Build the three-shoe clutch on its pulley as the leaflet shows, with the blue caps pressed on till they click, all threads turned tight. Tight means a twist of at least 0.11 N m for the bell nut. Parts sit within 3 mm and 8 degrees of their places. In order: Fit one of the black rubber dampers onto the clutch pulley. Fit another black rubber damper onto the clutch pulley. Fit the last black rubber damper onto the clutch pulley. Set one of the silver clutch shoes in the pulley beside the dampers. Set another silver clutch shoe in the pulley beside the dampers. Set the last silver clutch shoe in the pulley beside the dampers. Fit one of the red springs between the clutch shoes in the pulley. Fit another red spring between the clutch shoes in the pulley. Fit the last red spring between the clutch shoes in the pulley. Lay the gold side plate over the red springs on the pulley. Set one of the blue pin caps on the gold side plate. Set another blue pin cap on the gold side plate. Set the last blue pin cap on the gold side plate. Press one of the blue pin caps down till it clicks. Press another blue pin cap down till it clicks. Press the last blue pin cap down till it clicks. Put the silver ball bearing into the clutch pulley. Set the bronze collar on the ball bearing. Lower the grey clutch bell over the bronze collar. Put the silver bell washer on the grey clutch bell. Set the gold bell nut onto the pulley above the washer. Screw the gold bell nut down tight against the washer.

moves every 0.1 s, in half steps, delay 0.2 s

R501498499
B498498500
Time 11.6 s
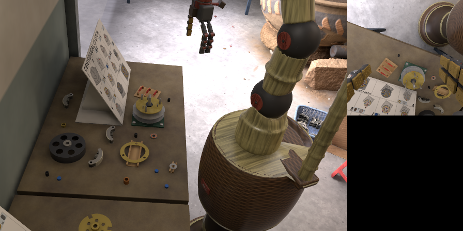C539 R539676581501600500542500409132e584556500

B494494500
R504496501 B488487500
B483481500
B478476500
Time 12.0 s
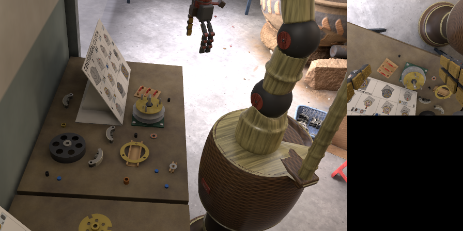C539 R539676582501600500542500409132e584556502

B474472500
B470468500
B468466500
B468466499
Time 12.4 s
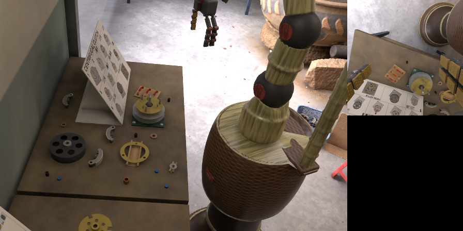C539 R544676597501600500542500409132e589556515

B469466499
B470468500
B473471500
B477475500
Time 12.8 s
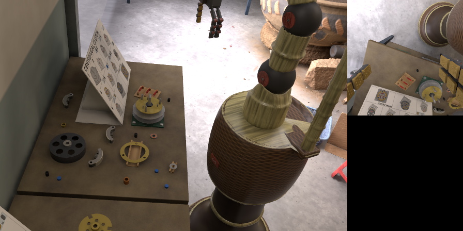C539 R551676617501600500542500409132e595556534

B481479500
B487485500
B493492500
hold
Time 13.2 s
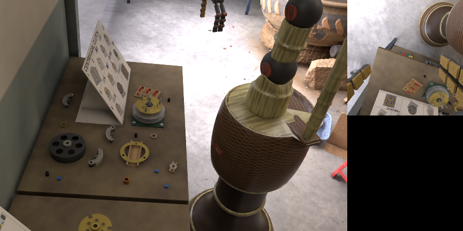C539 R556676630501600500542500409132e600556548

hold
hold
hold
hold
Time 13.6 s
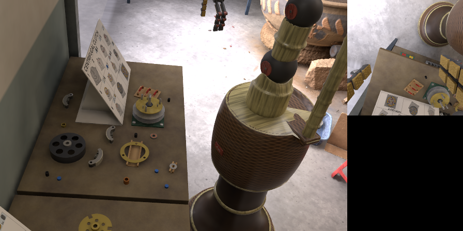C539 R556676631501600500542500409132e601556550

hold
hold
hold
R491516483500500500460
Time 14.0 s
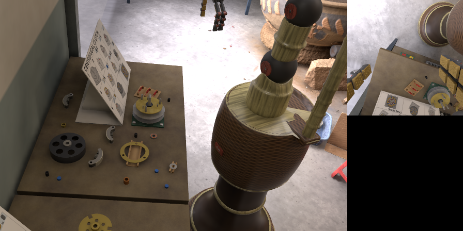C539 R556676631501600500542499409132e601556551

R476536467500500500460
R463556451500500500460
R457564443
R457570438
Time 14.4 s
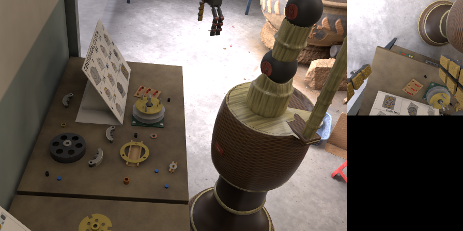C539 R552682627501600500542499409132e600557551

R457570438500500503460
R457572440500500503460
R457572440500500503460
R457570440500500503460
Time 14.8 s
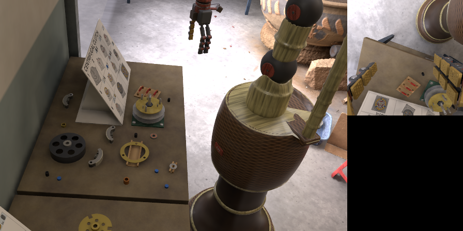C539 R542698613501600500541500409109e594559552

R459570439499500501460
R456572439497500503460
R456572439499500504460
R457572440500500503460
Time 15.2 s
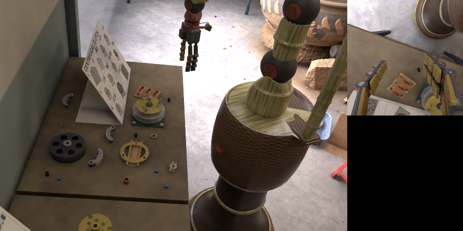C539 R532714600501600500541500409073e585563556

R459570442499500501463
R460568446499500501500
R465564453
R479550469
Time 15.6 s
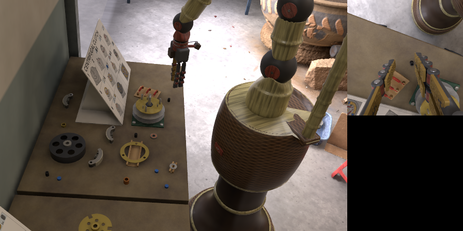C539 R523730587501600500541500409036e572570558

R495536487
R501516499
hold
hold
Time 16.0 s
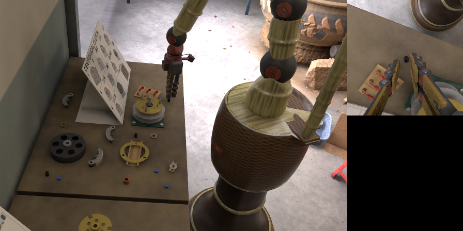C539 R519741582501600500541500409022e562577559

hold
R501498499
hold
R503496500
hold
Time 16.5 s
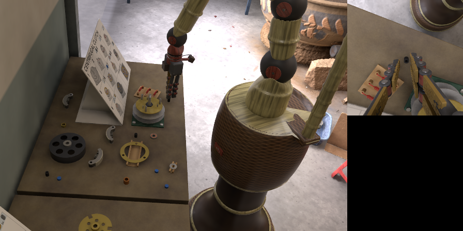C539 R519741582500600500541500409022e561578560

R504496498
hold
hold
hold
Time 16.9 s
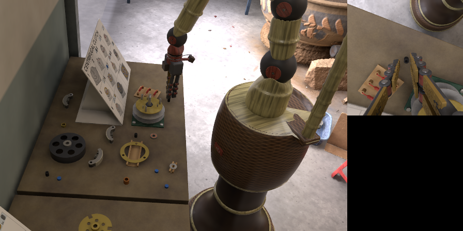C539 R519741582500600500541500409022e561578560

R501512499
R503526497
R503530497
R501522499
R503510500
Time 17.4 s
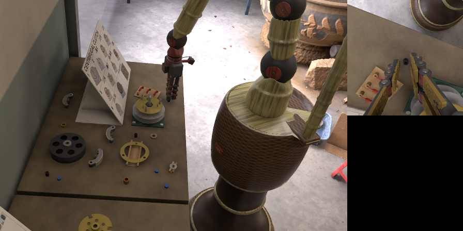C539 R519744582500600500541500409022e559580561

R503500500
hold
R501496499500502500485
R501496499
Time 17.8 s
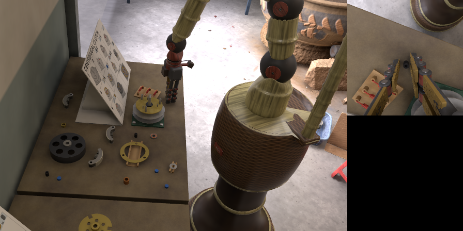C539 R519748582500600500541500409022e557582562

hold
hold
hold
hold
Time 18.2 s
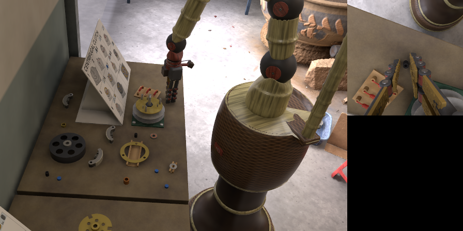C539 R519748582500600500540500408018e557582562

hold
hold
hold
hold
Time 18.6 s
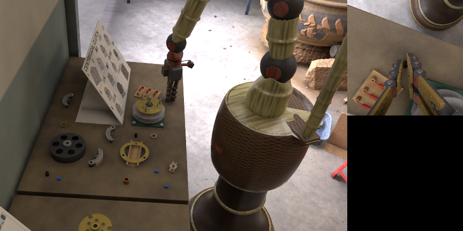C539 R519747582500600500540500408008e557582562

R503488500
R500476497
R488458486501498501500
R474444472
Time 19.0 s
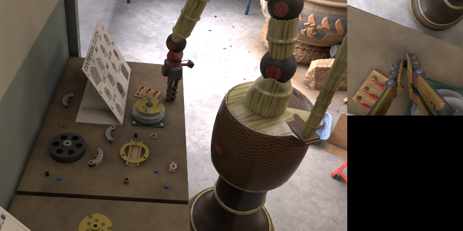C539 R519747582500600500540500408007e558581562

R459432459
R452426449
R446424446497498500500
R445428445
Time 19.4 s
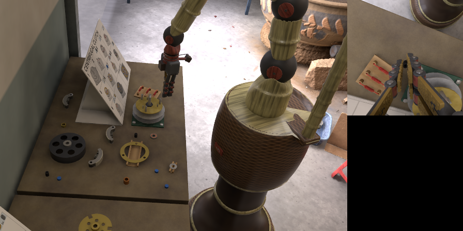C539 R513736576500600501541501409007e562575555

R443442446497498500500
R448462451500496500500
R467494466
R483516484
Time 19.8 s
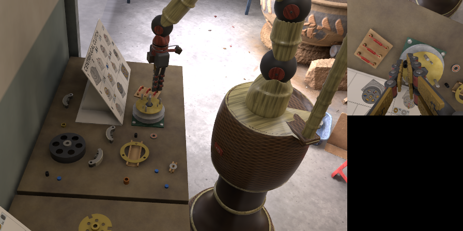C539 R501721565500600501542501409007e565570546

R497518494
R501506499
hold
R504498498499500501500
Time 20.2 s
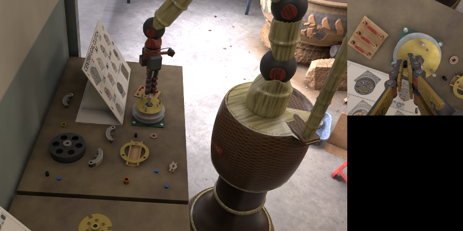C539 R496723560501600501543500410007e561572545

R501498499
hold
hold
hold
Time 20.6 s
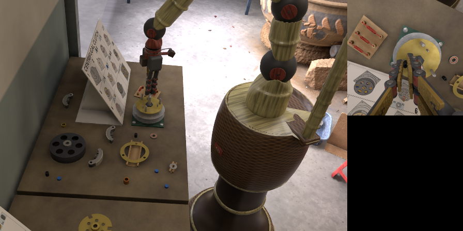C539 R496724560500600500543500410007e561572545

hold
hold
hold
R504496498
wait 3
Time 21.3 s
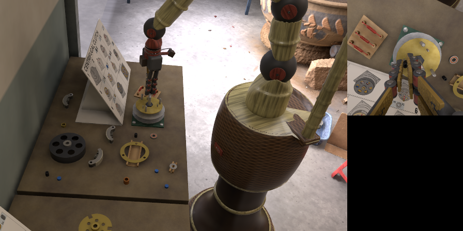C539 R496724560500600500543500410007e561572545

R500500500
R500504500
R499506501
R499506501
R500506500
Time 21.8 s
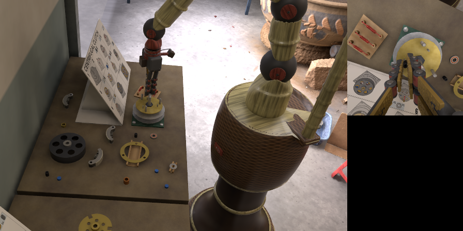C539 R496725560500600500543500410007e560572545

R501506499
R501506499
R503508500
R503508500
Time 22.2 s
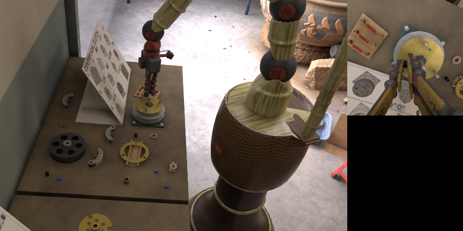C539 R495726560500600500543500410007e558573545

R503508500
R501508499
R503510500
R503514500
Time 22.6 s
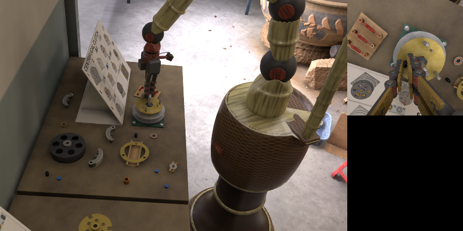C539 R495728560500600500543500410007e557574546

R503508500
R503504500
hold
hold
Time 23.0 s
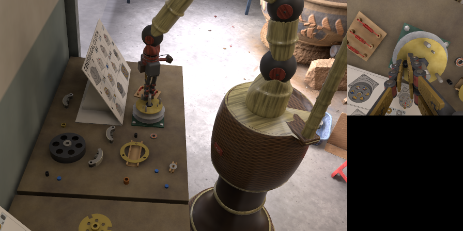C539 R495731560500600500543500410008e555576546

hold
R504498501500500500507
hold
hold
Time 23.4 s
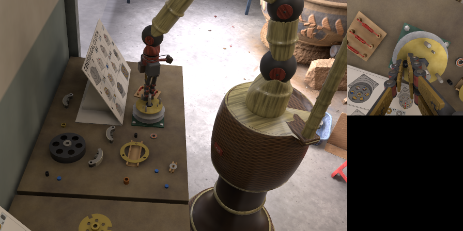C539 R495731560500600500543500410009e555576546

hold
hold
hold
hold
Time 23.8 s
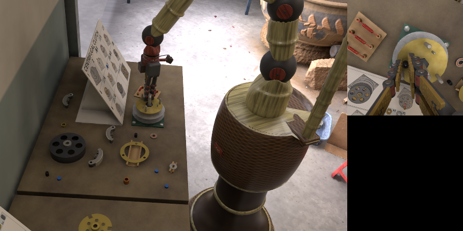C539 R495732560500600500543500410015e555576546

hold
hold
R501480499
R503462497500500500506
R498442493
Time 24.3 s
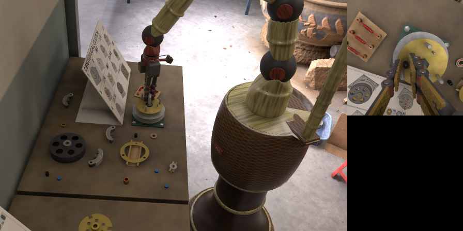C539 R495731560500600500543500410016e555576546

R491434486
R471436473
R452448457
R435470441
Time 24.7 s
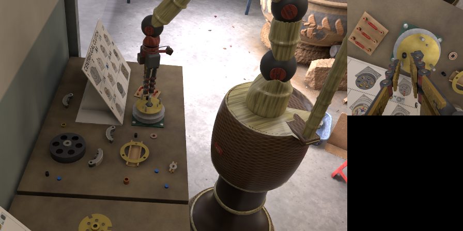C539 R493719558500600500543500410021e561571544

R427486428500502500500
R428500419
R433506414
R440512413
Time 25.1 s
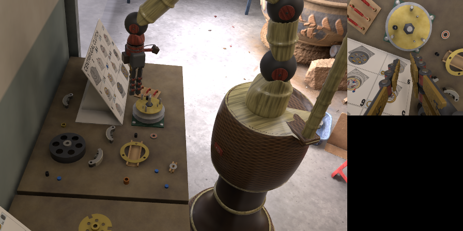C539 R478714545500600501543500410022e556572539

R442514410
R447518408499502501500
R447520408
R442520410
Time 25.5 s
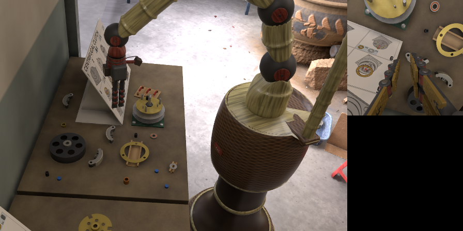C539 R464717525501600501542501409022e546578531

R440520413
R437520415
R437522415
R435520414
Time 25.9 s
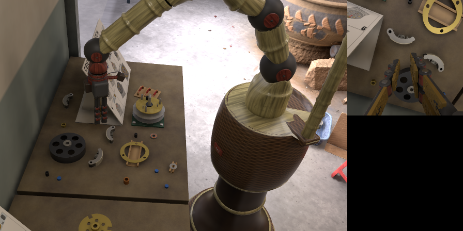C539 R451723506501600501542501409022e536587521

R437520415497502503500
R437520415
R437520415
R437522415499500501500
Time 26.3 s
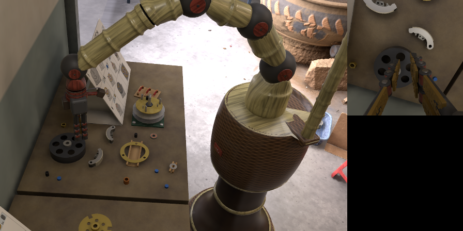C539 R437728487501600501541500409022e525599511

R438522417
R440524421
R447524431
R468526456
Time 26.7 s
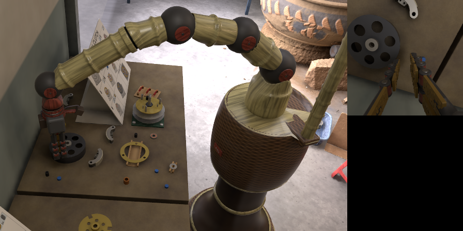C539 R423733468501600501541500409022e516617501

R488526483
R499514499
hold
hold
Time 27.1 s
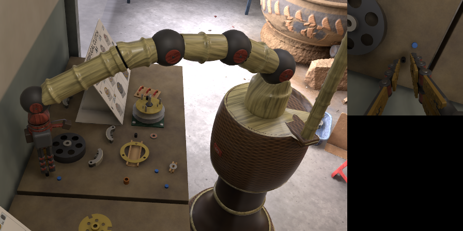C539 R417740459501600501541500409022e511632495

hold
hold
hold
R503496506
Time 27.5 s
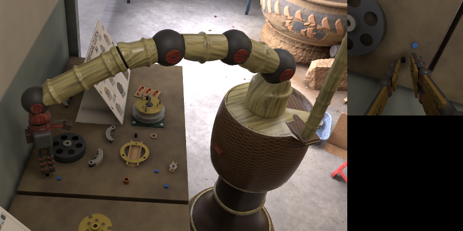C539 R417740459500600500541500409022e510633495

hold
R502496504
hold
hold
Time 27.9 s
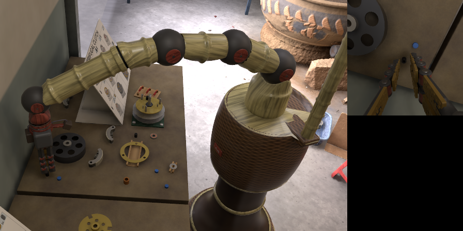C539 R417740460500600500541500409022e510633495

hold
R499512507
R496528510
R497536509
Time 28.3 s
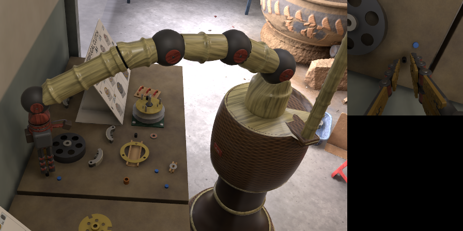C539 R417740460500600500541500409022e510633495

R502528504
R503512503
hold
hold
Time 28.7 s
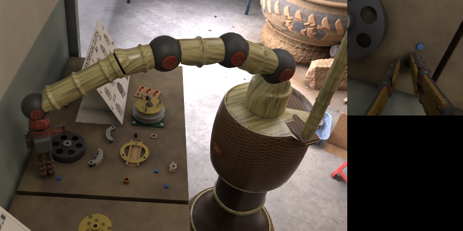C539 R416747461500600500541500409022e509638496

R503496503500500500486
hold
hold
hold
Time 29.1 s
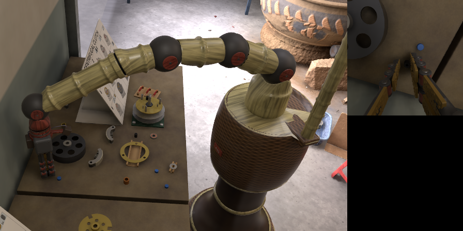C539 R416747461500600500541500409022e509639496

hold
hold
hold
hold
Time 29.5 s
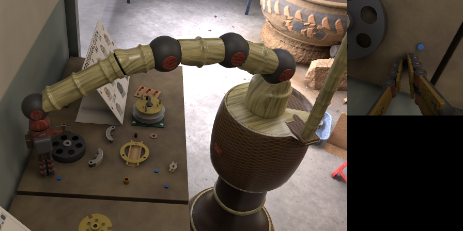C539 R416747461500600500541500409010e509639496

R504496501500500500497
R504496501500500500497
hold
hold
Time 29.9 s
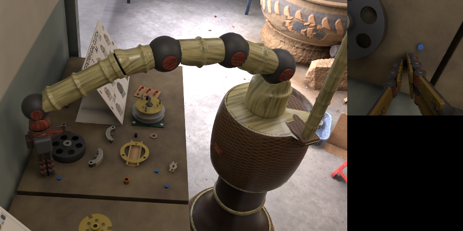C539 R416747461500600500541500409009e509639496

hold
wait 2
R503486503
R506476505499502501500
R523464519499514501500
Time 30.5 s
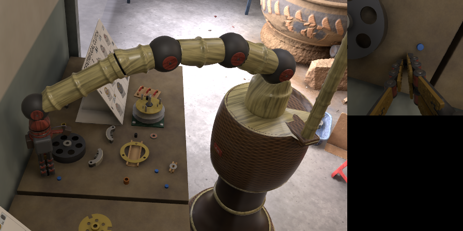C539 R416747461500600500541500409008e509639496

R542458537500528500500
R559452554500540500500
R570452563500548500500
R574454567501554499500
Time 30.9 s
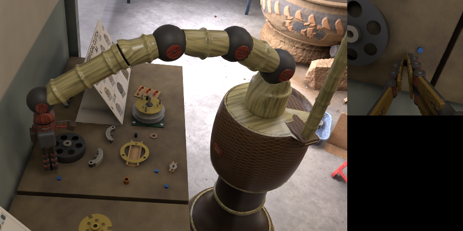C539 R420741465500600500531500405008e512627498

R576458571500554497500
R576462574500554497500
R577466576500556497500
R576476580500554497500
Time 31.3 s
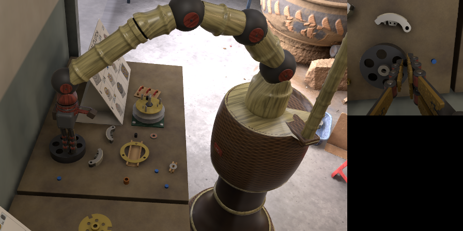C539 R435732479499600500493500400008e522606506

R573484583501552499500
R572484584501552499500
R573480583500554497500
R573480583500554497500
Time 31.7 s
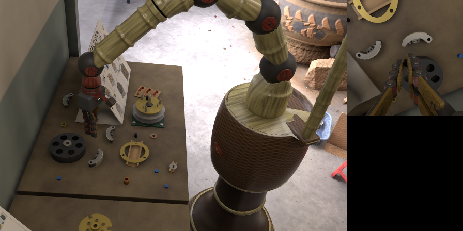C539 R451727496499600500454499411008e533591516

R573484583501552499500
R573490583501552499500
R573492583501552499500
R574496584501552499500
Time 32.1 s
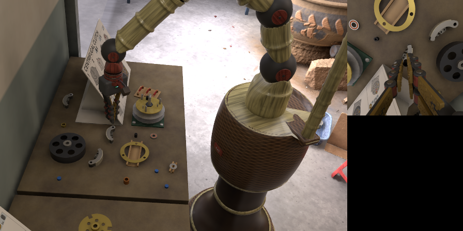C539 R467724515499600499423499436008e544581525

R573496583501552499500
R572498581500552497500
R564502575501548499500
R545512551501532499500
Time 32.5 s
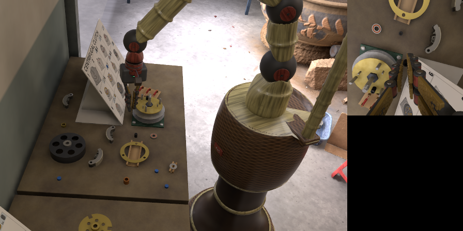C539 R482723533499600499404499471008e554575533

R523518525501516499500
R506512508
R501504501
R503500500501500499500
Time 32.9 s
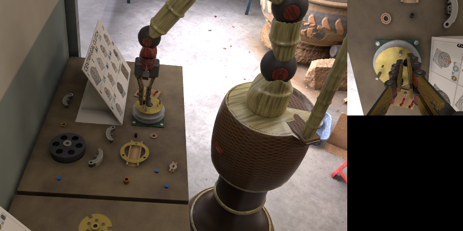C539 R492725545499600499400499496008e558573538

hold
hold
hold
R501498499
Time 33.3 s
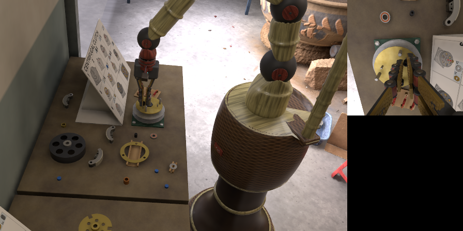C539 R492726545500600500400500497008e557574539

hold
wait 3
R504496498
R504496496
hold
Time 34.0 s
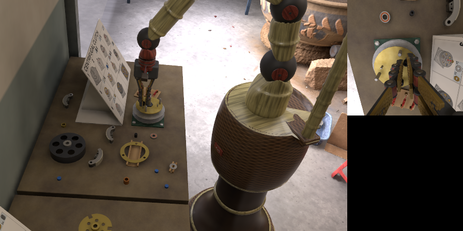C539 R492727545500600500400500497008e557574539

hold
hold
R501498499
R499502499
R499504499
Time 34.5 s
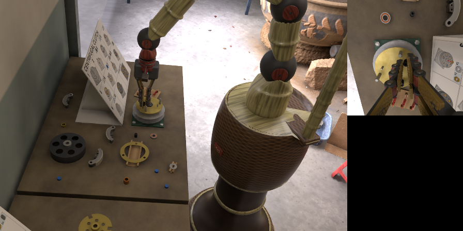C539 R492727544500600500400500497008e557574538

R500506500
R501508501
R501512501
R503516500
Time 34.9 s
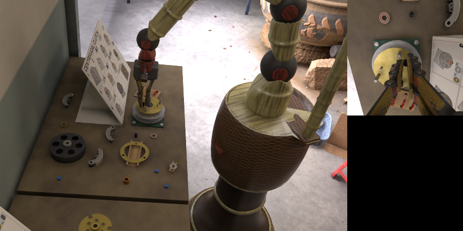C539 R491727544500600500400500497008e556575538

R503520500
R503524500
R501498501
hold
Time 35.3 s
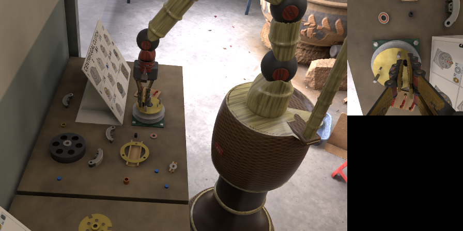C539 R491728544500600500400500497007e555575538

R501496501
hold
hold
hold
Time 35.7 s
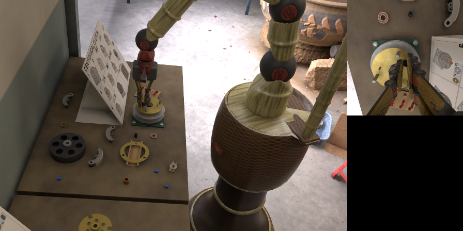C539 R491728544500600500400500497007e556575538

R506492500
R506490500
R506492500
hold
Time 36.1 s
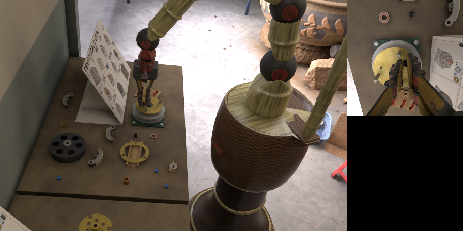C539 R491727545500600500400500497007e556575538

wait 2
R501498499
R500502497501500501500
R500506497
R501508499
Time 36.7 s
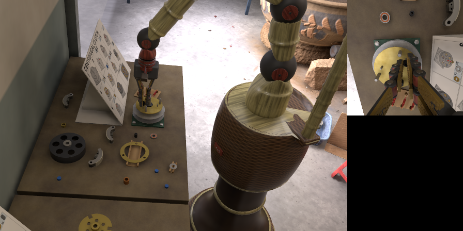C539 R492727545500600500400500497007e557574538

R503510500
R503514500
R503518500
R501524501
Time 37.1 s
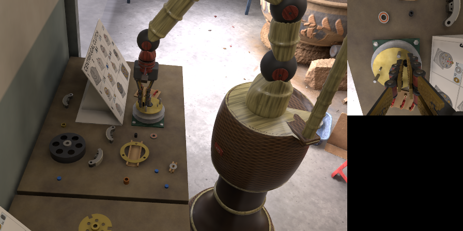C539 R491728544499600501400499497007e556575538

R501498501
hold
hold
hold
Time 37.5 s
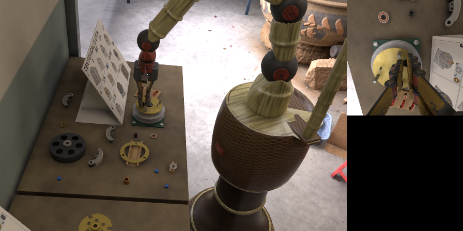C539 R491728544500600501400500497007e556575538

hold
hold
R504492498
R504488498
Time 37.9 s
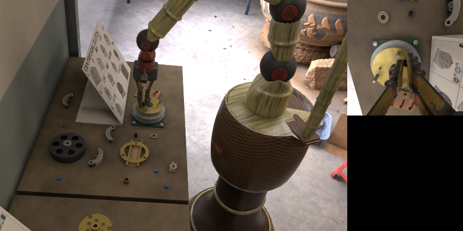C539 R491728545500600500400500497007e556575538

hold
hold
hold
hold
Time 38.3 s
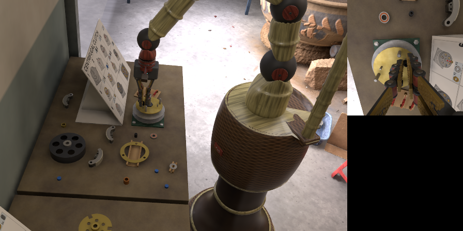C539 R492727545500600500400500497007e557574538

R503498500
R503504500
R501508499
R500508500
R500508500
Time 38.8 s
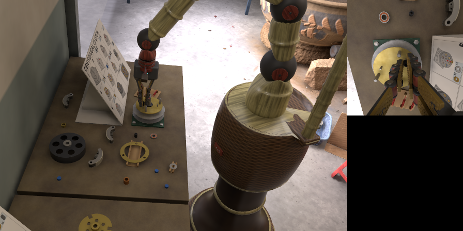C539 R492727545500600500400500497007e556575538

R501512499
R501516499
R500512500
R501504499499500501500
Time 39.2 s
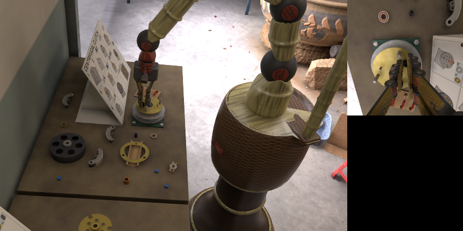C539 R492729545500600501400500497007e555576538

hold
hold
hold
R500498500500500500508
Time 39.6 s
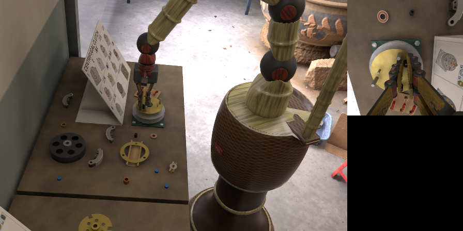C539 R492731545500600500400500497007e554577539

hold
hold
hold
hold
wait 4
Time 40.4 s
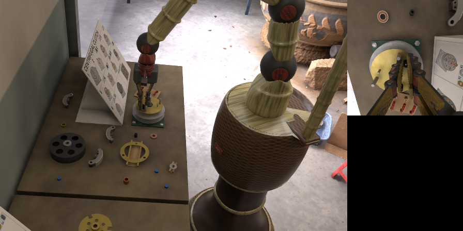C539 R492731545500600500400500497008e554577539

R499498499
hold
hold
hold
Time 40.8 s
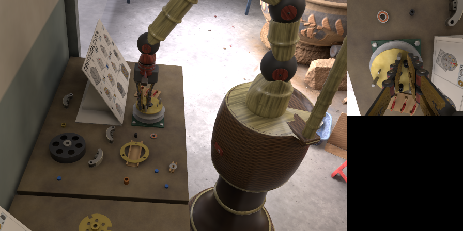C539 R492731545500600500400500497014e554577539

R503496500
hold
hold
hold
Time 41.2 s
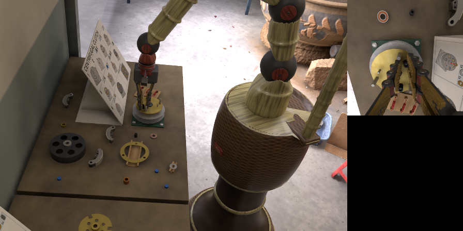C539 R492731545500600500400500497015e554577539

hold
R501496499500500500500
hold
R504496498
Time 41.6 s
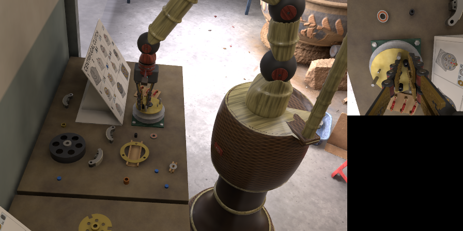C539 R492731545499600500400499497015e554577539

hold
hold
R503496497500500500514
hold
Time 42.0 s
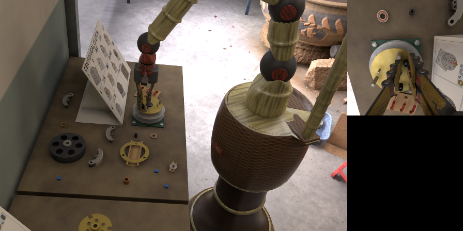C539 R492731545500600500400500497015e554576539

hold
hold
hold
hold
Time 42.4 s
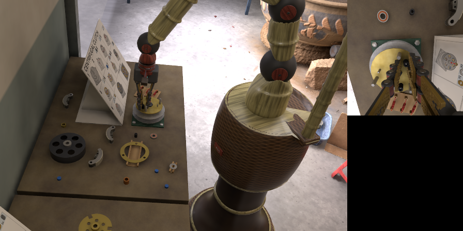C539 R492731545500600500400500497017e554576539

hold
hold
hold
R503496500500500500486
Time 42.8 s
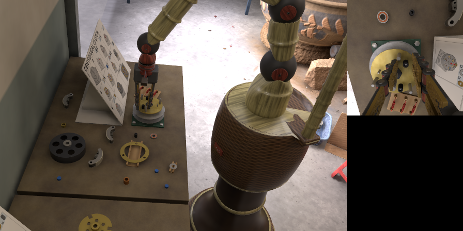C539 R492731545500600500400500497030e554577539

hold
hold
hold
hold
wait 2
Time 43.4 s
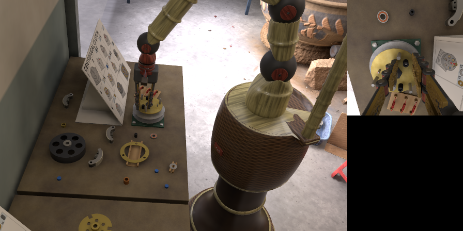C539 R492731545500600500400500497029e554576539

hold
hold
hold
R501482499
R500466497500500500506
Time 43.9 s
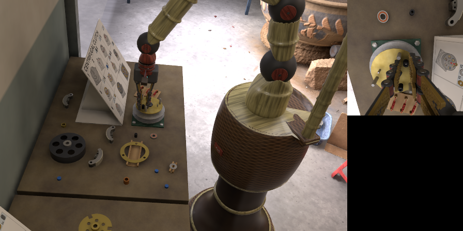C539 R492731545500600500400500497016e554576539

R500452492
R502452480
R500470453
R497496428500502500500
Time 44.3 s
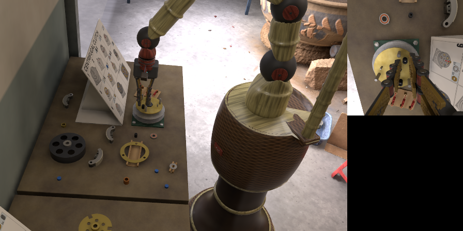C539 R491724544500600500400500497016e558574538

R493526414500504500500
R492546415500504500500
R494556428
R497560442499502501500
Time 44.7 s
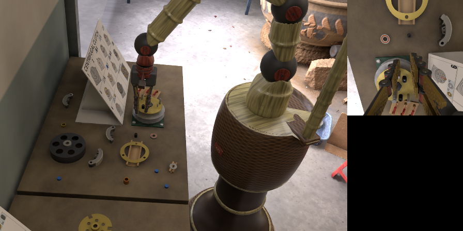C539 R490726528500600500400500499022e558573532

R499550466
R501536490
R501518501
hold
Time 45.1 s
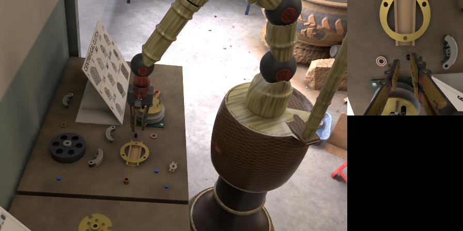C539 R489738517500600501400500500022e549580525

hold
hold
hold
hold
hold
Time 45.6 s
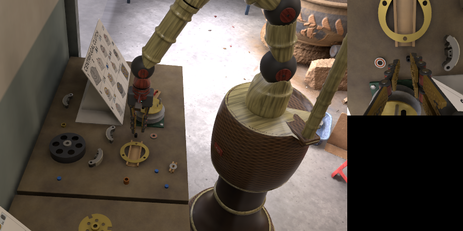C539 R489740518499600500400499500022e548582525

R501498501
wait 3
R496514502
R492530500
R494536500
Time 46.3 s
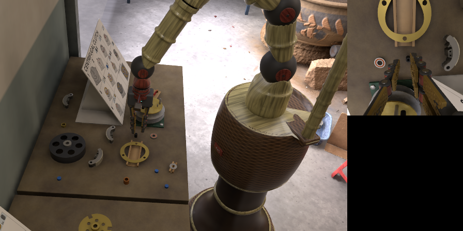C539 R489740518499600500400499500022e548582525

R497528500500500500500
R501512501
hold
hold
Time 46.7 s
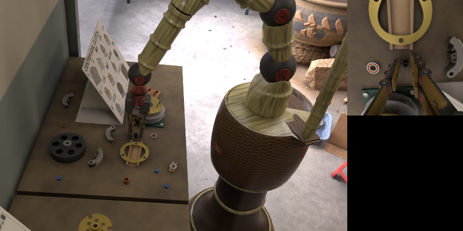C539 R487748518500600500400500500022e542587525

R503498500500500500485
R501498499
hold
hold
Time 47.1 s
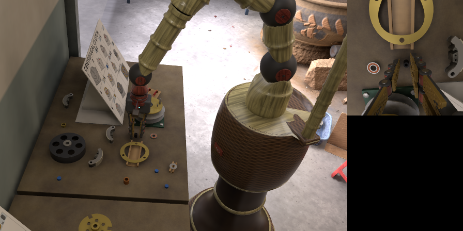C539 R488748518500600500400500500022e542587525

hold
hold
hold
hold
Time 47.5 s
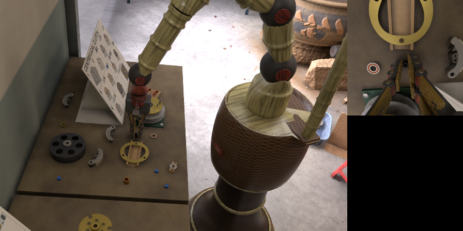C539 R488747518500600500400500500009e542587525

hold
R503498500500500500497
hold
hold
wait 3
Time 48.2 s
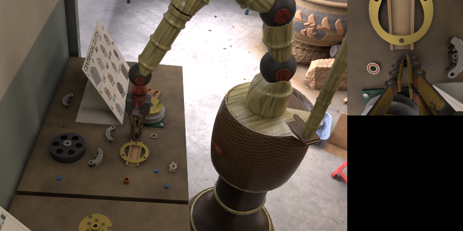C539 R488748518500600500400500500008e542587525

hold
R501486501
R503474503
R510452512
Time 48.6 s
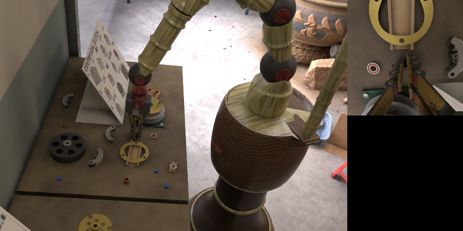C539 R488747518500600500400500500007e542587525

R522432526500502500500
R532420539500504500500
R540420548500504500500
R541424555500504500500
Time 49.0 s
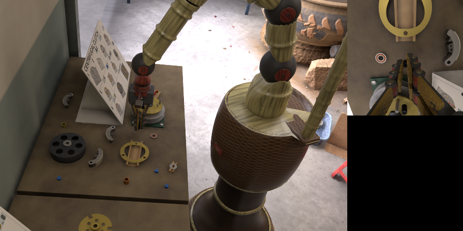C539 R491736522500600500400500501007e549581527

R540430560501504499500
R541446567501504499500
R542466572501506499500
R537496568
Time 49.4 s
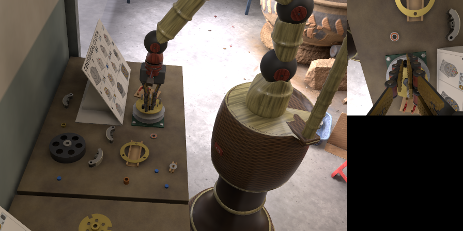C539 R499721534499600500400499504007e564570533

R527522559501504499500
R515536539501502499500
R509536522
R505522510
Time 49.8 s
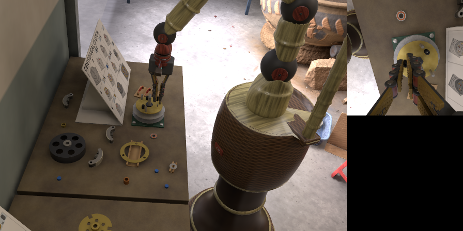C539 R506722548500600499400500507007e569568538

R504508501
R504500498
hold
hold
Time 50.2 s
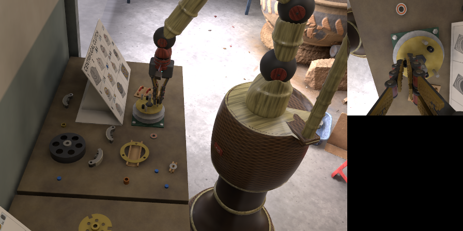C539 R506727550500600500400500507007e566570540

R500498500
hold
hold
hold
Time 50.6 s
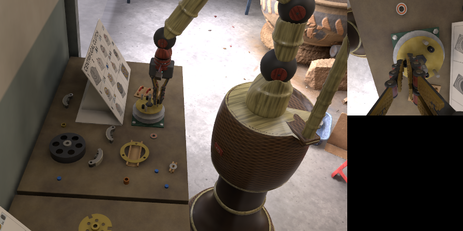C539 R506727550500600500400500507007e566571540

hold
hold
R504496498
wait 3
R501500499
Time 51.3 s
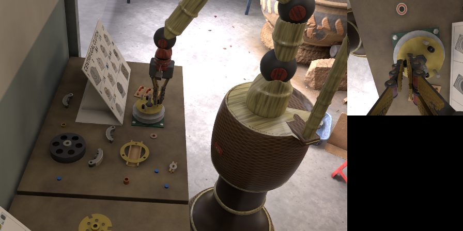C539 R506727549500600500400500507007e566571540

R503504497
R503506497
R503508500
R503508500
R503512500
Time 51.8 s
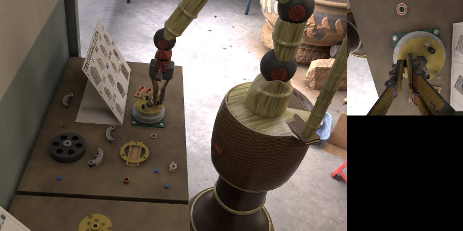C539 R506728549500600500400500507007e565571540

R503510500
R503508500
R503504500
hold
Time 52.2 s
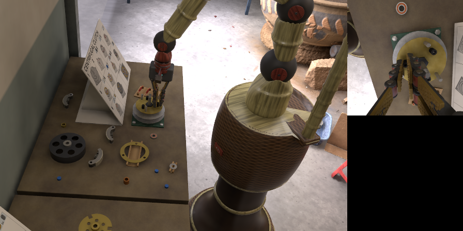C539 R506730549500600500400500507007e563572540

hold
R504498498500500500508
hold
hold
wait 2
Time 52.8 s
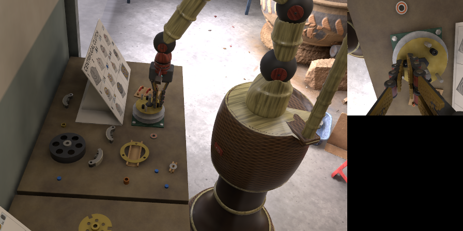C539 R506731549500600500400500507008e563573541

R501498499
hold
hold
hold
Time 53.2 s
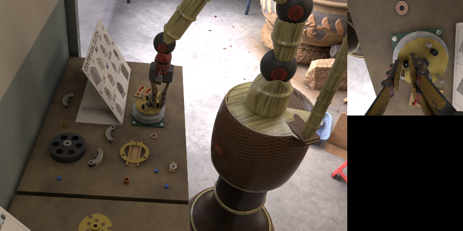C539 R506731549500600500400500507016e562573541

R503480500
R503462500
R503444500
R504434498500500500514
R500438494500498500500
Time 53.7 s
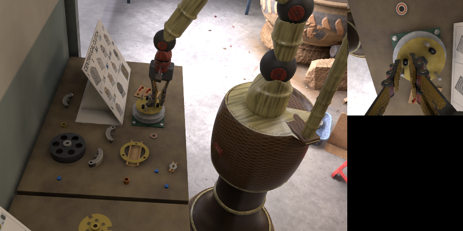C539 R506728549500600500400500507016e565571540

R493450487500490500500
R475476462500470500500
R454498438500450500500
R443512418501436499500
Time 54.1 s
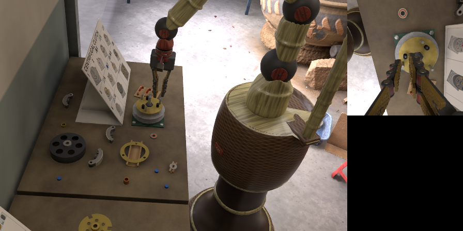C539 R506715548499600500400499504016e574566538

R440514413500432500500
R441516411497430500500
R441516414497430500500
R440516413499430501500
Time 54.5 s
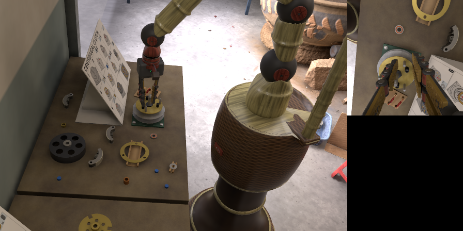C539 R494717532500600501408501461030e565569532

R438516411499430501500
R440520413499428501500
R438524414497426503500
R440526415497426503500
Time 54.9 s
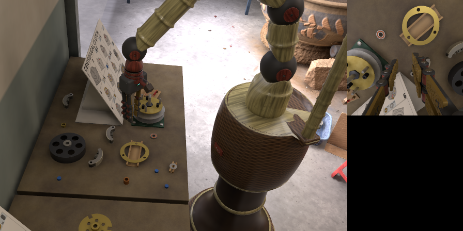C539 R481721513501600501440501420030e553576524

R440526415499428501500
R440528415499428501500
R441528417499428501500
R443528421497432503500
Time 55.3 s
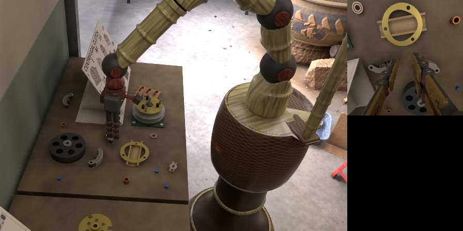C539 R467727494501600501491501400030e541585514

R451528432497440503500
R471530458499462501500
R487528485499484501500
R499516499
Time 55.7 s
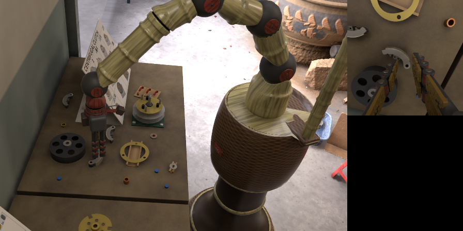C539 R455735476500600501540501408030e532597504

hold
hold
hold
R500498503
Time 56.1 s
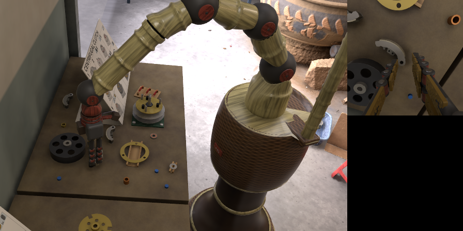C539 R454739474500600500547500412030e530600503

hold
R500498503
R500498506
hold
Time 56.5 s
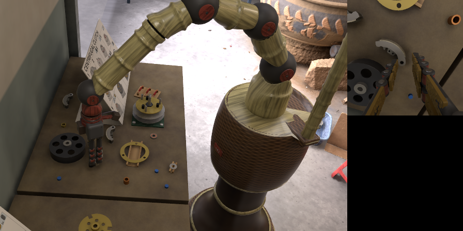C539 R453739474500600500547500412030e530600503

hold
hold
R496510504
R490522507
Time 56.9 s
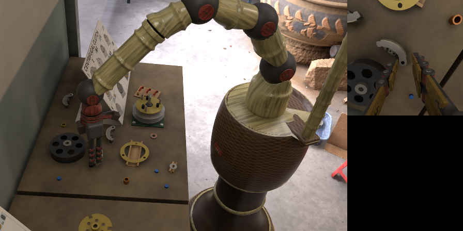C539 R453739474500600500547500412030e529600503

R493528507
R496524504
R503522503
R501516501
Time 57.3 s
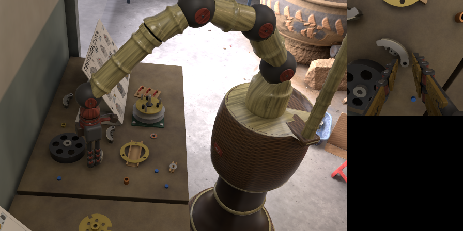C539 R452743475500600500547500411030e527604503

R501508501
hold
hold
R501496501500498500479
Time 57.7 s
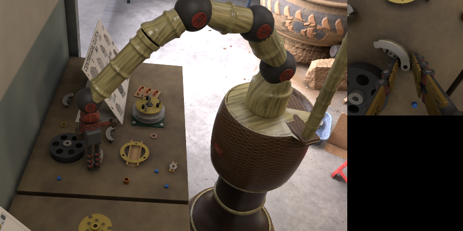C539 R452748475500600500547500411030e526606502

hold
hold
hold
hold
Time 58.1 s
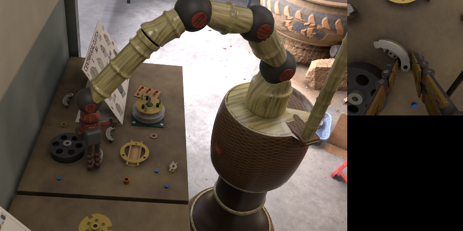C539 R452748475500600500547500412029e526606502

hold
hold
hold
hold
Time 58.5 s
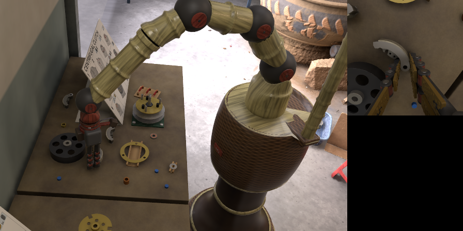C539 R452748475500600500547500412018e526606502

hold
hold
hold
R503496500
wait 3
R501486501
R504474504500502500500
R516462524500510500500
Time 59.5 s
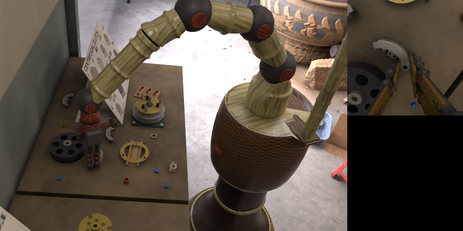C539 R452748475500600500547500412018e526606502

R532454547500518500500
R547446567499526499500
R556442578499532499500
R559444583501534499500
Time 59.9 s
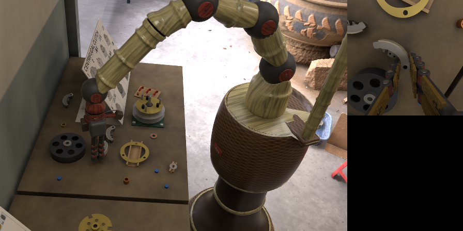C539 R456740482499600500539500408018e530599506

R557446582503534497500
R559446580503532497500
R556448581501532499500
R559450583501532499500
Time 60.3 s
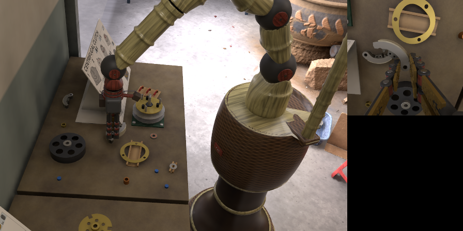C539 R468728499499600499514499401018e541586516

R562454586501532499500
R562466589501530499500
R563480590501528496500
R563496590501524496500
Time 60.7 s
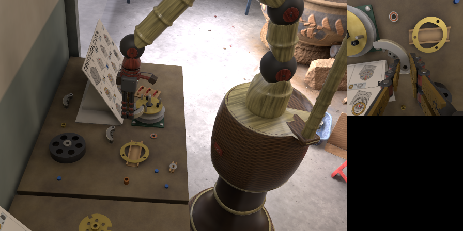C539 R481718517499600499491499400018e554575526

R559510586501518499500
R547520564503512500500
R529522539503506497500
R513514515503502497500
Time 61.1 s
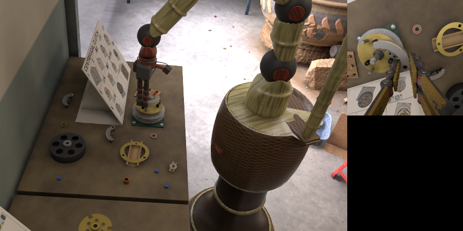C539 R493719536499600499475499403018e563570534

R504506504
R503500500
R503498500
hold
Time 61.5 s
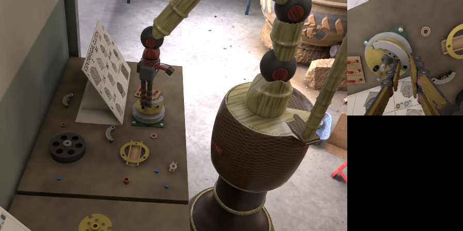C539 R495722540500600500473500404018e562571536

hold
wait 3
R503498497
hold
R504496498
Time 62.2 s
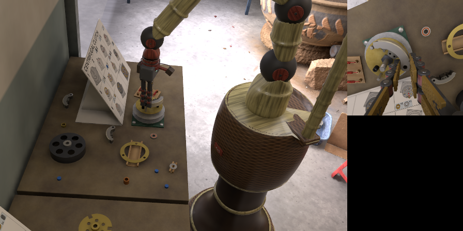C539 R495723540500600500473500404018e562571536

hold
hold
hold
R501500501499502501500
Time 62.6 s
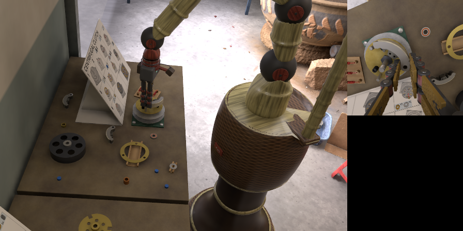C539 R496723539500600500473500404018e562571536

R501504501500502503500
R503506503
R503506500
R503508500
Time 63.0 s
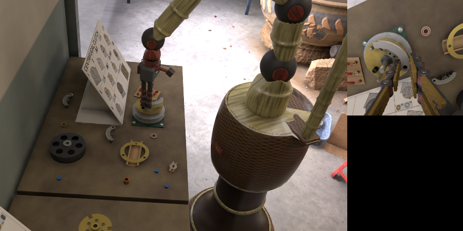C539 R495724540499600500472500404018e562572536

R503508500
R503508500
R503506500
R503506500
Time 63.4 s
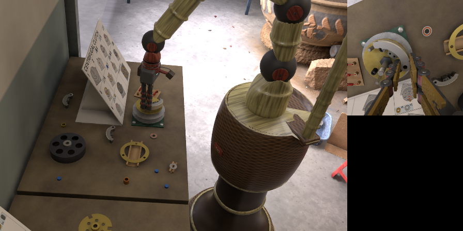C539 R496726540499600500472500404018e561573536

R503508500
R501508499
R501508499
R503508500
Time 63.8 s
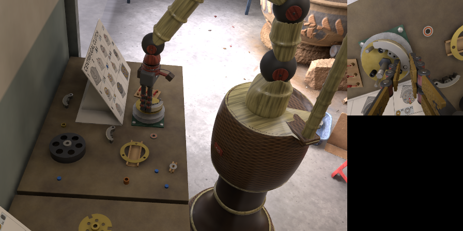C539 R496729540499600500472500404018e559574536

R503506500
R503502500
hold
hold
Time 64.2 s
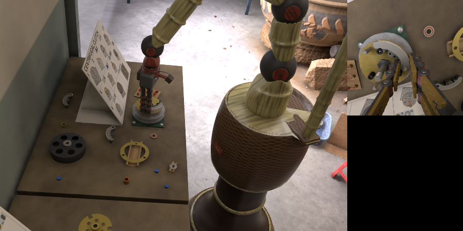C539 R495731540499600500472500404018e557575536

R503496500500500500500
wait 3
R501496499500500500510
R501496499500500500506
hold
hold
R503498500
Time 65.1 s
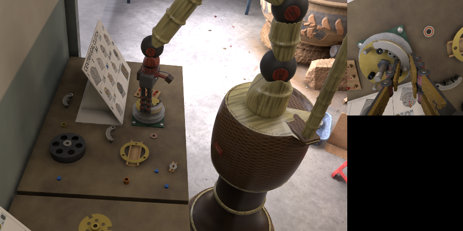C539 R495731540500600500472500404019e557575536

hold
hold
hold
hold
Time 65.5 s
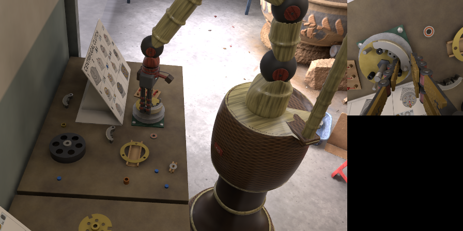C539 R495731540500600500472500404024e557575536

hold
R503478500
R500458500499500501506
R492448503499506501500
R479448508500512500500
R458438512500520500500
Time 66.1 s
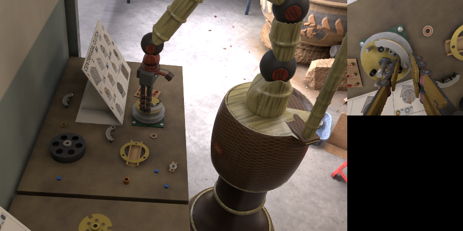C539 R495727540499600500472499404024e560573536

R447430516500526500500
R437422520500532500500
R433420522499536499500
R431418523499540499500
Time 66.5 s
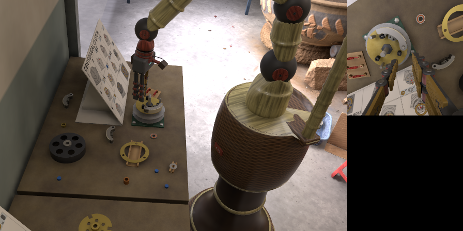C539 R487714542499600500459499409030e562570537

R430420525500542500500
R427422525500544500500
R426424523500544500500
R421428525500544500500
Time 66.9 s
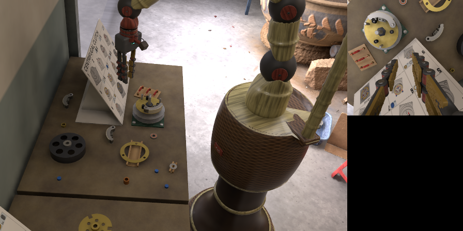C539 R471697547499600499434499425030e559569538

R419432525500546500500
R414438524501544501500
R409448524501542501500
R406466524500542500500
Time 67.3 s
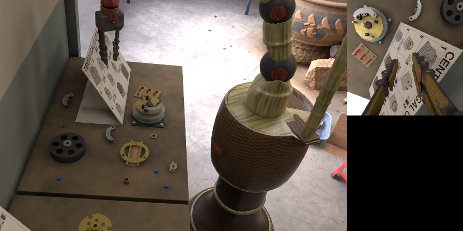C539 R453682553500600499413500451030e551572541

R403488524500542500500
R409522524501544501500
R421554522500544503500
R444576519500540503500
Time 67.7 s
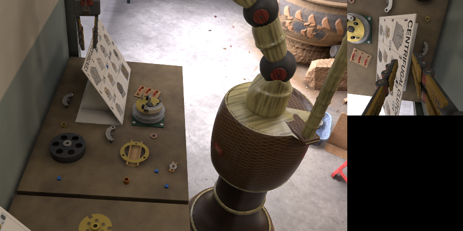C539 R432675558501600500402501482030e535583544

R461584518500538503500
R472594515500538503500
R478602515501538501500
R481606515501536501500
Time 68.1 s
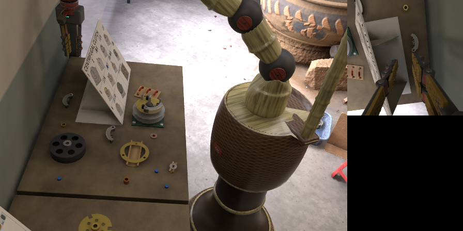C539 R418690563501600500401501513030e521599547

R485606513500534503500
R489598512500532503500
R493590510501530501500
R495584509501528501500
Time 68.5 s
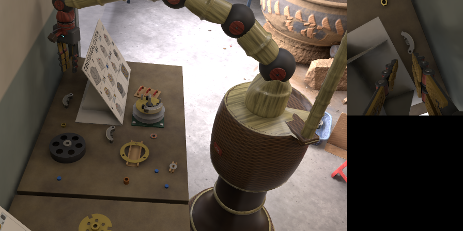C539 R413713566501600500408501540030e514612550

R496580507499526501500
R499566507499516501500
R502548504501508501500
R503524500
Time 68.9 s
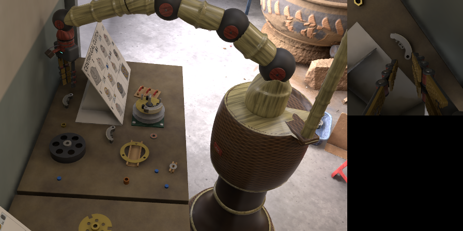C539 R411732568501600500419501559030e509625552

hold
hold
hold
hold
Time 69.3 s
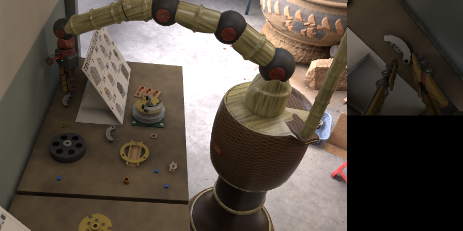C539 R411739569500600500421500562030e508629552

hold
R506478497499504501512
R506466497499508501500
R504486498500506500500
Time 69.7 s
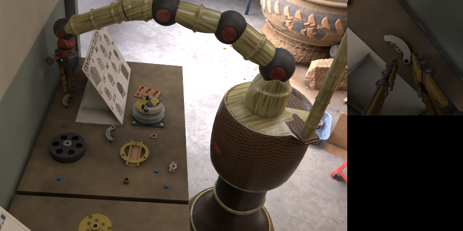C539 R411739569500600500421500562030e508629552

R506518500
R504524498
hold
hold
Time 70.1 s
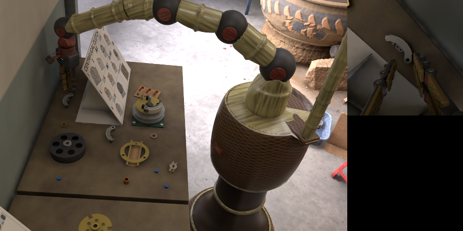C539 R411739569500600500424500564040e508628552

hold
hold
hold
hold
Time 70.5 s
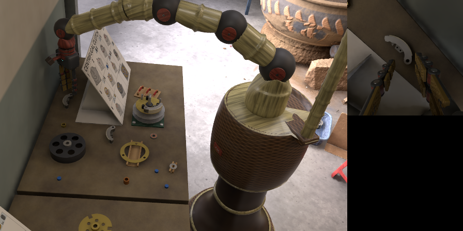C539 R411739569500600500424500564042e508628552

R501518499
R501536499
R503542500
R500528500
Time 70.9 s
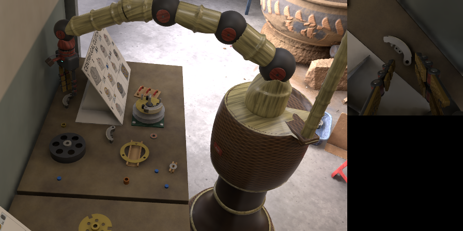C539 R411742569500600500424500564042e508629552

R503512500
hold
R504494498
R504496498501500501466
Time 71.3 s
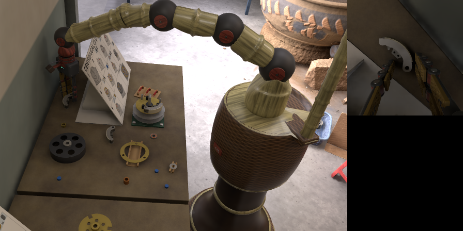C539 R411748569500600500424501564042e506634552

hold
hold
hold
hold
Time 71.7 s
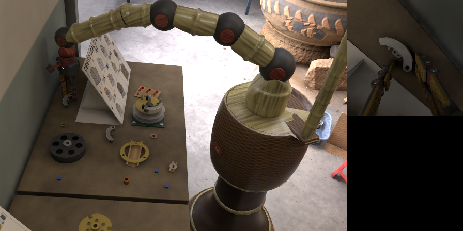C539 R411748569500600500423500564042e506634552

hold
hold
hold
hold
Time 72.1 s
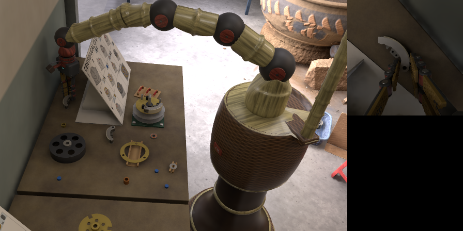C539 R411748569500600500424500564020e506634552

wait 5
R504494498
hold
hold
R504484498
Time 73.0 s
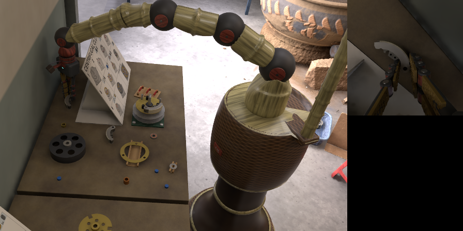C539 R411748569500600500424500564019e506634552

R504472498
R504450498
R508434497
R510424495
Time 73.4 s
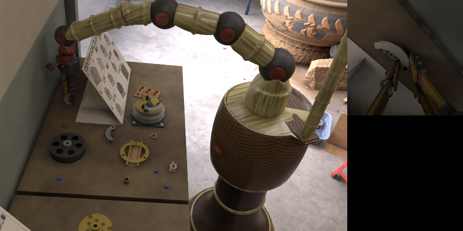C539 R411745569500600500423500564019e507632552

R511424497499500499500
R511422497
R511418497
R513414495
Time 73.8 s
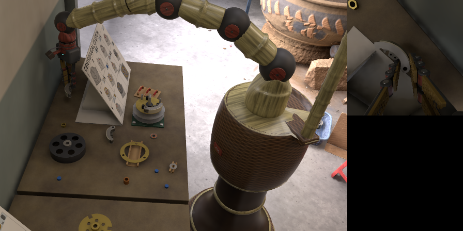C539 R412730568500600500424500564019e510622551

R517412494
R520404494
R522396494
R528392494
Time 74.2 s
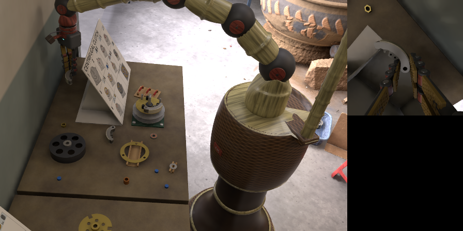C539 R415712567500600500424500564019e515612550

R532394492
R538400492
R544408492
R558424491
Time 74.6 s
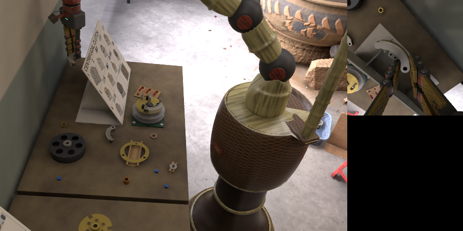C539 R420690566500600500424500564019e522598549

R572442491
R589472490500502500500
R599502489
R600532487
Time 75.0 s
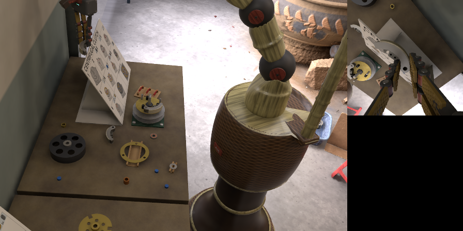C539 R433676565499600500424499565019e534584547

R592552488
R583566488500502497500
R577572488
R576574489499502499500
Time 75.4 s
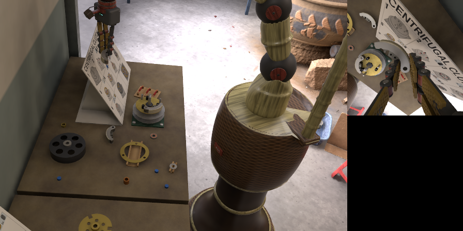C539 R454685562499600500424499565019e549574544

R577572488499504499500
R579570489
R579572489500502500500
R576572489
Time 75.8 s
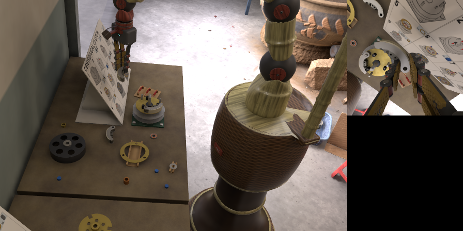C539 R470702560500600500426500567019e555572544

R570570490500502500500
R554558493
R534542496
R516520498
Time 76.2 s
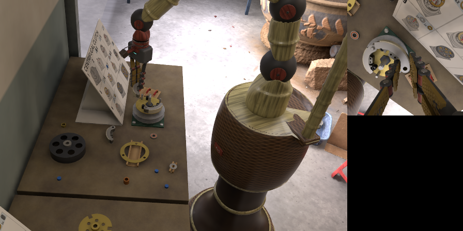C539 R485718558500600500427500568019e558573544

R507506498
hold
R503496497
hold
R503498500
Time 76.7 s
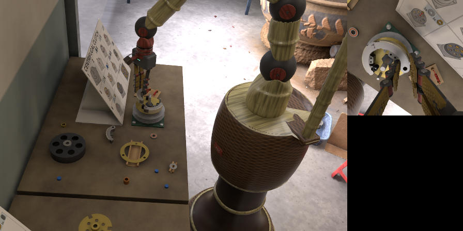C539 R488723558500600500427500568019e557574544

hold
hold
hold
R501496499
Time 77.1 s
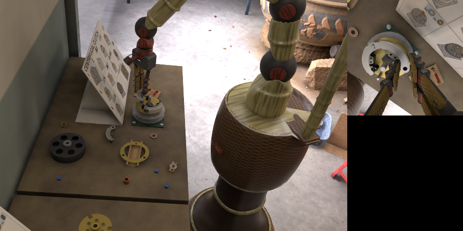C539 R488723558500600500427500568019e557574544

R500498497501500499500
R499502499
R500506500
R503506500
R504506498
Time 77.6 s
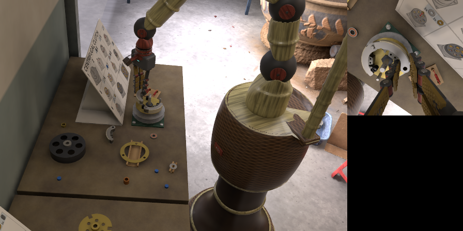C539 R488724558501600501427500568019e556575544

R504506498
R501506499
R501506499
R501506499
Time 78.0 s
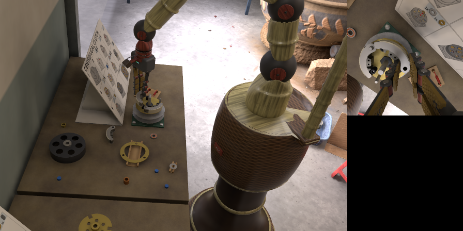C539 R488726558501600501427500568019e555576544

R503506500
R503506500
R503506500
R503506497
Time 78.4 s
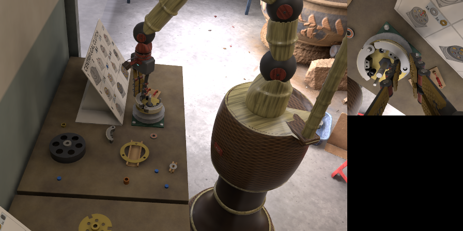C539 R488728558501600501427500568019e553577545

R503506497
R503506500
R503504500
hold
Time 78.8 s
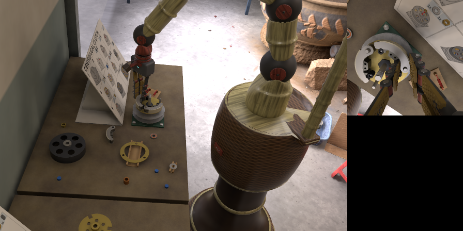C539 R488731558501600501427500568019e552578545

hold
R503496500
hold
hold
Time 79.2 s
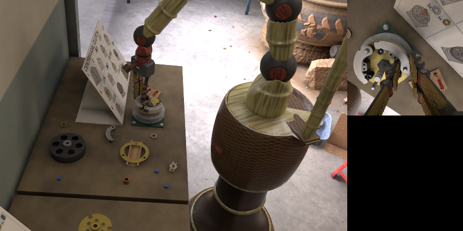C539 R488731558501600501427500568019e552579545

hold
R501496499500500500510
R501496499500500500505
hold
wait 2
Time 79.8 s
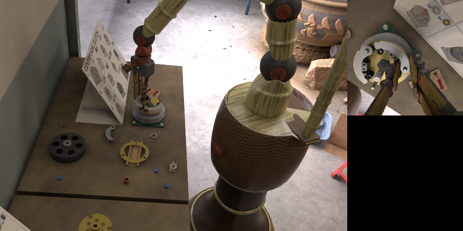C539 R488731558501600501427500568019e552579545

hold
hold
hold
R504478498
R503460497
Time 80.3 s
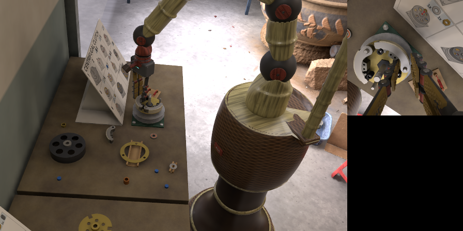C539 R488731558501600500427500568024e552579545

R495452485501500501503
R485456466501500501503
R469470443503498503503
R455486422504496504503
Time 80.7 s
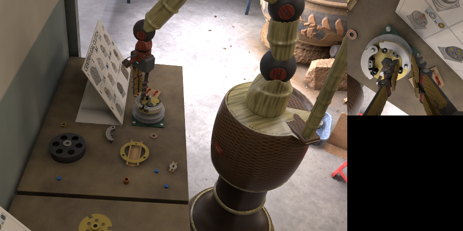C539 R487724556500600501427499568024e555576543

R451504409502494504503
R452516408502494504500
R452524411503496506500
R451528412502496507500
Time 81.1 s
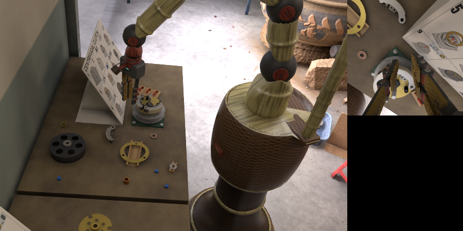C539 R477723539498600503424496565027e553576536

R453542425502496507500
R457552440502496507500
R474554467
R490542488500498503500
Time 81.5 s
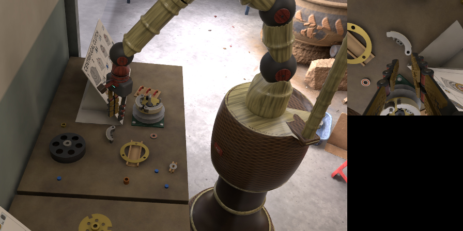C539 R466731521494600506423491563027e544583526

R499522501
R503504503
hold
hold
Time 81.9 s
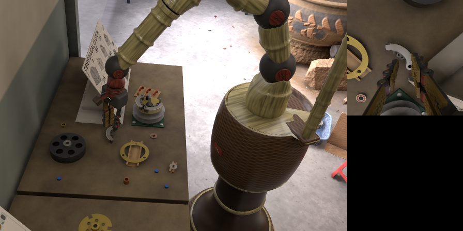C539 R463739518492599507422490562027e538589523

hold
hold
R501498501
R500498503
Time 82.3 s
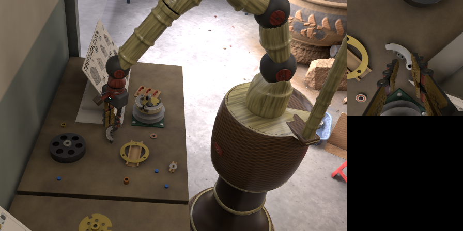C539 R463739518492599506422490562027e538590523

hold
hold
hold
R502506513499500499500
R501516525497500497500
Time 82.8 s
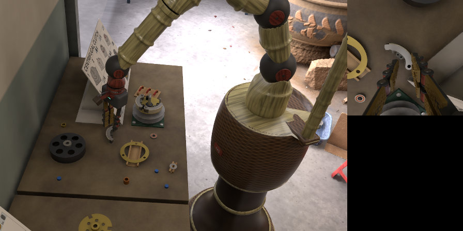C539 R463739518492599506422490562027e537590523

R499522524497500497500
R500524514497500497500
R500524506
R503522500
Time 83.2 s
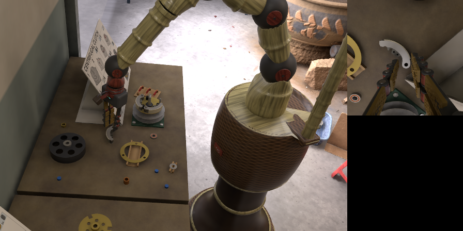C539 R463743522494600505422492562027e535592526

R504510498
hold
hold
R503496500501500501481
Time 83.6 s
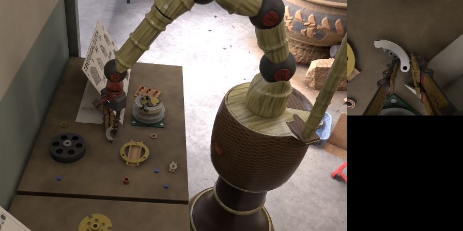C539 R463748523495600504422493562027e532595526

hold
R501496499500500500500
hold
hold
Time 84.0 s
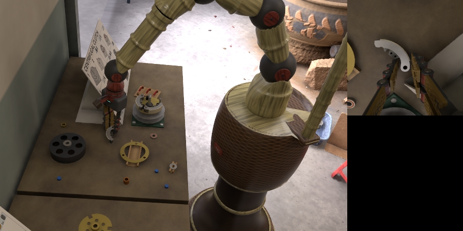C539 R463747523494600505422493562027e533595526

R503498500
hold
hold
hold
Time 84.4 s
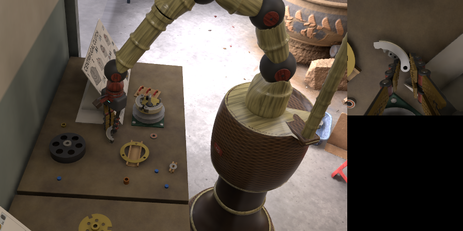C539 R463747523495600504422493562019e533595526

hold
R503488500
R504478501500496500500
R511464503500478500500
R521456504501456499500
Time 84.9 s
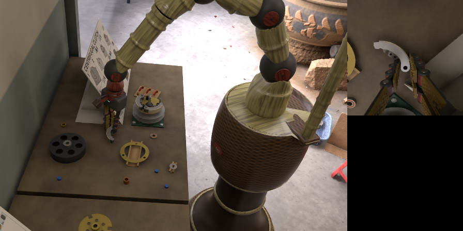C539 R463747523495600504422493562019e533595526

R530452506503438497500
R534452508504428496500
R534452508504424496500
R534452508504424496500
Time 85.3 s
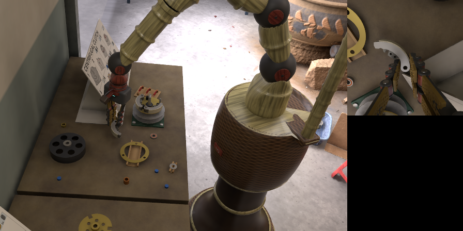C539 R467739524494600504407493536019e539588527

R534454510504424496500
R536456512504424496500
R536460515501424496500
R534460516501424496500
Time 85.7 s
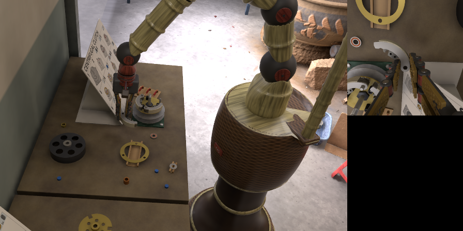C539 R474730526495600504402496480019e547580528

R533462517504422496500
R533464520504422496500
R535466527503424494500
R533468532501424496500
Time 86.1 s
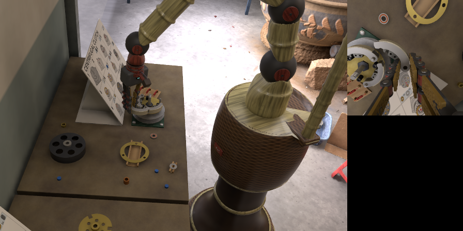C539 R481721529495600503429499429019e556574531

R536468534501424496500
R541468538501424496500
R543470536501422496500
R543476533501422496500
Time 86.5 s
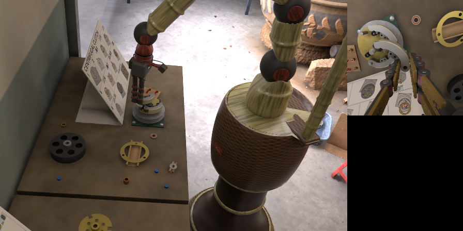C539 R488715536496600502479501402019e564569534

R539484529503424497500
R536494526503424497500
R530502523503422497500
R526508522501422499500
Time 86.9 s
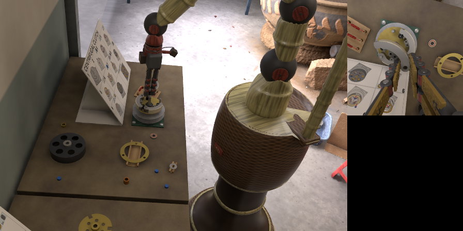C539 R496710544498600501536501407019e572565536

R523512522501424499500
R525514521501424499500
R523516519501422499500
R520518519501422499500
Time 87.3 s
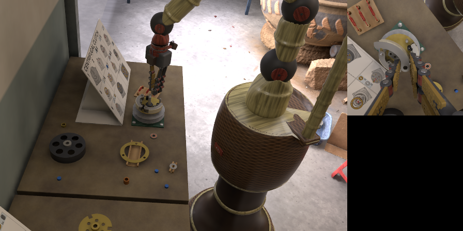C539 R502713549499600500582501442019e573565538

R519522521501424499500
R519524521500428500500
R515522514501444501500
R510520510501462501500
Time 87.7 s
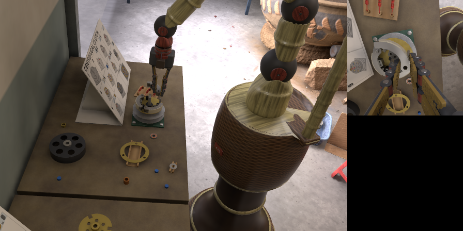C539 R506718553500600500600500496019e572567541

R509512503
R503504500500494500500
hold
hold
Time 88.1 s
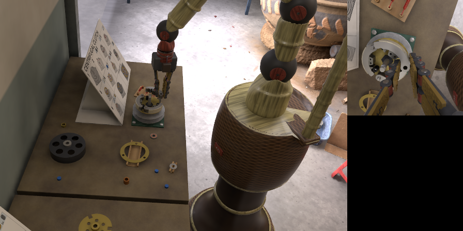C539 R508723556500600500596500526019e569569542

R503496500
hold
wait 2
R503496497501500501500
R503498497
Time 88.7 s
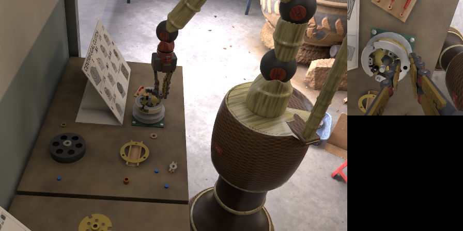C539 R508723556500600500596500527019e569569542

R501500499
R501502499499502499500
R501504499
R503506500
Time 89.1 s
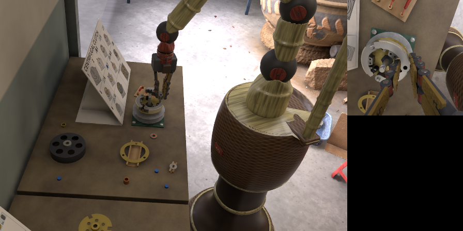C539 R508724556500600500596500527019e569569542

R503510497
R501508499
R501506499
R501506499
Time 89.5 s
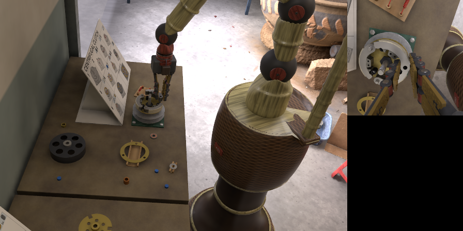C539 R508726556501600500596499526019e567570543

R501508499
R501508499
R501508499
R501508499
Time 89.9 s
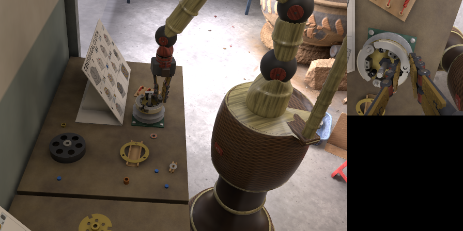C539 R508728556501600500596499526019e565571543

R501506499
R501504499
R501502499
hold
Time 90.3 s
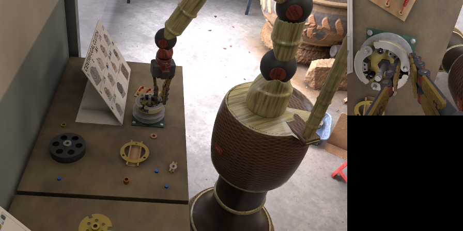C539 R508731556501600500596499526019e563573544

hold
R501496499500500500500
hold
hold
hold
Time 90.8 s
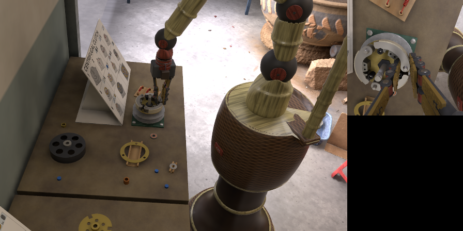C539 R508731556501600500596499526019e563573543

R503496500
hold
hold
hold
R503496500500500500510
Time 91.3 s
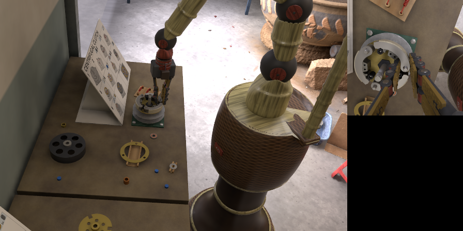C539 R508731556501600500596499526019e563573544

R503496500500500500505
hold
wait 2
R503498497
hold
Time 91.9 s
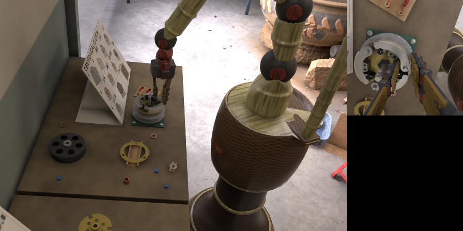C539 R508731556501600500596499526024e563573544

hold
R503496500
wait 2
R504496498
R504496498499500501500
hold
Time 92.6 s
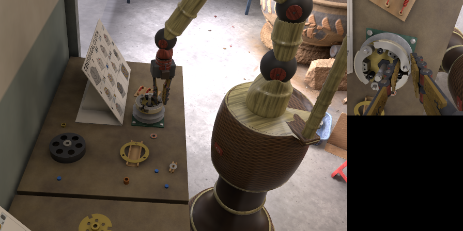C539 R508731556501600500596499526024e563573544

hold
R501494499
R501480499
R503462500501502501514
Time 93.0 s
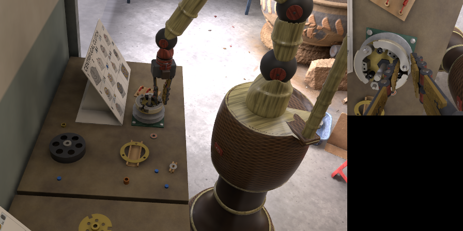C539 R508731556501600499596500526024e563572544

R497448509501516501500
R491442519500534500500
R481452532499552499500
R474470542499568499500
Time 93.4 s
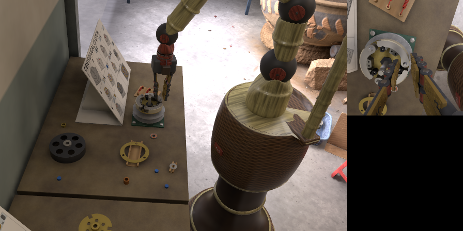C539 R508724556500600500598500522024e568569543

R473490546501574499500
R472504547501576499500
R473516546500576500500
R473522546501576501500
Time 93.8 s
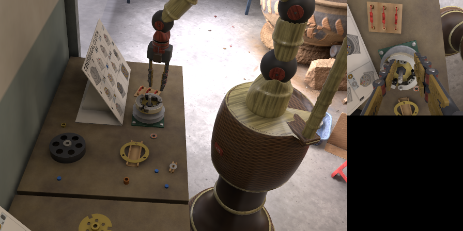C539 R502717565500600499597499475038e568568545

R474524545501574501500
R473524546501574501500
R473524546501576501500
R473524546501576501500
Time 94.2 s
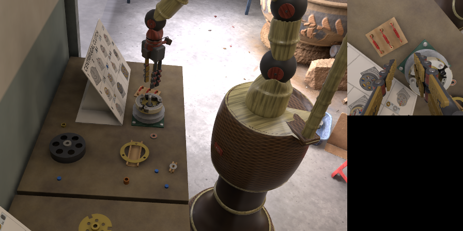C539 R495722575500600499568499427038e561573552

R473524546501576501500
R473526546500574500500
R476526543500570500500
R478526537501562501500
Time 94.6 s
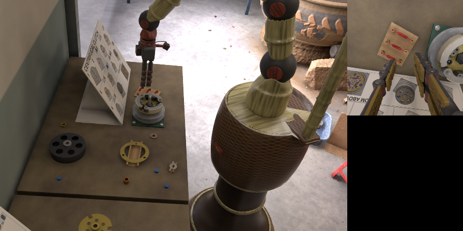C539 R489729585500600500517500401038e553579558

R486526523501540501500
R496526507501518501500
R503516500
hold
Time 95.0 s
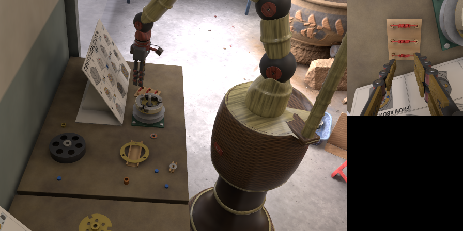C539 R484736593500600499474499404038e547586564

hold
R503506500
R503520500
R501524499
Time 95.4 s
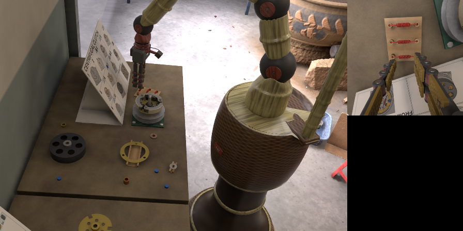C539 R484738593500600500471500404038e546587564

R501518499
R501508499
hold
hold
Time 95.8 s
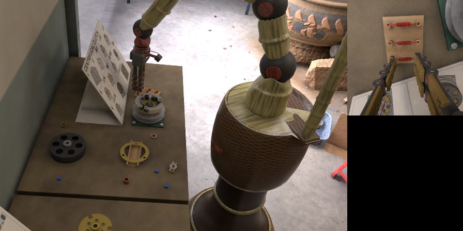C539 R484743593500600500472500404038e543590565

R504496498500500500484
hold
hold
hold
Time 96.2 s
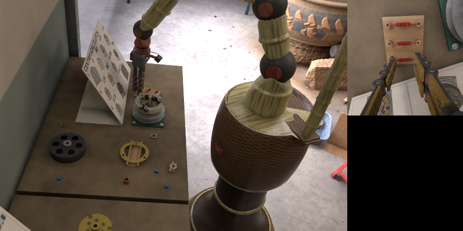C539 R484743593500600500472500404038e543591565

hold
hold
hold
hold
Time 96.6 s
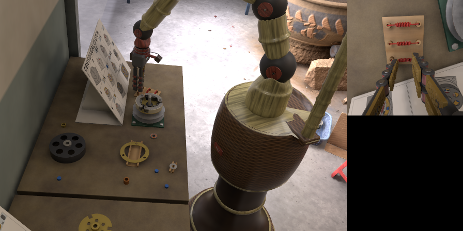C539 R484743593500600500472500404029e543591565

R503496500500500500491
hold
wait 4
R501492499
R501488499
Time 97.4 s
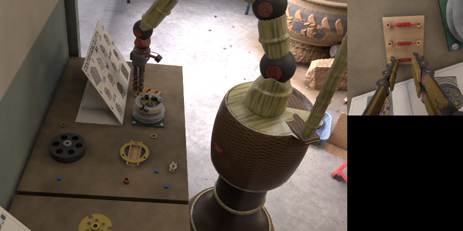C539 R484743593500600500472500404028e543591565

R501484499
R503484500
R503482500
R504478496500502500500
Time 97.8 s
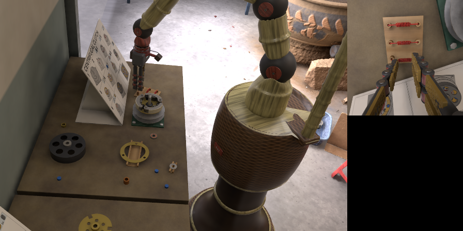C539 R484741593500600500472500404028e544590565

R508464477500514500500
R514448453500526500500
R521438432500536500500
R523434417500544500500
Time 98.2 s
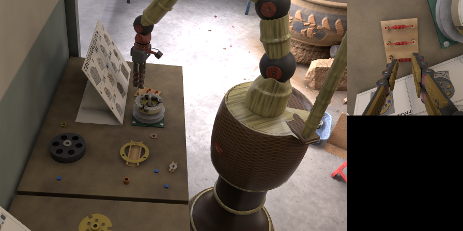C539 R484736590500600500465500406028e546586563

R523436412499548499500
R523442412497548500500
R523462412497544500500
R522482416497538500500
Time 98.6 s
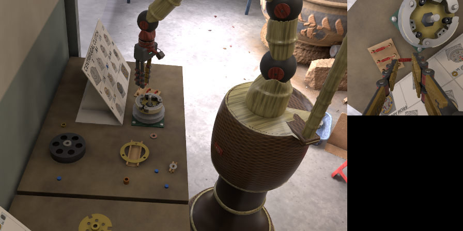C539 R489722572499600501436501423028e556576552

R515506440497524497500
R509522470499512499500
R505522489
R503508497
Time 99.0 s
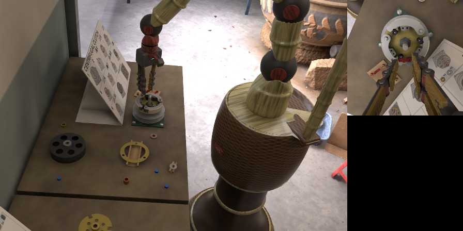C539 R493720558500600501420500440028e562571543

R503498500
R504498498
hold
R501498499
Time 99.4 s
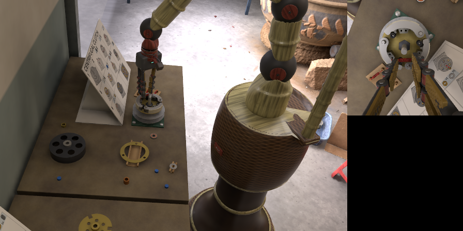C539 R493723557500600500420500441028e560573543

hold
hold
hold
R503498500
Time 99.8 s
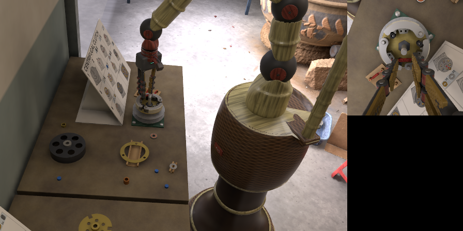C539 R493723557500600500420500440028e560573543

R503502500500498500500
R503506500
R503508500
R503506500
R501506499
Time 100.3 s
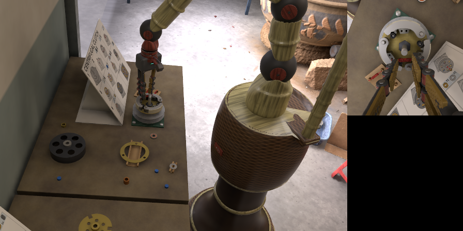C539 R493725557500600500420500440028e559573544

R501504499
hold
hold
hold
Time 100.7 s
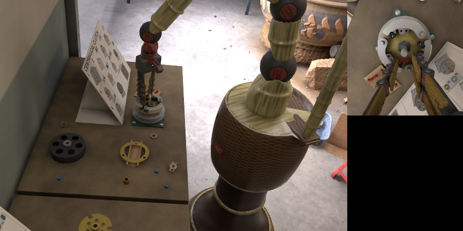C539 R493726557500600500420500440028e558574544

R503496500499500501510
R503496500500500500506
R503496500500500500500
hold
hold
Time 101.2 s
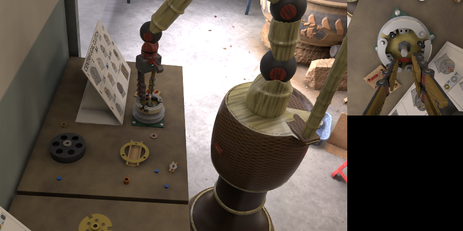C539 R493726557500600500420500440029e558574544

hold
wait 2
R504492498
R503484503500498500503
R502468518500492500500
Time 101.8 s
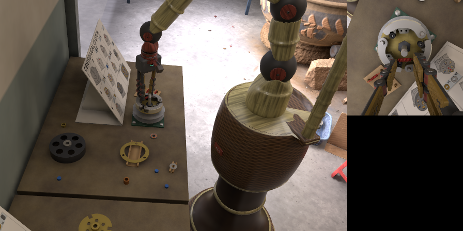C539 R493726557500600500420500440035e558574544

R500460541500482500500
R501474569500466500500
R501498592501452501500
R501522598501446501500
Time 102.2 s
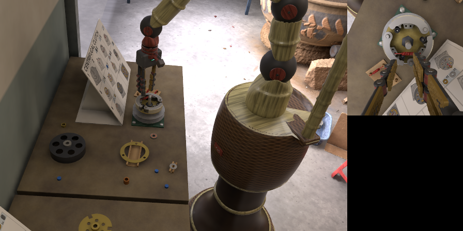C539 R493721562500600500424500434035e561572545

R503540593503446500500
R504556581503452500500
R503562564503462500500
R502554535503478500500
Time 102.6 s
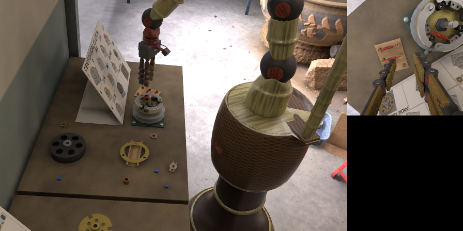C539 R492725582500600499454499411038e557576556

R503538511501492501500
R503518500
hold
hold
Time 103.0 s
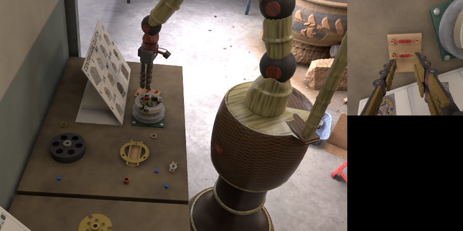C539 R492737591500600499472499404038e551584563

R501510499
R500522497500502500500
R501524499
R501518499
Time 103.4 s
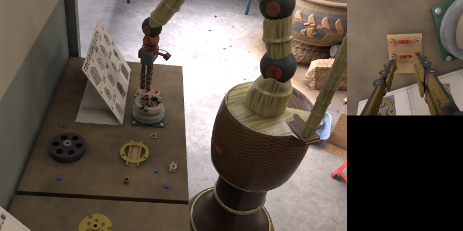C539 R492739591500600500471500404038e550585563

R504508498
hold
hold
R501498499500502500484
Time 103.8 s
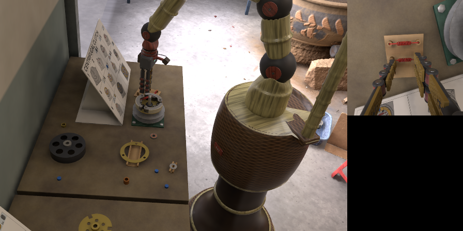C539 R492744591500600500471500404038e548588564

hold
hold
R503496500
hold
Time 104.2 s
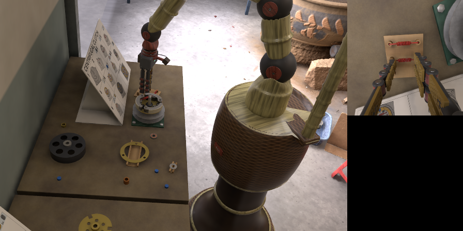C539 R492744591500600500470500405038e547588564

hold
hold
hold
hold
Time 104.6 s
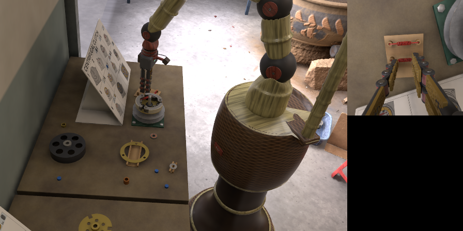C539 R492743591500600500470500405029e547588564

R501496499501500501490
hold
hold
hold
hold
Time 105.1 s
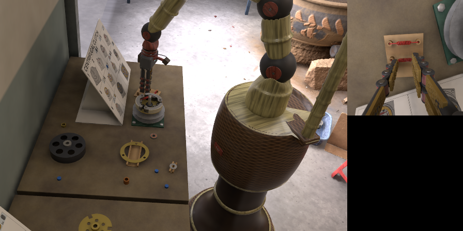C539 R492743591499600500470500405029e548587564

hold
R504492498
R504488498
R503486500
R501484499
R501480499
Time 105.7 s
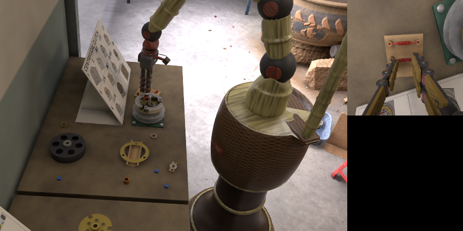C539 R492743591499600500470500405029e548587564

R503476497500498500500
R507460481500494500500
R512442461500488500500
R517428442500482500500
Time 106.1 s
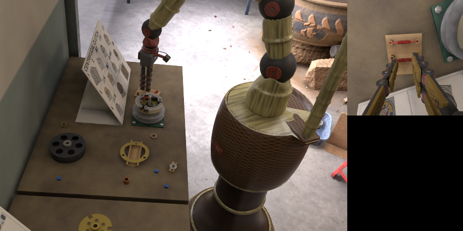C539 R492739591499600500470500404029e550585563

R519422427499476499500
R520426417499472499500
R519436413499470499500
R521450407499470499500
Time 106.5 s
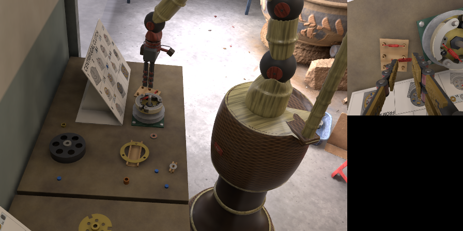C539 R495725579499600501483501401029e559575553

R523464406499472499500
R522494419499478499500
R515524440497486500500
R509542467496492499500
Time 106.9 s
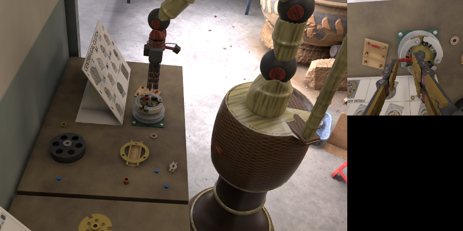C539 R499714560499600501505501400029e570567543

R504542490
R501528501
R503510503
R506500500501500501500
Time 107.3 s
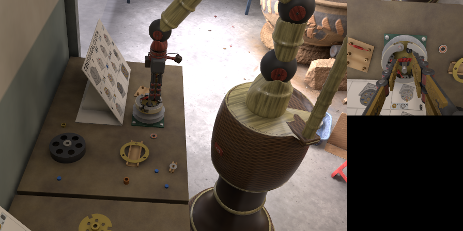C539 R501721551500600500512500401029e566570541

R504498498
hold
hold
hold
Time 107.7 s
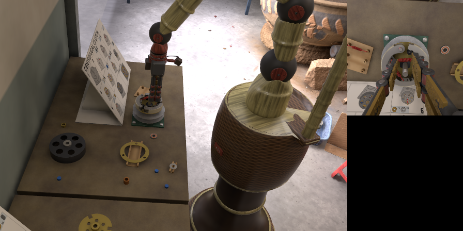C539 R502723552500600500512500401029e565570541

hold
hold
R503498500
R501502499
R501504499
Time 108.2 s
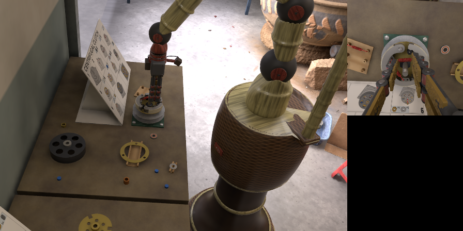C539 R501723552500600500512500401029e565570541

R501506499
R503506500
R503504500
R503502500
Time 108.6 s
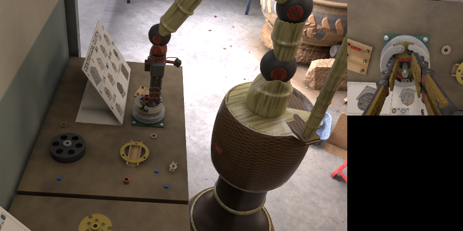C539 R501725552500600500512500401029e564571541

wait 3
R503496500500500500510
R503496500500500500506
hold
hold
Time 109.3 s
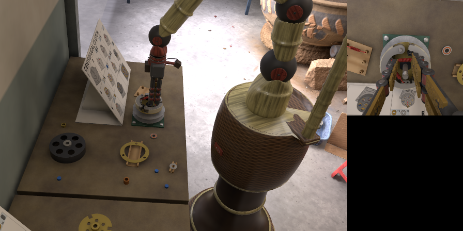C539 R501726552500600500512500401029e563572541

hold
hold
hold
hold
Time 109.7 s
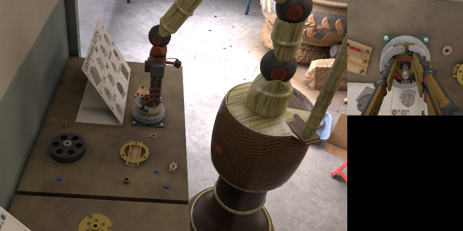C539 R501726552500600500512500401035e563572541

R501492499
R501482499500500500503
R504458498
R504438504
R504444525500506500500
R503468549500512500500
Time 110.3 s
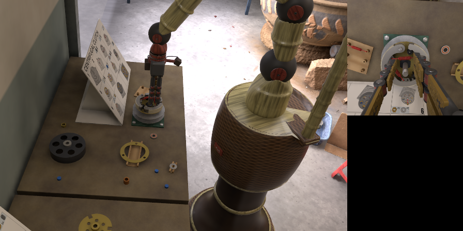C539 R501722552500600500512500401035e566570541

R499502576500520500500
R501530595500528500500
R503552599500532500500
R503562593501532499500
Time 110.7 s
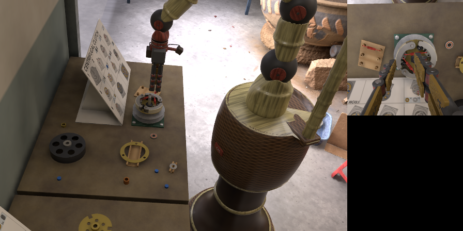C539 R501715562499600500503500400038e570568544

R501566583503532500500
R502564571503528500500
R505554544501518501500
R505540518
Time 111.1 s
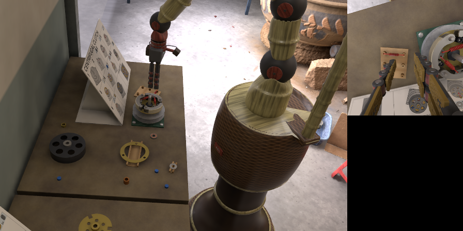C539 R501728582500600499479499402038e560576556

R503520503
hold
hold
hold
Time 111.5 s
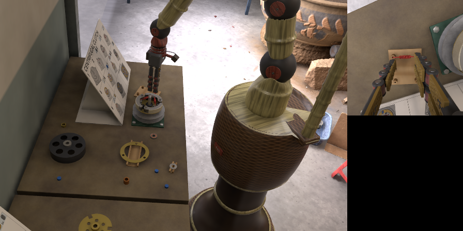C539 R501738588500600499472499404038e555581562

R503510500
R501522501500502500500
R501524499
R500518500
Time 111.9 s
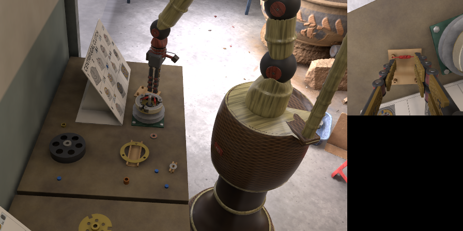C539 R501739588500600500472500404038e554582562

R501508499501500501500
hold
hold
R503498500500500500484
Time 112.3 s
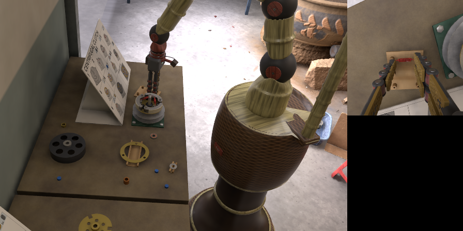C539 R501744588500600500471500404038e552585563

hold
hold
hold
hold
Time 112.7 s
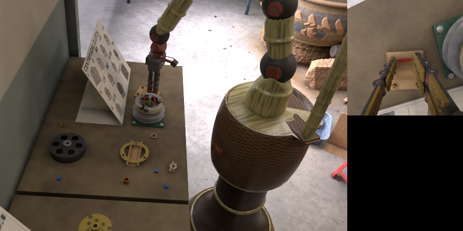C539 R501744588500600500471500404038e552585563

hold
hold
hold
R501496499500500500490
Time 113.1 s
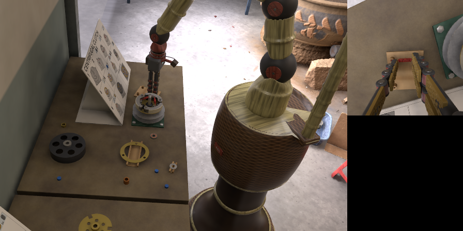C539 R501744588500600500471500404029e552585563

hold
hold
hold
hold
hold
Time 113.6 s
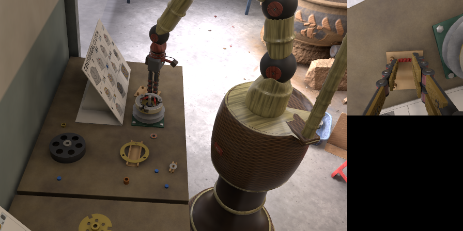C539 R501744588500600500471500404029e552585563

hold
R503494500
R503490500
R504484498
R503482497
R501480499
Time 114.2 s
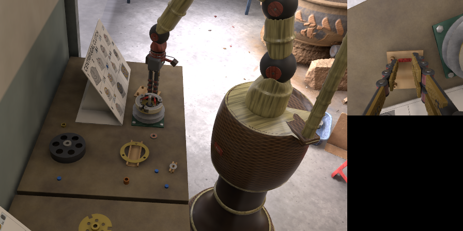C539 R501743588500600500471500404029e552584563

R501476496500496500500
R500462483500480500500
R498446468500462500500
R494434451500444500500
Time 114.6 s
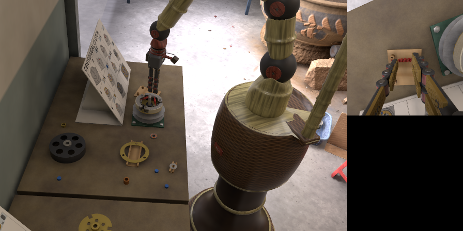C539 R501738587500600500474500403029e554582561

R493428441500432500500
R490430435500428500500
R491436431499428499500
R491448425499428499500
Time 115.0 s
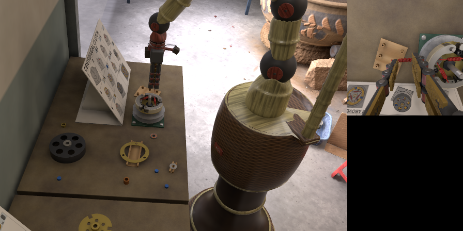C539 R499724577499600501517501402029e561574553

R489458418497426500500
R491472414499426499500
R491484417500430500500
R492510427499440501500
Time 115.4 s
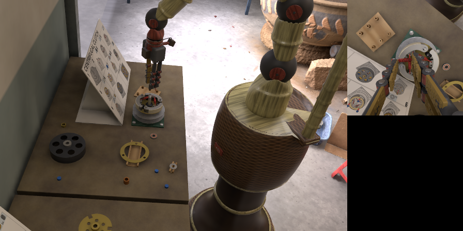C539 R497714560500600501566501425029e567568544

R493534441497452500500
R496544466497472500500
R500540489499490501500
R503522500
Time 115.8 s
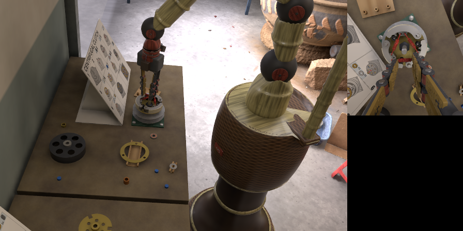C539 R495718545500600501591500458029e565569538

R504506501
R504500498
hold
hold
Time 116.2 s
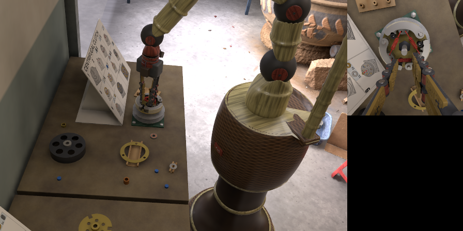C539 R495723545500600500592500460029e562572538

hold
hold
R503498500
R501500501
R499504501
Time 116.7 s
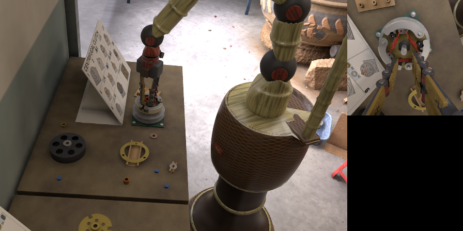C539 R495723545500600500592500460029e561572538

R500506500
R501506499
R503506500
R503506500
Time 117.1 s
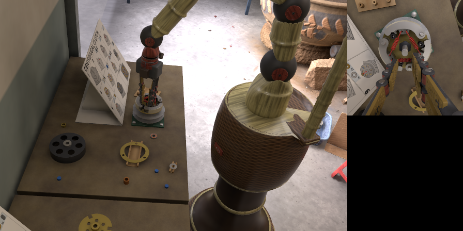C539 R494725545500600500592500460029e560573538

hold
hold
hold
R503496500500498500510
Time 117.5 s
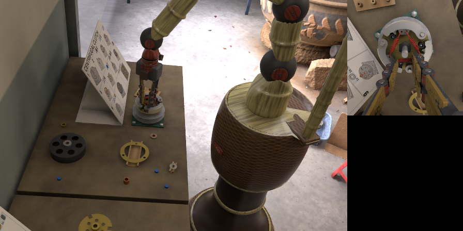C539 R494726545500600500592500460029e559573538

R503496500500500500506
R503498500500500500500
hold
hold
hold
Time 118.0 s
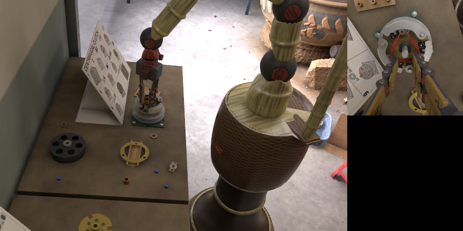C539 R494726545500600500592500460030e559573538

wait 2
R501490499
R503482494500500500540
R501472473500502500540
R497472445500502500540
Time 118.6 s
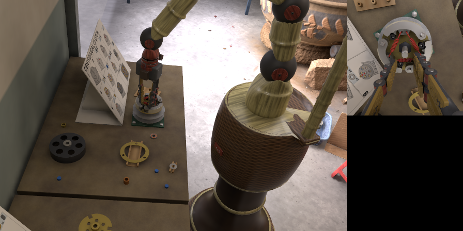C539 R494726545500600500592500460035e559573538

R493492417500502500540
R493520400500502500540
R491538396500502500540
R490544397499502501540
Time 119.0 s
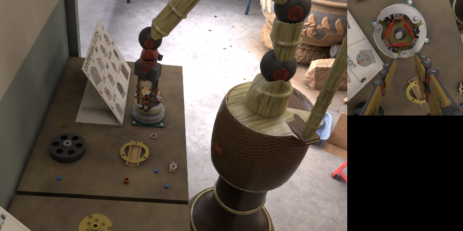C539 R493722534500600500591500459044e561572533

R492546398497502500540
R493546400497502500540
R492546404499502501540
R493546414499502501533
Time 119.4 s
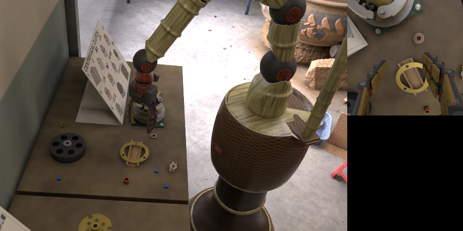C539 R491732512500600501591500458078e553578523

R496542446
R498534479
R500518497
hold
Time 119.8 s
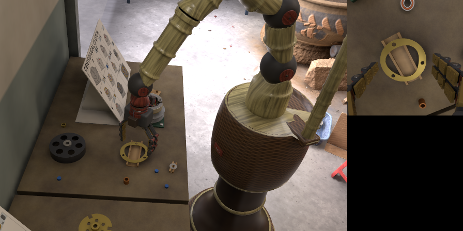C539 R490742494500600502590501456113e547585512

R500498503
hold
hold
hold
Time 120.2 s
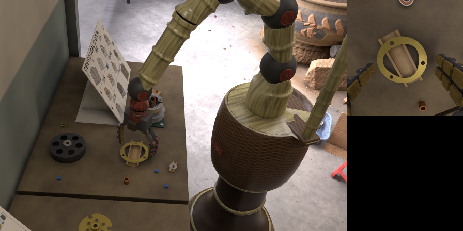C539 R490745493500600501590500457120e545587511

hold
R500498503
hold
hold
hold
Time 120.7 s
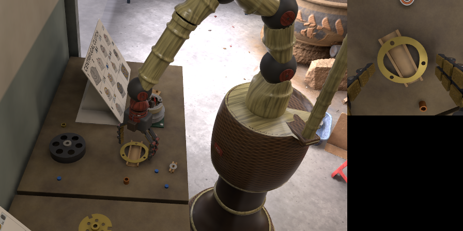C539 R489745493500600501590500456120e545587511

R497506506
R493514507
R495518506
R497514503
R503508503
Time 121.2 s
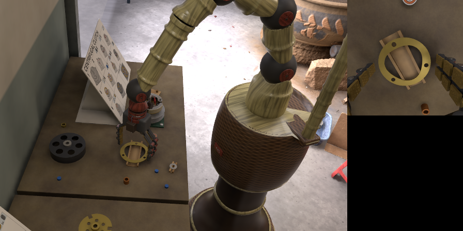C539 R488748494500600501590500456120e543589512

hold
hold
R500496500499500501483
hold
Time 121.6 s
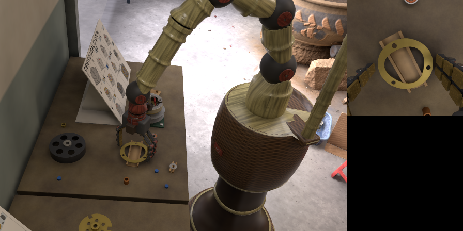C539 R488749495500600501590500456120e542590511

hold
hold
hold
hold
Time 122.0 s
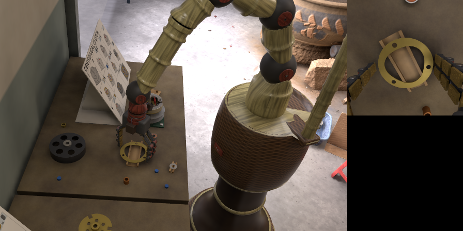C539 R488749494499600500590501456114e542590512

hold
hold
R501498501500500500492
hold
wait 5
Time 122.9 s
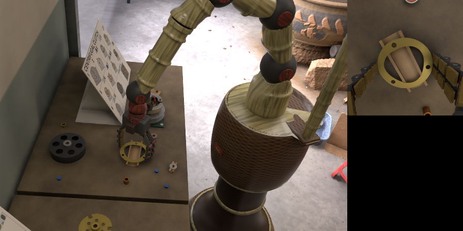C539 R488749494500600500590500456109e542590512

R501488501
R503476506500498500500
R508460527500488500500
R513448553500474500500
R518436577500464500500
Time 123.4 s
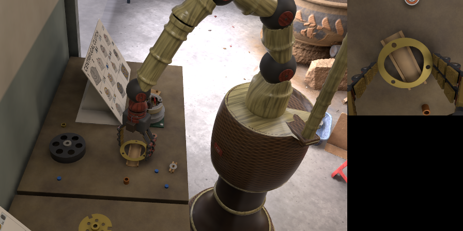C539 R488747495500600500591501458109e543589512

R519432590501458499500
R518432594501456499500
R520434596501456499500
R520434596503456500500
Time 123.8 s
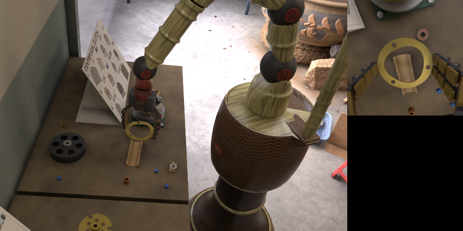C539 R492733512499600499599501485109e552579522

R518436597503456500500
R517446601503456500500
R517464604501460499500
R513496594501470499500
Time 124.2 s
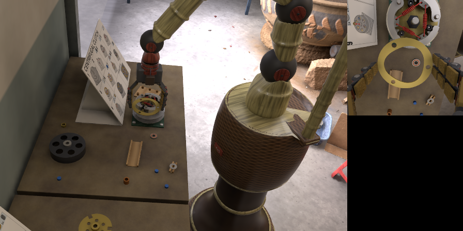C539 R495720533499600499598501519109e563571532

R508526573503480500500
R505544541504490498500
R502544513503496500500
R501528499
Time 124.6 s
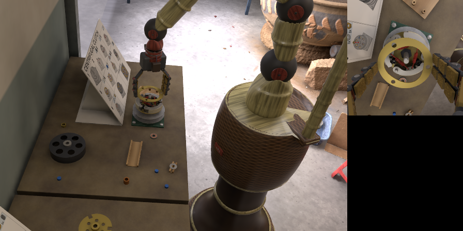C539 R497721551500600499592500539109e565570540

R503508497
R503498500
hold
hold
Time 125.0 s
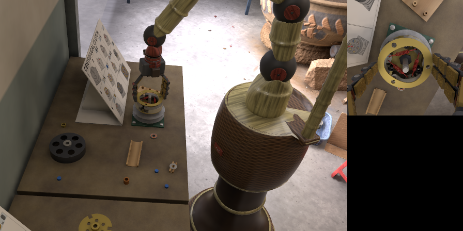C539 R497727551500600500592500539109e560573541

R503498500
hold
hold
hold
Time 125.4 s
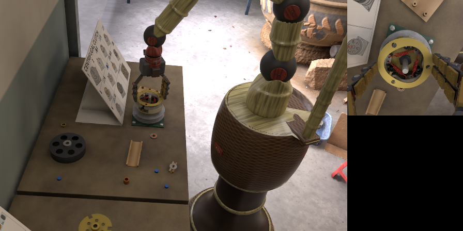C539 R497727552500600500592500539109e560573542

hold
hold
R503496497
hold
R503496497
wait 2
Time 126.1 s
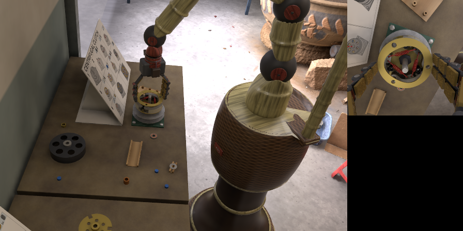C539 R497727552500600500592500539109e560573541

R503498500
R504502498
R503506497
R503508497
R503506500
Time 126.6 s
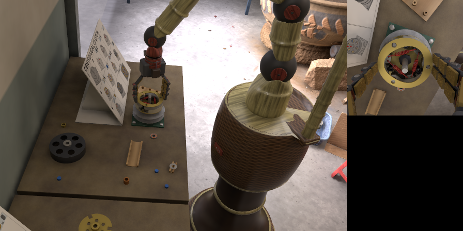C539 R497728551500600500592500539109e560574541

R503502500
hold
hold
R504498498500500500510
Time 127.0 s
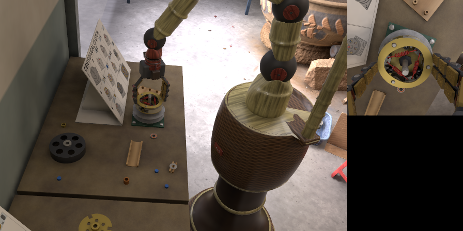C539 R497729551500600500592500539109e559575542

R504498498500500500507
hold
hold
hold
hold
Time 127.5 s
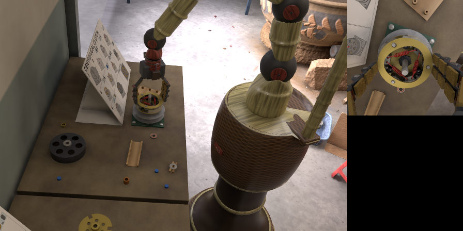C539 R497730551500600500592500539110e559575542

hold
hold
R501490499
R501482499501500501460
R505462494501500501460
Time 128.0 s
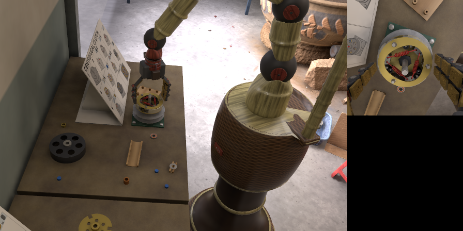C539 R497729551500600500592500539116e559575542

R508446483500500500460
R513450452
R522472416
R525492395499498499460
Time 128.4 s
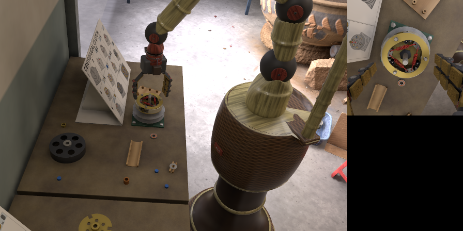C539 R498721549499600500592500539114e564571540

R528504389499498499460
R529512387499500499460
R528514389497500500460
R530518390497498500460
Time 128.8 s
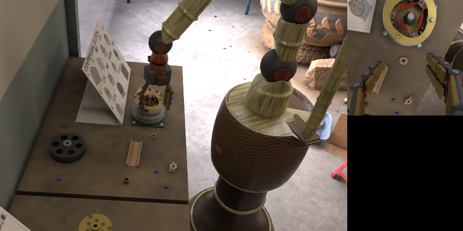C539 R504720526500600501592499540083e569568531

R528522392497498500460
R528526392497500500460
R528528392497500500500
R527528393
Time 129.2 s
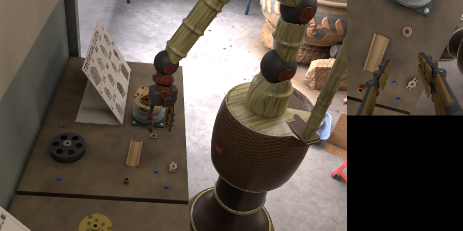C539 R510725502500600501592500540051e569569521

R525528392
R525528392
R527530393
R527530399
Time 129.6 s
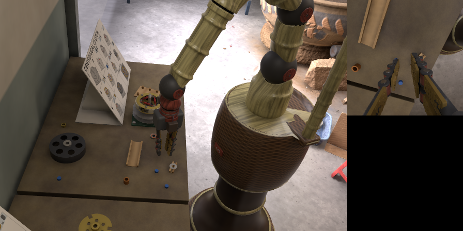C539 R515731479500600501592500540024e567573509

R524530410
R514532442
R505530474
R501518496
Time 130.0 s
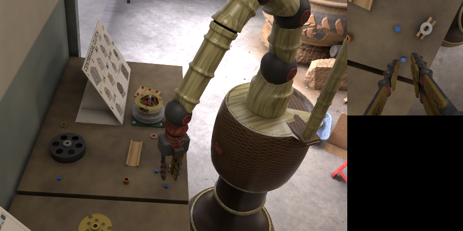C539 R521738458500600501591500540024e565579495

R501504501
hold
hold
hold
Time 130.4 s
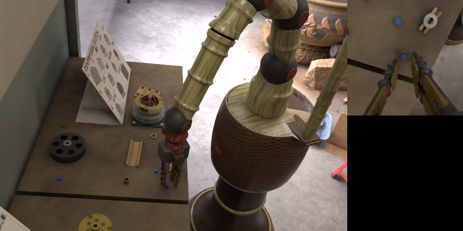C539 R521742456500600500592500540024e563582492

hold
R499498504
hold
hold
hold
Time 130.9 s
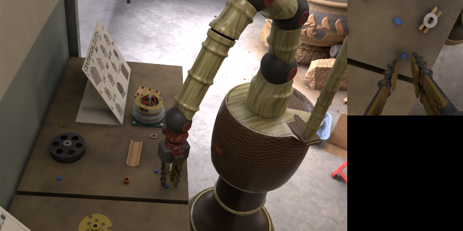C539 R521742456500600500592500540024e563582492

R495510509
R488524513
R490528510
R496522504
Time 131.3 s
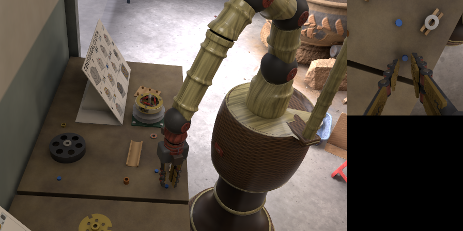C539 R520744457500600500591500540024e562583492

hold
R503500503
hold
R500498503500498500476
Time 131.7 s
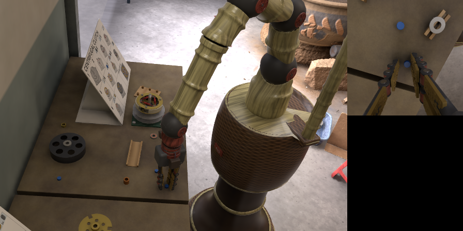C539 R519748458500600500591500540024e559587491

hold
hold
R503496503
R503496503
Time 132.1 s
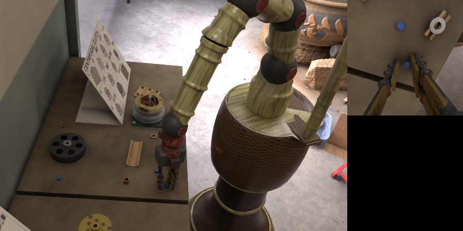C539 R519749458500600500591500541023e559587490

hold
hold
hold
hold
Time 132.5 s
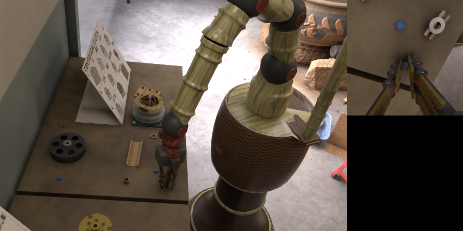C539 R519749458500600500591500541012e559587490

hold
R500486503
R502476507
R499468533
R496464562
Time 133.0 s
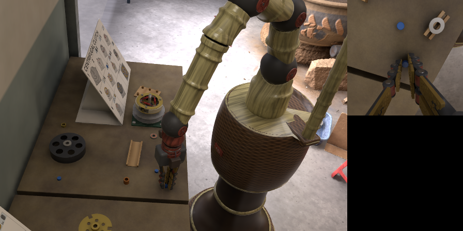C539 R519747458500600500591500541012e559586491

R491458588
R489456605
R489456611
R490456609503498500500
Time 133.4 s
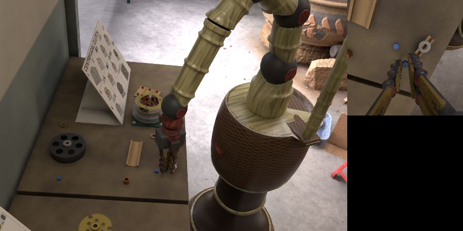C539 R517739472500600499591500541012e562580500

R490458609
R490458609
R489460611
R489464613503498500500
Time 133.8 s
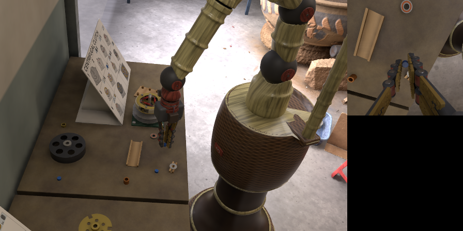C539 R515731496500600499591500542012e567573515

R490474615
R489482616
R489486616
R488488618
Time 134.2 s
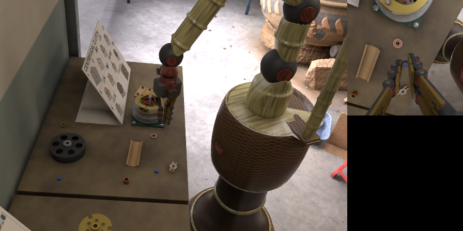C539 R512724520500600499590500543012e572568527

R488490618503498500500
R489494611
R494502585
R494508555
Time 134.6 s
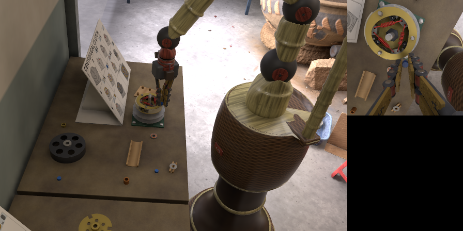C539 R509722545500600498590500544012e571568537

R498508526
R500504506
hold
hold
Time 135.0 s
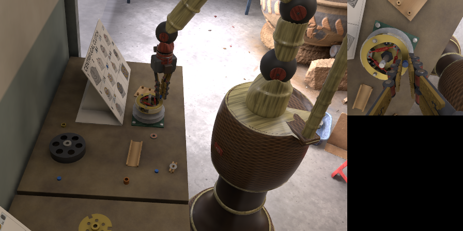C539 R508724555501600500590500544012e569569542

R501498501
hold
hold
hold
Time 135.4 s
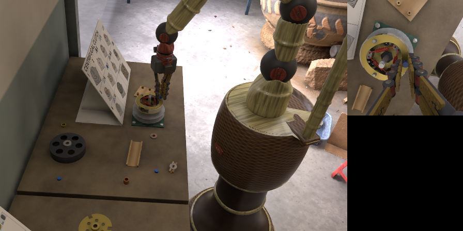C539 R508724555500600500590500544012e568570542

hold
R504498498
hold
R504500496
R504502496
R503504497
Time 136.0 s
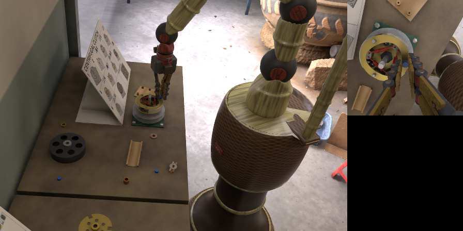C539 R508725555500600500590500544012e568570542

hold
hold
hold
R504506498
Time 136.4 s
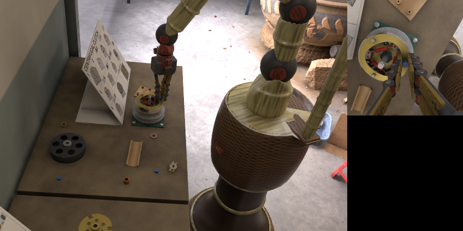C539 R508725555501600500590500544012e568570542

R504512498
R501516499
R503516500
R503514500
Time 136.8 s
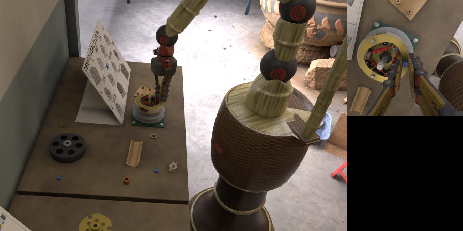C539 R508727555500600500590500544012e567571542

hold
R503506500
R504498498
R504496498
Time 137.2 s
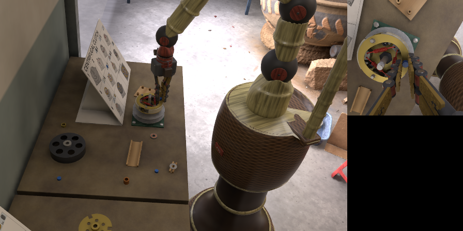C539 R508727554500600500590500544011e566571542

hold
hold
hold
hold
R504496498
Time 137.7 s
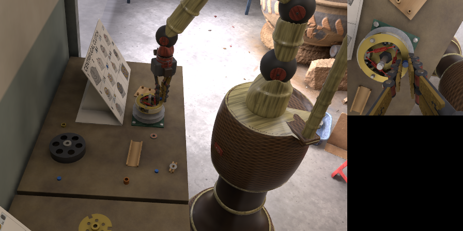C539 R508727554500600500590500544011e567571542

hold
R506496497
hold
hold
R503496500500500500500
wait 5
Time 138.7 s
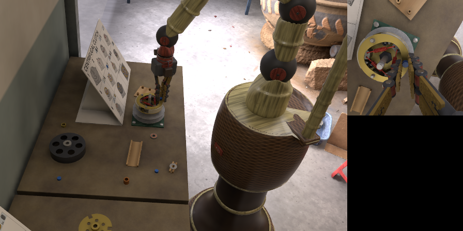C539 R508727554500600500590500544011e567571542

hold
hold
R503498500500500500510
R503498500500500500506
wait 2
R501496499
hold
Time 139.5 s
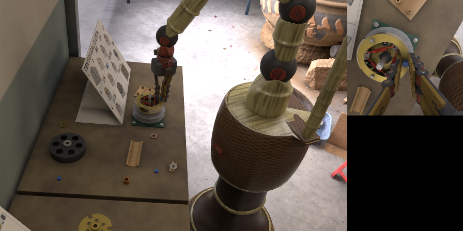C539 R508727555500600500590500544017e567571542

hold
hold
hold
R503496500
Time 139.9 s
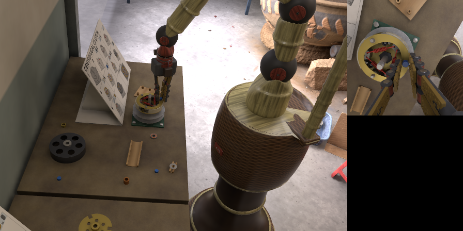C539 R508727554500600500590500544017e567571542

R504486498
R505474494500500500507
R506464479500504500500
R506460459500508500500
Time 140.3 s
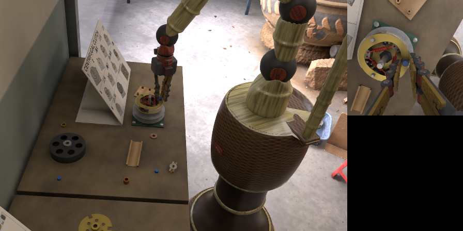C539 R508725554500600500590500544017e568570542

R507472432500516500500
R505486411500526500500
R504502399500532500500
R503516398497536500500
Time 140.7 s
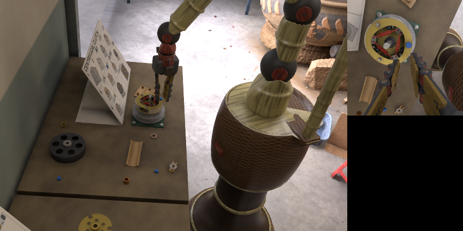C539 R509719543500600501594500535024e573567537

R501524400497536500500
R501528400497538500500
R501530400497538500500
R500528401497538500500
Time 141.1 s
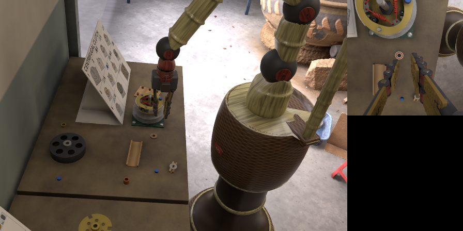C539 R510724518500600501600500505024e570568527

R500528401497538500500
R501530400497538500500
R503530401497536500500
R500530404497536500500
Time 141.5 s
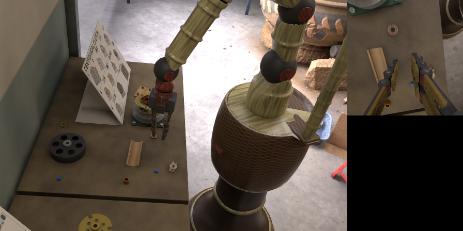C539 R510730499500600501598500480024e566572519

R500532409497536500500
R501532421496530502500
R501530452496518502500
R500528483497508500500
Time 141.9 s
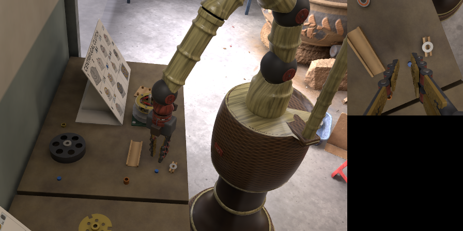C539 R510737479500600501590500455024e560578507

R500518500
hold
hold
hold
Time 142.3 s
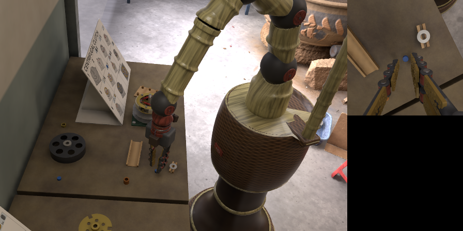C539 R510742474500600500587500450024e557582502

hold
hold
R499498504
hold
hold
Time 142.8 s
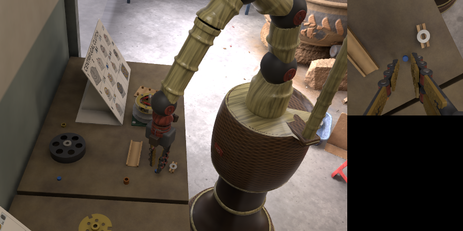C539 R510742474500600500587500450024e557582502

hold
R502510504
R500524506
R502528504
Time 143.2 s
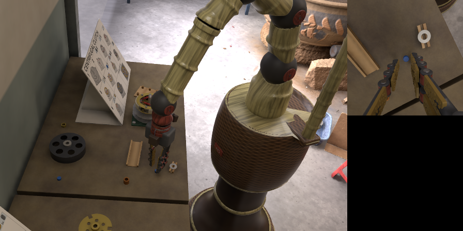C539 R510742474500600500587500450024e557582502

R500522503
R503512503
hold
hold
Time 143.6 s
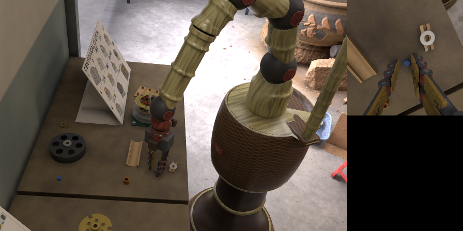C539 R510748475500600500587500450024e553586500

R500496503500500500476
hold
hold
hold
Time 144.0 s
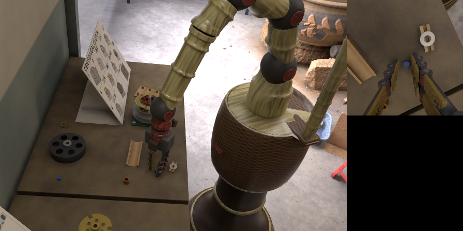C539 R510748475500600500587500450024e553586500

hold
hold
hold
hold
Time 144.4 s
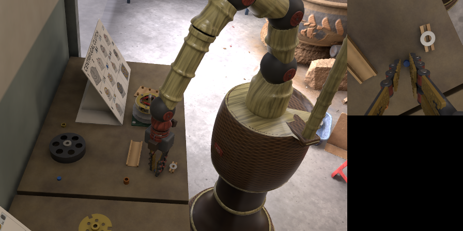C539 R510748475500600500587500450014e553586500

hold
hold
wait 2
R501488501
R502476507
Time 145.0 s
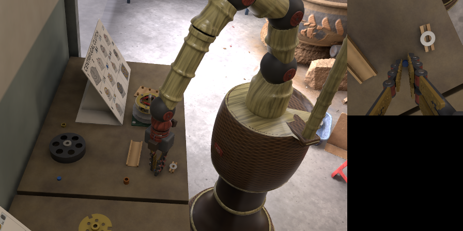C539 R510748475500600500587500450011e553586500

R497464530500502500500
R490458557
R484450581500502500500
R480448597500504500500
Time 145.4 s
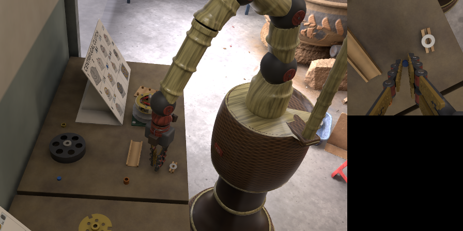C539 R509743479500600500586500450011e555583503

R479446601
R479446601503504500500
R480448600
R480448600503502500500
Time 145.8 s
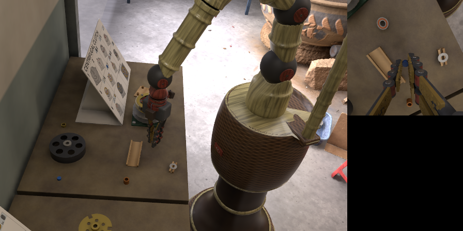C539 R504732499500600499585499448011e560576516

R479450601503504500500
R479454604
R477466605503504500500
R477482602
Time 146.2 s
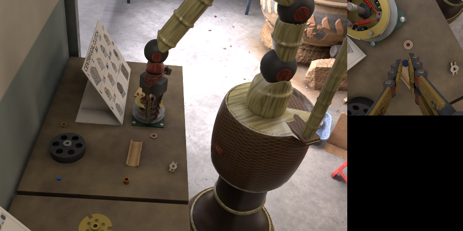C539 R499722520500600499584499446011e565570527

R484510575503502500500
R490528546
R496524518
R502508504
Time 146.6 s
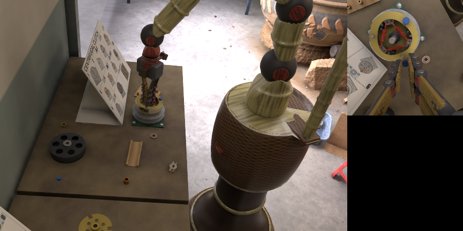C539 R495721539500600499583499444011e564570535

R504500498
hold
hold
hold
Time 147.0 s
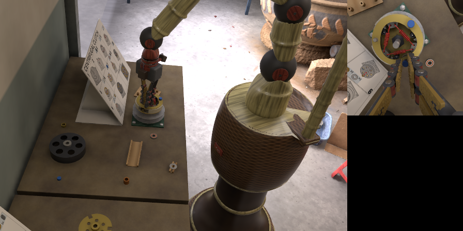C539 R494723540500600500583500444011e561572536

hold
hold
R503498500
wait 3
R503496497
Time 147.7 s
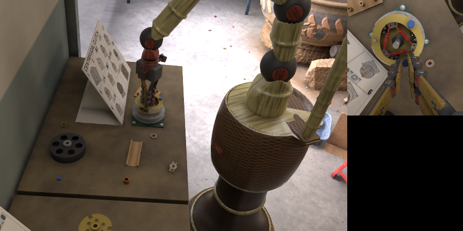C539 R494724541500600500583500444011e561572536

hold
R504496498
hold
hold
hold
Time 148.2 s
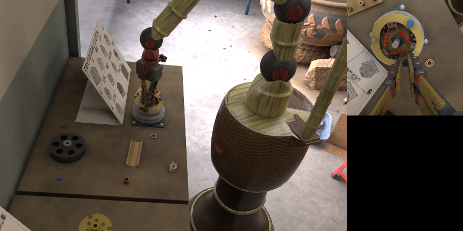C539 R495724540500600500583500444011e561572536

R501500499
R501504499
R501506499
R501508501
R503506500
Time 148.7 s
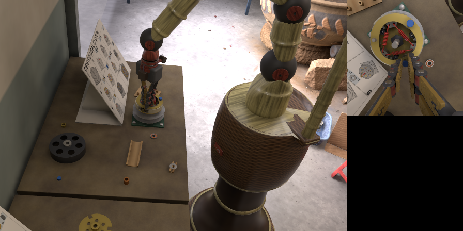C539 R495725540500600500583500444011e560572536

R503500500
hold
hold
hold
R503498500500502500510
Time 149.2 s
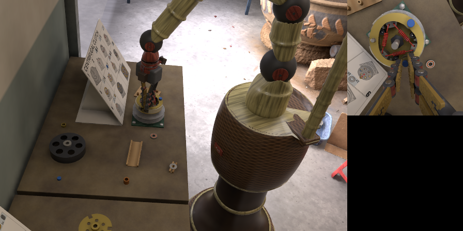C539 R494726540500600500583500444011e559573536

R503498500500502500506
hold
hold
hold
R501496499
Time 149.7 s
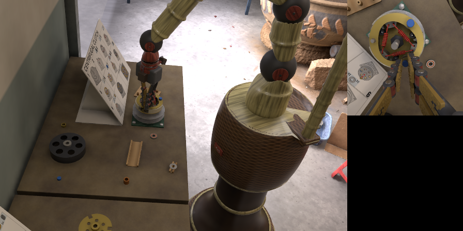C539 R494726540500600500582500443011e559573536

hold
hold
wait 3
R503488500
R501480499500500500506
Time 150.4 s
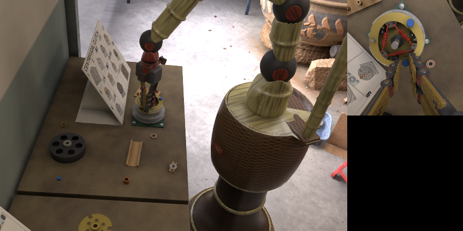C539 R494726540500600500583500444018e559573536

R490476485500502500500
R476476467500504500500
R457482443500508500500
R441488425500512500500
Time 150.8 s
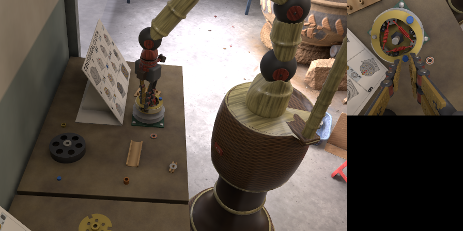C539 R493723538500600500582500443018e561572536

R434492418500512500500
R433494417499512501500
R434496418499514501500
R436498420499514501500
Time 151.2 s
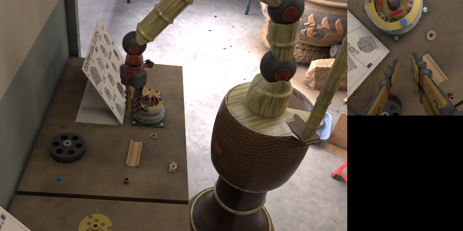C539 R480721522501600501577500436024e554575529

R436506420499514501500
R434512418499516501500
R433518420499518501500
R434520421497518503500
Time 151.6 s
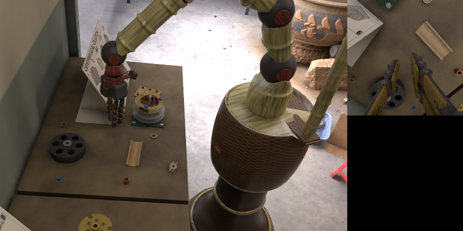C539 R465722504501600501569500428024e544581521

R436524423497516503500
R436524423499516501500
R436524423499518501500
R434524424497518503500
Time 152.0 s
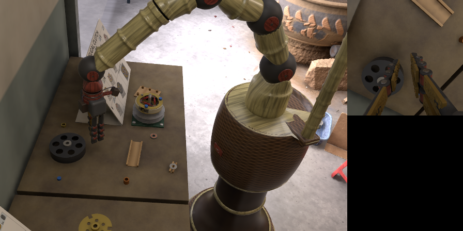C539 R450728486501600501560500420024e533592511

R436526425497516503500
R436526425499516501500
R439526428499516501500
R446528438499514501500
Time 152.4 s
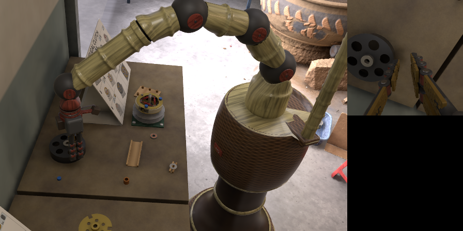C539 R436734469501600501549500413024e523607502

R466528463497508503500
R487526488497504503500
R499512501
hold
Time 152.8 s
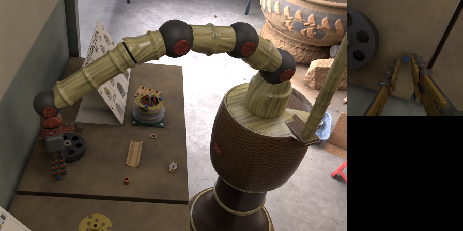C539 R427741457501600501541500409024e515624494

R502498504
hold
hold
hold
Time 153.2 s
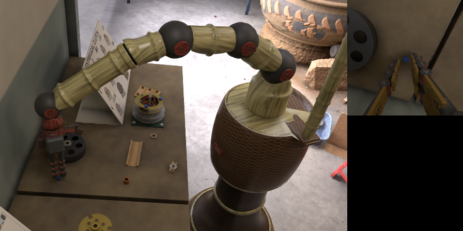C539 R427742457500600500541500409024e515625494

R502496504
hold
R502496504
hold
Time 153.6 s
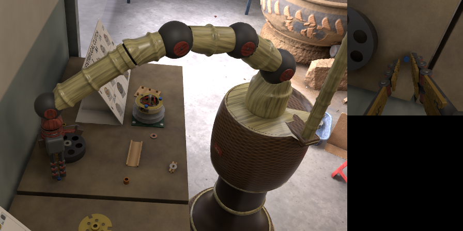C539 R426742458500600500541500409024e515625494

hold
hold
R504510501
R503524500
R503530500
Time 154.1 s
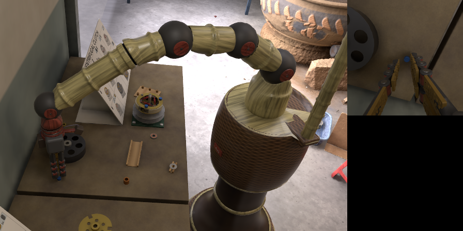C539 R426742458500600500541500409024e515625494

R501522501
R503508503
hold
R503496503
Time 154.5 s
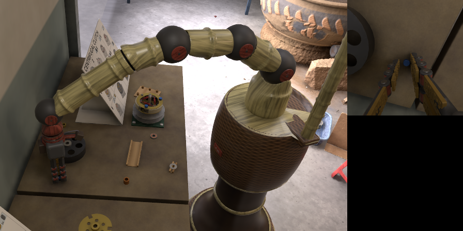C539 R426749457500600500541500409024e514629494

R503498503500500500476
hold
R501496501
hold
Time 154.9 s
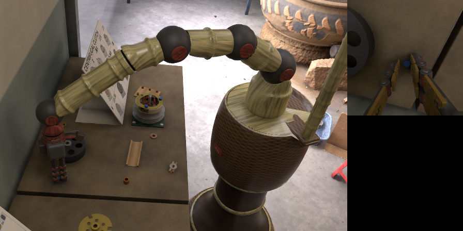C539 R427749458500600500541500409024e514629494

hold
hold
hold
hold
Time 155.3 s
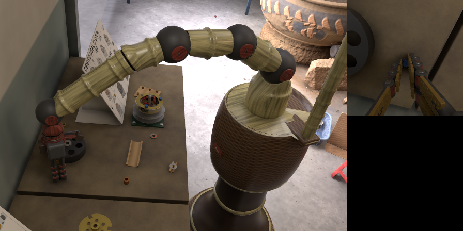C539 R427749458500600500541500409012e514629494

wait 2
R503486503
R506476505500502500500
R519464524500512500500
R535458544500524500500
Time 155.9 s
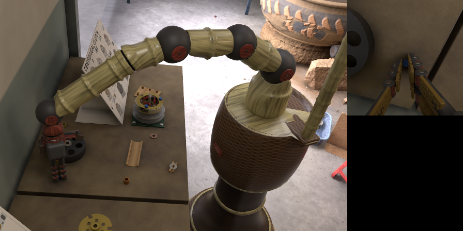C539 R427748458500600500541500409012e514628494

R551452565500534500500
R559454578500540500500
R563456582500542497500
R565458586500544497500
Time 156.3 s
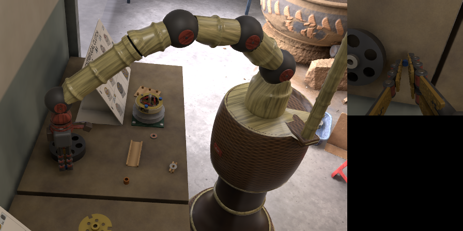C539 R433740466499600500525500403012e519615499

R563460587501544499500
R563462590501544499500
R562468592500544497500
R562476594500542497500
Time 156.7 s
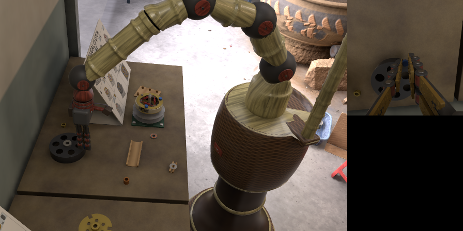C539 R446731484499600499493499400012e529598509

R559482597503540497500
R557486600503538497500
R555486599501538499500
R555488599501538499500
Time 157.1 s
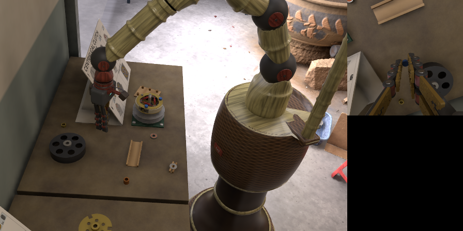C539 R459726505499600499462499407012e539587520

R558486599501538499500
R558488599501538499500
R556488597501538499500
R556488597501538499500
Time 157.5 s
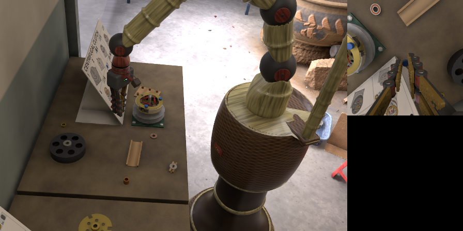C539 R471724527500600499437499422012e547580530

R556490597501538499500
R555492593501536499500
R542498572503528500500
R527504547503518500500
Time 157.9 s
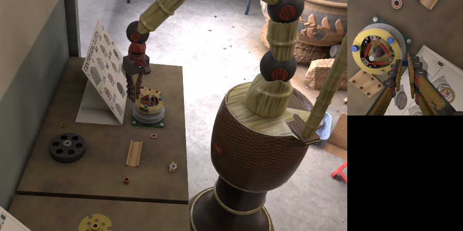C539 R483722548500600499418499443012e555575540

R513506521
R503502506501502499500
R500500500
hold
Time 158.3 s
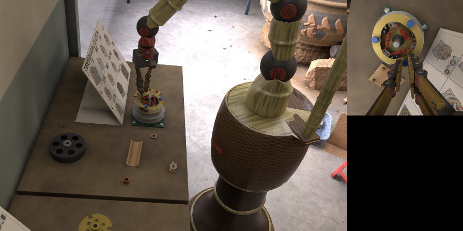C539 R489723560500600499410499456012e558574545

R504498498
hold
hold
hold
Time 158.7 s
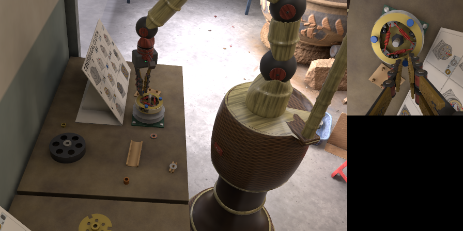C539 R489723560500600500410500456012e558575545

hold
hold
R503498497
hold
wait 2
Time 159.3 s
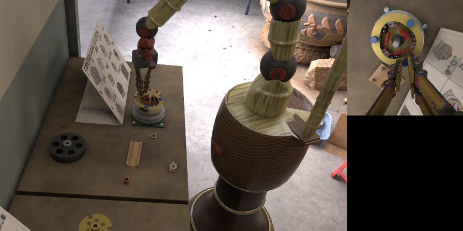C539 R489723559500600500410500456012e557575545

R504498498
R503502497
R501506499
R501508499
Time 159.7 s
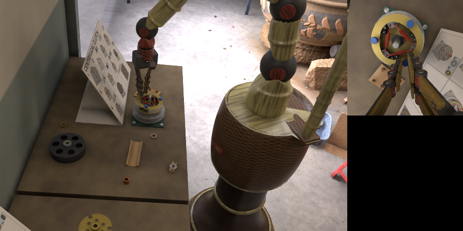C539 R489724559500600500410500456011e557575545

R503506500
hold
hold
hold
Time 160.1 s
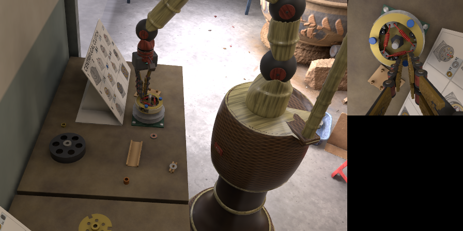C539 R489726559500600500410500456011e556576545

R503496497500500500510
R503496497500500500506
hold
hold
hold
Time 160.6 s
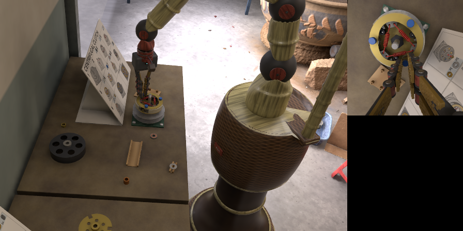C539 R489726559500600500410500456011e556576545

hold
hold
hold
hold
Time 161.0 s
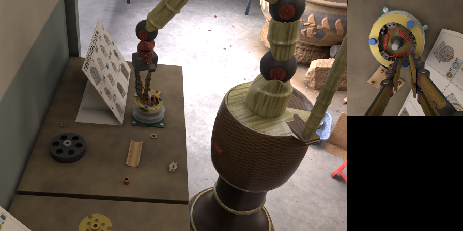C539 R489726559500600500410500456018e556576545

R500486500
R497478497500500500482
hold
hold
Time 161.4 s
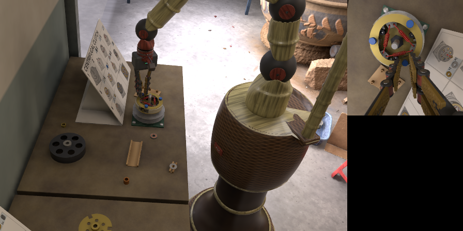C539 R489724559500600500410500456018e556575545

R503496500
hold
hold
hold
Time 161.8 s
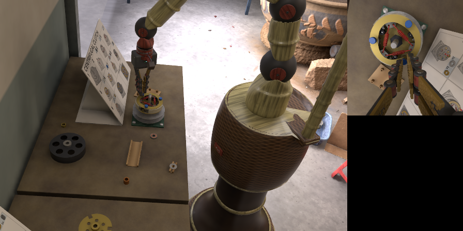C539 R488723559500600500410500456005e557575544

hold
hold
hold
R501506499
R501516499
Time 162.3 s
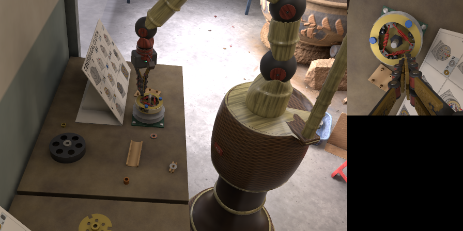C539 R488723559500600500410500456000e557575544

R503520497
R501518499
R503524497
R501532499
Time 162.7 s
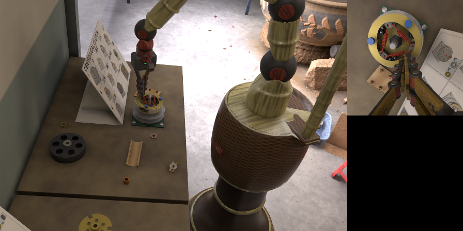C539 R488726559500600500410500456000e555576545

R501532499500500500500
hold
hold
R503514497
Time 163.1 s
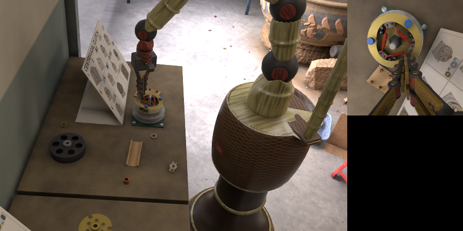C539 R488726559500600500410500456000e554577545

R500494492
R492484468
R490478441
R513480422
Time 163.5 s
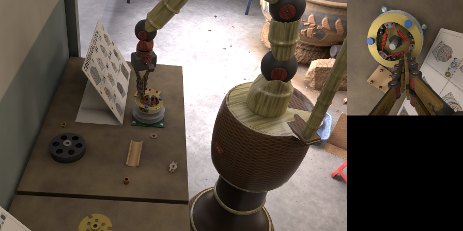C539 R488725558500600501410500456000e555576544

R537490420
R545504444
R535514472
R518520490
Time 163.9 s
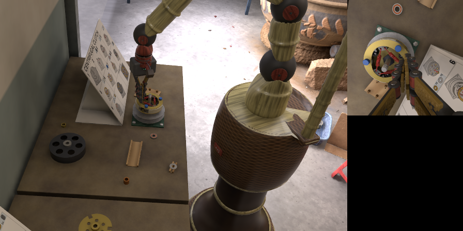C539 R490723543500600501410500456000e559573537

R506522497
R503524500
R503532500
R503534500
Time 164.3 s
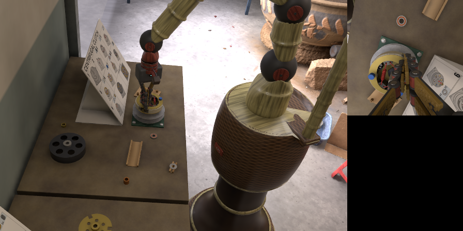C539 R494726539499600501410500456000e560573536

hold
hold
R501514501
R504496501
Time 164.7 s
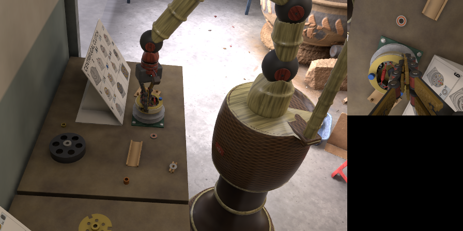C539 R494726539499600501410500456000e559574536

R530484506
R560478515
R573480542
R563492565
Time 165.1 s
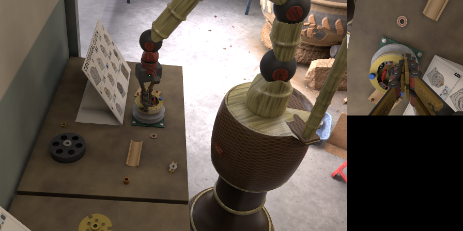C539 R495725540500600500410500456000e561572536

R536506564
R511516546
R499522524
R500522506
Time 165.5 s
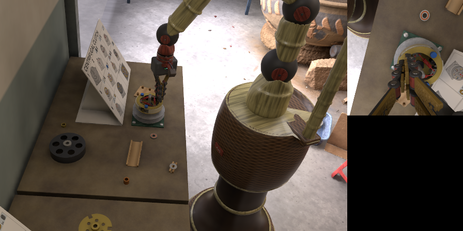C539 R508723551499600499410499456000e570569540

R503526500
R504532501
R503534503
hold
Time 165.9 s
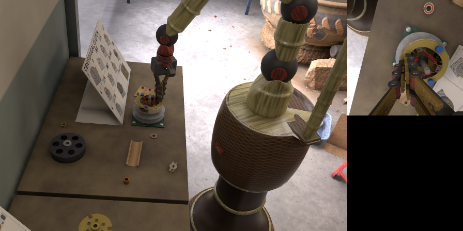C539 R508726554499600500410499456000e567571542

hold
R504510501
R504486498500500500532
R507464487
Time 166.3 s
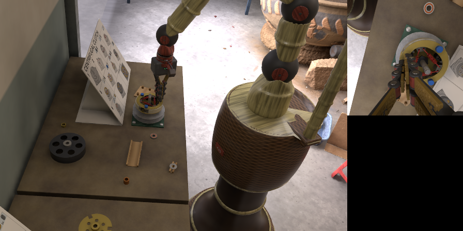C539 R508726554499600500410500456000e567571542

R511448471500500500500
R511458447
R507480429500502500500
R498512421
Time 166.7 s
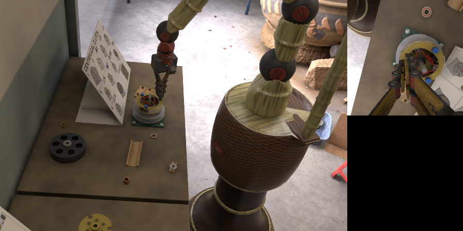C539 R508720551500600500410500456000e573567540

R489538418
R488558423499502499500
R488568431497504500500
R491568442
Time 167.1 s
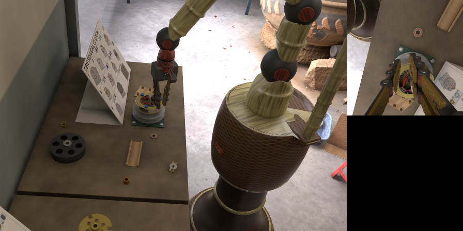C539 R508722535500600501410500457023e571568533

R493564452
R496550472
R498536490499502501500
R500518500
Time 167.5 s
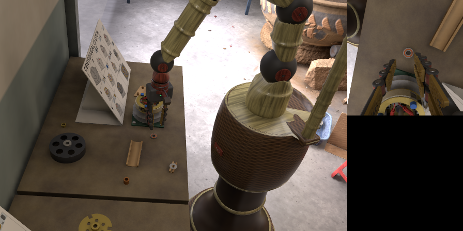C539 R506736522500600501409501459038e559576527

hold
hold
hold
hold
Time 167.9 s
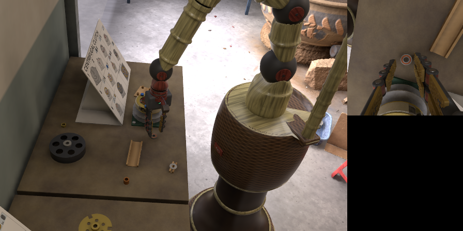C539 R506742520500600500409500460038e555579526

hold
R500500500
hold
R501498501
hold
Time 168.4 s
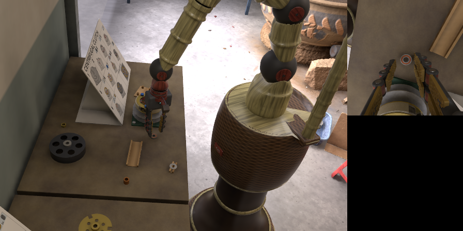C539 R505742520500600500409500460038e555579526

hold
R501510501
R501522501
R503524500
R503518500
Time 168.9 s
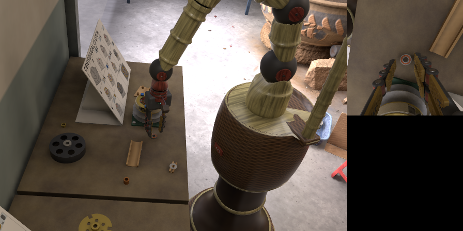C539 R505743520500600500409500459038e554580526

R503510500
hold
R501496501
R501496501500500500478
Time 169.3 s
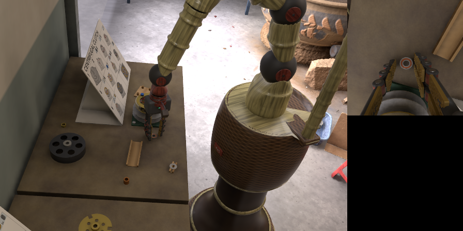C539 R506748520500600500409500459038e551583526

R501498501
hold
hold
hold
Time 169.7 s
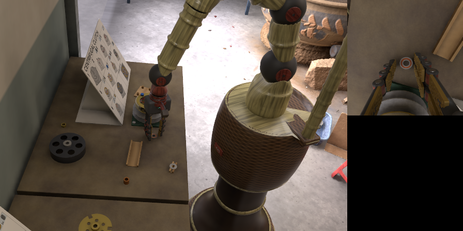C539 R506748520500600500409500459038e551583526

hold
hold
hold
hold
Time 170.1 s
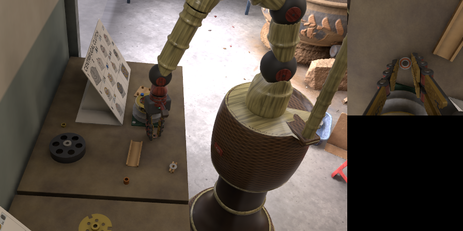C539 R506748520500600500409500459026e551583526

hold
R503486500
R503472503
R499444516
R495420528500498500500
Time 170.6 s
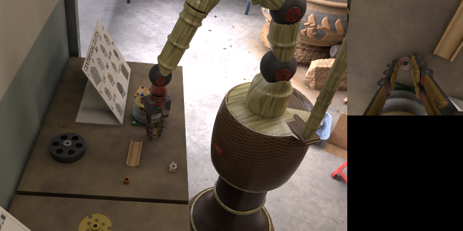C539 R506747520500600500409500459026e551583526

R490404546
R489404558
R486408567501498499500
R484414573
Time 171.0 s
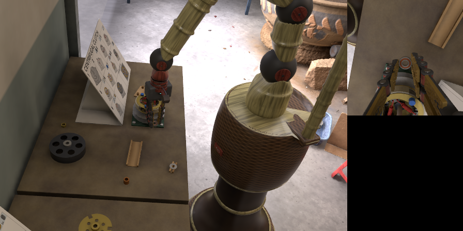C539 R504732526499600500409499459026e562574530

R478432581501498499500
R477456586
R485492565501498499500
R491518541501498501500
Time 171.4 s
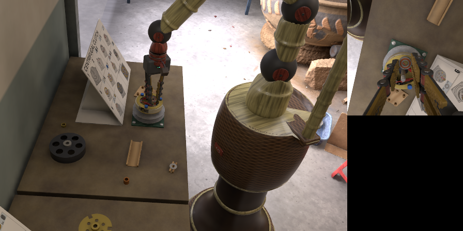C539 R500714541500600499410499457026e571567536

R498520517
R502508504
hold
R504498498
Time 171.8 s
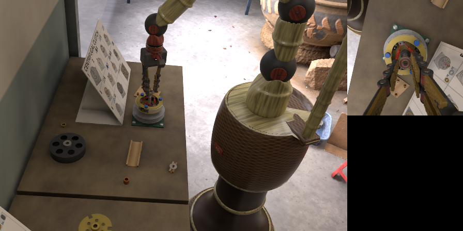C539 R497716552500600499410500456026e568568540

hold
hold
hold
hold
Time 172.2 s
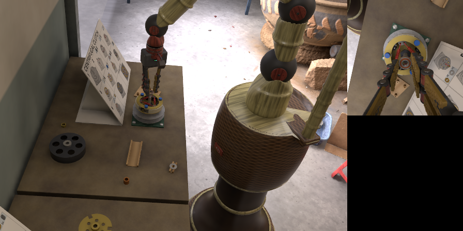C539 R497716551500600500410500456026e568569540

hold
hold
R504496498
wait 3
R501498499
R501502499
R501506499
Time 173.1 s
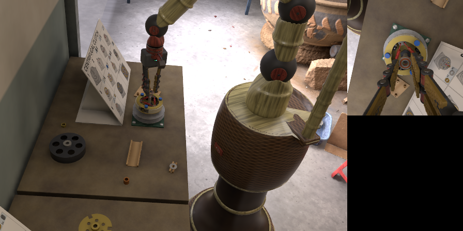C539 R498716551500600500410500456026e568569540

R501508499
R503508500
R504508498
R503508497
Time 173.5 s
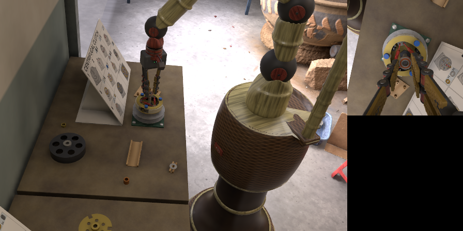C539 R497718551500600500410500456026e567569540

R503506497
R504508498
R504508498
R501508499
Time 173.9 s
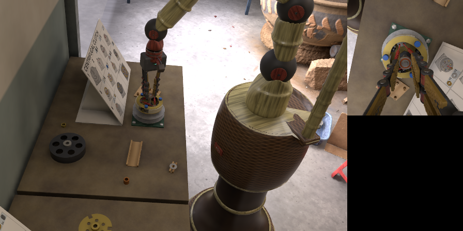C539 R497720551500600500410500456026e565570540

R501506499
R503506497
R503506497
R503508497
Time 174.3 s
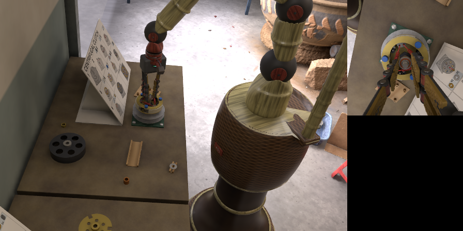C539 R497723551500600500410500456026e564571541

R503508497
R503504497
hold
R503498497500500500500
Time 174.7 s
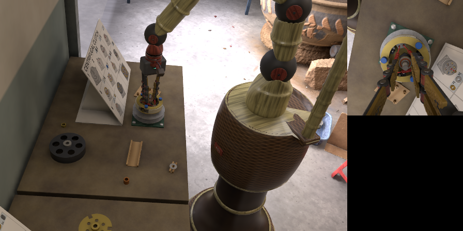C539 R497725551500600500410500456026e562572541

hold
hold
R503496500
hold
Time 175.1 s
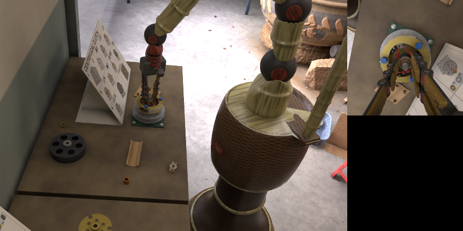C539 R497725551500600500410500456026e562573541

hold
hold
R503498497500500500510
R501498499500500500507
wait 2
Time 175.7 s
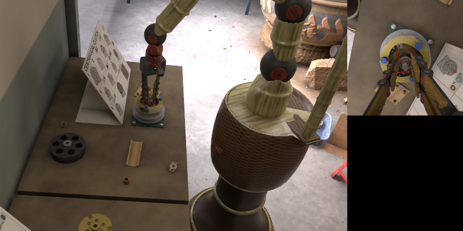C539 R497725551500600500410500456026e562573541

R504496498
hold
hold
hold
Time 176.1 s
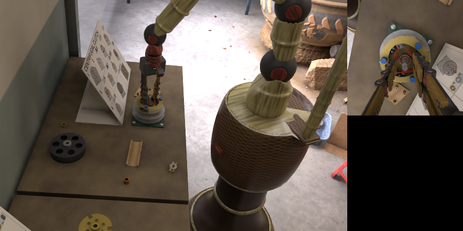C539 R497725551500600500410500456033e562573541

R501492499
R501484496500500500497
R504466482
R506454462
R505458436
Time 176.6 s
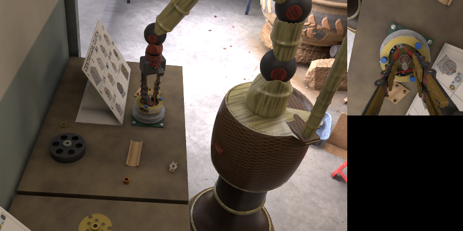C539 R497724551500600500410500456033e563572541

R506474412
R501492400
R500502395499502499500
R496510394
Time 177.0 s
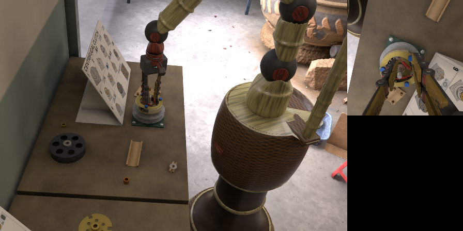C539 R498716538500600501410500456030e568568535

R493516394497502500500
R489524396
R484526397
R482528397497502500500
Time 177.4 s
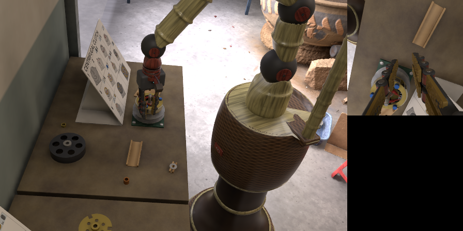C539 R497719515500600501410501457030e566570526

R480528399
R480528399
R480528399
R482530400
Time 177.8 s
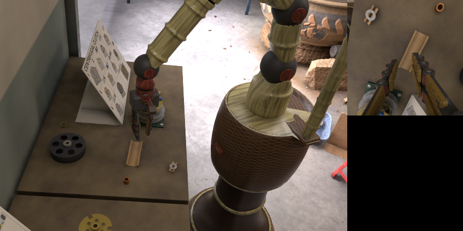C539 R493725493500600501409501458030e558575515

R482530400499502501500
R482530406
R484530418
R490530449
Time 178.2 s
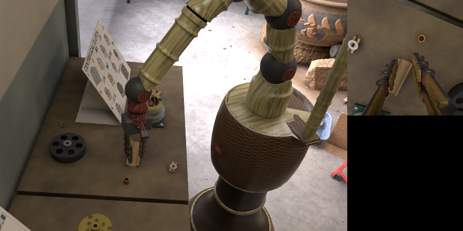C539 R489732470500600501409501459030e552583502

R495528482
R499516499
hold
hold
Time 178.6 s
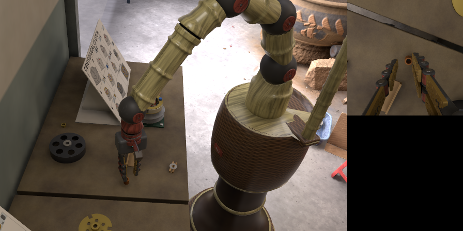C539 R487739458500600501409501459030e547589494

hold
hold
R499498504
R499498507
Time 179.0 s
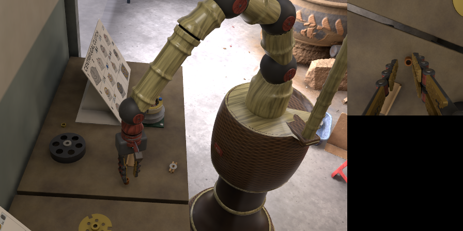C539 R487739458500600501409500459030e547590494

R500498506
hold
hold
R496510504
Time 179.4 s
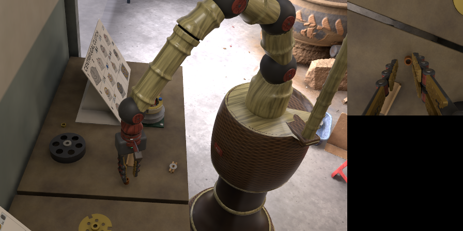C539 R487740459500600500409500459030e547590495

R490522507
R490526507
R494518503
R501510501
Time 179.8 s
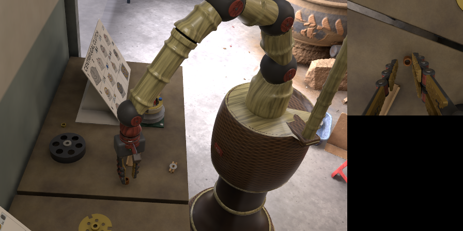C539 R485743459500600501409500459030e545592494

R503500503
hold
R500496503500500500479
hold
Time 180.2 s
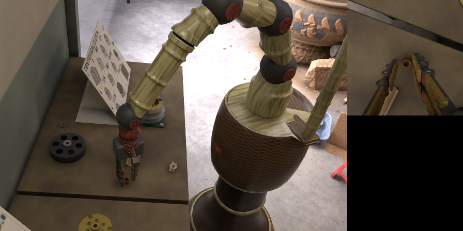C539 R485746459500600500409500459030e543594493

R501496501
hold
hold
hold
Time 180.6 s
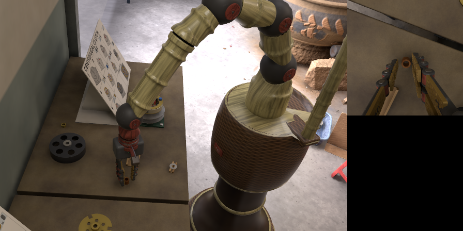C539 R485746459500600501409500459027e543594493

hold
hold
hold
hold
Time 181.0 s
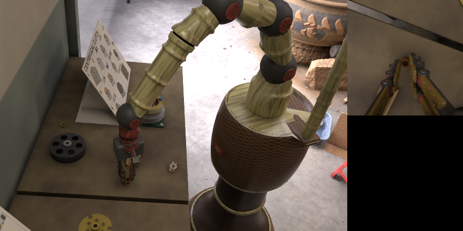C539 R485746459500600501409500459018e543594493

R500488503
R502476507
R505466527
R510460551
R512454575
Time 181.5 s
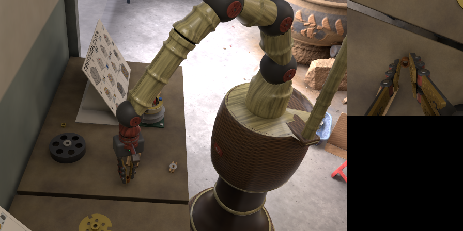C539 R485743460500600501409500459018e544593494

R512450589500498500500
R514450596
R514452596
R514452596501498499500
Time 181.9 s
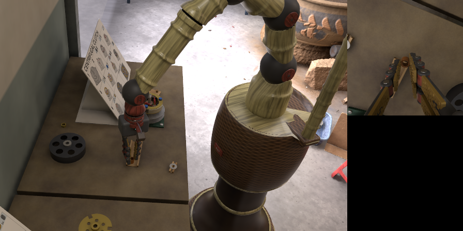C539 R487733476499600499409499458018e550584504

R514454593
R514460587
R514466582501498499500
R514474585
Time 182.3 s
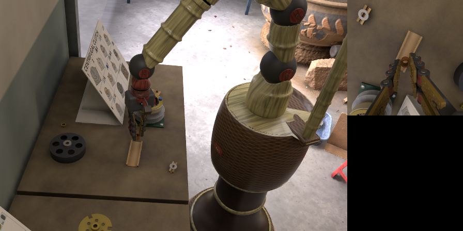C539 R490723496499600499409499458018e557576516

R514478590
R515478597503500500500
R516476603
R517478604
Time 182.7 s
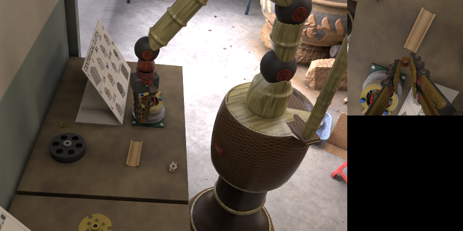C539 R492718515500600499410499457018e563571525

R516478603
R514478601
R514482596
R512492575
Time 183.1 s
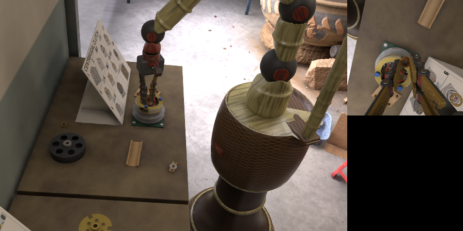C539 R495714537500600499410499457018e568568534

R508502546503498500500
R503504520
R502502504
R501500499
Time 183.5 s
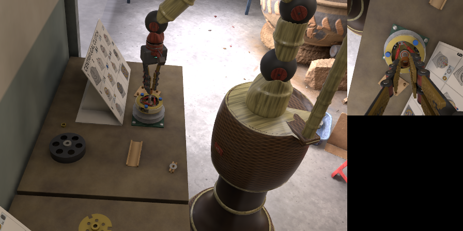C539 R497713552500600499410500456018e570567540

hold
R503498500
hold
hold
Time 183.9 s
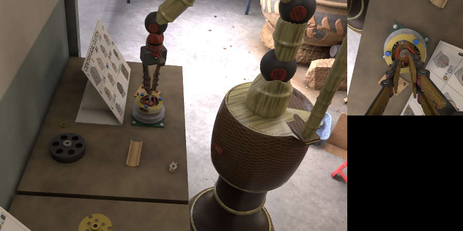C539 R497714552500600500410500456018e569568540

hold
hold
hold
R504496496
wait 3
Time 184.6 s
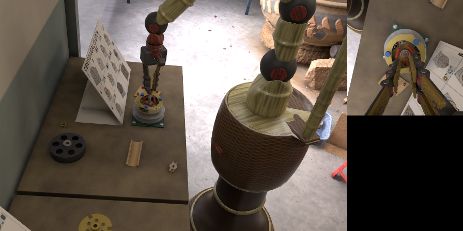C539 R497714551500600500410500456018e569568540

R503500500
R501504499
R501506499
R501506499
R503508500
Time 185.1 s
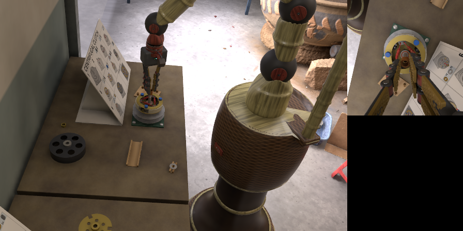C539 R497715551500600500410500456018e569568540

R504510498
R503508497
R503506497
R503508497
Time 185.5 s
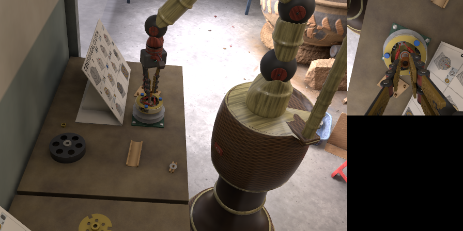C539 R497717551500600500410500456018e567569540

R503508497
R501508499
R501508499
R503508497
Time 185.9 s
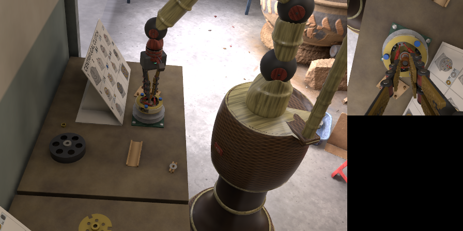C539 R497719551500600500410500456018e566570540

R503508497
R503508497
R503508497
R503508497
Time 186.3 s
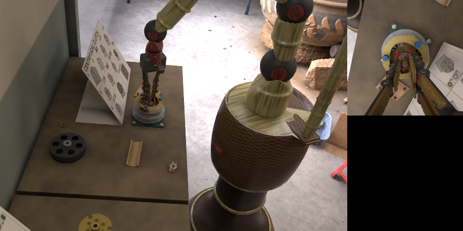C539 R497722551500600501410500456018e564571540

R503508497
R503508497
R503508497
R503504497
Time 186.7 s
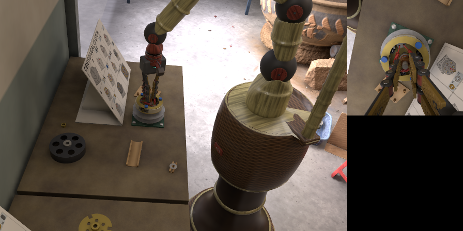C539 R497724551500600500410500456018e563572541

R503500497
hold
hold
R503496500
hold
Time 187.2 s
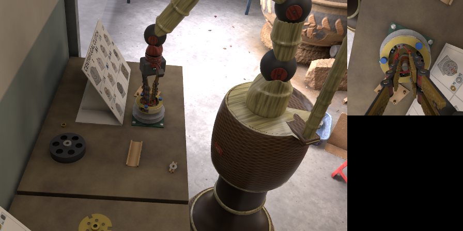C539 R497725551500600500410500456018e562573541

hold
hold
R501496499500500500510
R501496499500500500507
hold
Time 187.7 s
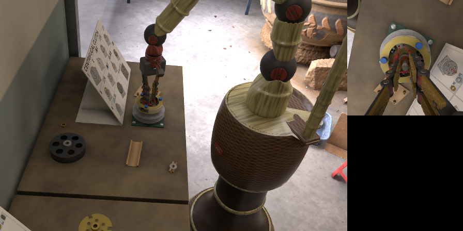C539 R497725551500600500410500456018e562573541

hold
R504498498
hold
hold
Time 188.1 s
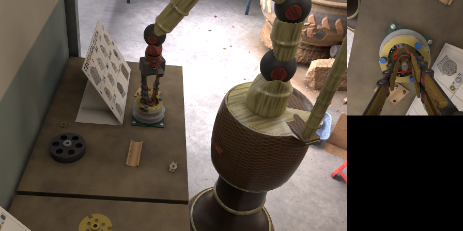C539 R497725551500600500410500456026e561573541

hold
R504490498
R503478497500500500516
R501460496
R494446492
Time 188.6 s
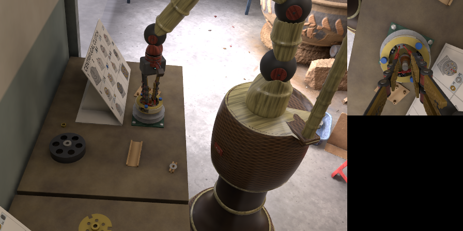C539 R497724551500600500410500456025e562573541

R471452473
R446470449
R427490434
R420500427
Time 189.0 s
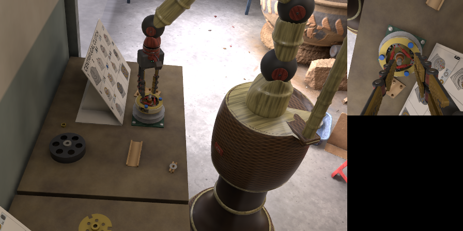C539 R493715547500600500410500456041e566569539

R422506426
R422508429
R423512430
R422516429
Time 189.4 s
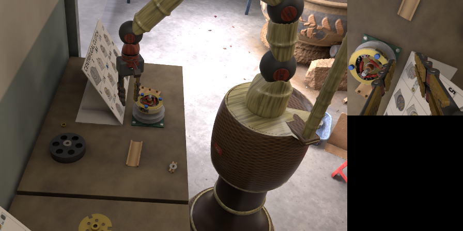C539 R475716531501600501410501456041e555574533

R420518430
R419520432
R418520433
R419520432
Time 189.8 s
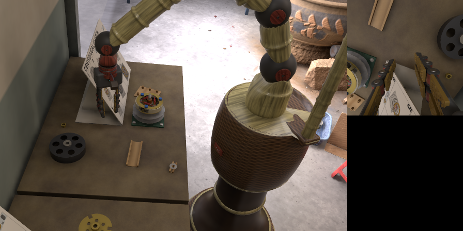C539 R458721516501600501410501456041e541583526

R420520433
R422520434
R425522437
R433524445
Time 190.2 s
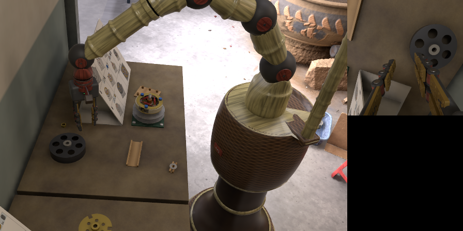C539 R440726501501600501410501456041e528596518

R458526466
R483526486
R499514499
hold
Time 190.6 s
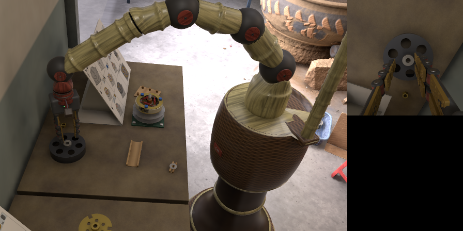C539 R428733490501600501410501456041e518609512

R503496503499502501500
hold
R499500501
R496512504
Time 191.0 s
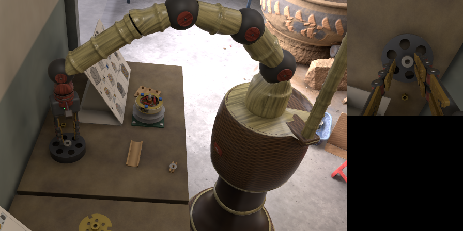C539 R428734490500600500410500457041e518611512

R492526509
R493530507
R497522503
R503510500
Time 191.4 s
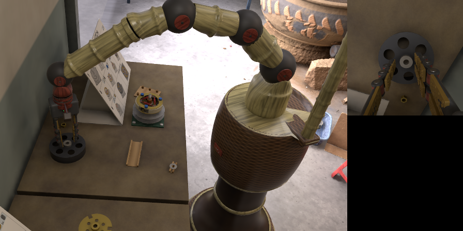C539 R426738491500600500410500457041e516614512

hold
hold
R503496500500500500474
hold
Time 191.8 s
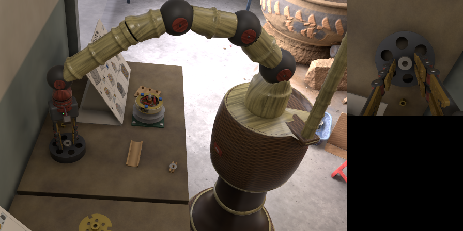C539 R426741491500600500410500457041e515616512

hold
hold
hold
hold
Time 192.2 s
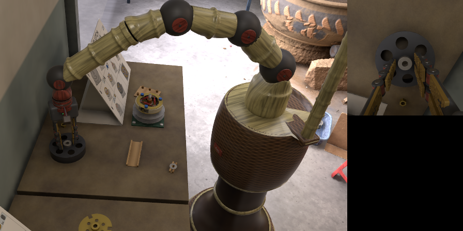C539 R426741491500600500410500457037e515616512

hold
hold
hold
hold
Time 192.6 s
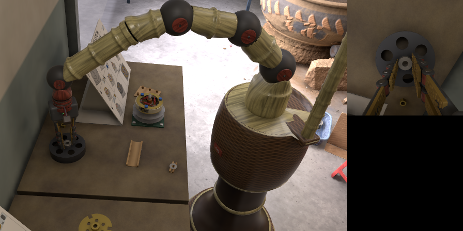C539 R426741491500600500410500457029e515616512

R503486500
R506476503
R527458512
R553444523
R576432533
R587430539
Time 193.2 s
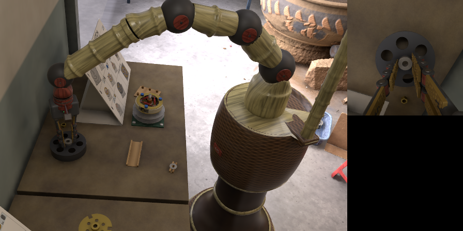C539 R428738492500600500410500457028e517612513

R592434540
R592438540
R592438543
R593438544
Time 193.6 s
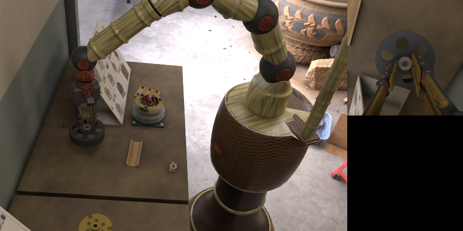C539 R446724501499600500410499457028e532593518

R591438550
R586442557
R580454570
R574468581501500499500
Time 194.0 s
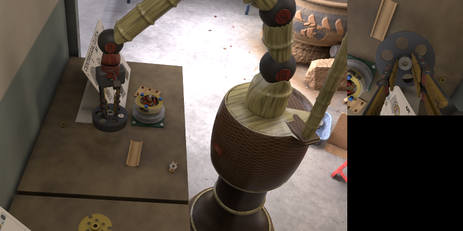C539 R465712511499600500410499457028e549577524

R570484589
R569492593
R568500594
R566506593
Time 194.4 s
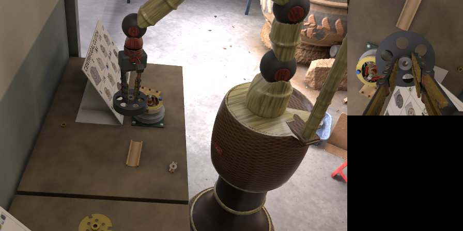C539 R481706527499600499410499457028e564569531

R557512579
R541516561
R522526535
R507534510
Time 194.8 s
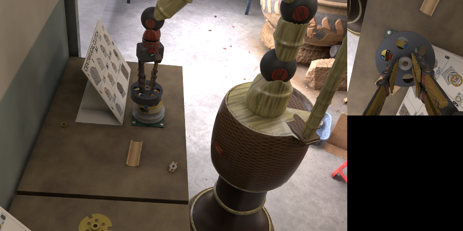C539 R495708547499600499410499457028e572566538

R500524500
R499506499
R503496500
hold
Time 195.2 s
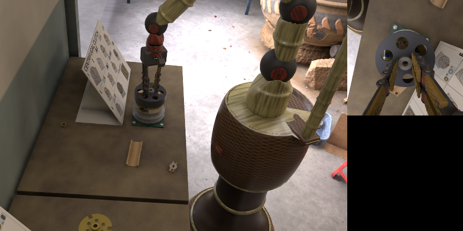C539 R497715551500600500410500457028e569568540

R504494498
R501496499
R501496499
hold
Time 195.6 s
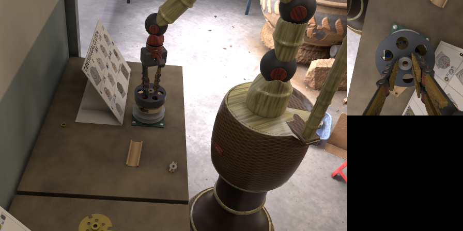C539 R497715551500600500410500457028e569568540

hold
hold
R503498500
R503502500
R503504500
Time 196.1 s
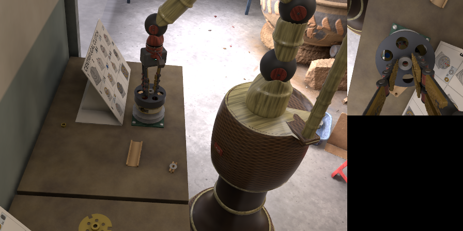C539 R497715551500600500410500457028e568569540

R501504499
R501504499
R503504500
R503504500
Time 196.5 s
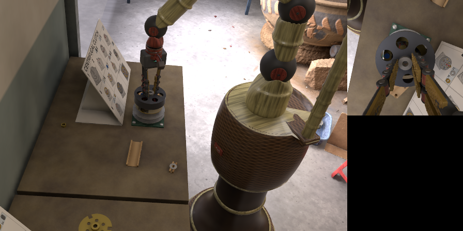C539 R497718551500600500410500457028e567569540

R503504500
R501504499
R501504499
R504504498
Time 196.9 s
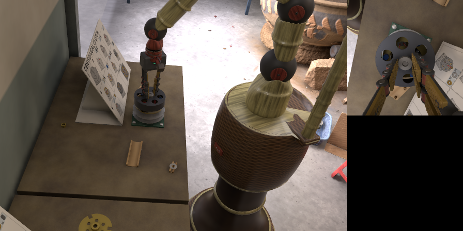C539 R497720552500600500410500457028e565570540

R504508498
R504512498
R504516498
hold
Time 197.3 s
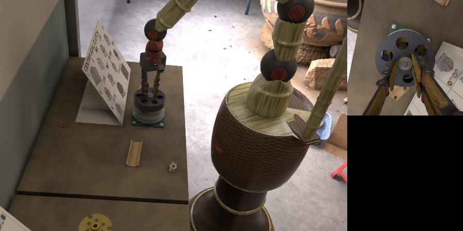C539 R497721551500600500410500457028e565571541

hold
hold
R503498500500502500510
R501498499500502500506
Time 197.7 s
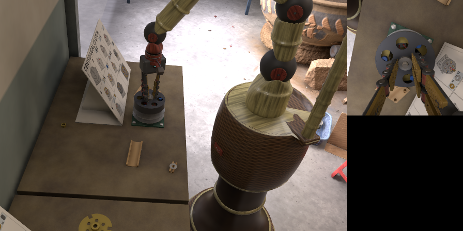C539 R497723551500600500410500457028e563572541

hold
hold
hold
hold
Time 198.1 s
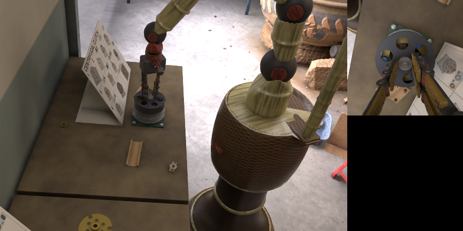C539 R497723551500600500409500458028e563572541

R503498500
hold
hold
hold
hold
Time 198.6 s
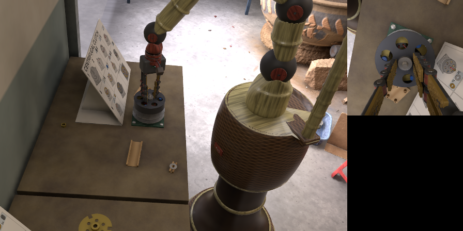C539 R497724551500600500409500458035e563572541

R501486499
R504474496500500500503
R512466478500504500500
R523468453500508500500
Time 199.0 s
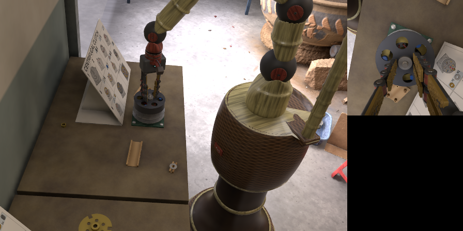C539 R497722551500600500409500458035e563572541

R530470424500514500500
R540478403500520500500
R542492394500526500500
R542506394497528500500
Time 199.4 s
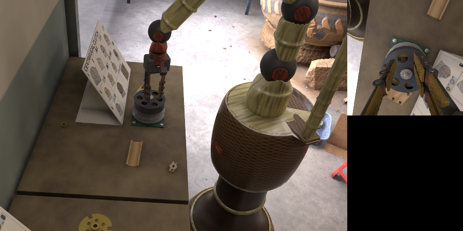C539 R502716539500600500406500465038e571568536

R541522398497530500500
R541536401499530499500
R540544403499532499500
R538546401497532500500
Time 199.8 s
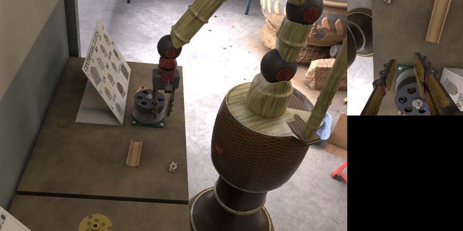C539 R511719517499600501401500486038e576566528

R540548403496532499500
R540546403496532499500
R539548410497532500500
R533546418496528502500
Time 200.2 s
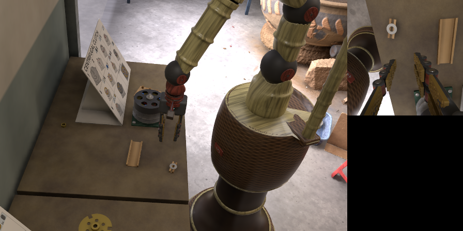C539 R519729495500600501400500509038e572570518

R521542448497518500500
R509534479497508500500
R501520496
hold
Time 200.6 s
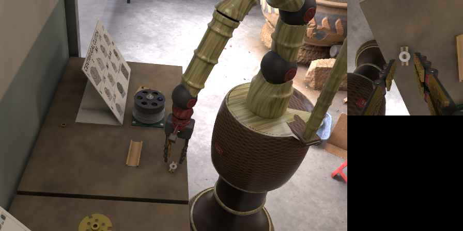C539 R525739481500600502403499526038e568576507

hold
hold
hold
hold
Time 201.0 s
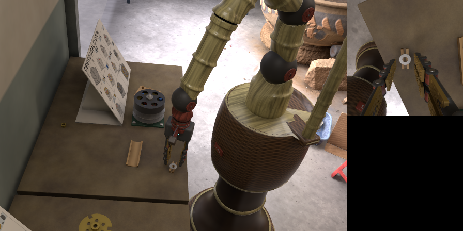C539 R526741480500600500404500526038e566578506

R499498504
hold
hold
R502498504
hold
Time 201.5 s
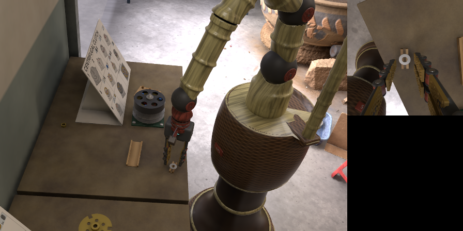C539 R525741481500600500403500526038e566578506

hold
R501508501
R501520499
R501526499
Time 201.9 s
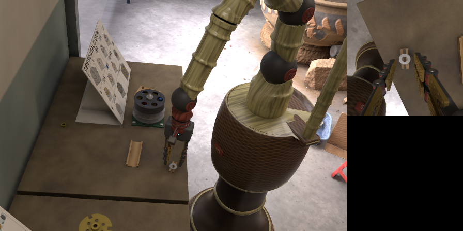C539 R525741481500600500404500526038e566578506

R500520500
R500510503
hold
R503496503
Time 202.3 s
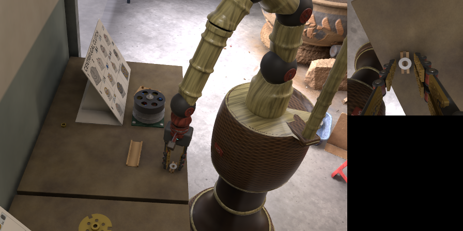C539 R525747480500600500404500526038e563581503

R503496503500500500483
hold
hold
hold
hold
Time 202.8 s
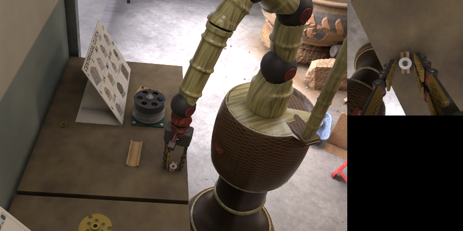C539 R526747480500600500404500526038e562581503

hold
hold
hold
hold
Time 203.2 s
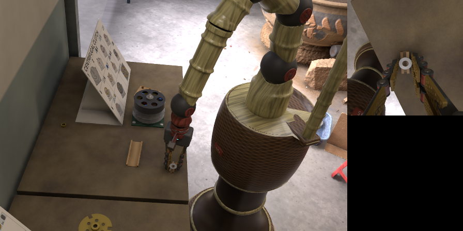C539 R525747480500600500404500526026e562581503

R501498501500500500493
R501498501500500500504
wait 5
R500488503
R499476507
R491464527
R482458551
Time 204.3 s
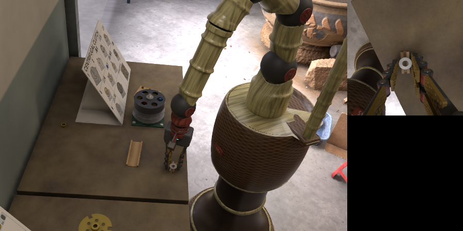C539 R526746480500600500404500526026e563581503

R474452577
R468448589
R466446594
R466446594
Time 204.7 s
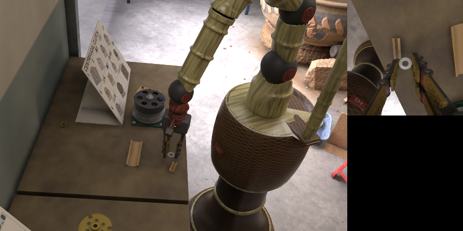C539 R522738490500600499404500526026e566575512

R466446594
R466448594503502500500
R466448594
R464448596
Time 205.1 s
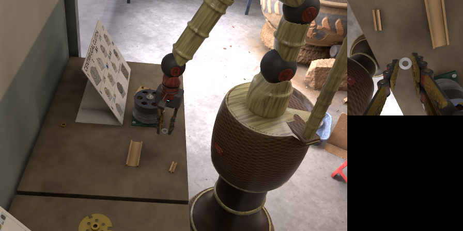C539 R514727510500600499404500526026e571570524

R463452597
R463458597
R463472600
R464488596
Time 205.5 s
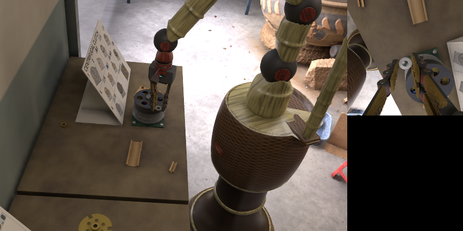C539 R506716530500600499404500527026e574566532

R474512571
R486528541
R495524517
R500508503501502501500
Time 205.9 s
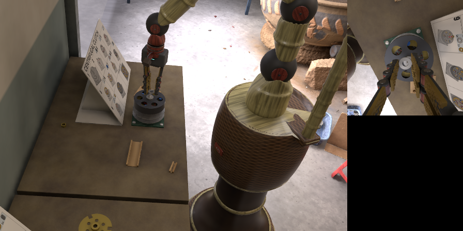C539 R498714549500600499404501527026e569568539

R504498498
R504498498
hold
R500500500
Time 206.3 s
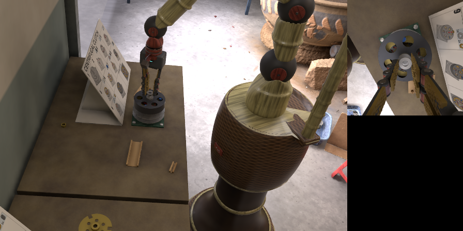C539 R497718552500600500404500528026e567569540

hold
hold
hold
hold
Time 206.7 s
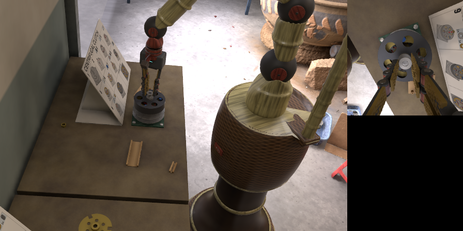C539 R497718552500600500404500528026e566570540

hold
R504496498
R506496497
hold
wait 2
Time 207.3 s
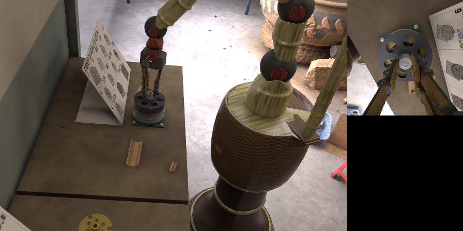C539 R497718551500600500404500528026e567570540

R501498499
R500502497
R500504497
R501506499
R503506500
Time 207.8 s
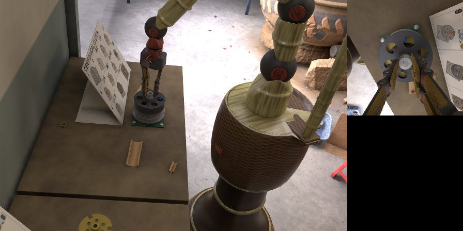C539 R497719551500600500404500528026e566570540

R504506498
R504508498
hold
hold
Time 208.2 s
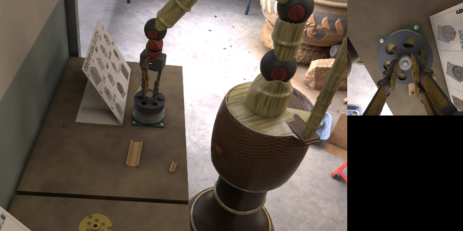C539 R497720551500600500404500528026e565570540

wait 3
R501502499
hold
R503502500
hold
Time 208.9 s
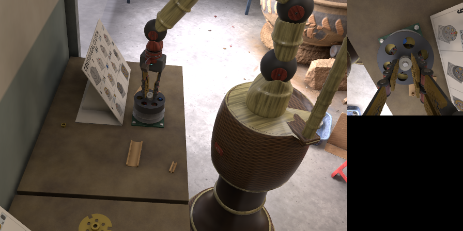C539 R497721551500600500404500528026e564571540

hold
R501502501
hold
hold
R503500500
hold
R503498500
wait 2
R503498500500498500510
R503498500500498500507
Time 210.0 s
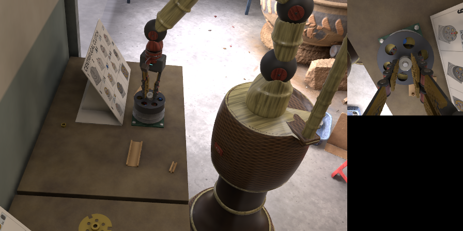C539 R497721551500600500404500528026e564571540

hold
hold
hold
hold
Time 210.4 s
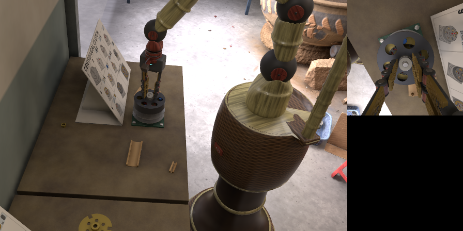C539 R497721551500600500404500527033e564571540

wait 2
R501490499
R500484497501500501496
R487470485501494501500
R471460470500484500500
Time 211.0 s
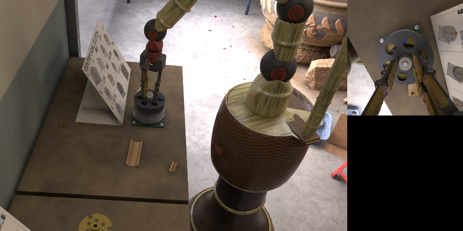C539 R497720551500600500404500527033e565571540

R449456452500474500500
R435464438500464500500
R426480430499456501500
R423500430497452500500
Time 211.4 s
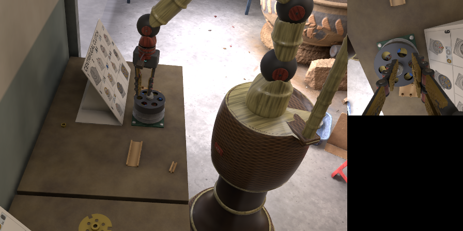C539 R489713543500600501401500513029e565569537

R422516434497452500500
R422524437499452501500
R420526439500452503500
R419522440499454501500
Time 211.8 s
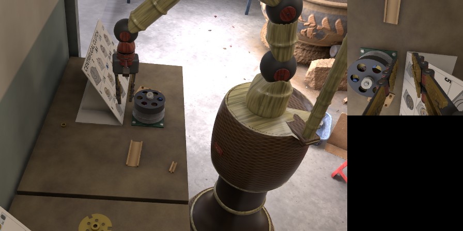C539 R471714528501600500403501478029e553574532

R416518443499454501500
R411516449497454503500
R407518456497452503500
R406520466500450503500
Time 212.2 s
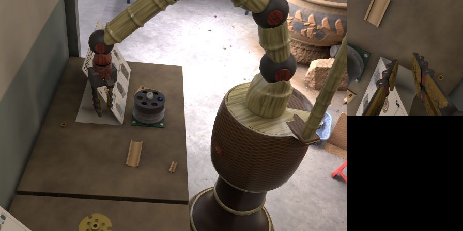C539 R453719515501600501416501445029e539585525

R405526487500448503500
R405532510499446501500
R415540535497448503500
R425546553499450504500
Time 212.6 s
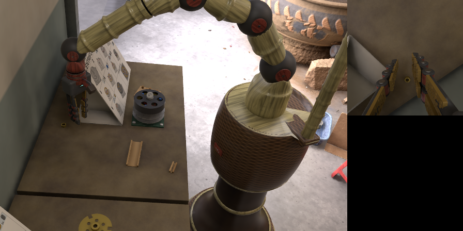C539 R432725509501600501443501418029e524599521

R440546564500456503500
R455544562500464503500
R476538540500478503500
R495532517
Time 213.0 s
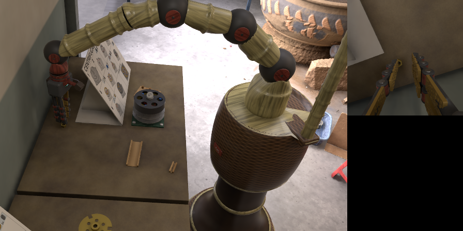C539 R416736520501600500475500403029e512617526

R502514504
hold
R503496500
R503498500
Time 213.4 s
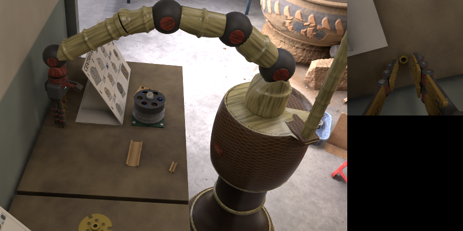C539 R414742523501600500482500402029e509624529

hold
hold
R504512501500498500500
R506526505500496500500
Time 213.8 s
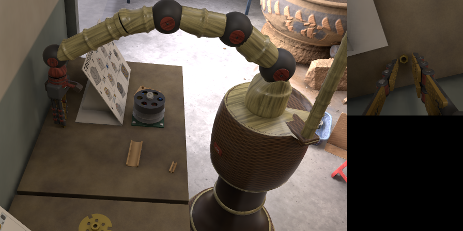C539 R414742524500600500481500402029e509624529

R504530504
R501520501
R504510498
hold
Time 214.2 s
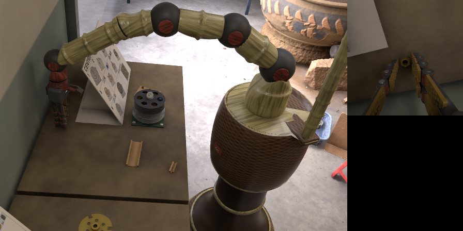C539 R414747524501600500483500401029e508627529

hold
R503496500500500503481
hold
R503496500500500500500
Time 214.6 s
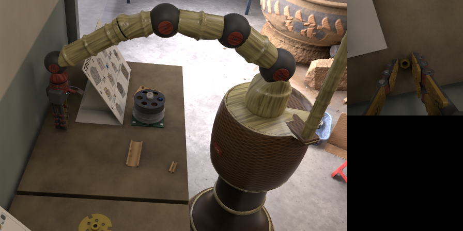C539 R414748524500600500483500401029e507628529

hold
hold
hold
hold
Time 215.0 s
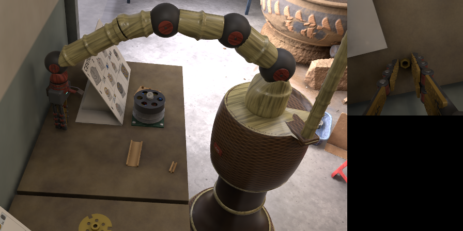C539 R414749524500600500483500401024e507627529

hold
hold
hold
R504486498
R507474496500498500500
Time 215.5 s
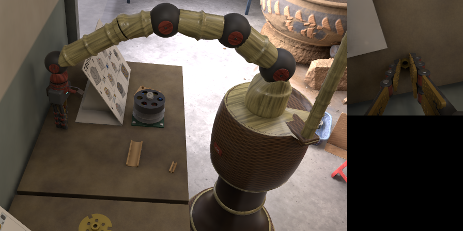C539 R414749524500600500483500401018e507627529

R518464481500486500500
R533458462500470500500
R552448448501452501500
R568444443500438500500
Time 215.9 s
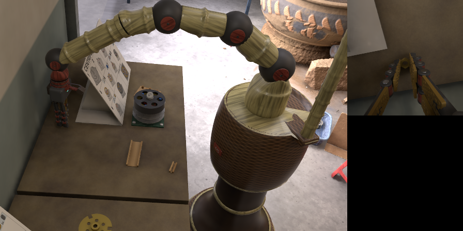C539 R416744522500600500491500400018e509624528

R578446455501430499500
R581452472501426499500
R582458492500426497500
R582462509500426497500
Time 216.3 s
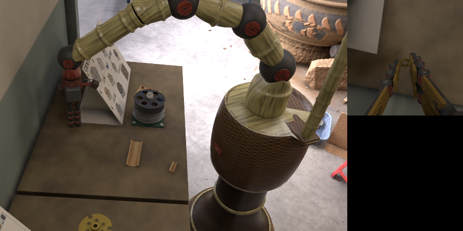C539 R431733512499600501537501407018e519607523

R584466525500426497500
R586468534500426497500
R586470543501426499500
R586472549501426499500
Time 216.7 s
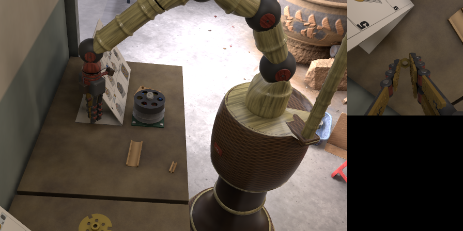C539 R448725514499600500581501441018e531592524

R584474554501428499500
R579478556501428499500
R577480559501428499500
R577484562501428499500
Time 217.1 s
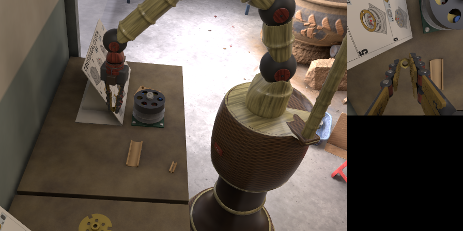C539 R466720525499600500600501493018e545581529

R578484563501426499500
R578484563501426499500
R578484563501426499500
R574488559501430499500
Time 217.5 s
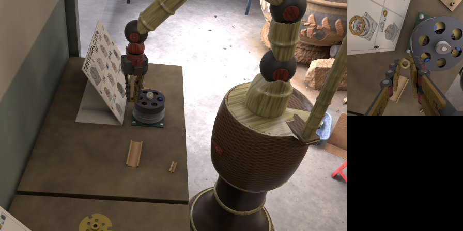C539 R483717539499600500589501546018e557574535

R558496544501446499500
R538506527501466499500
R516506512503484500500
R504504504
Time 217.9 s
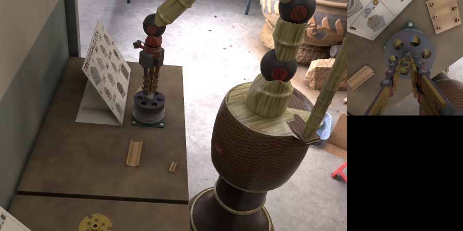C539 R496715550500600499559501580018e567569539

hold
hold
R503498500
hold
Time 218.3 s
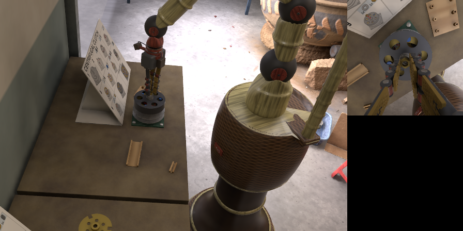C539 R497717551500600500556500583018e568569540

hold
hold
R501498499
R503502500
R503506500
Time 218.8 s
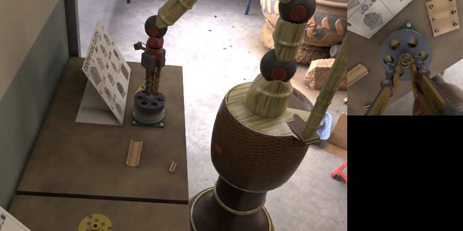C539 R497717551500600500556500583018e567569540

R503508500
R501506499
hold
hold
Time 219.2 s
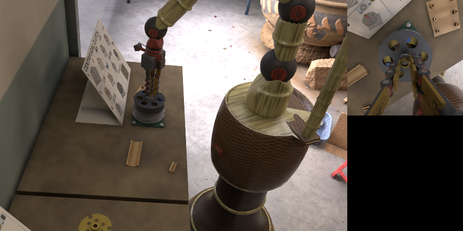C539 R497718551500600500556500583018e566570540

R501502499500548500500
R501502499500596500500
R501502499499614501500
R501502499499616501500
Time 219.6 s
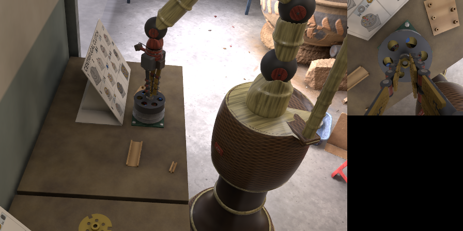C539 R497719551500600501567500574018e566570540

R500502497497616500500
R500502497497616500500
R500502497500616500500
R500502497500616500500
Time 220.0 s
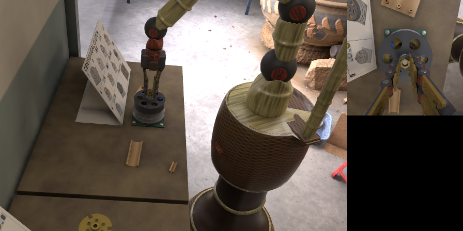C539 R497719551500600500600500498018e566570540

R500502497499616501500
R500502500499618501500
R500502500499618501500
R500502500499616501500
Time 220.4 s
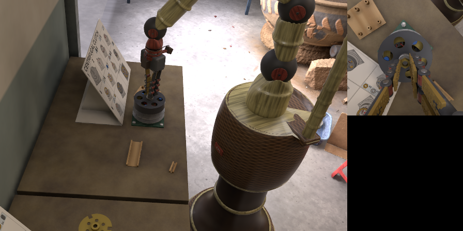C539 R497719551500600501564500423018e566570540

R500502500499616501500
R500502500499616501500
R500502500499616501500
R500502500500616500500
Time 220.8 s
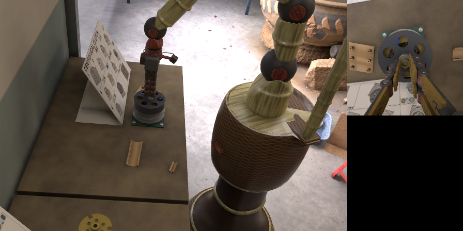C539 R497719551500600500483500402018e566570540

R500502500500618500500
R500502500499618501500
R500502500500616503500
R501502499501616501500
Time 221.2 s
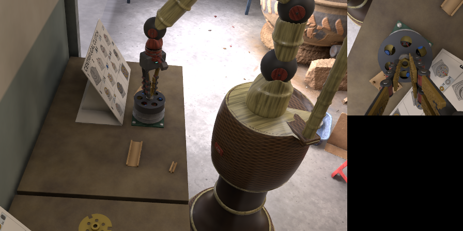C539 R497719551501600500414501450018e565570540

R501502499500616500500
R503502500499616501500
R503502500499616501500
R501502499500618500500
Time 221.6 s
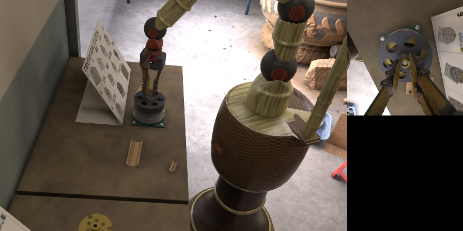C539 R497719551501600500406500533018e565570540

R501502499500618500500
R501502499500608500510
R501502499500568500507
hold
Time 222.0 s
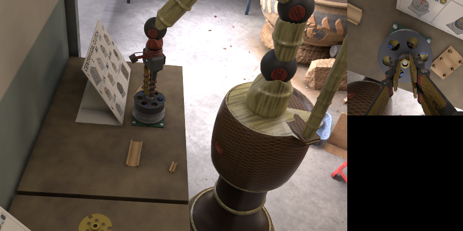C539 R497719551500600500464500593018e565570540

hold
hold
R506496500500502503500
hold
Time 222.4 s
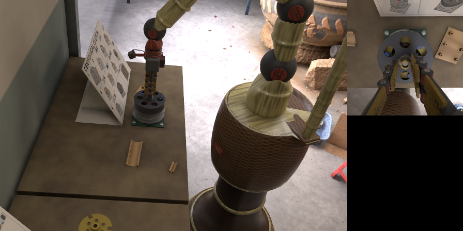C539 R497720551501600500493500600026e565571540

R503496500500500500500
hold
hold
hold
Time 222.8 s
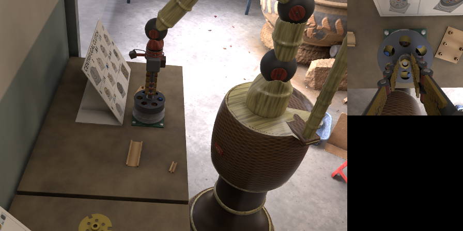C539 R497720551500600500494500600026e566570540

R501496499500452500500
R501496499501404501500
R501496499501384501500
R504498498500384500500
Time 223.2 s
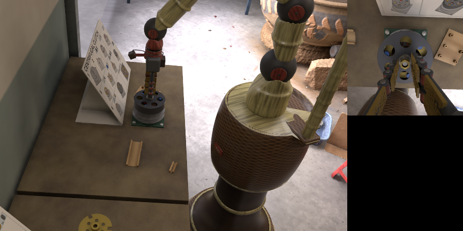C539 R497720551500600500480500598026e565570540

R503498500500384500500
R503496500500384500500
R501496499500384500500
R501496499500384500500
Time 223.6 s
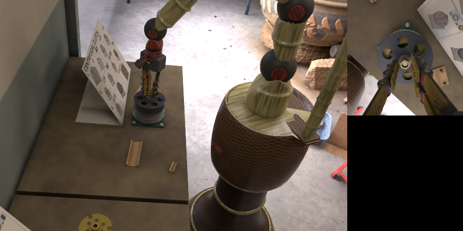C539 R497720551500600500412500548026e565570540

R503498500500384500500
R503498500500384500500
R504496498501384501500
R504496498501384501500
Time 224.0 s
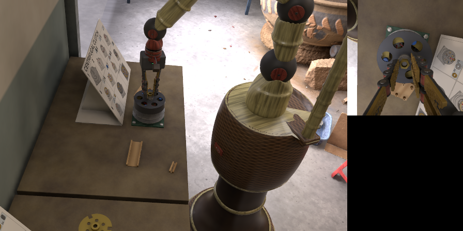C539 R497720551500600500407500464026e565570540

R503496500500384500500
R501498499500384500500
R501498499500384500500
R503496500500384500500
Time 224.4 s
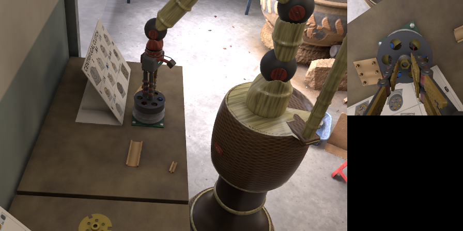C539 R497720551500600500468500405026e565570540

R503496500501384501500
R503496500501384501500
R503498500500384500500
R501496499500384500500
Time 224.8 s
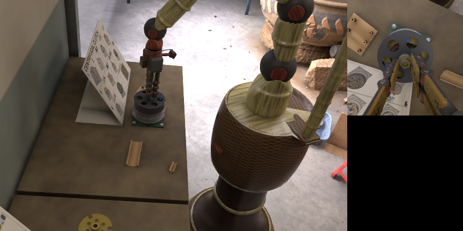C539 R497720551500600500552500414026e565570540

R501496499501384501500
R503496500501384501500
R504498498500384500500
R504498498500392500484
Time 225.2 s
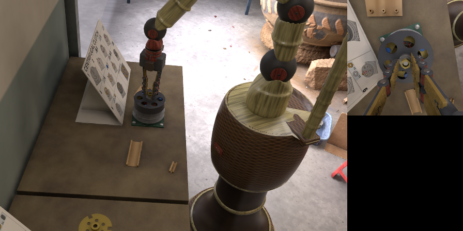C539 R497720551500600500599500485026e565570540

R501496499500432500500
R501496499500476500500
hold
hold
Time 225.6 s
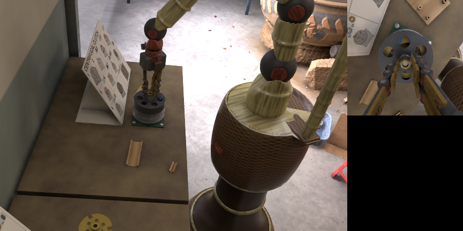C539 R497720551500600500584500554026e565570540

hold
hold
hold
hold
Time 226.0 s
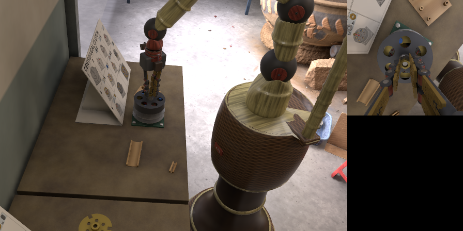C539 R497720551501600500583500555019e565570540

hold
R501496499500548503500
R501496499500596503500
R501496499500616500500
R501496499500618500500
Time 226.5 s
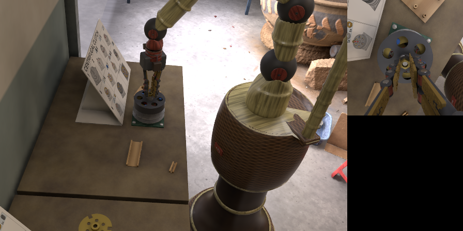C539 R497720551500600500594500534018e565570540

R501496499499618501500
R501496499499616501500
R501496499499616501500
R501496499500616500500
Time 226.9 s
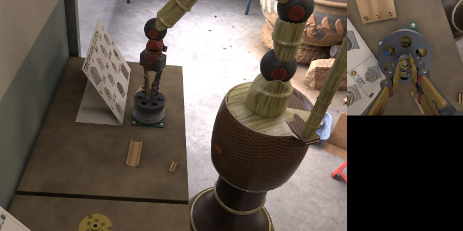C539 R497720551500600500586500449018e565570540

R501496499500616500500
R501496499499616501500
R501496499499616501500
R501496499499616501500
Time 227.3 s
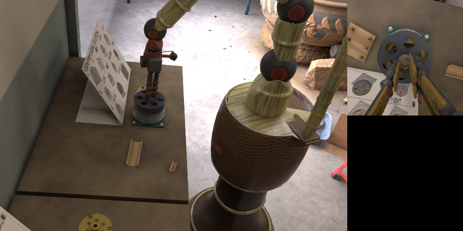C539 R497720551500600501517500401018e565570540

R501496499499616501500
R501496499499618501500
R501496499499616501500
R501496499500616500500
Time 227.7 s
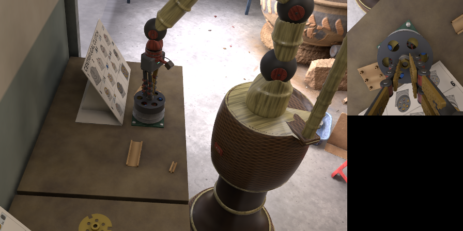C539 R497720551500600500435500424018e565570540

R501496499500616500500
R501496499499616501500
R501496499499616501500
R501496499500616500500
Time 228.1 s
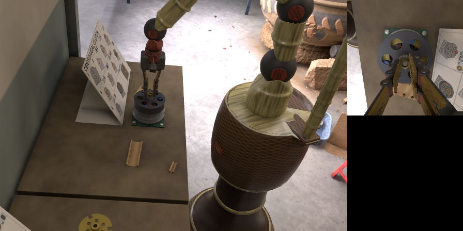C539 R497720551500600500400500500018e565570540

R501496499500616500500
R501496499499618501500
R501496499499618501500
R501496499500608500510
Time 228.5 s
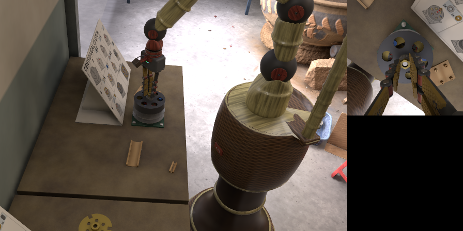C539 R497720551500600500436500577018e565570540

R501496499500566500507
R501496499500524500500
hold
hold
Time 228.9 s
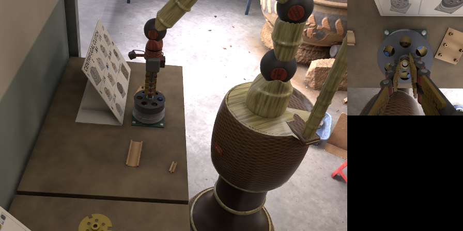C539 R497720551500600500493500600020e565570540

hold
hold
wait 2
R501498499499452501500
R501498499500404503500
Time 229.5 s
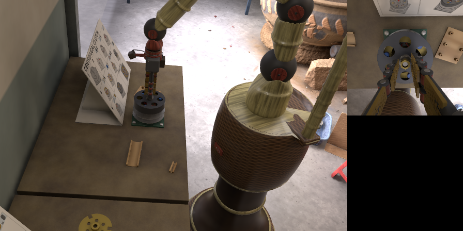C539 R497720551500600500494500600026e565570540

R503496500501386501500
R503496500501384501500
R503496500500382500500
R504496498500384500500
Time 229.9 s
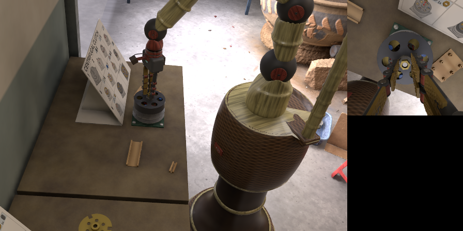C539 R497720551500600500441500581026e565570540

R501496499500384500500
R503498500501384501500
R503498500501384501500
R504496498500384500500
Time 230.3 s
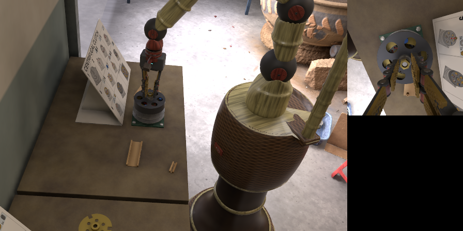C539 R497720551500600500400500507026e565570540

R501496499500384500500
R501496499501384501500
R503498500501384501500
R503496500500384500500
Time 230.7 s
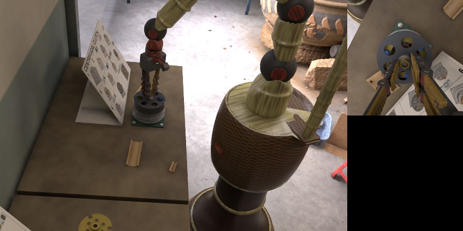C539 R497720551500600500431500428026e565570540

R503496500500384500500
R503496500501384501500
R503498500501384501500
R501498499501384501500
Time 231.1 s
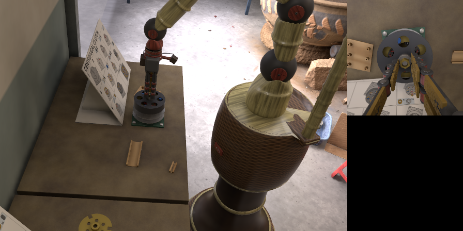C539 R497720551500600500511500401026e565570540

R501496499500384500500
R504496498500384500500
R503496500501384501500
R503498500501384501500
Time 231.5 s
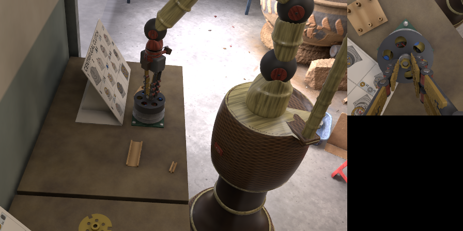C539 R497720551500600500583500444026e565571540

R501496499501384501500
R501496499500392500484
R504496498500432500500
R503498500500476500500
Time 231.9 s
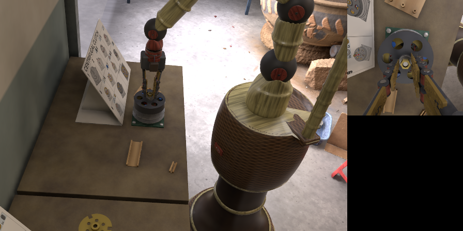C539 R497720551500600500596500528026e565571540

hold
hold
hold
hold
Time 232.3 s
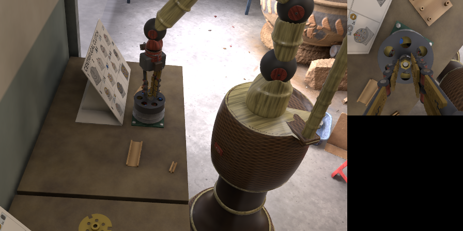C539 R497720551500600500583500555026e565571540

hold
hold
hold
hold
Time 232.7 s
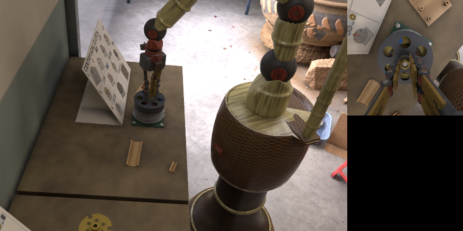C539 R497720551500600500583500555019e565571540

hold
R501496499500548500500
R501496499500596500500
R501496499500616500500
R501496499500618500500
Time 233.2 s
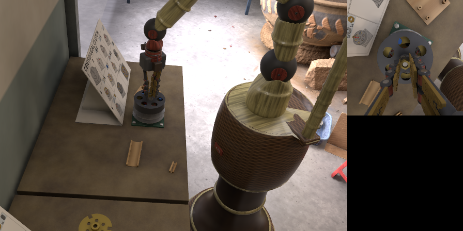C539 R497720551501600500590500543018e565571540

R500496497500618500500
R500496497500616500500
R500496497500616500500
R500496497499618501500
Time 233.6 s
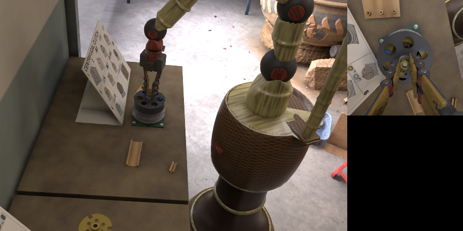C539 R497720551500600500591500460018e565571540

R500496497499618501500
R500496497499618501500
R499496499500618500500
R499496499500618500500
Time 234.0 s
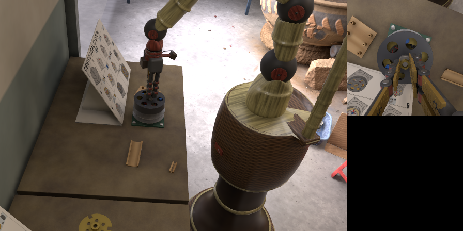C539 R497720551500600500528500404018e565571540

R500496500499618501500
R500496500500618503500
R500496500501618501500
R500496500500618500500
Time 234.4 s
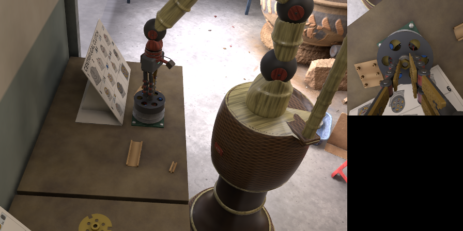C539 R497720551501600500444500417018e565571540

R500496500499618501500
R500496500501618501500
R500496500500616500500
R500496500499616501500
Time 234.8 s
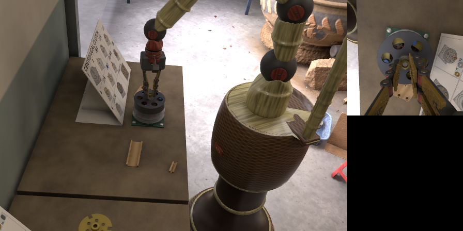C539 R497720551500600500401500489018e565571540

R501496499500616500500
R501496499500616500500
R501496499500616500500
R501496499500608500510
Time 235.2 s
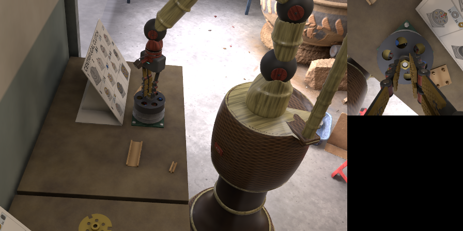C539 R497720551500600500428500569018e564571540

R501496499500568500507
R501496499501526501500
hold
hold
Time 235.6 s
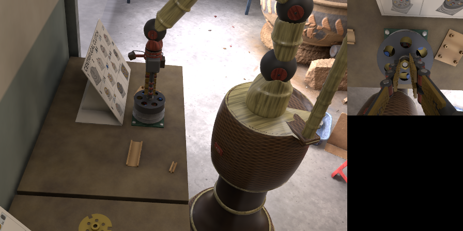C539 R497720551500600500492500600019e564571540

hold
hold
hold
R503496500500452500500
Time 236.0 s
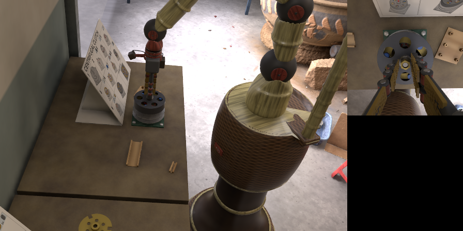C539 R497720551500600501494499600026e565571540

R503496500500402500500
R503498500500384500500
R504498498500384500500
R504496498500384500500
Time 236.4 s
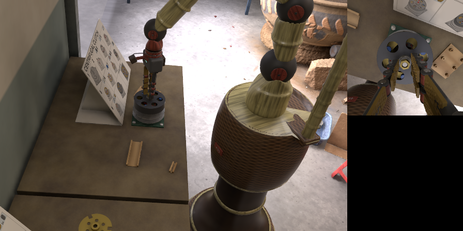C539 R497720551500600500450500587026e565570540

R501496499500384500500
R501496499500384500500
R503498500500384500500
R503496500500384500500
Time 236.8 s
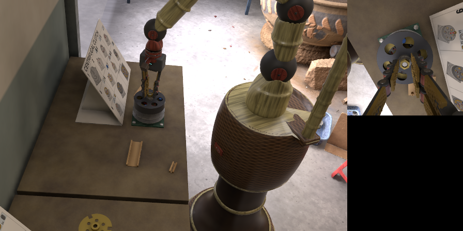C539 R497720551500600500402500517026e565571540

R503496500500384500500
R501496499500384503500
R503498500500384503500
R503498500500384500500
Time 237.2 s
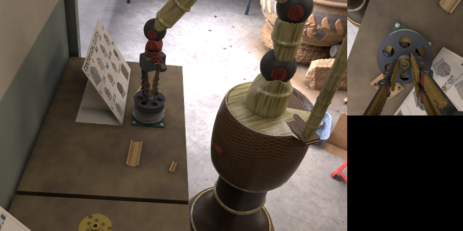C539 R497720551500600500423500436026e565571540

R503496500501384499500
R501496499501384501500
R503496497501384501500
R504496498500384500500
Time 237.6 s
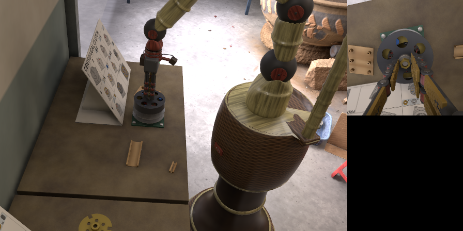C539 R497720551500600500500500400026e565571541

R503496500500384500500
R501498501501384501500
R503498500501384501500
R503496497500384500500
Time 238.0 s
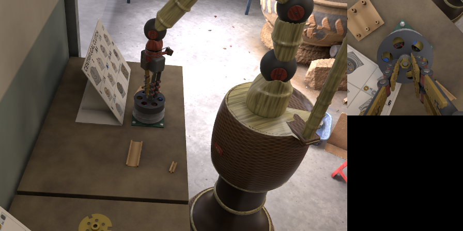C539 R497720551500600500576500436026e565571541

R503496497500384500500
R503498500501384501500
R503498500501392501484
R503496500500432500500
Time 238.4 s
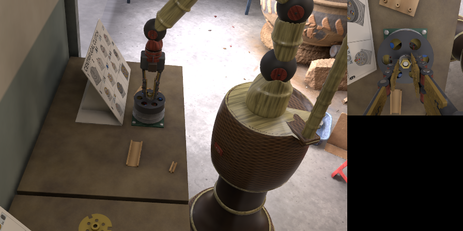C539 R497720551500600500598500517026e565571540

R501496499500476500500
hold
hold
R501496499
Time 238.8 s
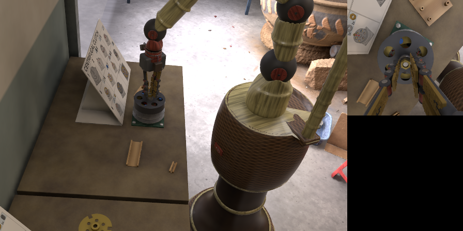C539 R497720551500600500583500555020e565571540

hold
hold
R501496499499548501500
R501496499499598501500
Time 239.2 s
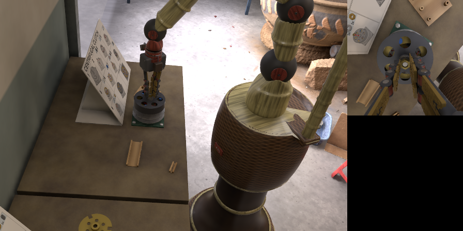C539 R497721551500600500583500555018e565571540

R501496499500616500500
R501496499500616500500
R501496499500616500500
R501496499499616501500
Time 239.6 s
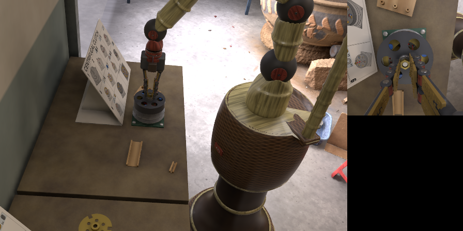C539 R497721551500600500600500491018e565571540

R501496499499616501500
R501496499500616500500
R501496499500616500500
R501496499499616501500
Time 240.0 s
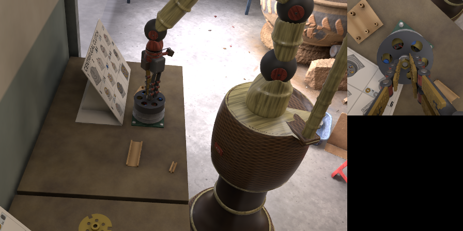C539 R497721551500600500557500418018e565571540

R501496499499618501500
R500496500499618501500
R500496500499616501500
R500496500500616500500
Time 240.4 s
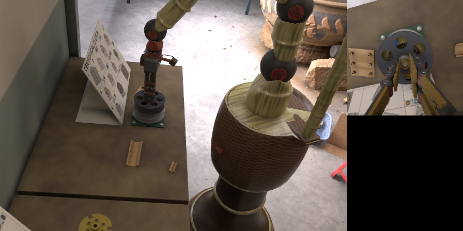C539 R497721551500600500473500404018e565571540

R500496500500616500500
R500496500499616501500
R501496499499616501500
R501496499500616500500
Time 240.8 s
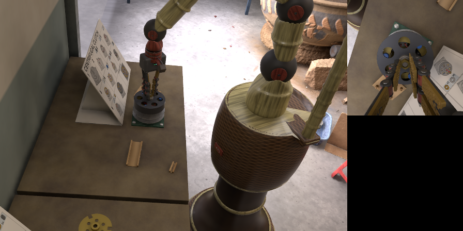C539 R497721551501600500409500458018e564571540

R501496499500616500500
R501496499500616500500
R501496499500616500500
R501496499500616500500
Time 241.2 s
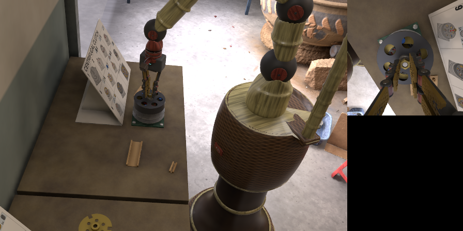C539 R497721551500600500410500543018e564571540

R501496499500616500500
R501496499500608500510
R501496499500568500507
R501496499500526500500
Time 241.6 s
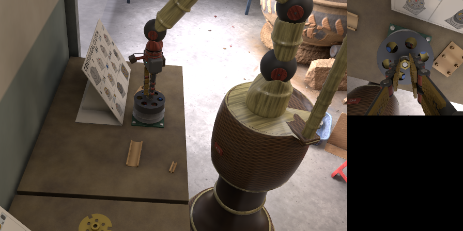C539 R497721551500600500474500596018e564571540

hold
hold
hold
hold
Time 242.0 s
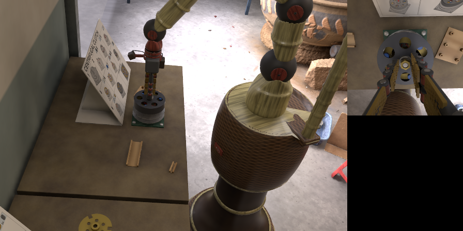C539 R497721551500600500494500600026e564571540

hold
hold
R503498500501454501500
R503498500501406501500
R503496497500390500500
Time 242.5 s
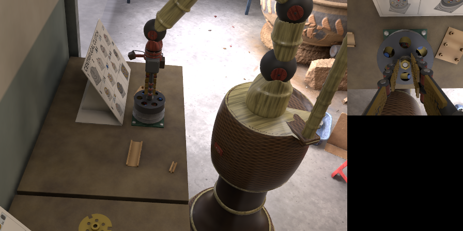C539 R497721551500600500490500600026e564571540

R501496499500388500500
R503496500500388500500
R503496500500388500500
R503496500500390500500
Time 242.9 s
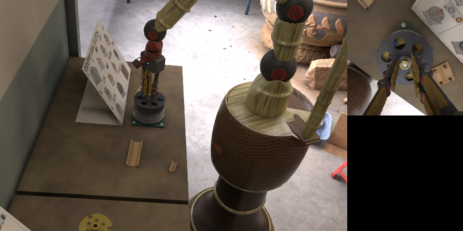C539 R497721551500600500420500560026e564571540

R503496500500390500500
R503498500500388500500
R501498499500388500500
R501496499500388500500
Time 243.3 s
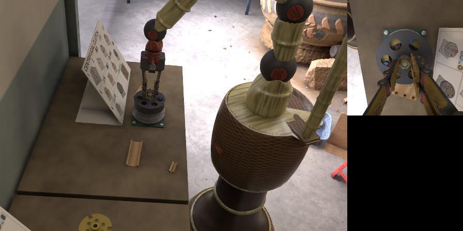C539 R497721551500600500402500481026e564571540

R504496498501388501500
R504496498501390501500
R504496498500390500500
R500496500500388500500
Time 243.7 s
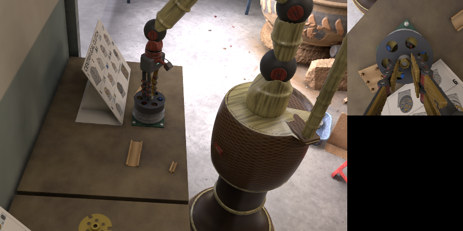C539 R497721551500600500449500414026e564571540

R501498501500388500500
R503498500500388500500
R504496498500388500500
R501496499501390501500
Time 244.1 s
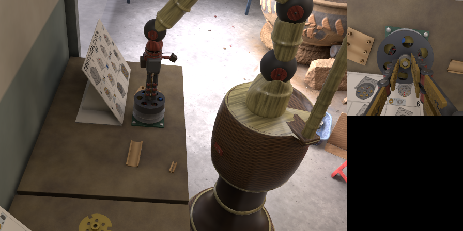C539 R497721551500600500529500404026e564571540

R501496499501398501484
R504498498500434500500
hold
hold
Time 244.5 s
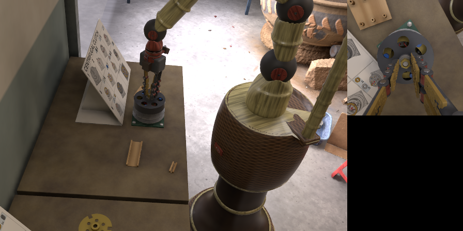C539 R497721551500600500588500452026e564571540

hold
hold
hold
hold
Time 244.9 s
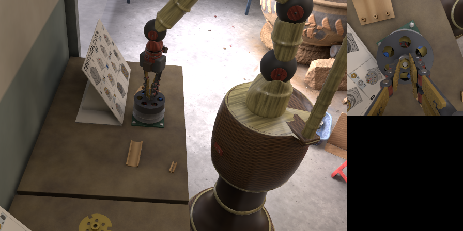C539 R497721551500600500589500455019e564571540

hold
hold
R501496499500546500500
R501496499500594500500
R501496499500614500500
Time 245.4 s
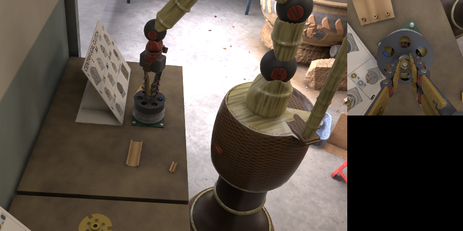C539 R497721551500600500588500452018e564571540

R501496499500614500500
R501496499500614500500
R501496499500614500500
R501496499500614500500
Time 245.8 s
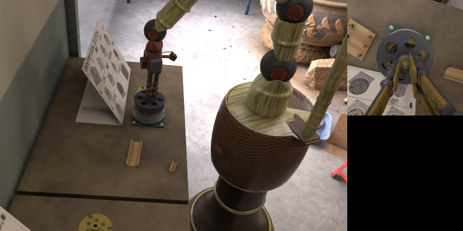C539 R497721551500600500523500403018e564571540

R501496499500614500500
R501496499500616500500
R501496499499616501500
R501496499499614501500
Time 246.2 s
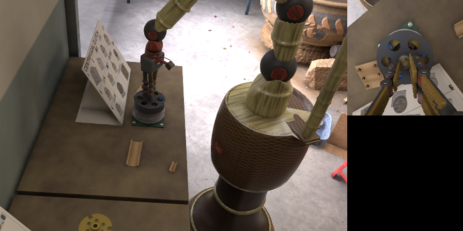C539 R497721551500600500441500419018e564571540

R501496499500614500500
R501496499500614500500
R501496499499614501500
R500496497499616501500
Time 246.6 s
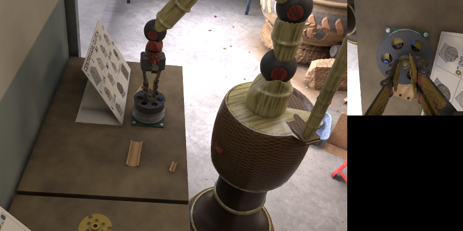C539 R497721551500600500400500492018e564571540

R500496497500612500500
R500496497500598500500
R500496497499580501500
R500496497499556501500
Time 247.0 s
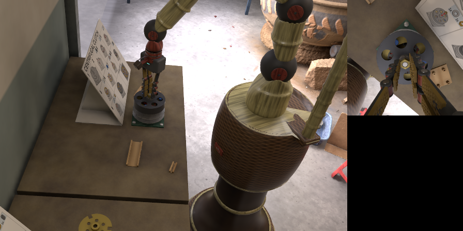C539 R497721551501600500427500569018e564571540

R500496497499536501500
R500496497499520501500
hold
hold
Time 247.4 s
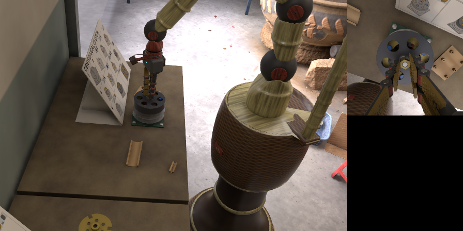C539 R497721551500600500457500590018e564571540

R503496500500500500500
hold
hold
hold
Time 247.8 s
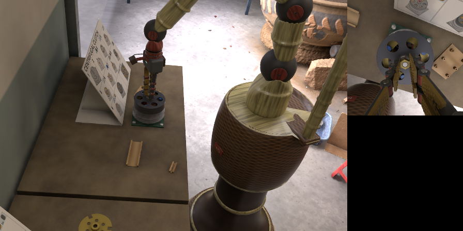C539 R497721551500600500458500591018e564571540

R501496499500500500510
R501496499500500500508
hold
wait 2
R504498498
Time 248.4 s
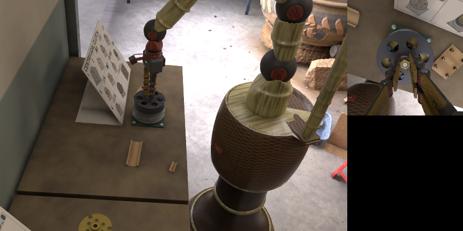C539 R497721551501600500458500591021e564571541

R504496498
R503476500
R501448499500500503540
R501418499500500503540
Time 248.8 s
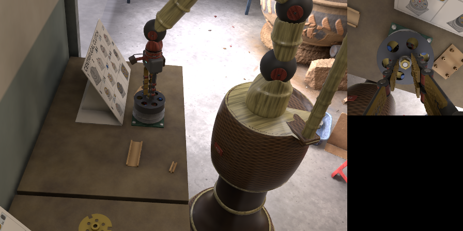C539 R497721551501600500458500591027e564571541

R504400498500500500540
R504408498499500499540
R503428500499500499540
R503458500501500499537
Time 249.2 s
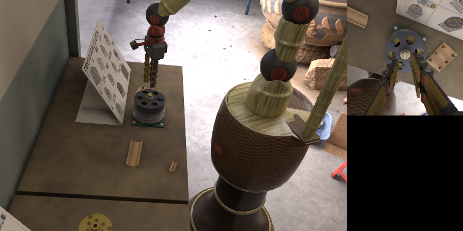C539 R497703551499600500459500591030e574565539

hold
R501498499
hold
hold
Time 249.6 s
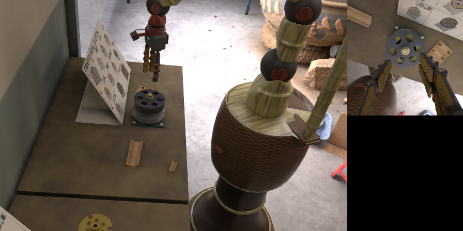C539 R497696551500600500459499591063e580562538

hold
hold
hold
hold
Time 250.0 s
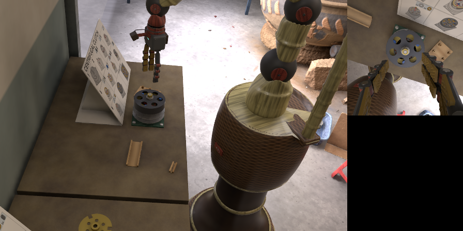C539 R497696551500600500459500591070e580562538

hold
hold
hold
hold
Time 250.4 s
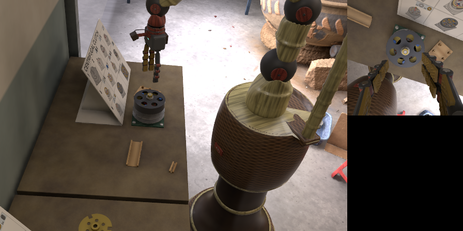C539 R497696551500600500459500591070e580562538

done
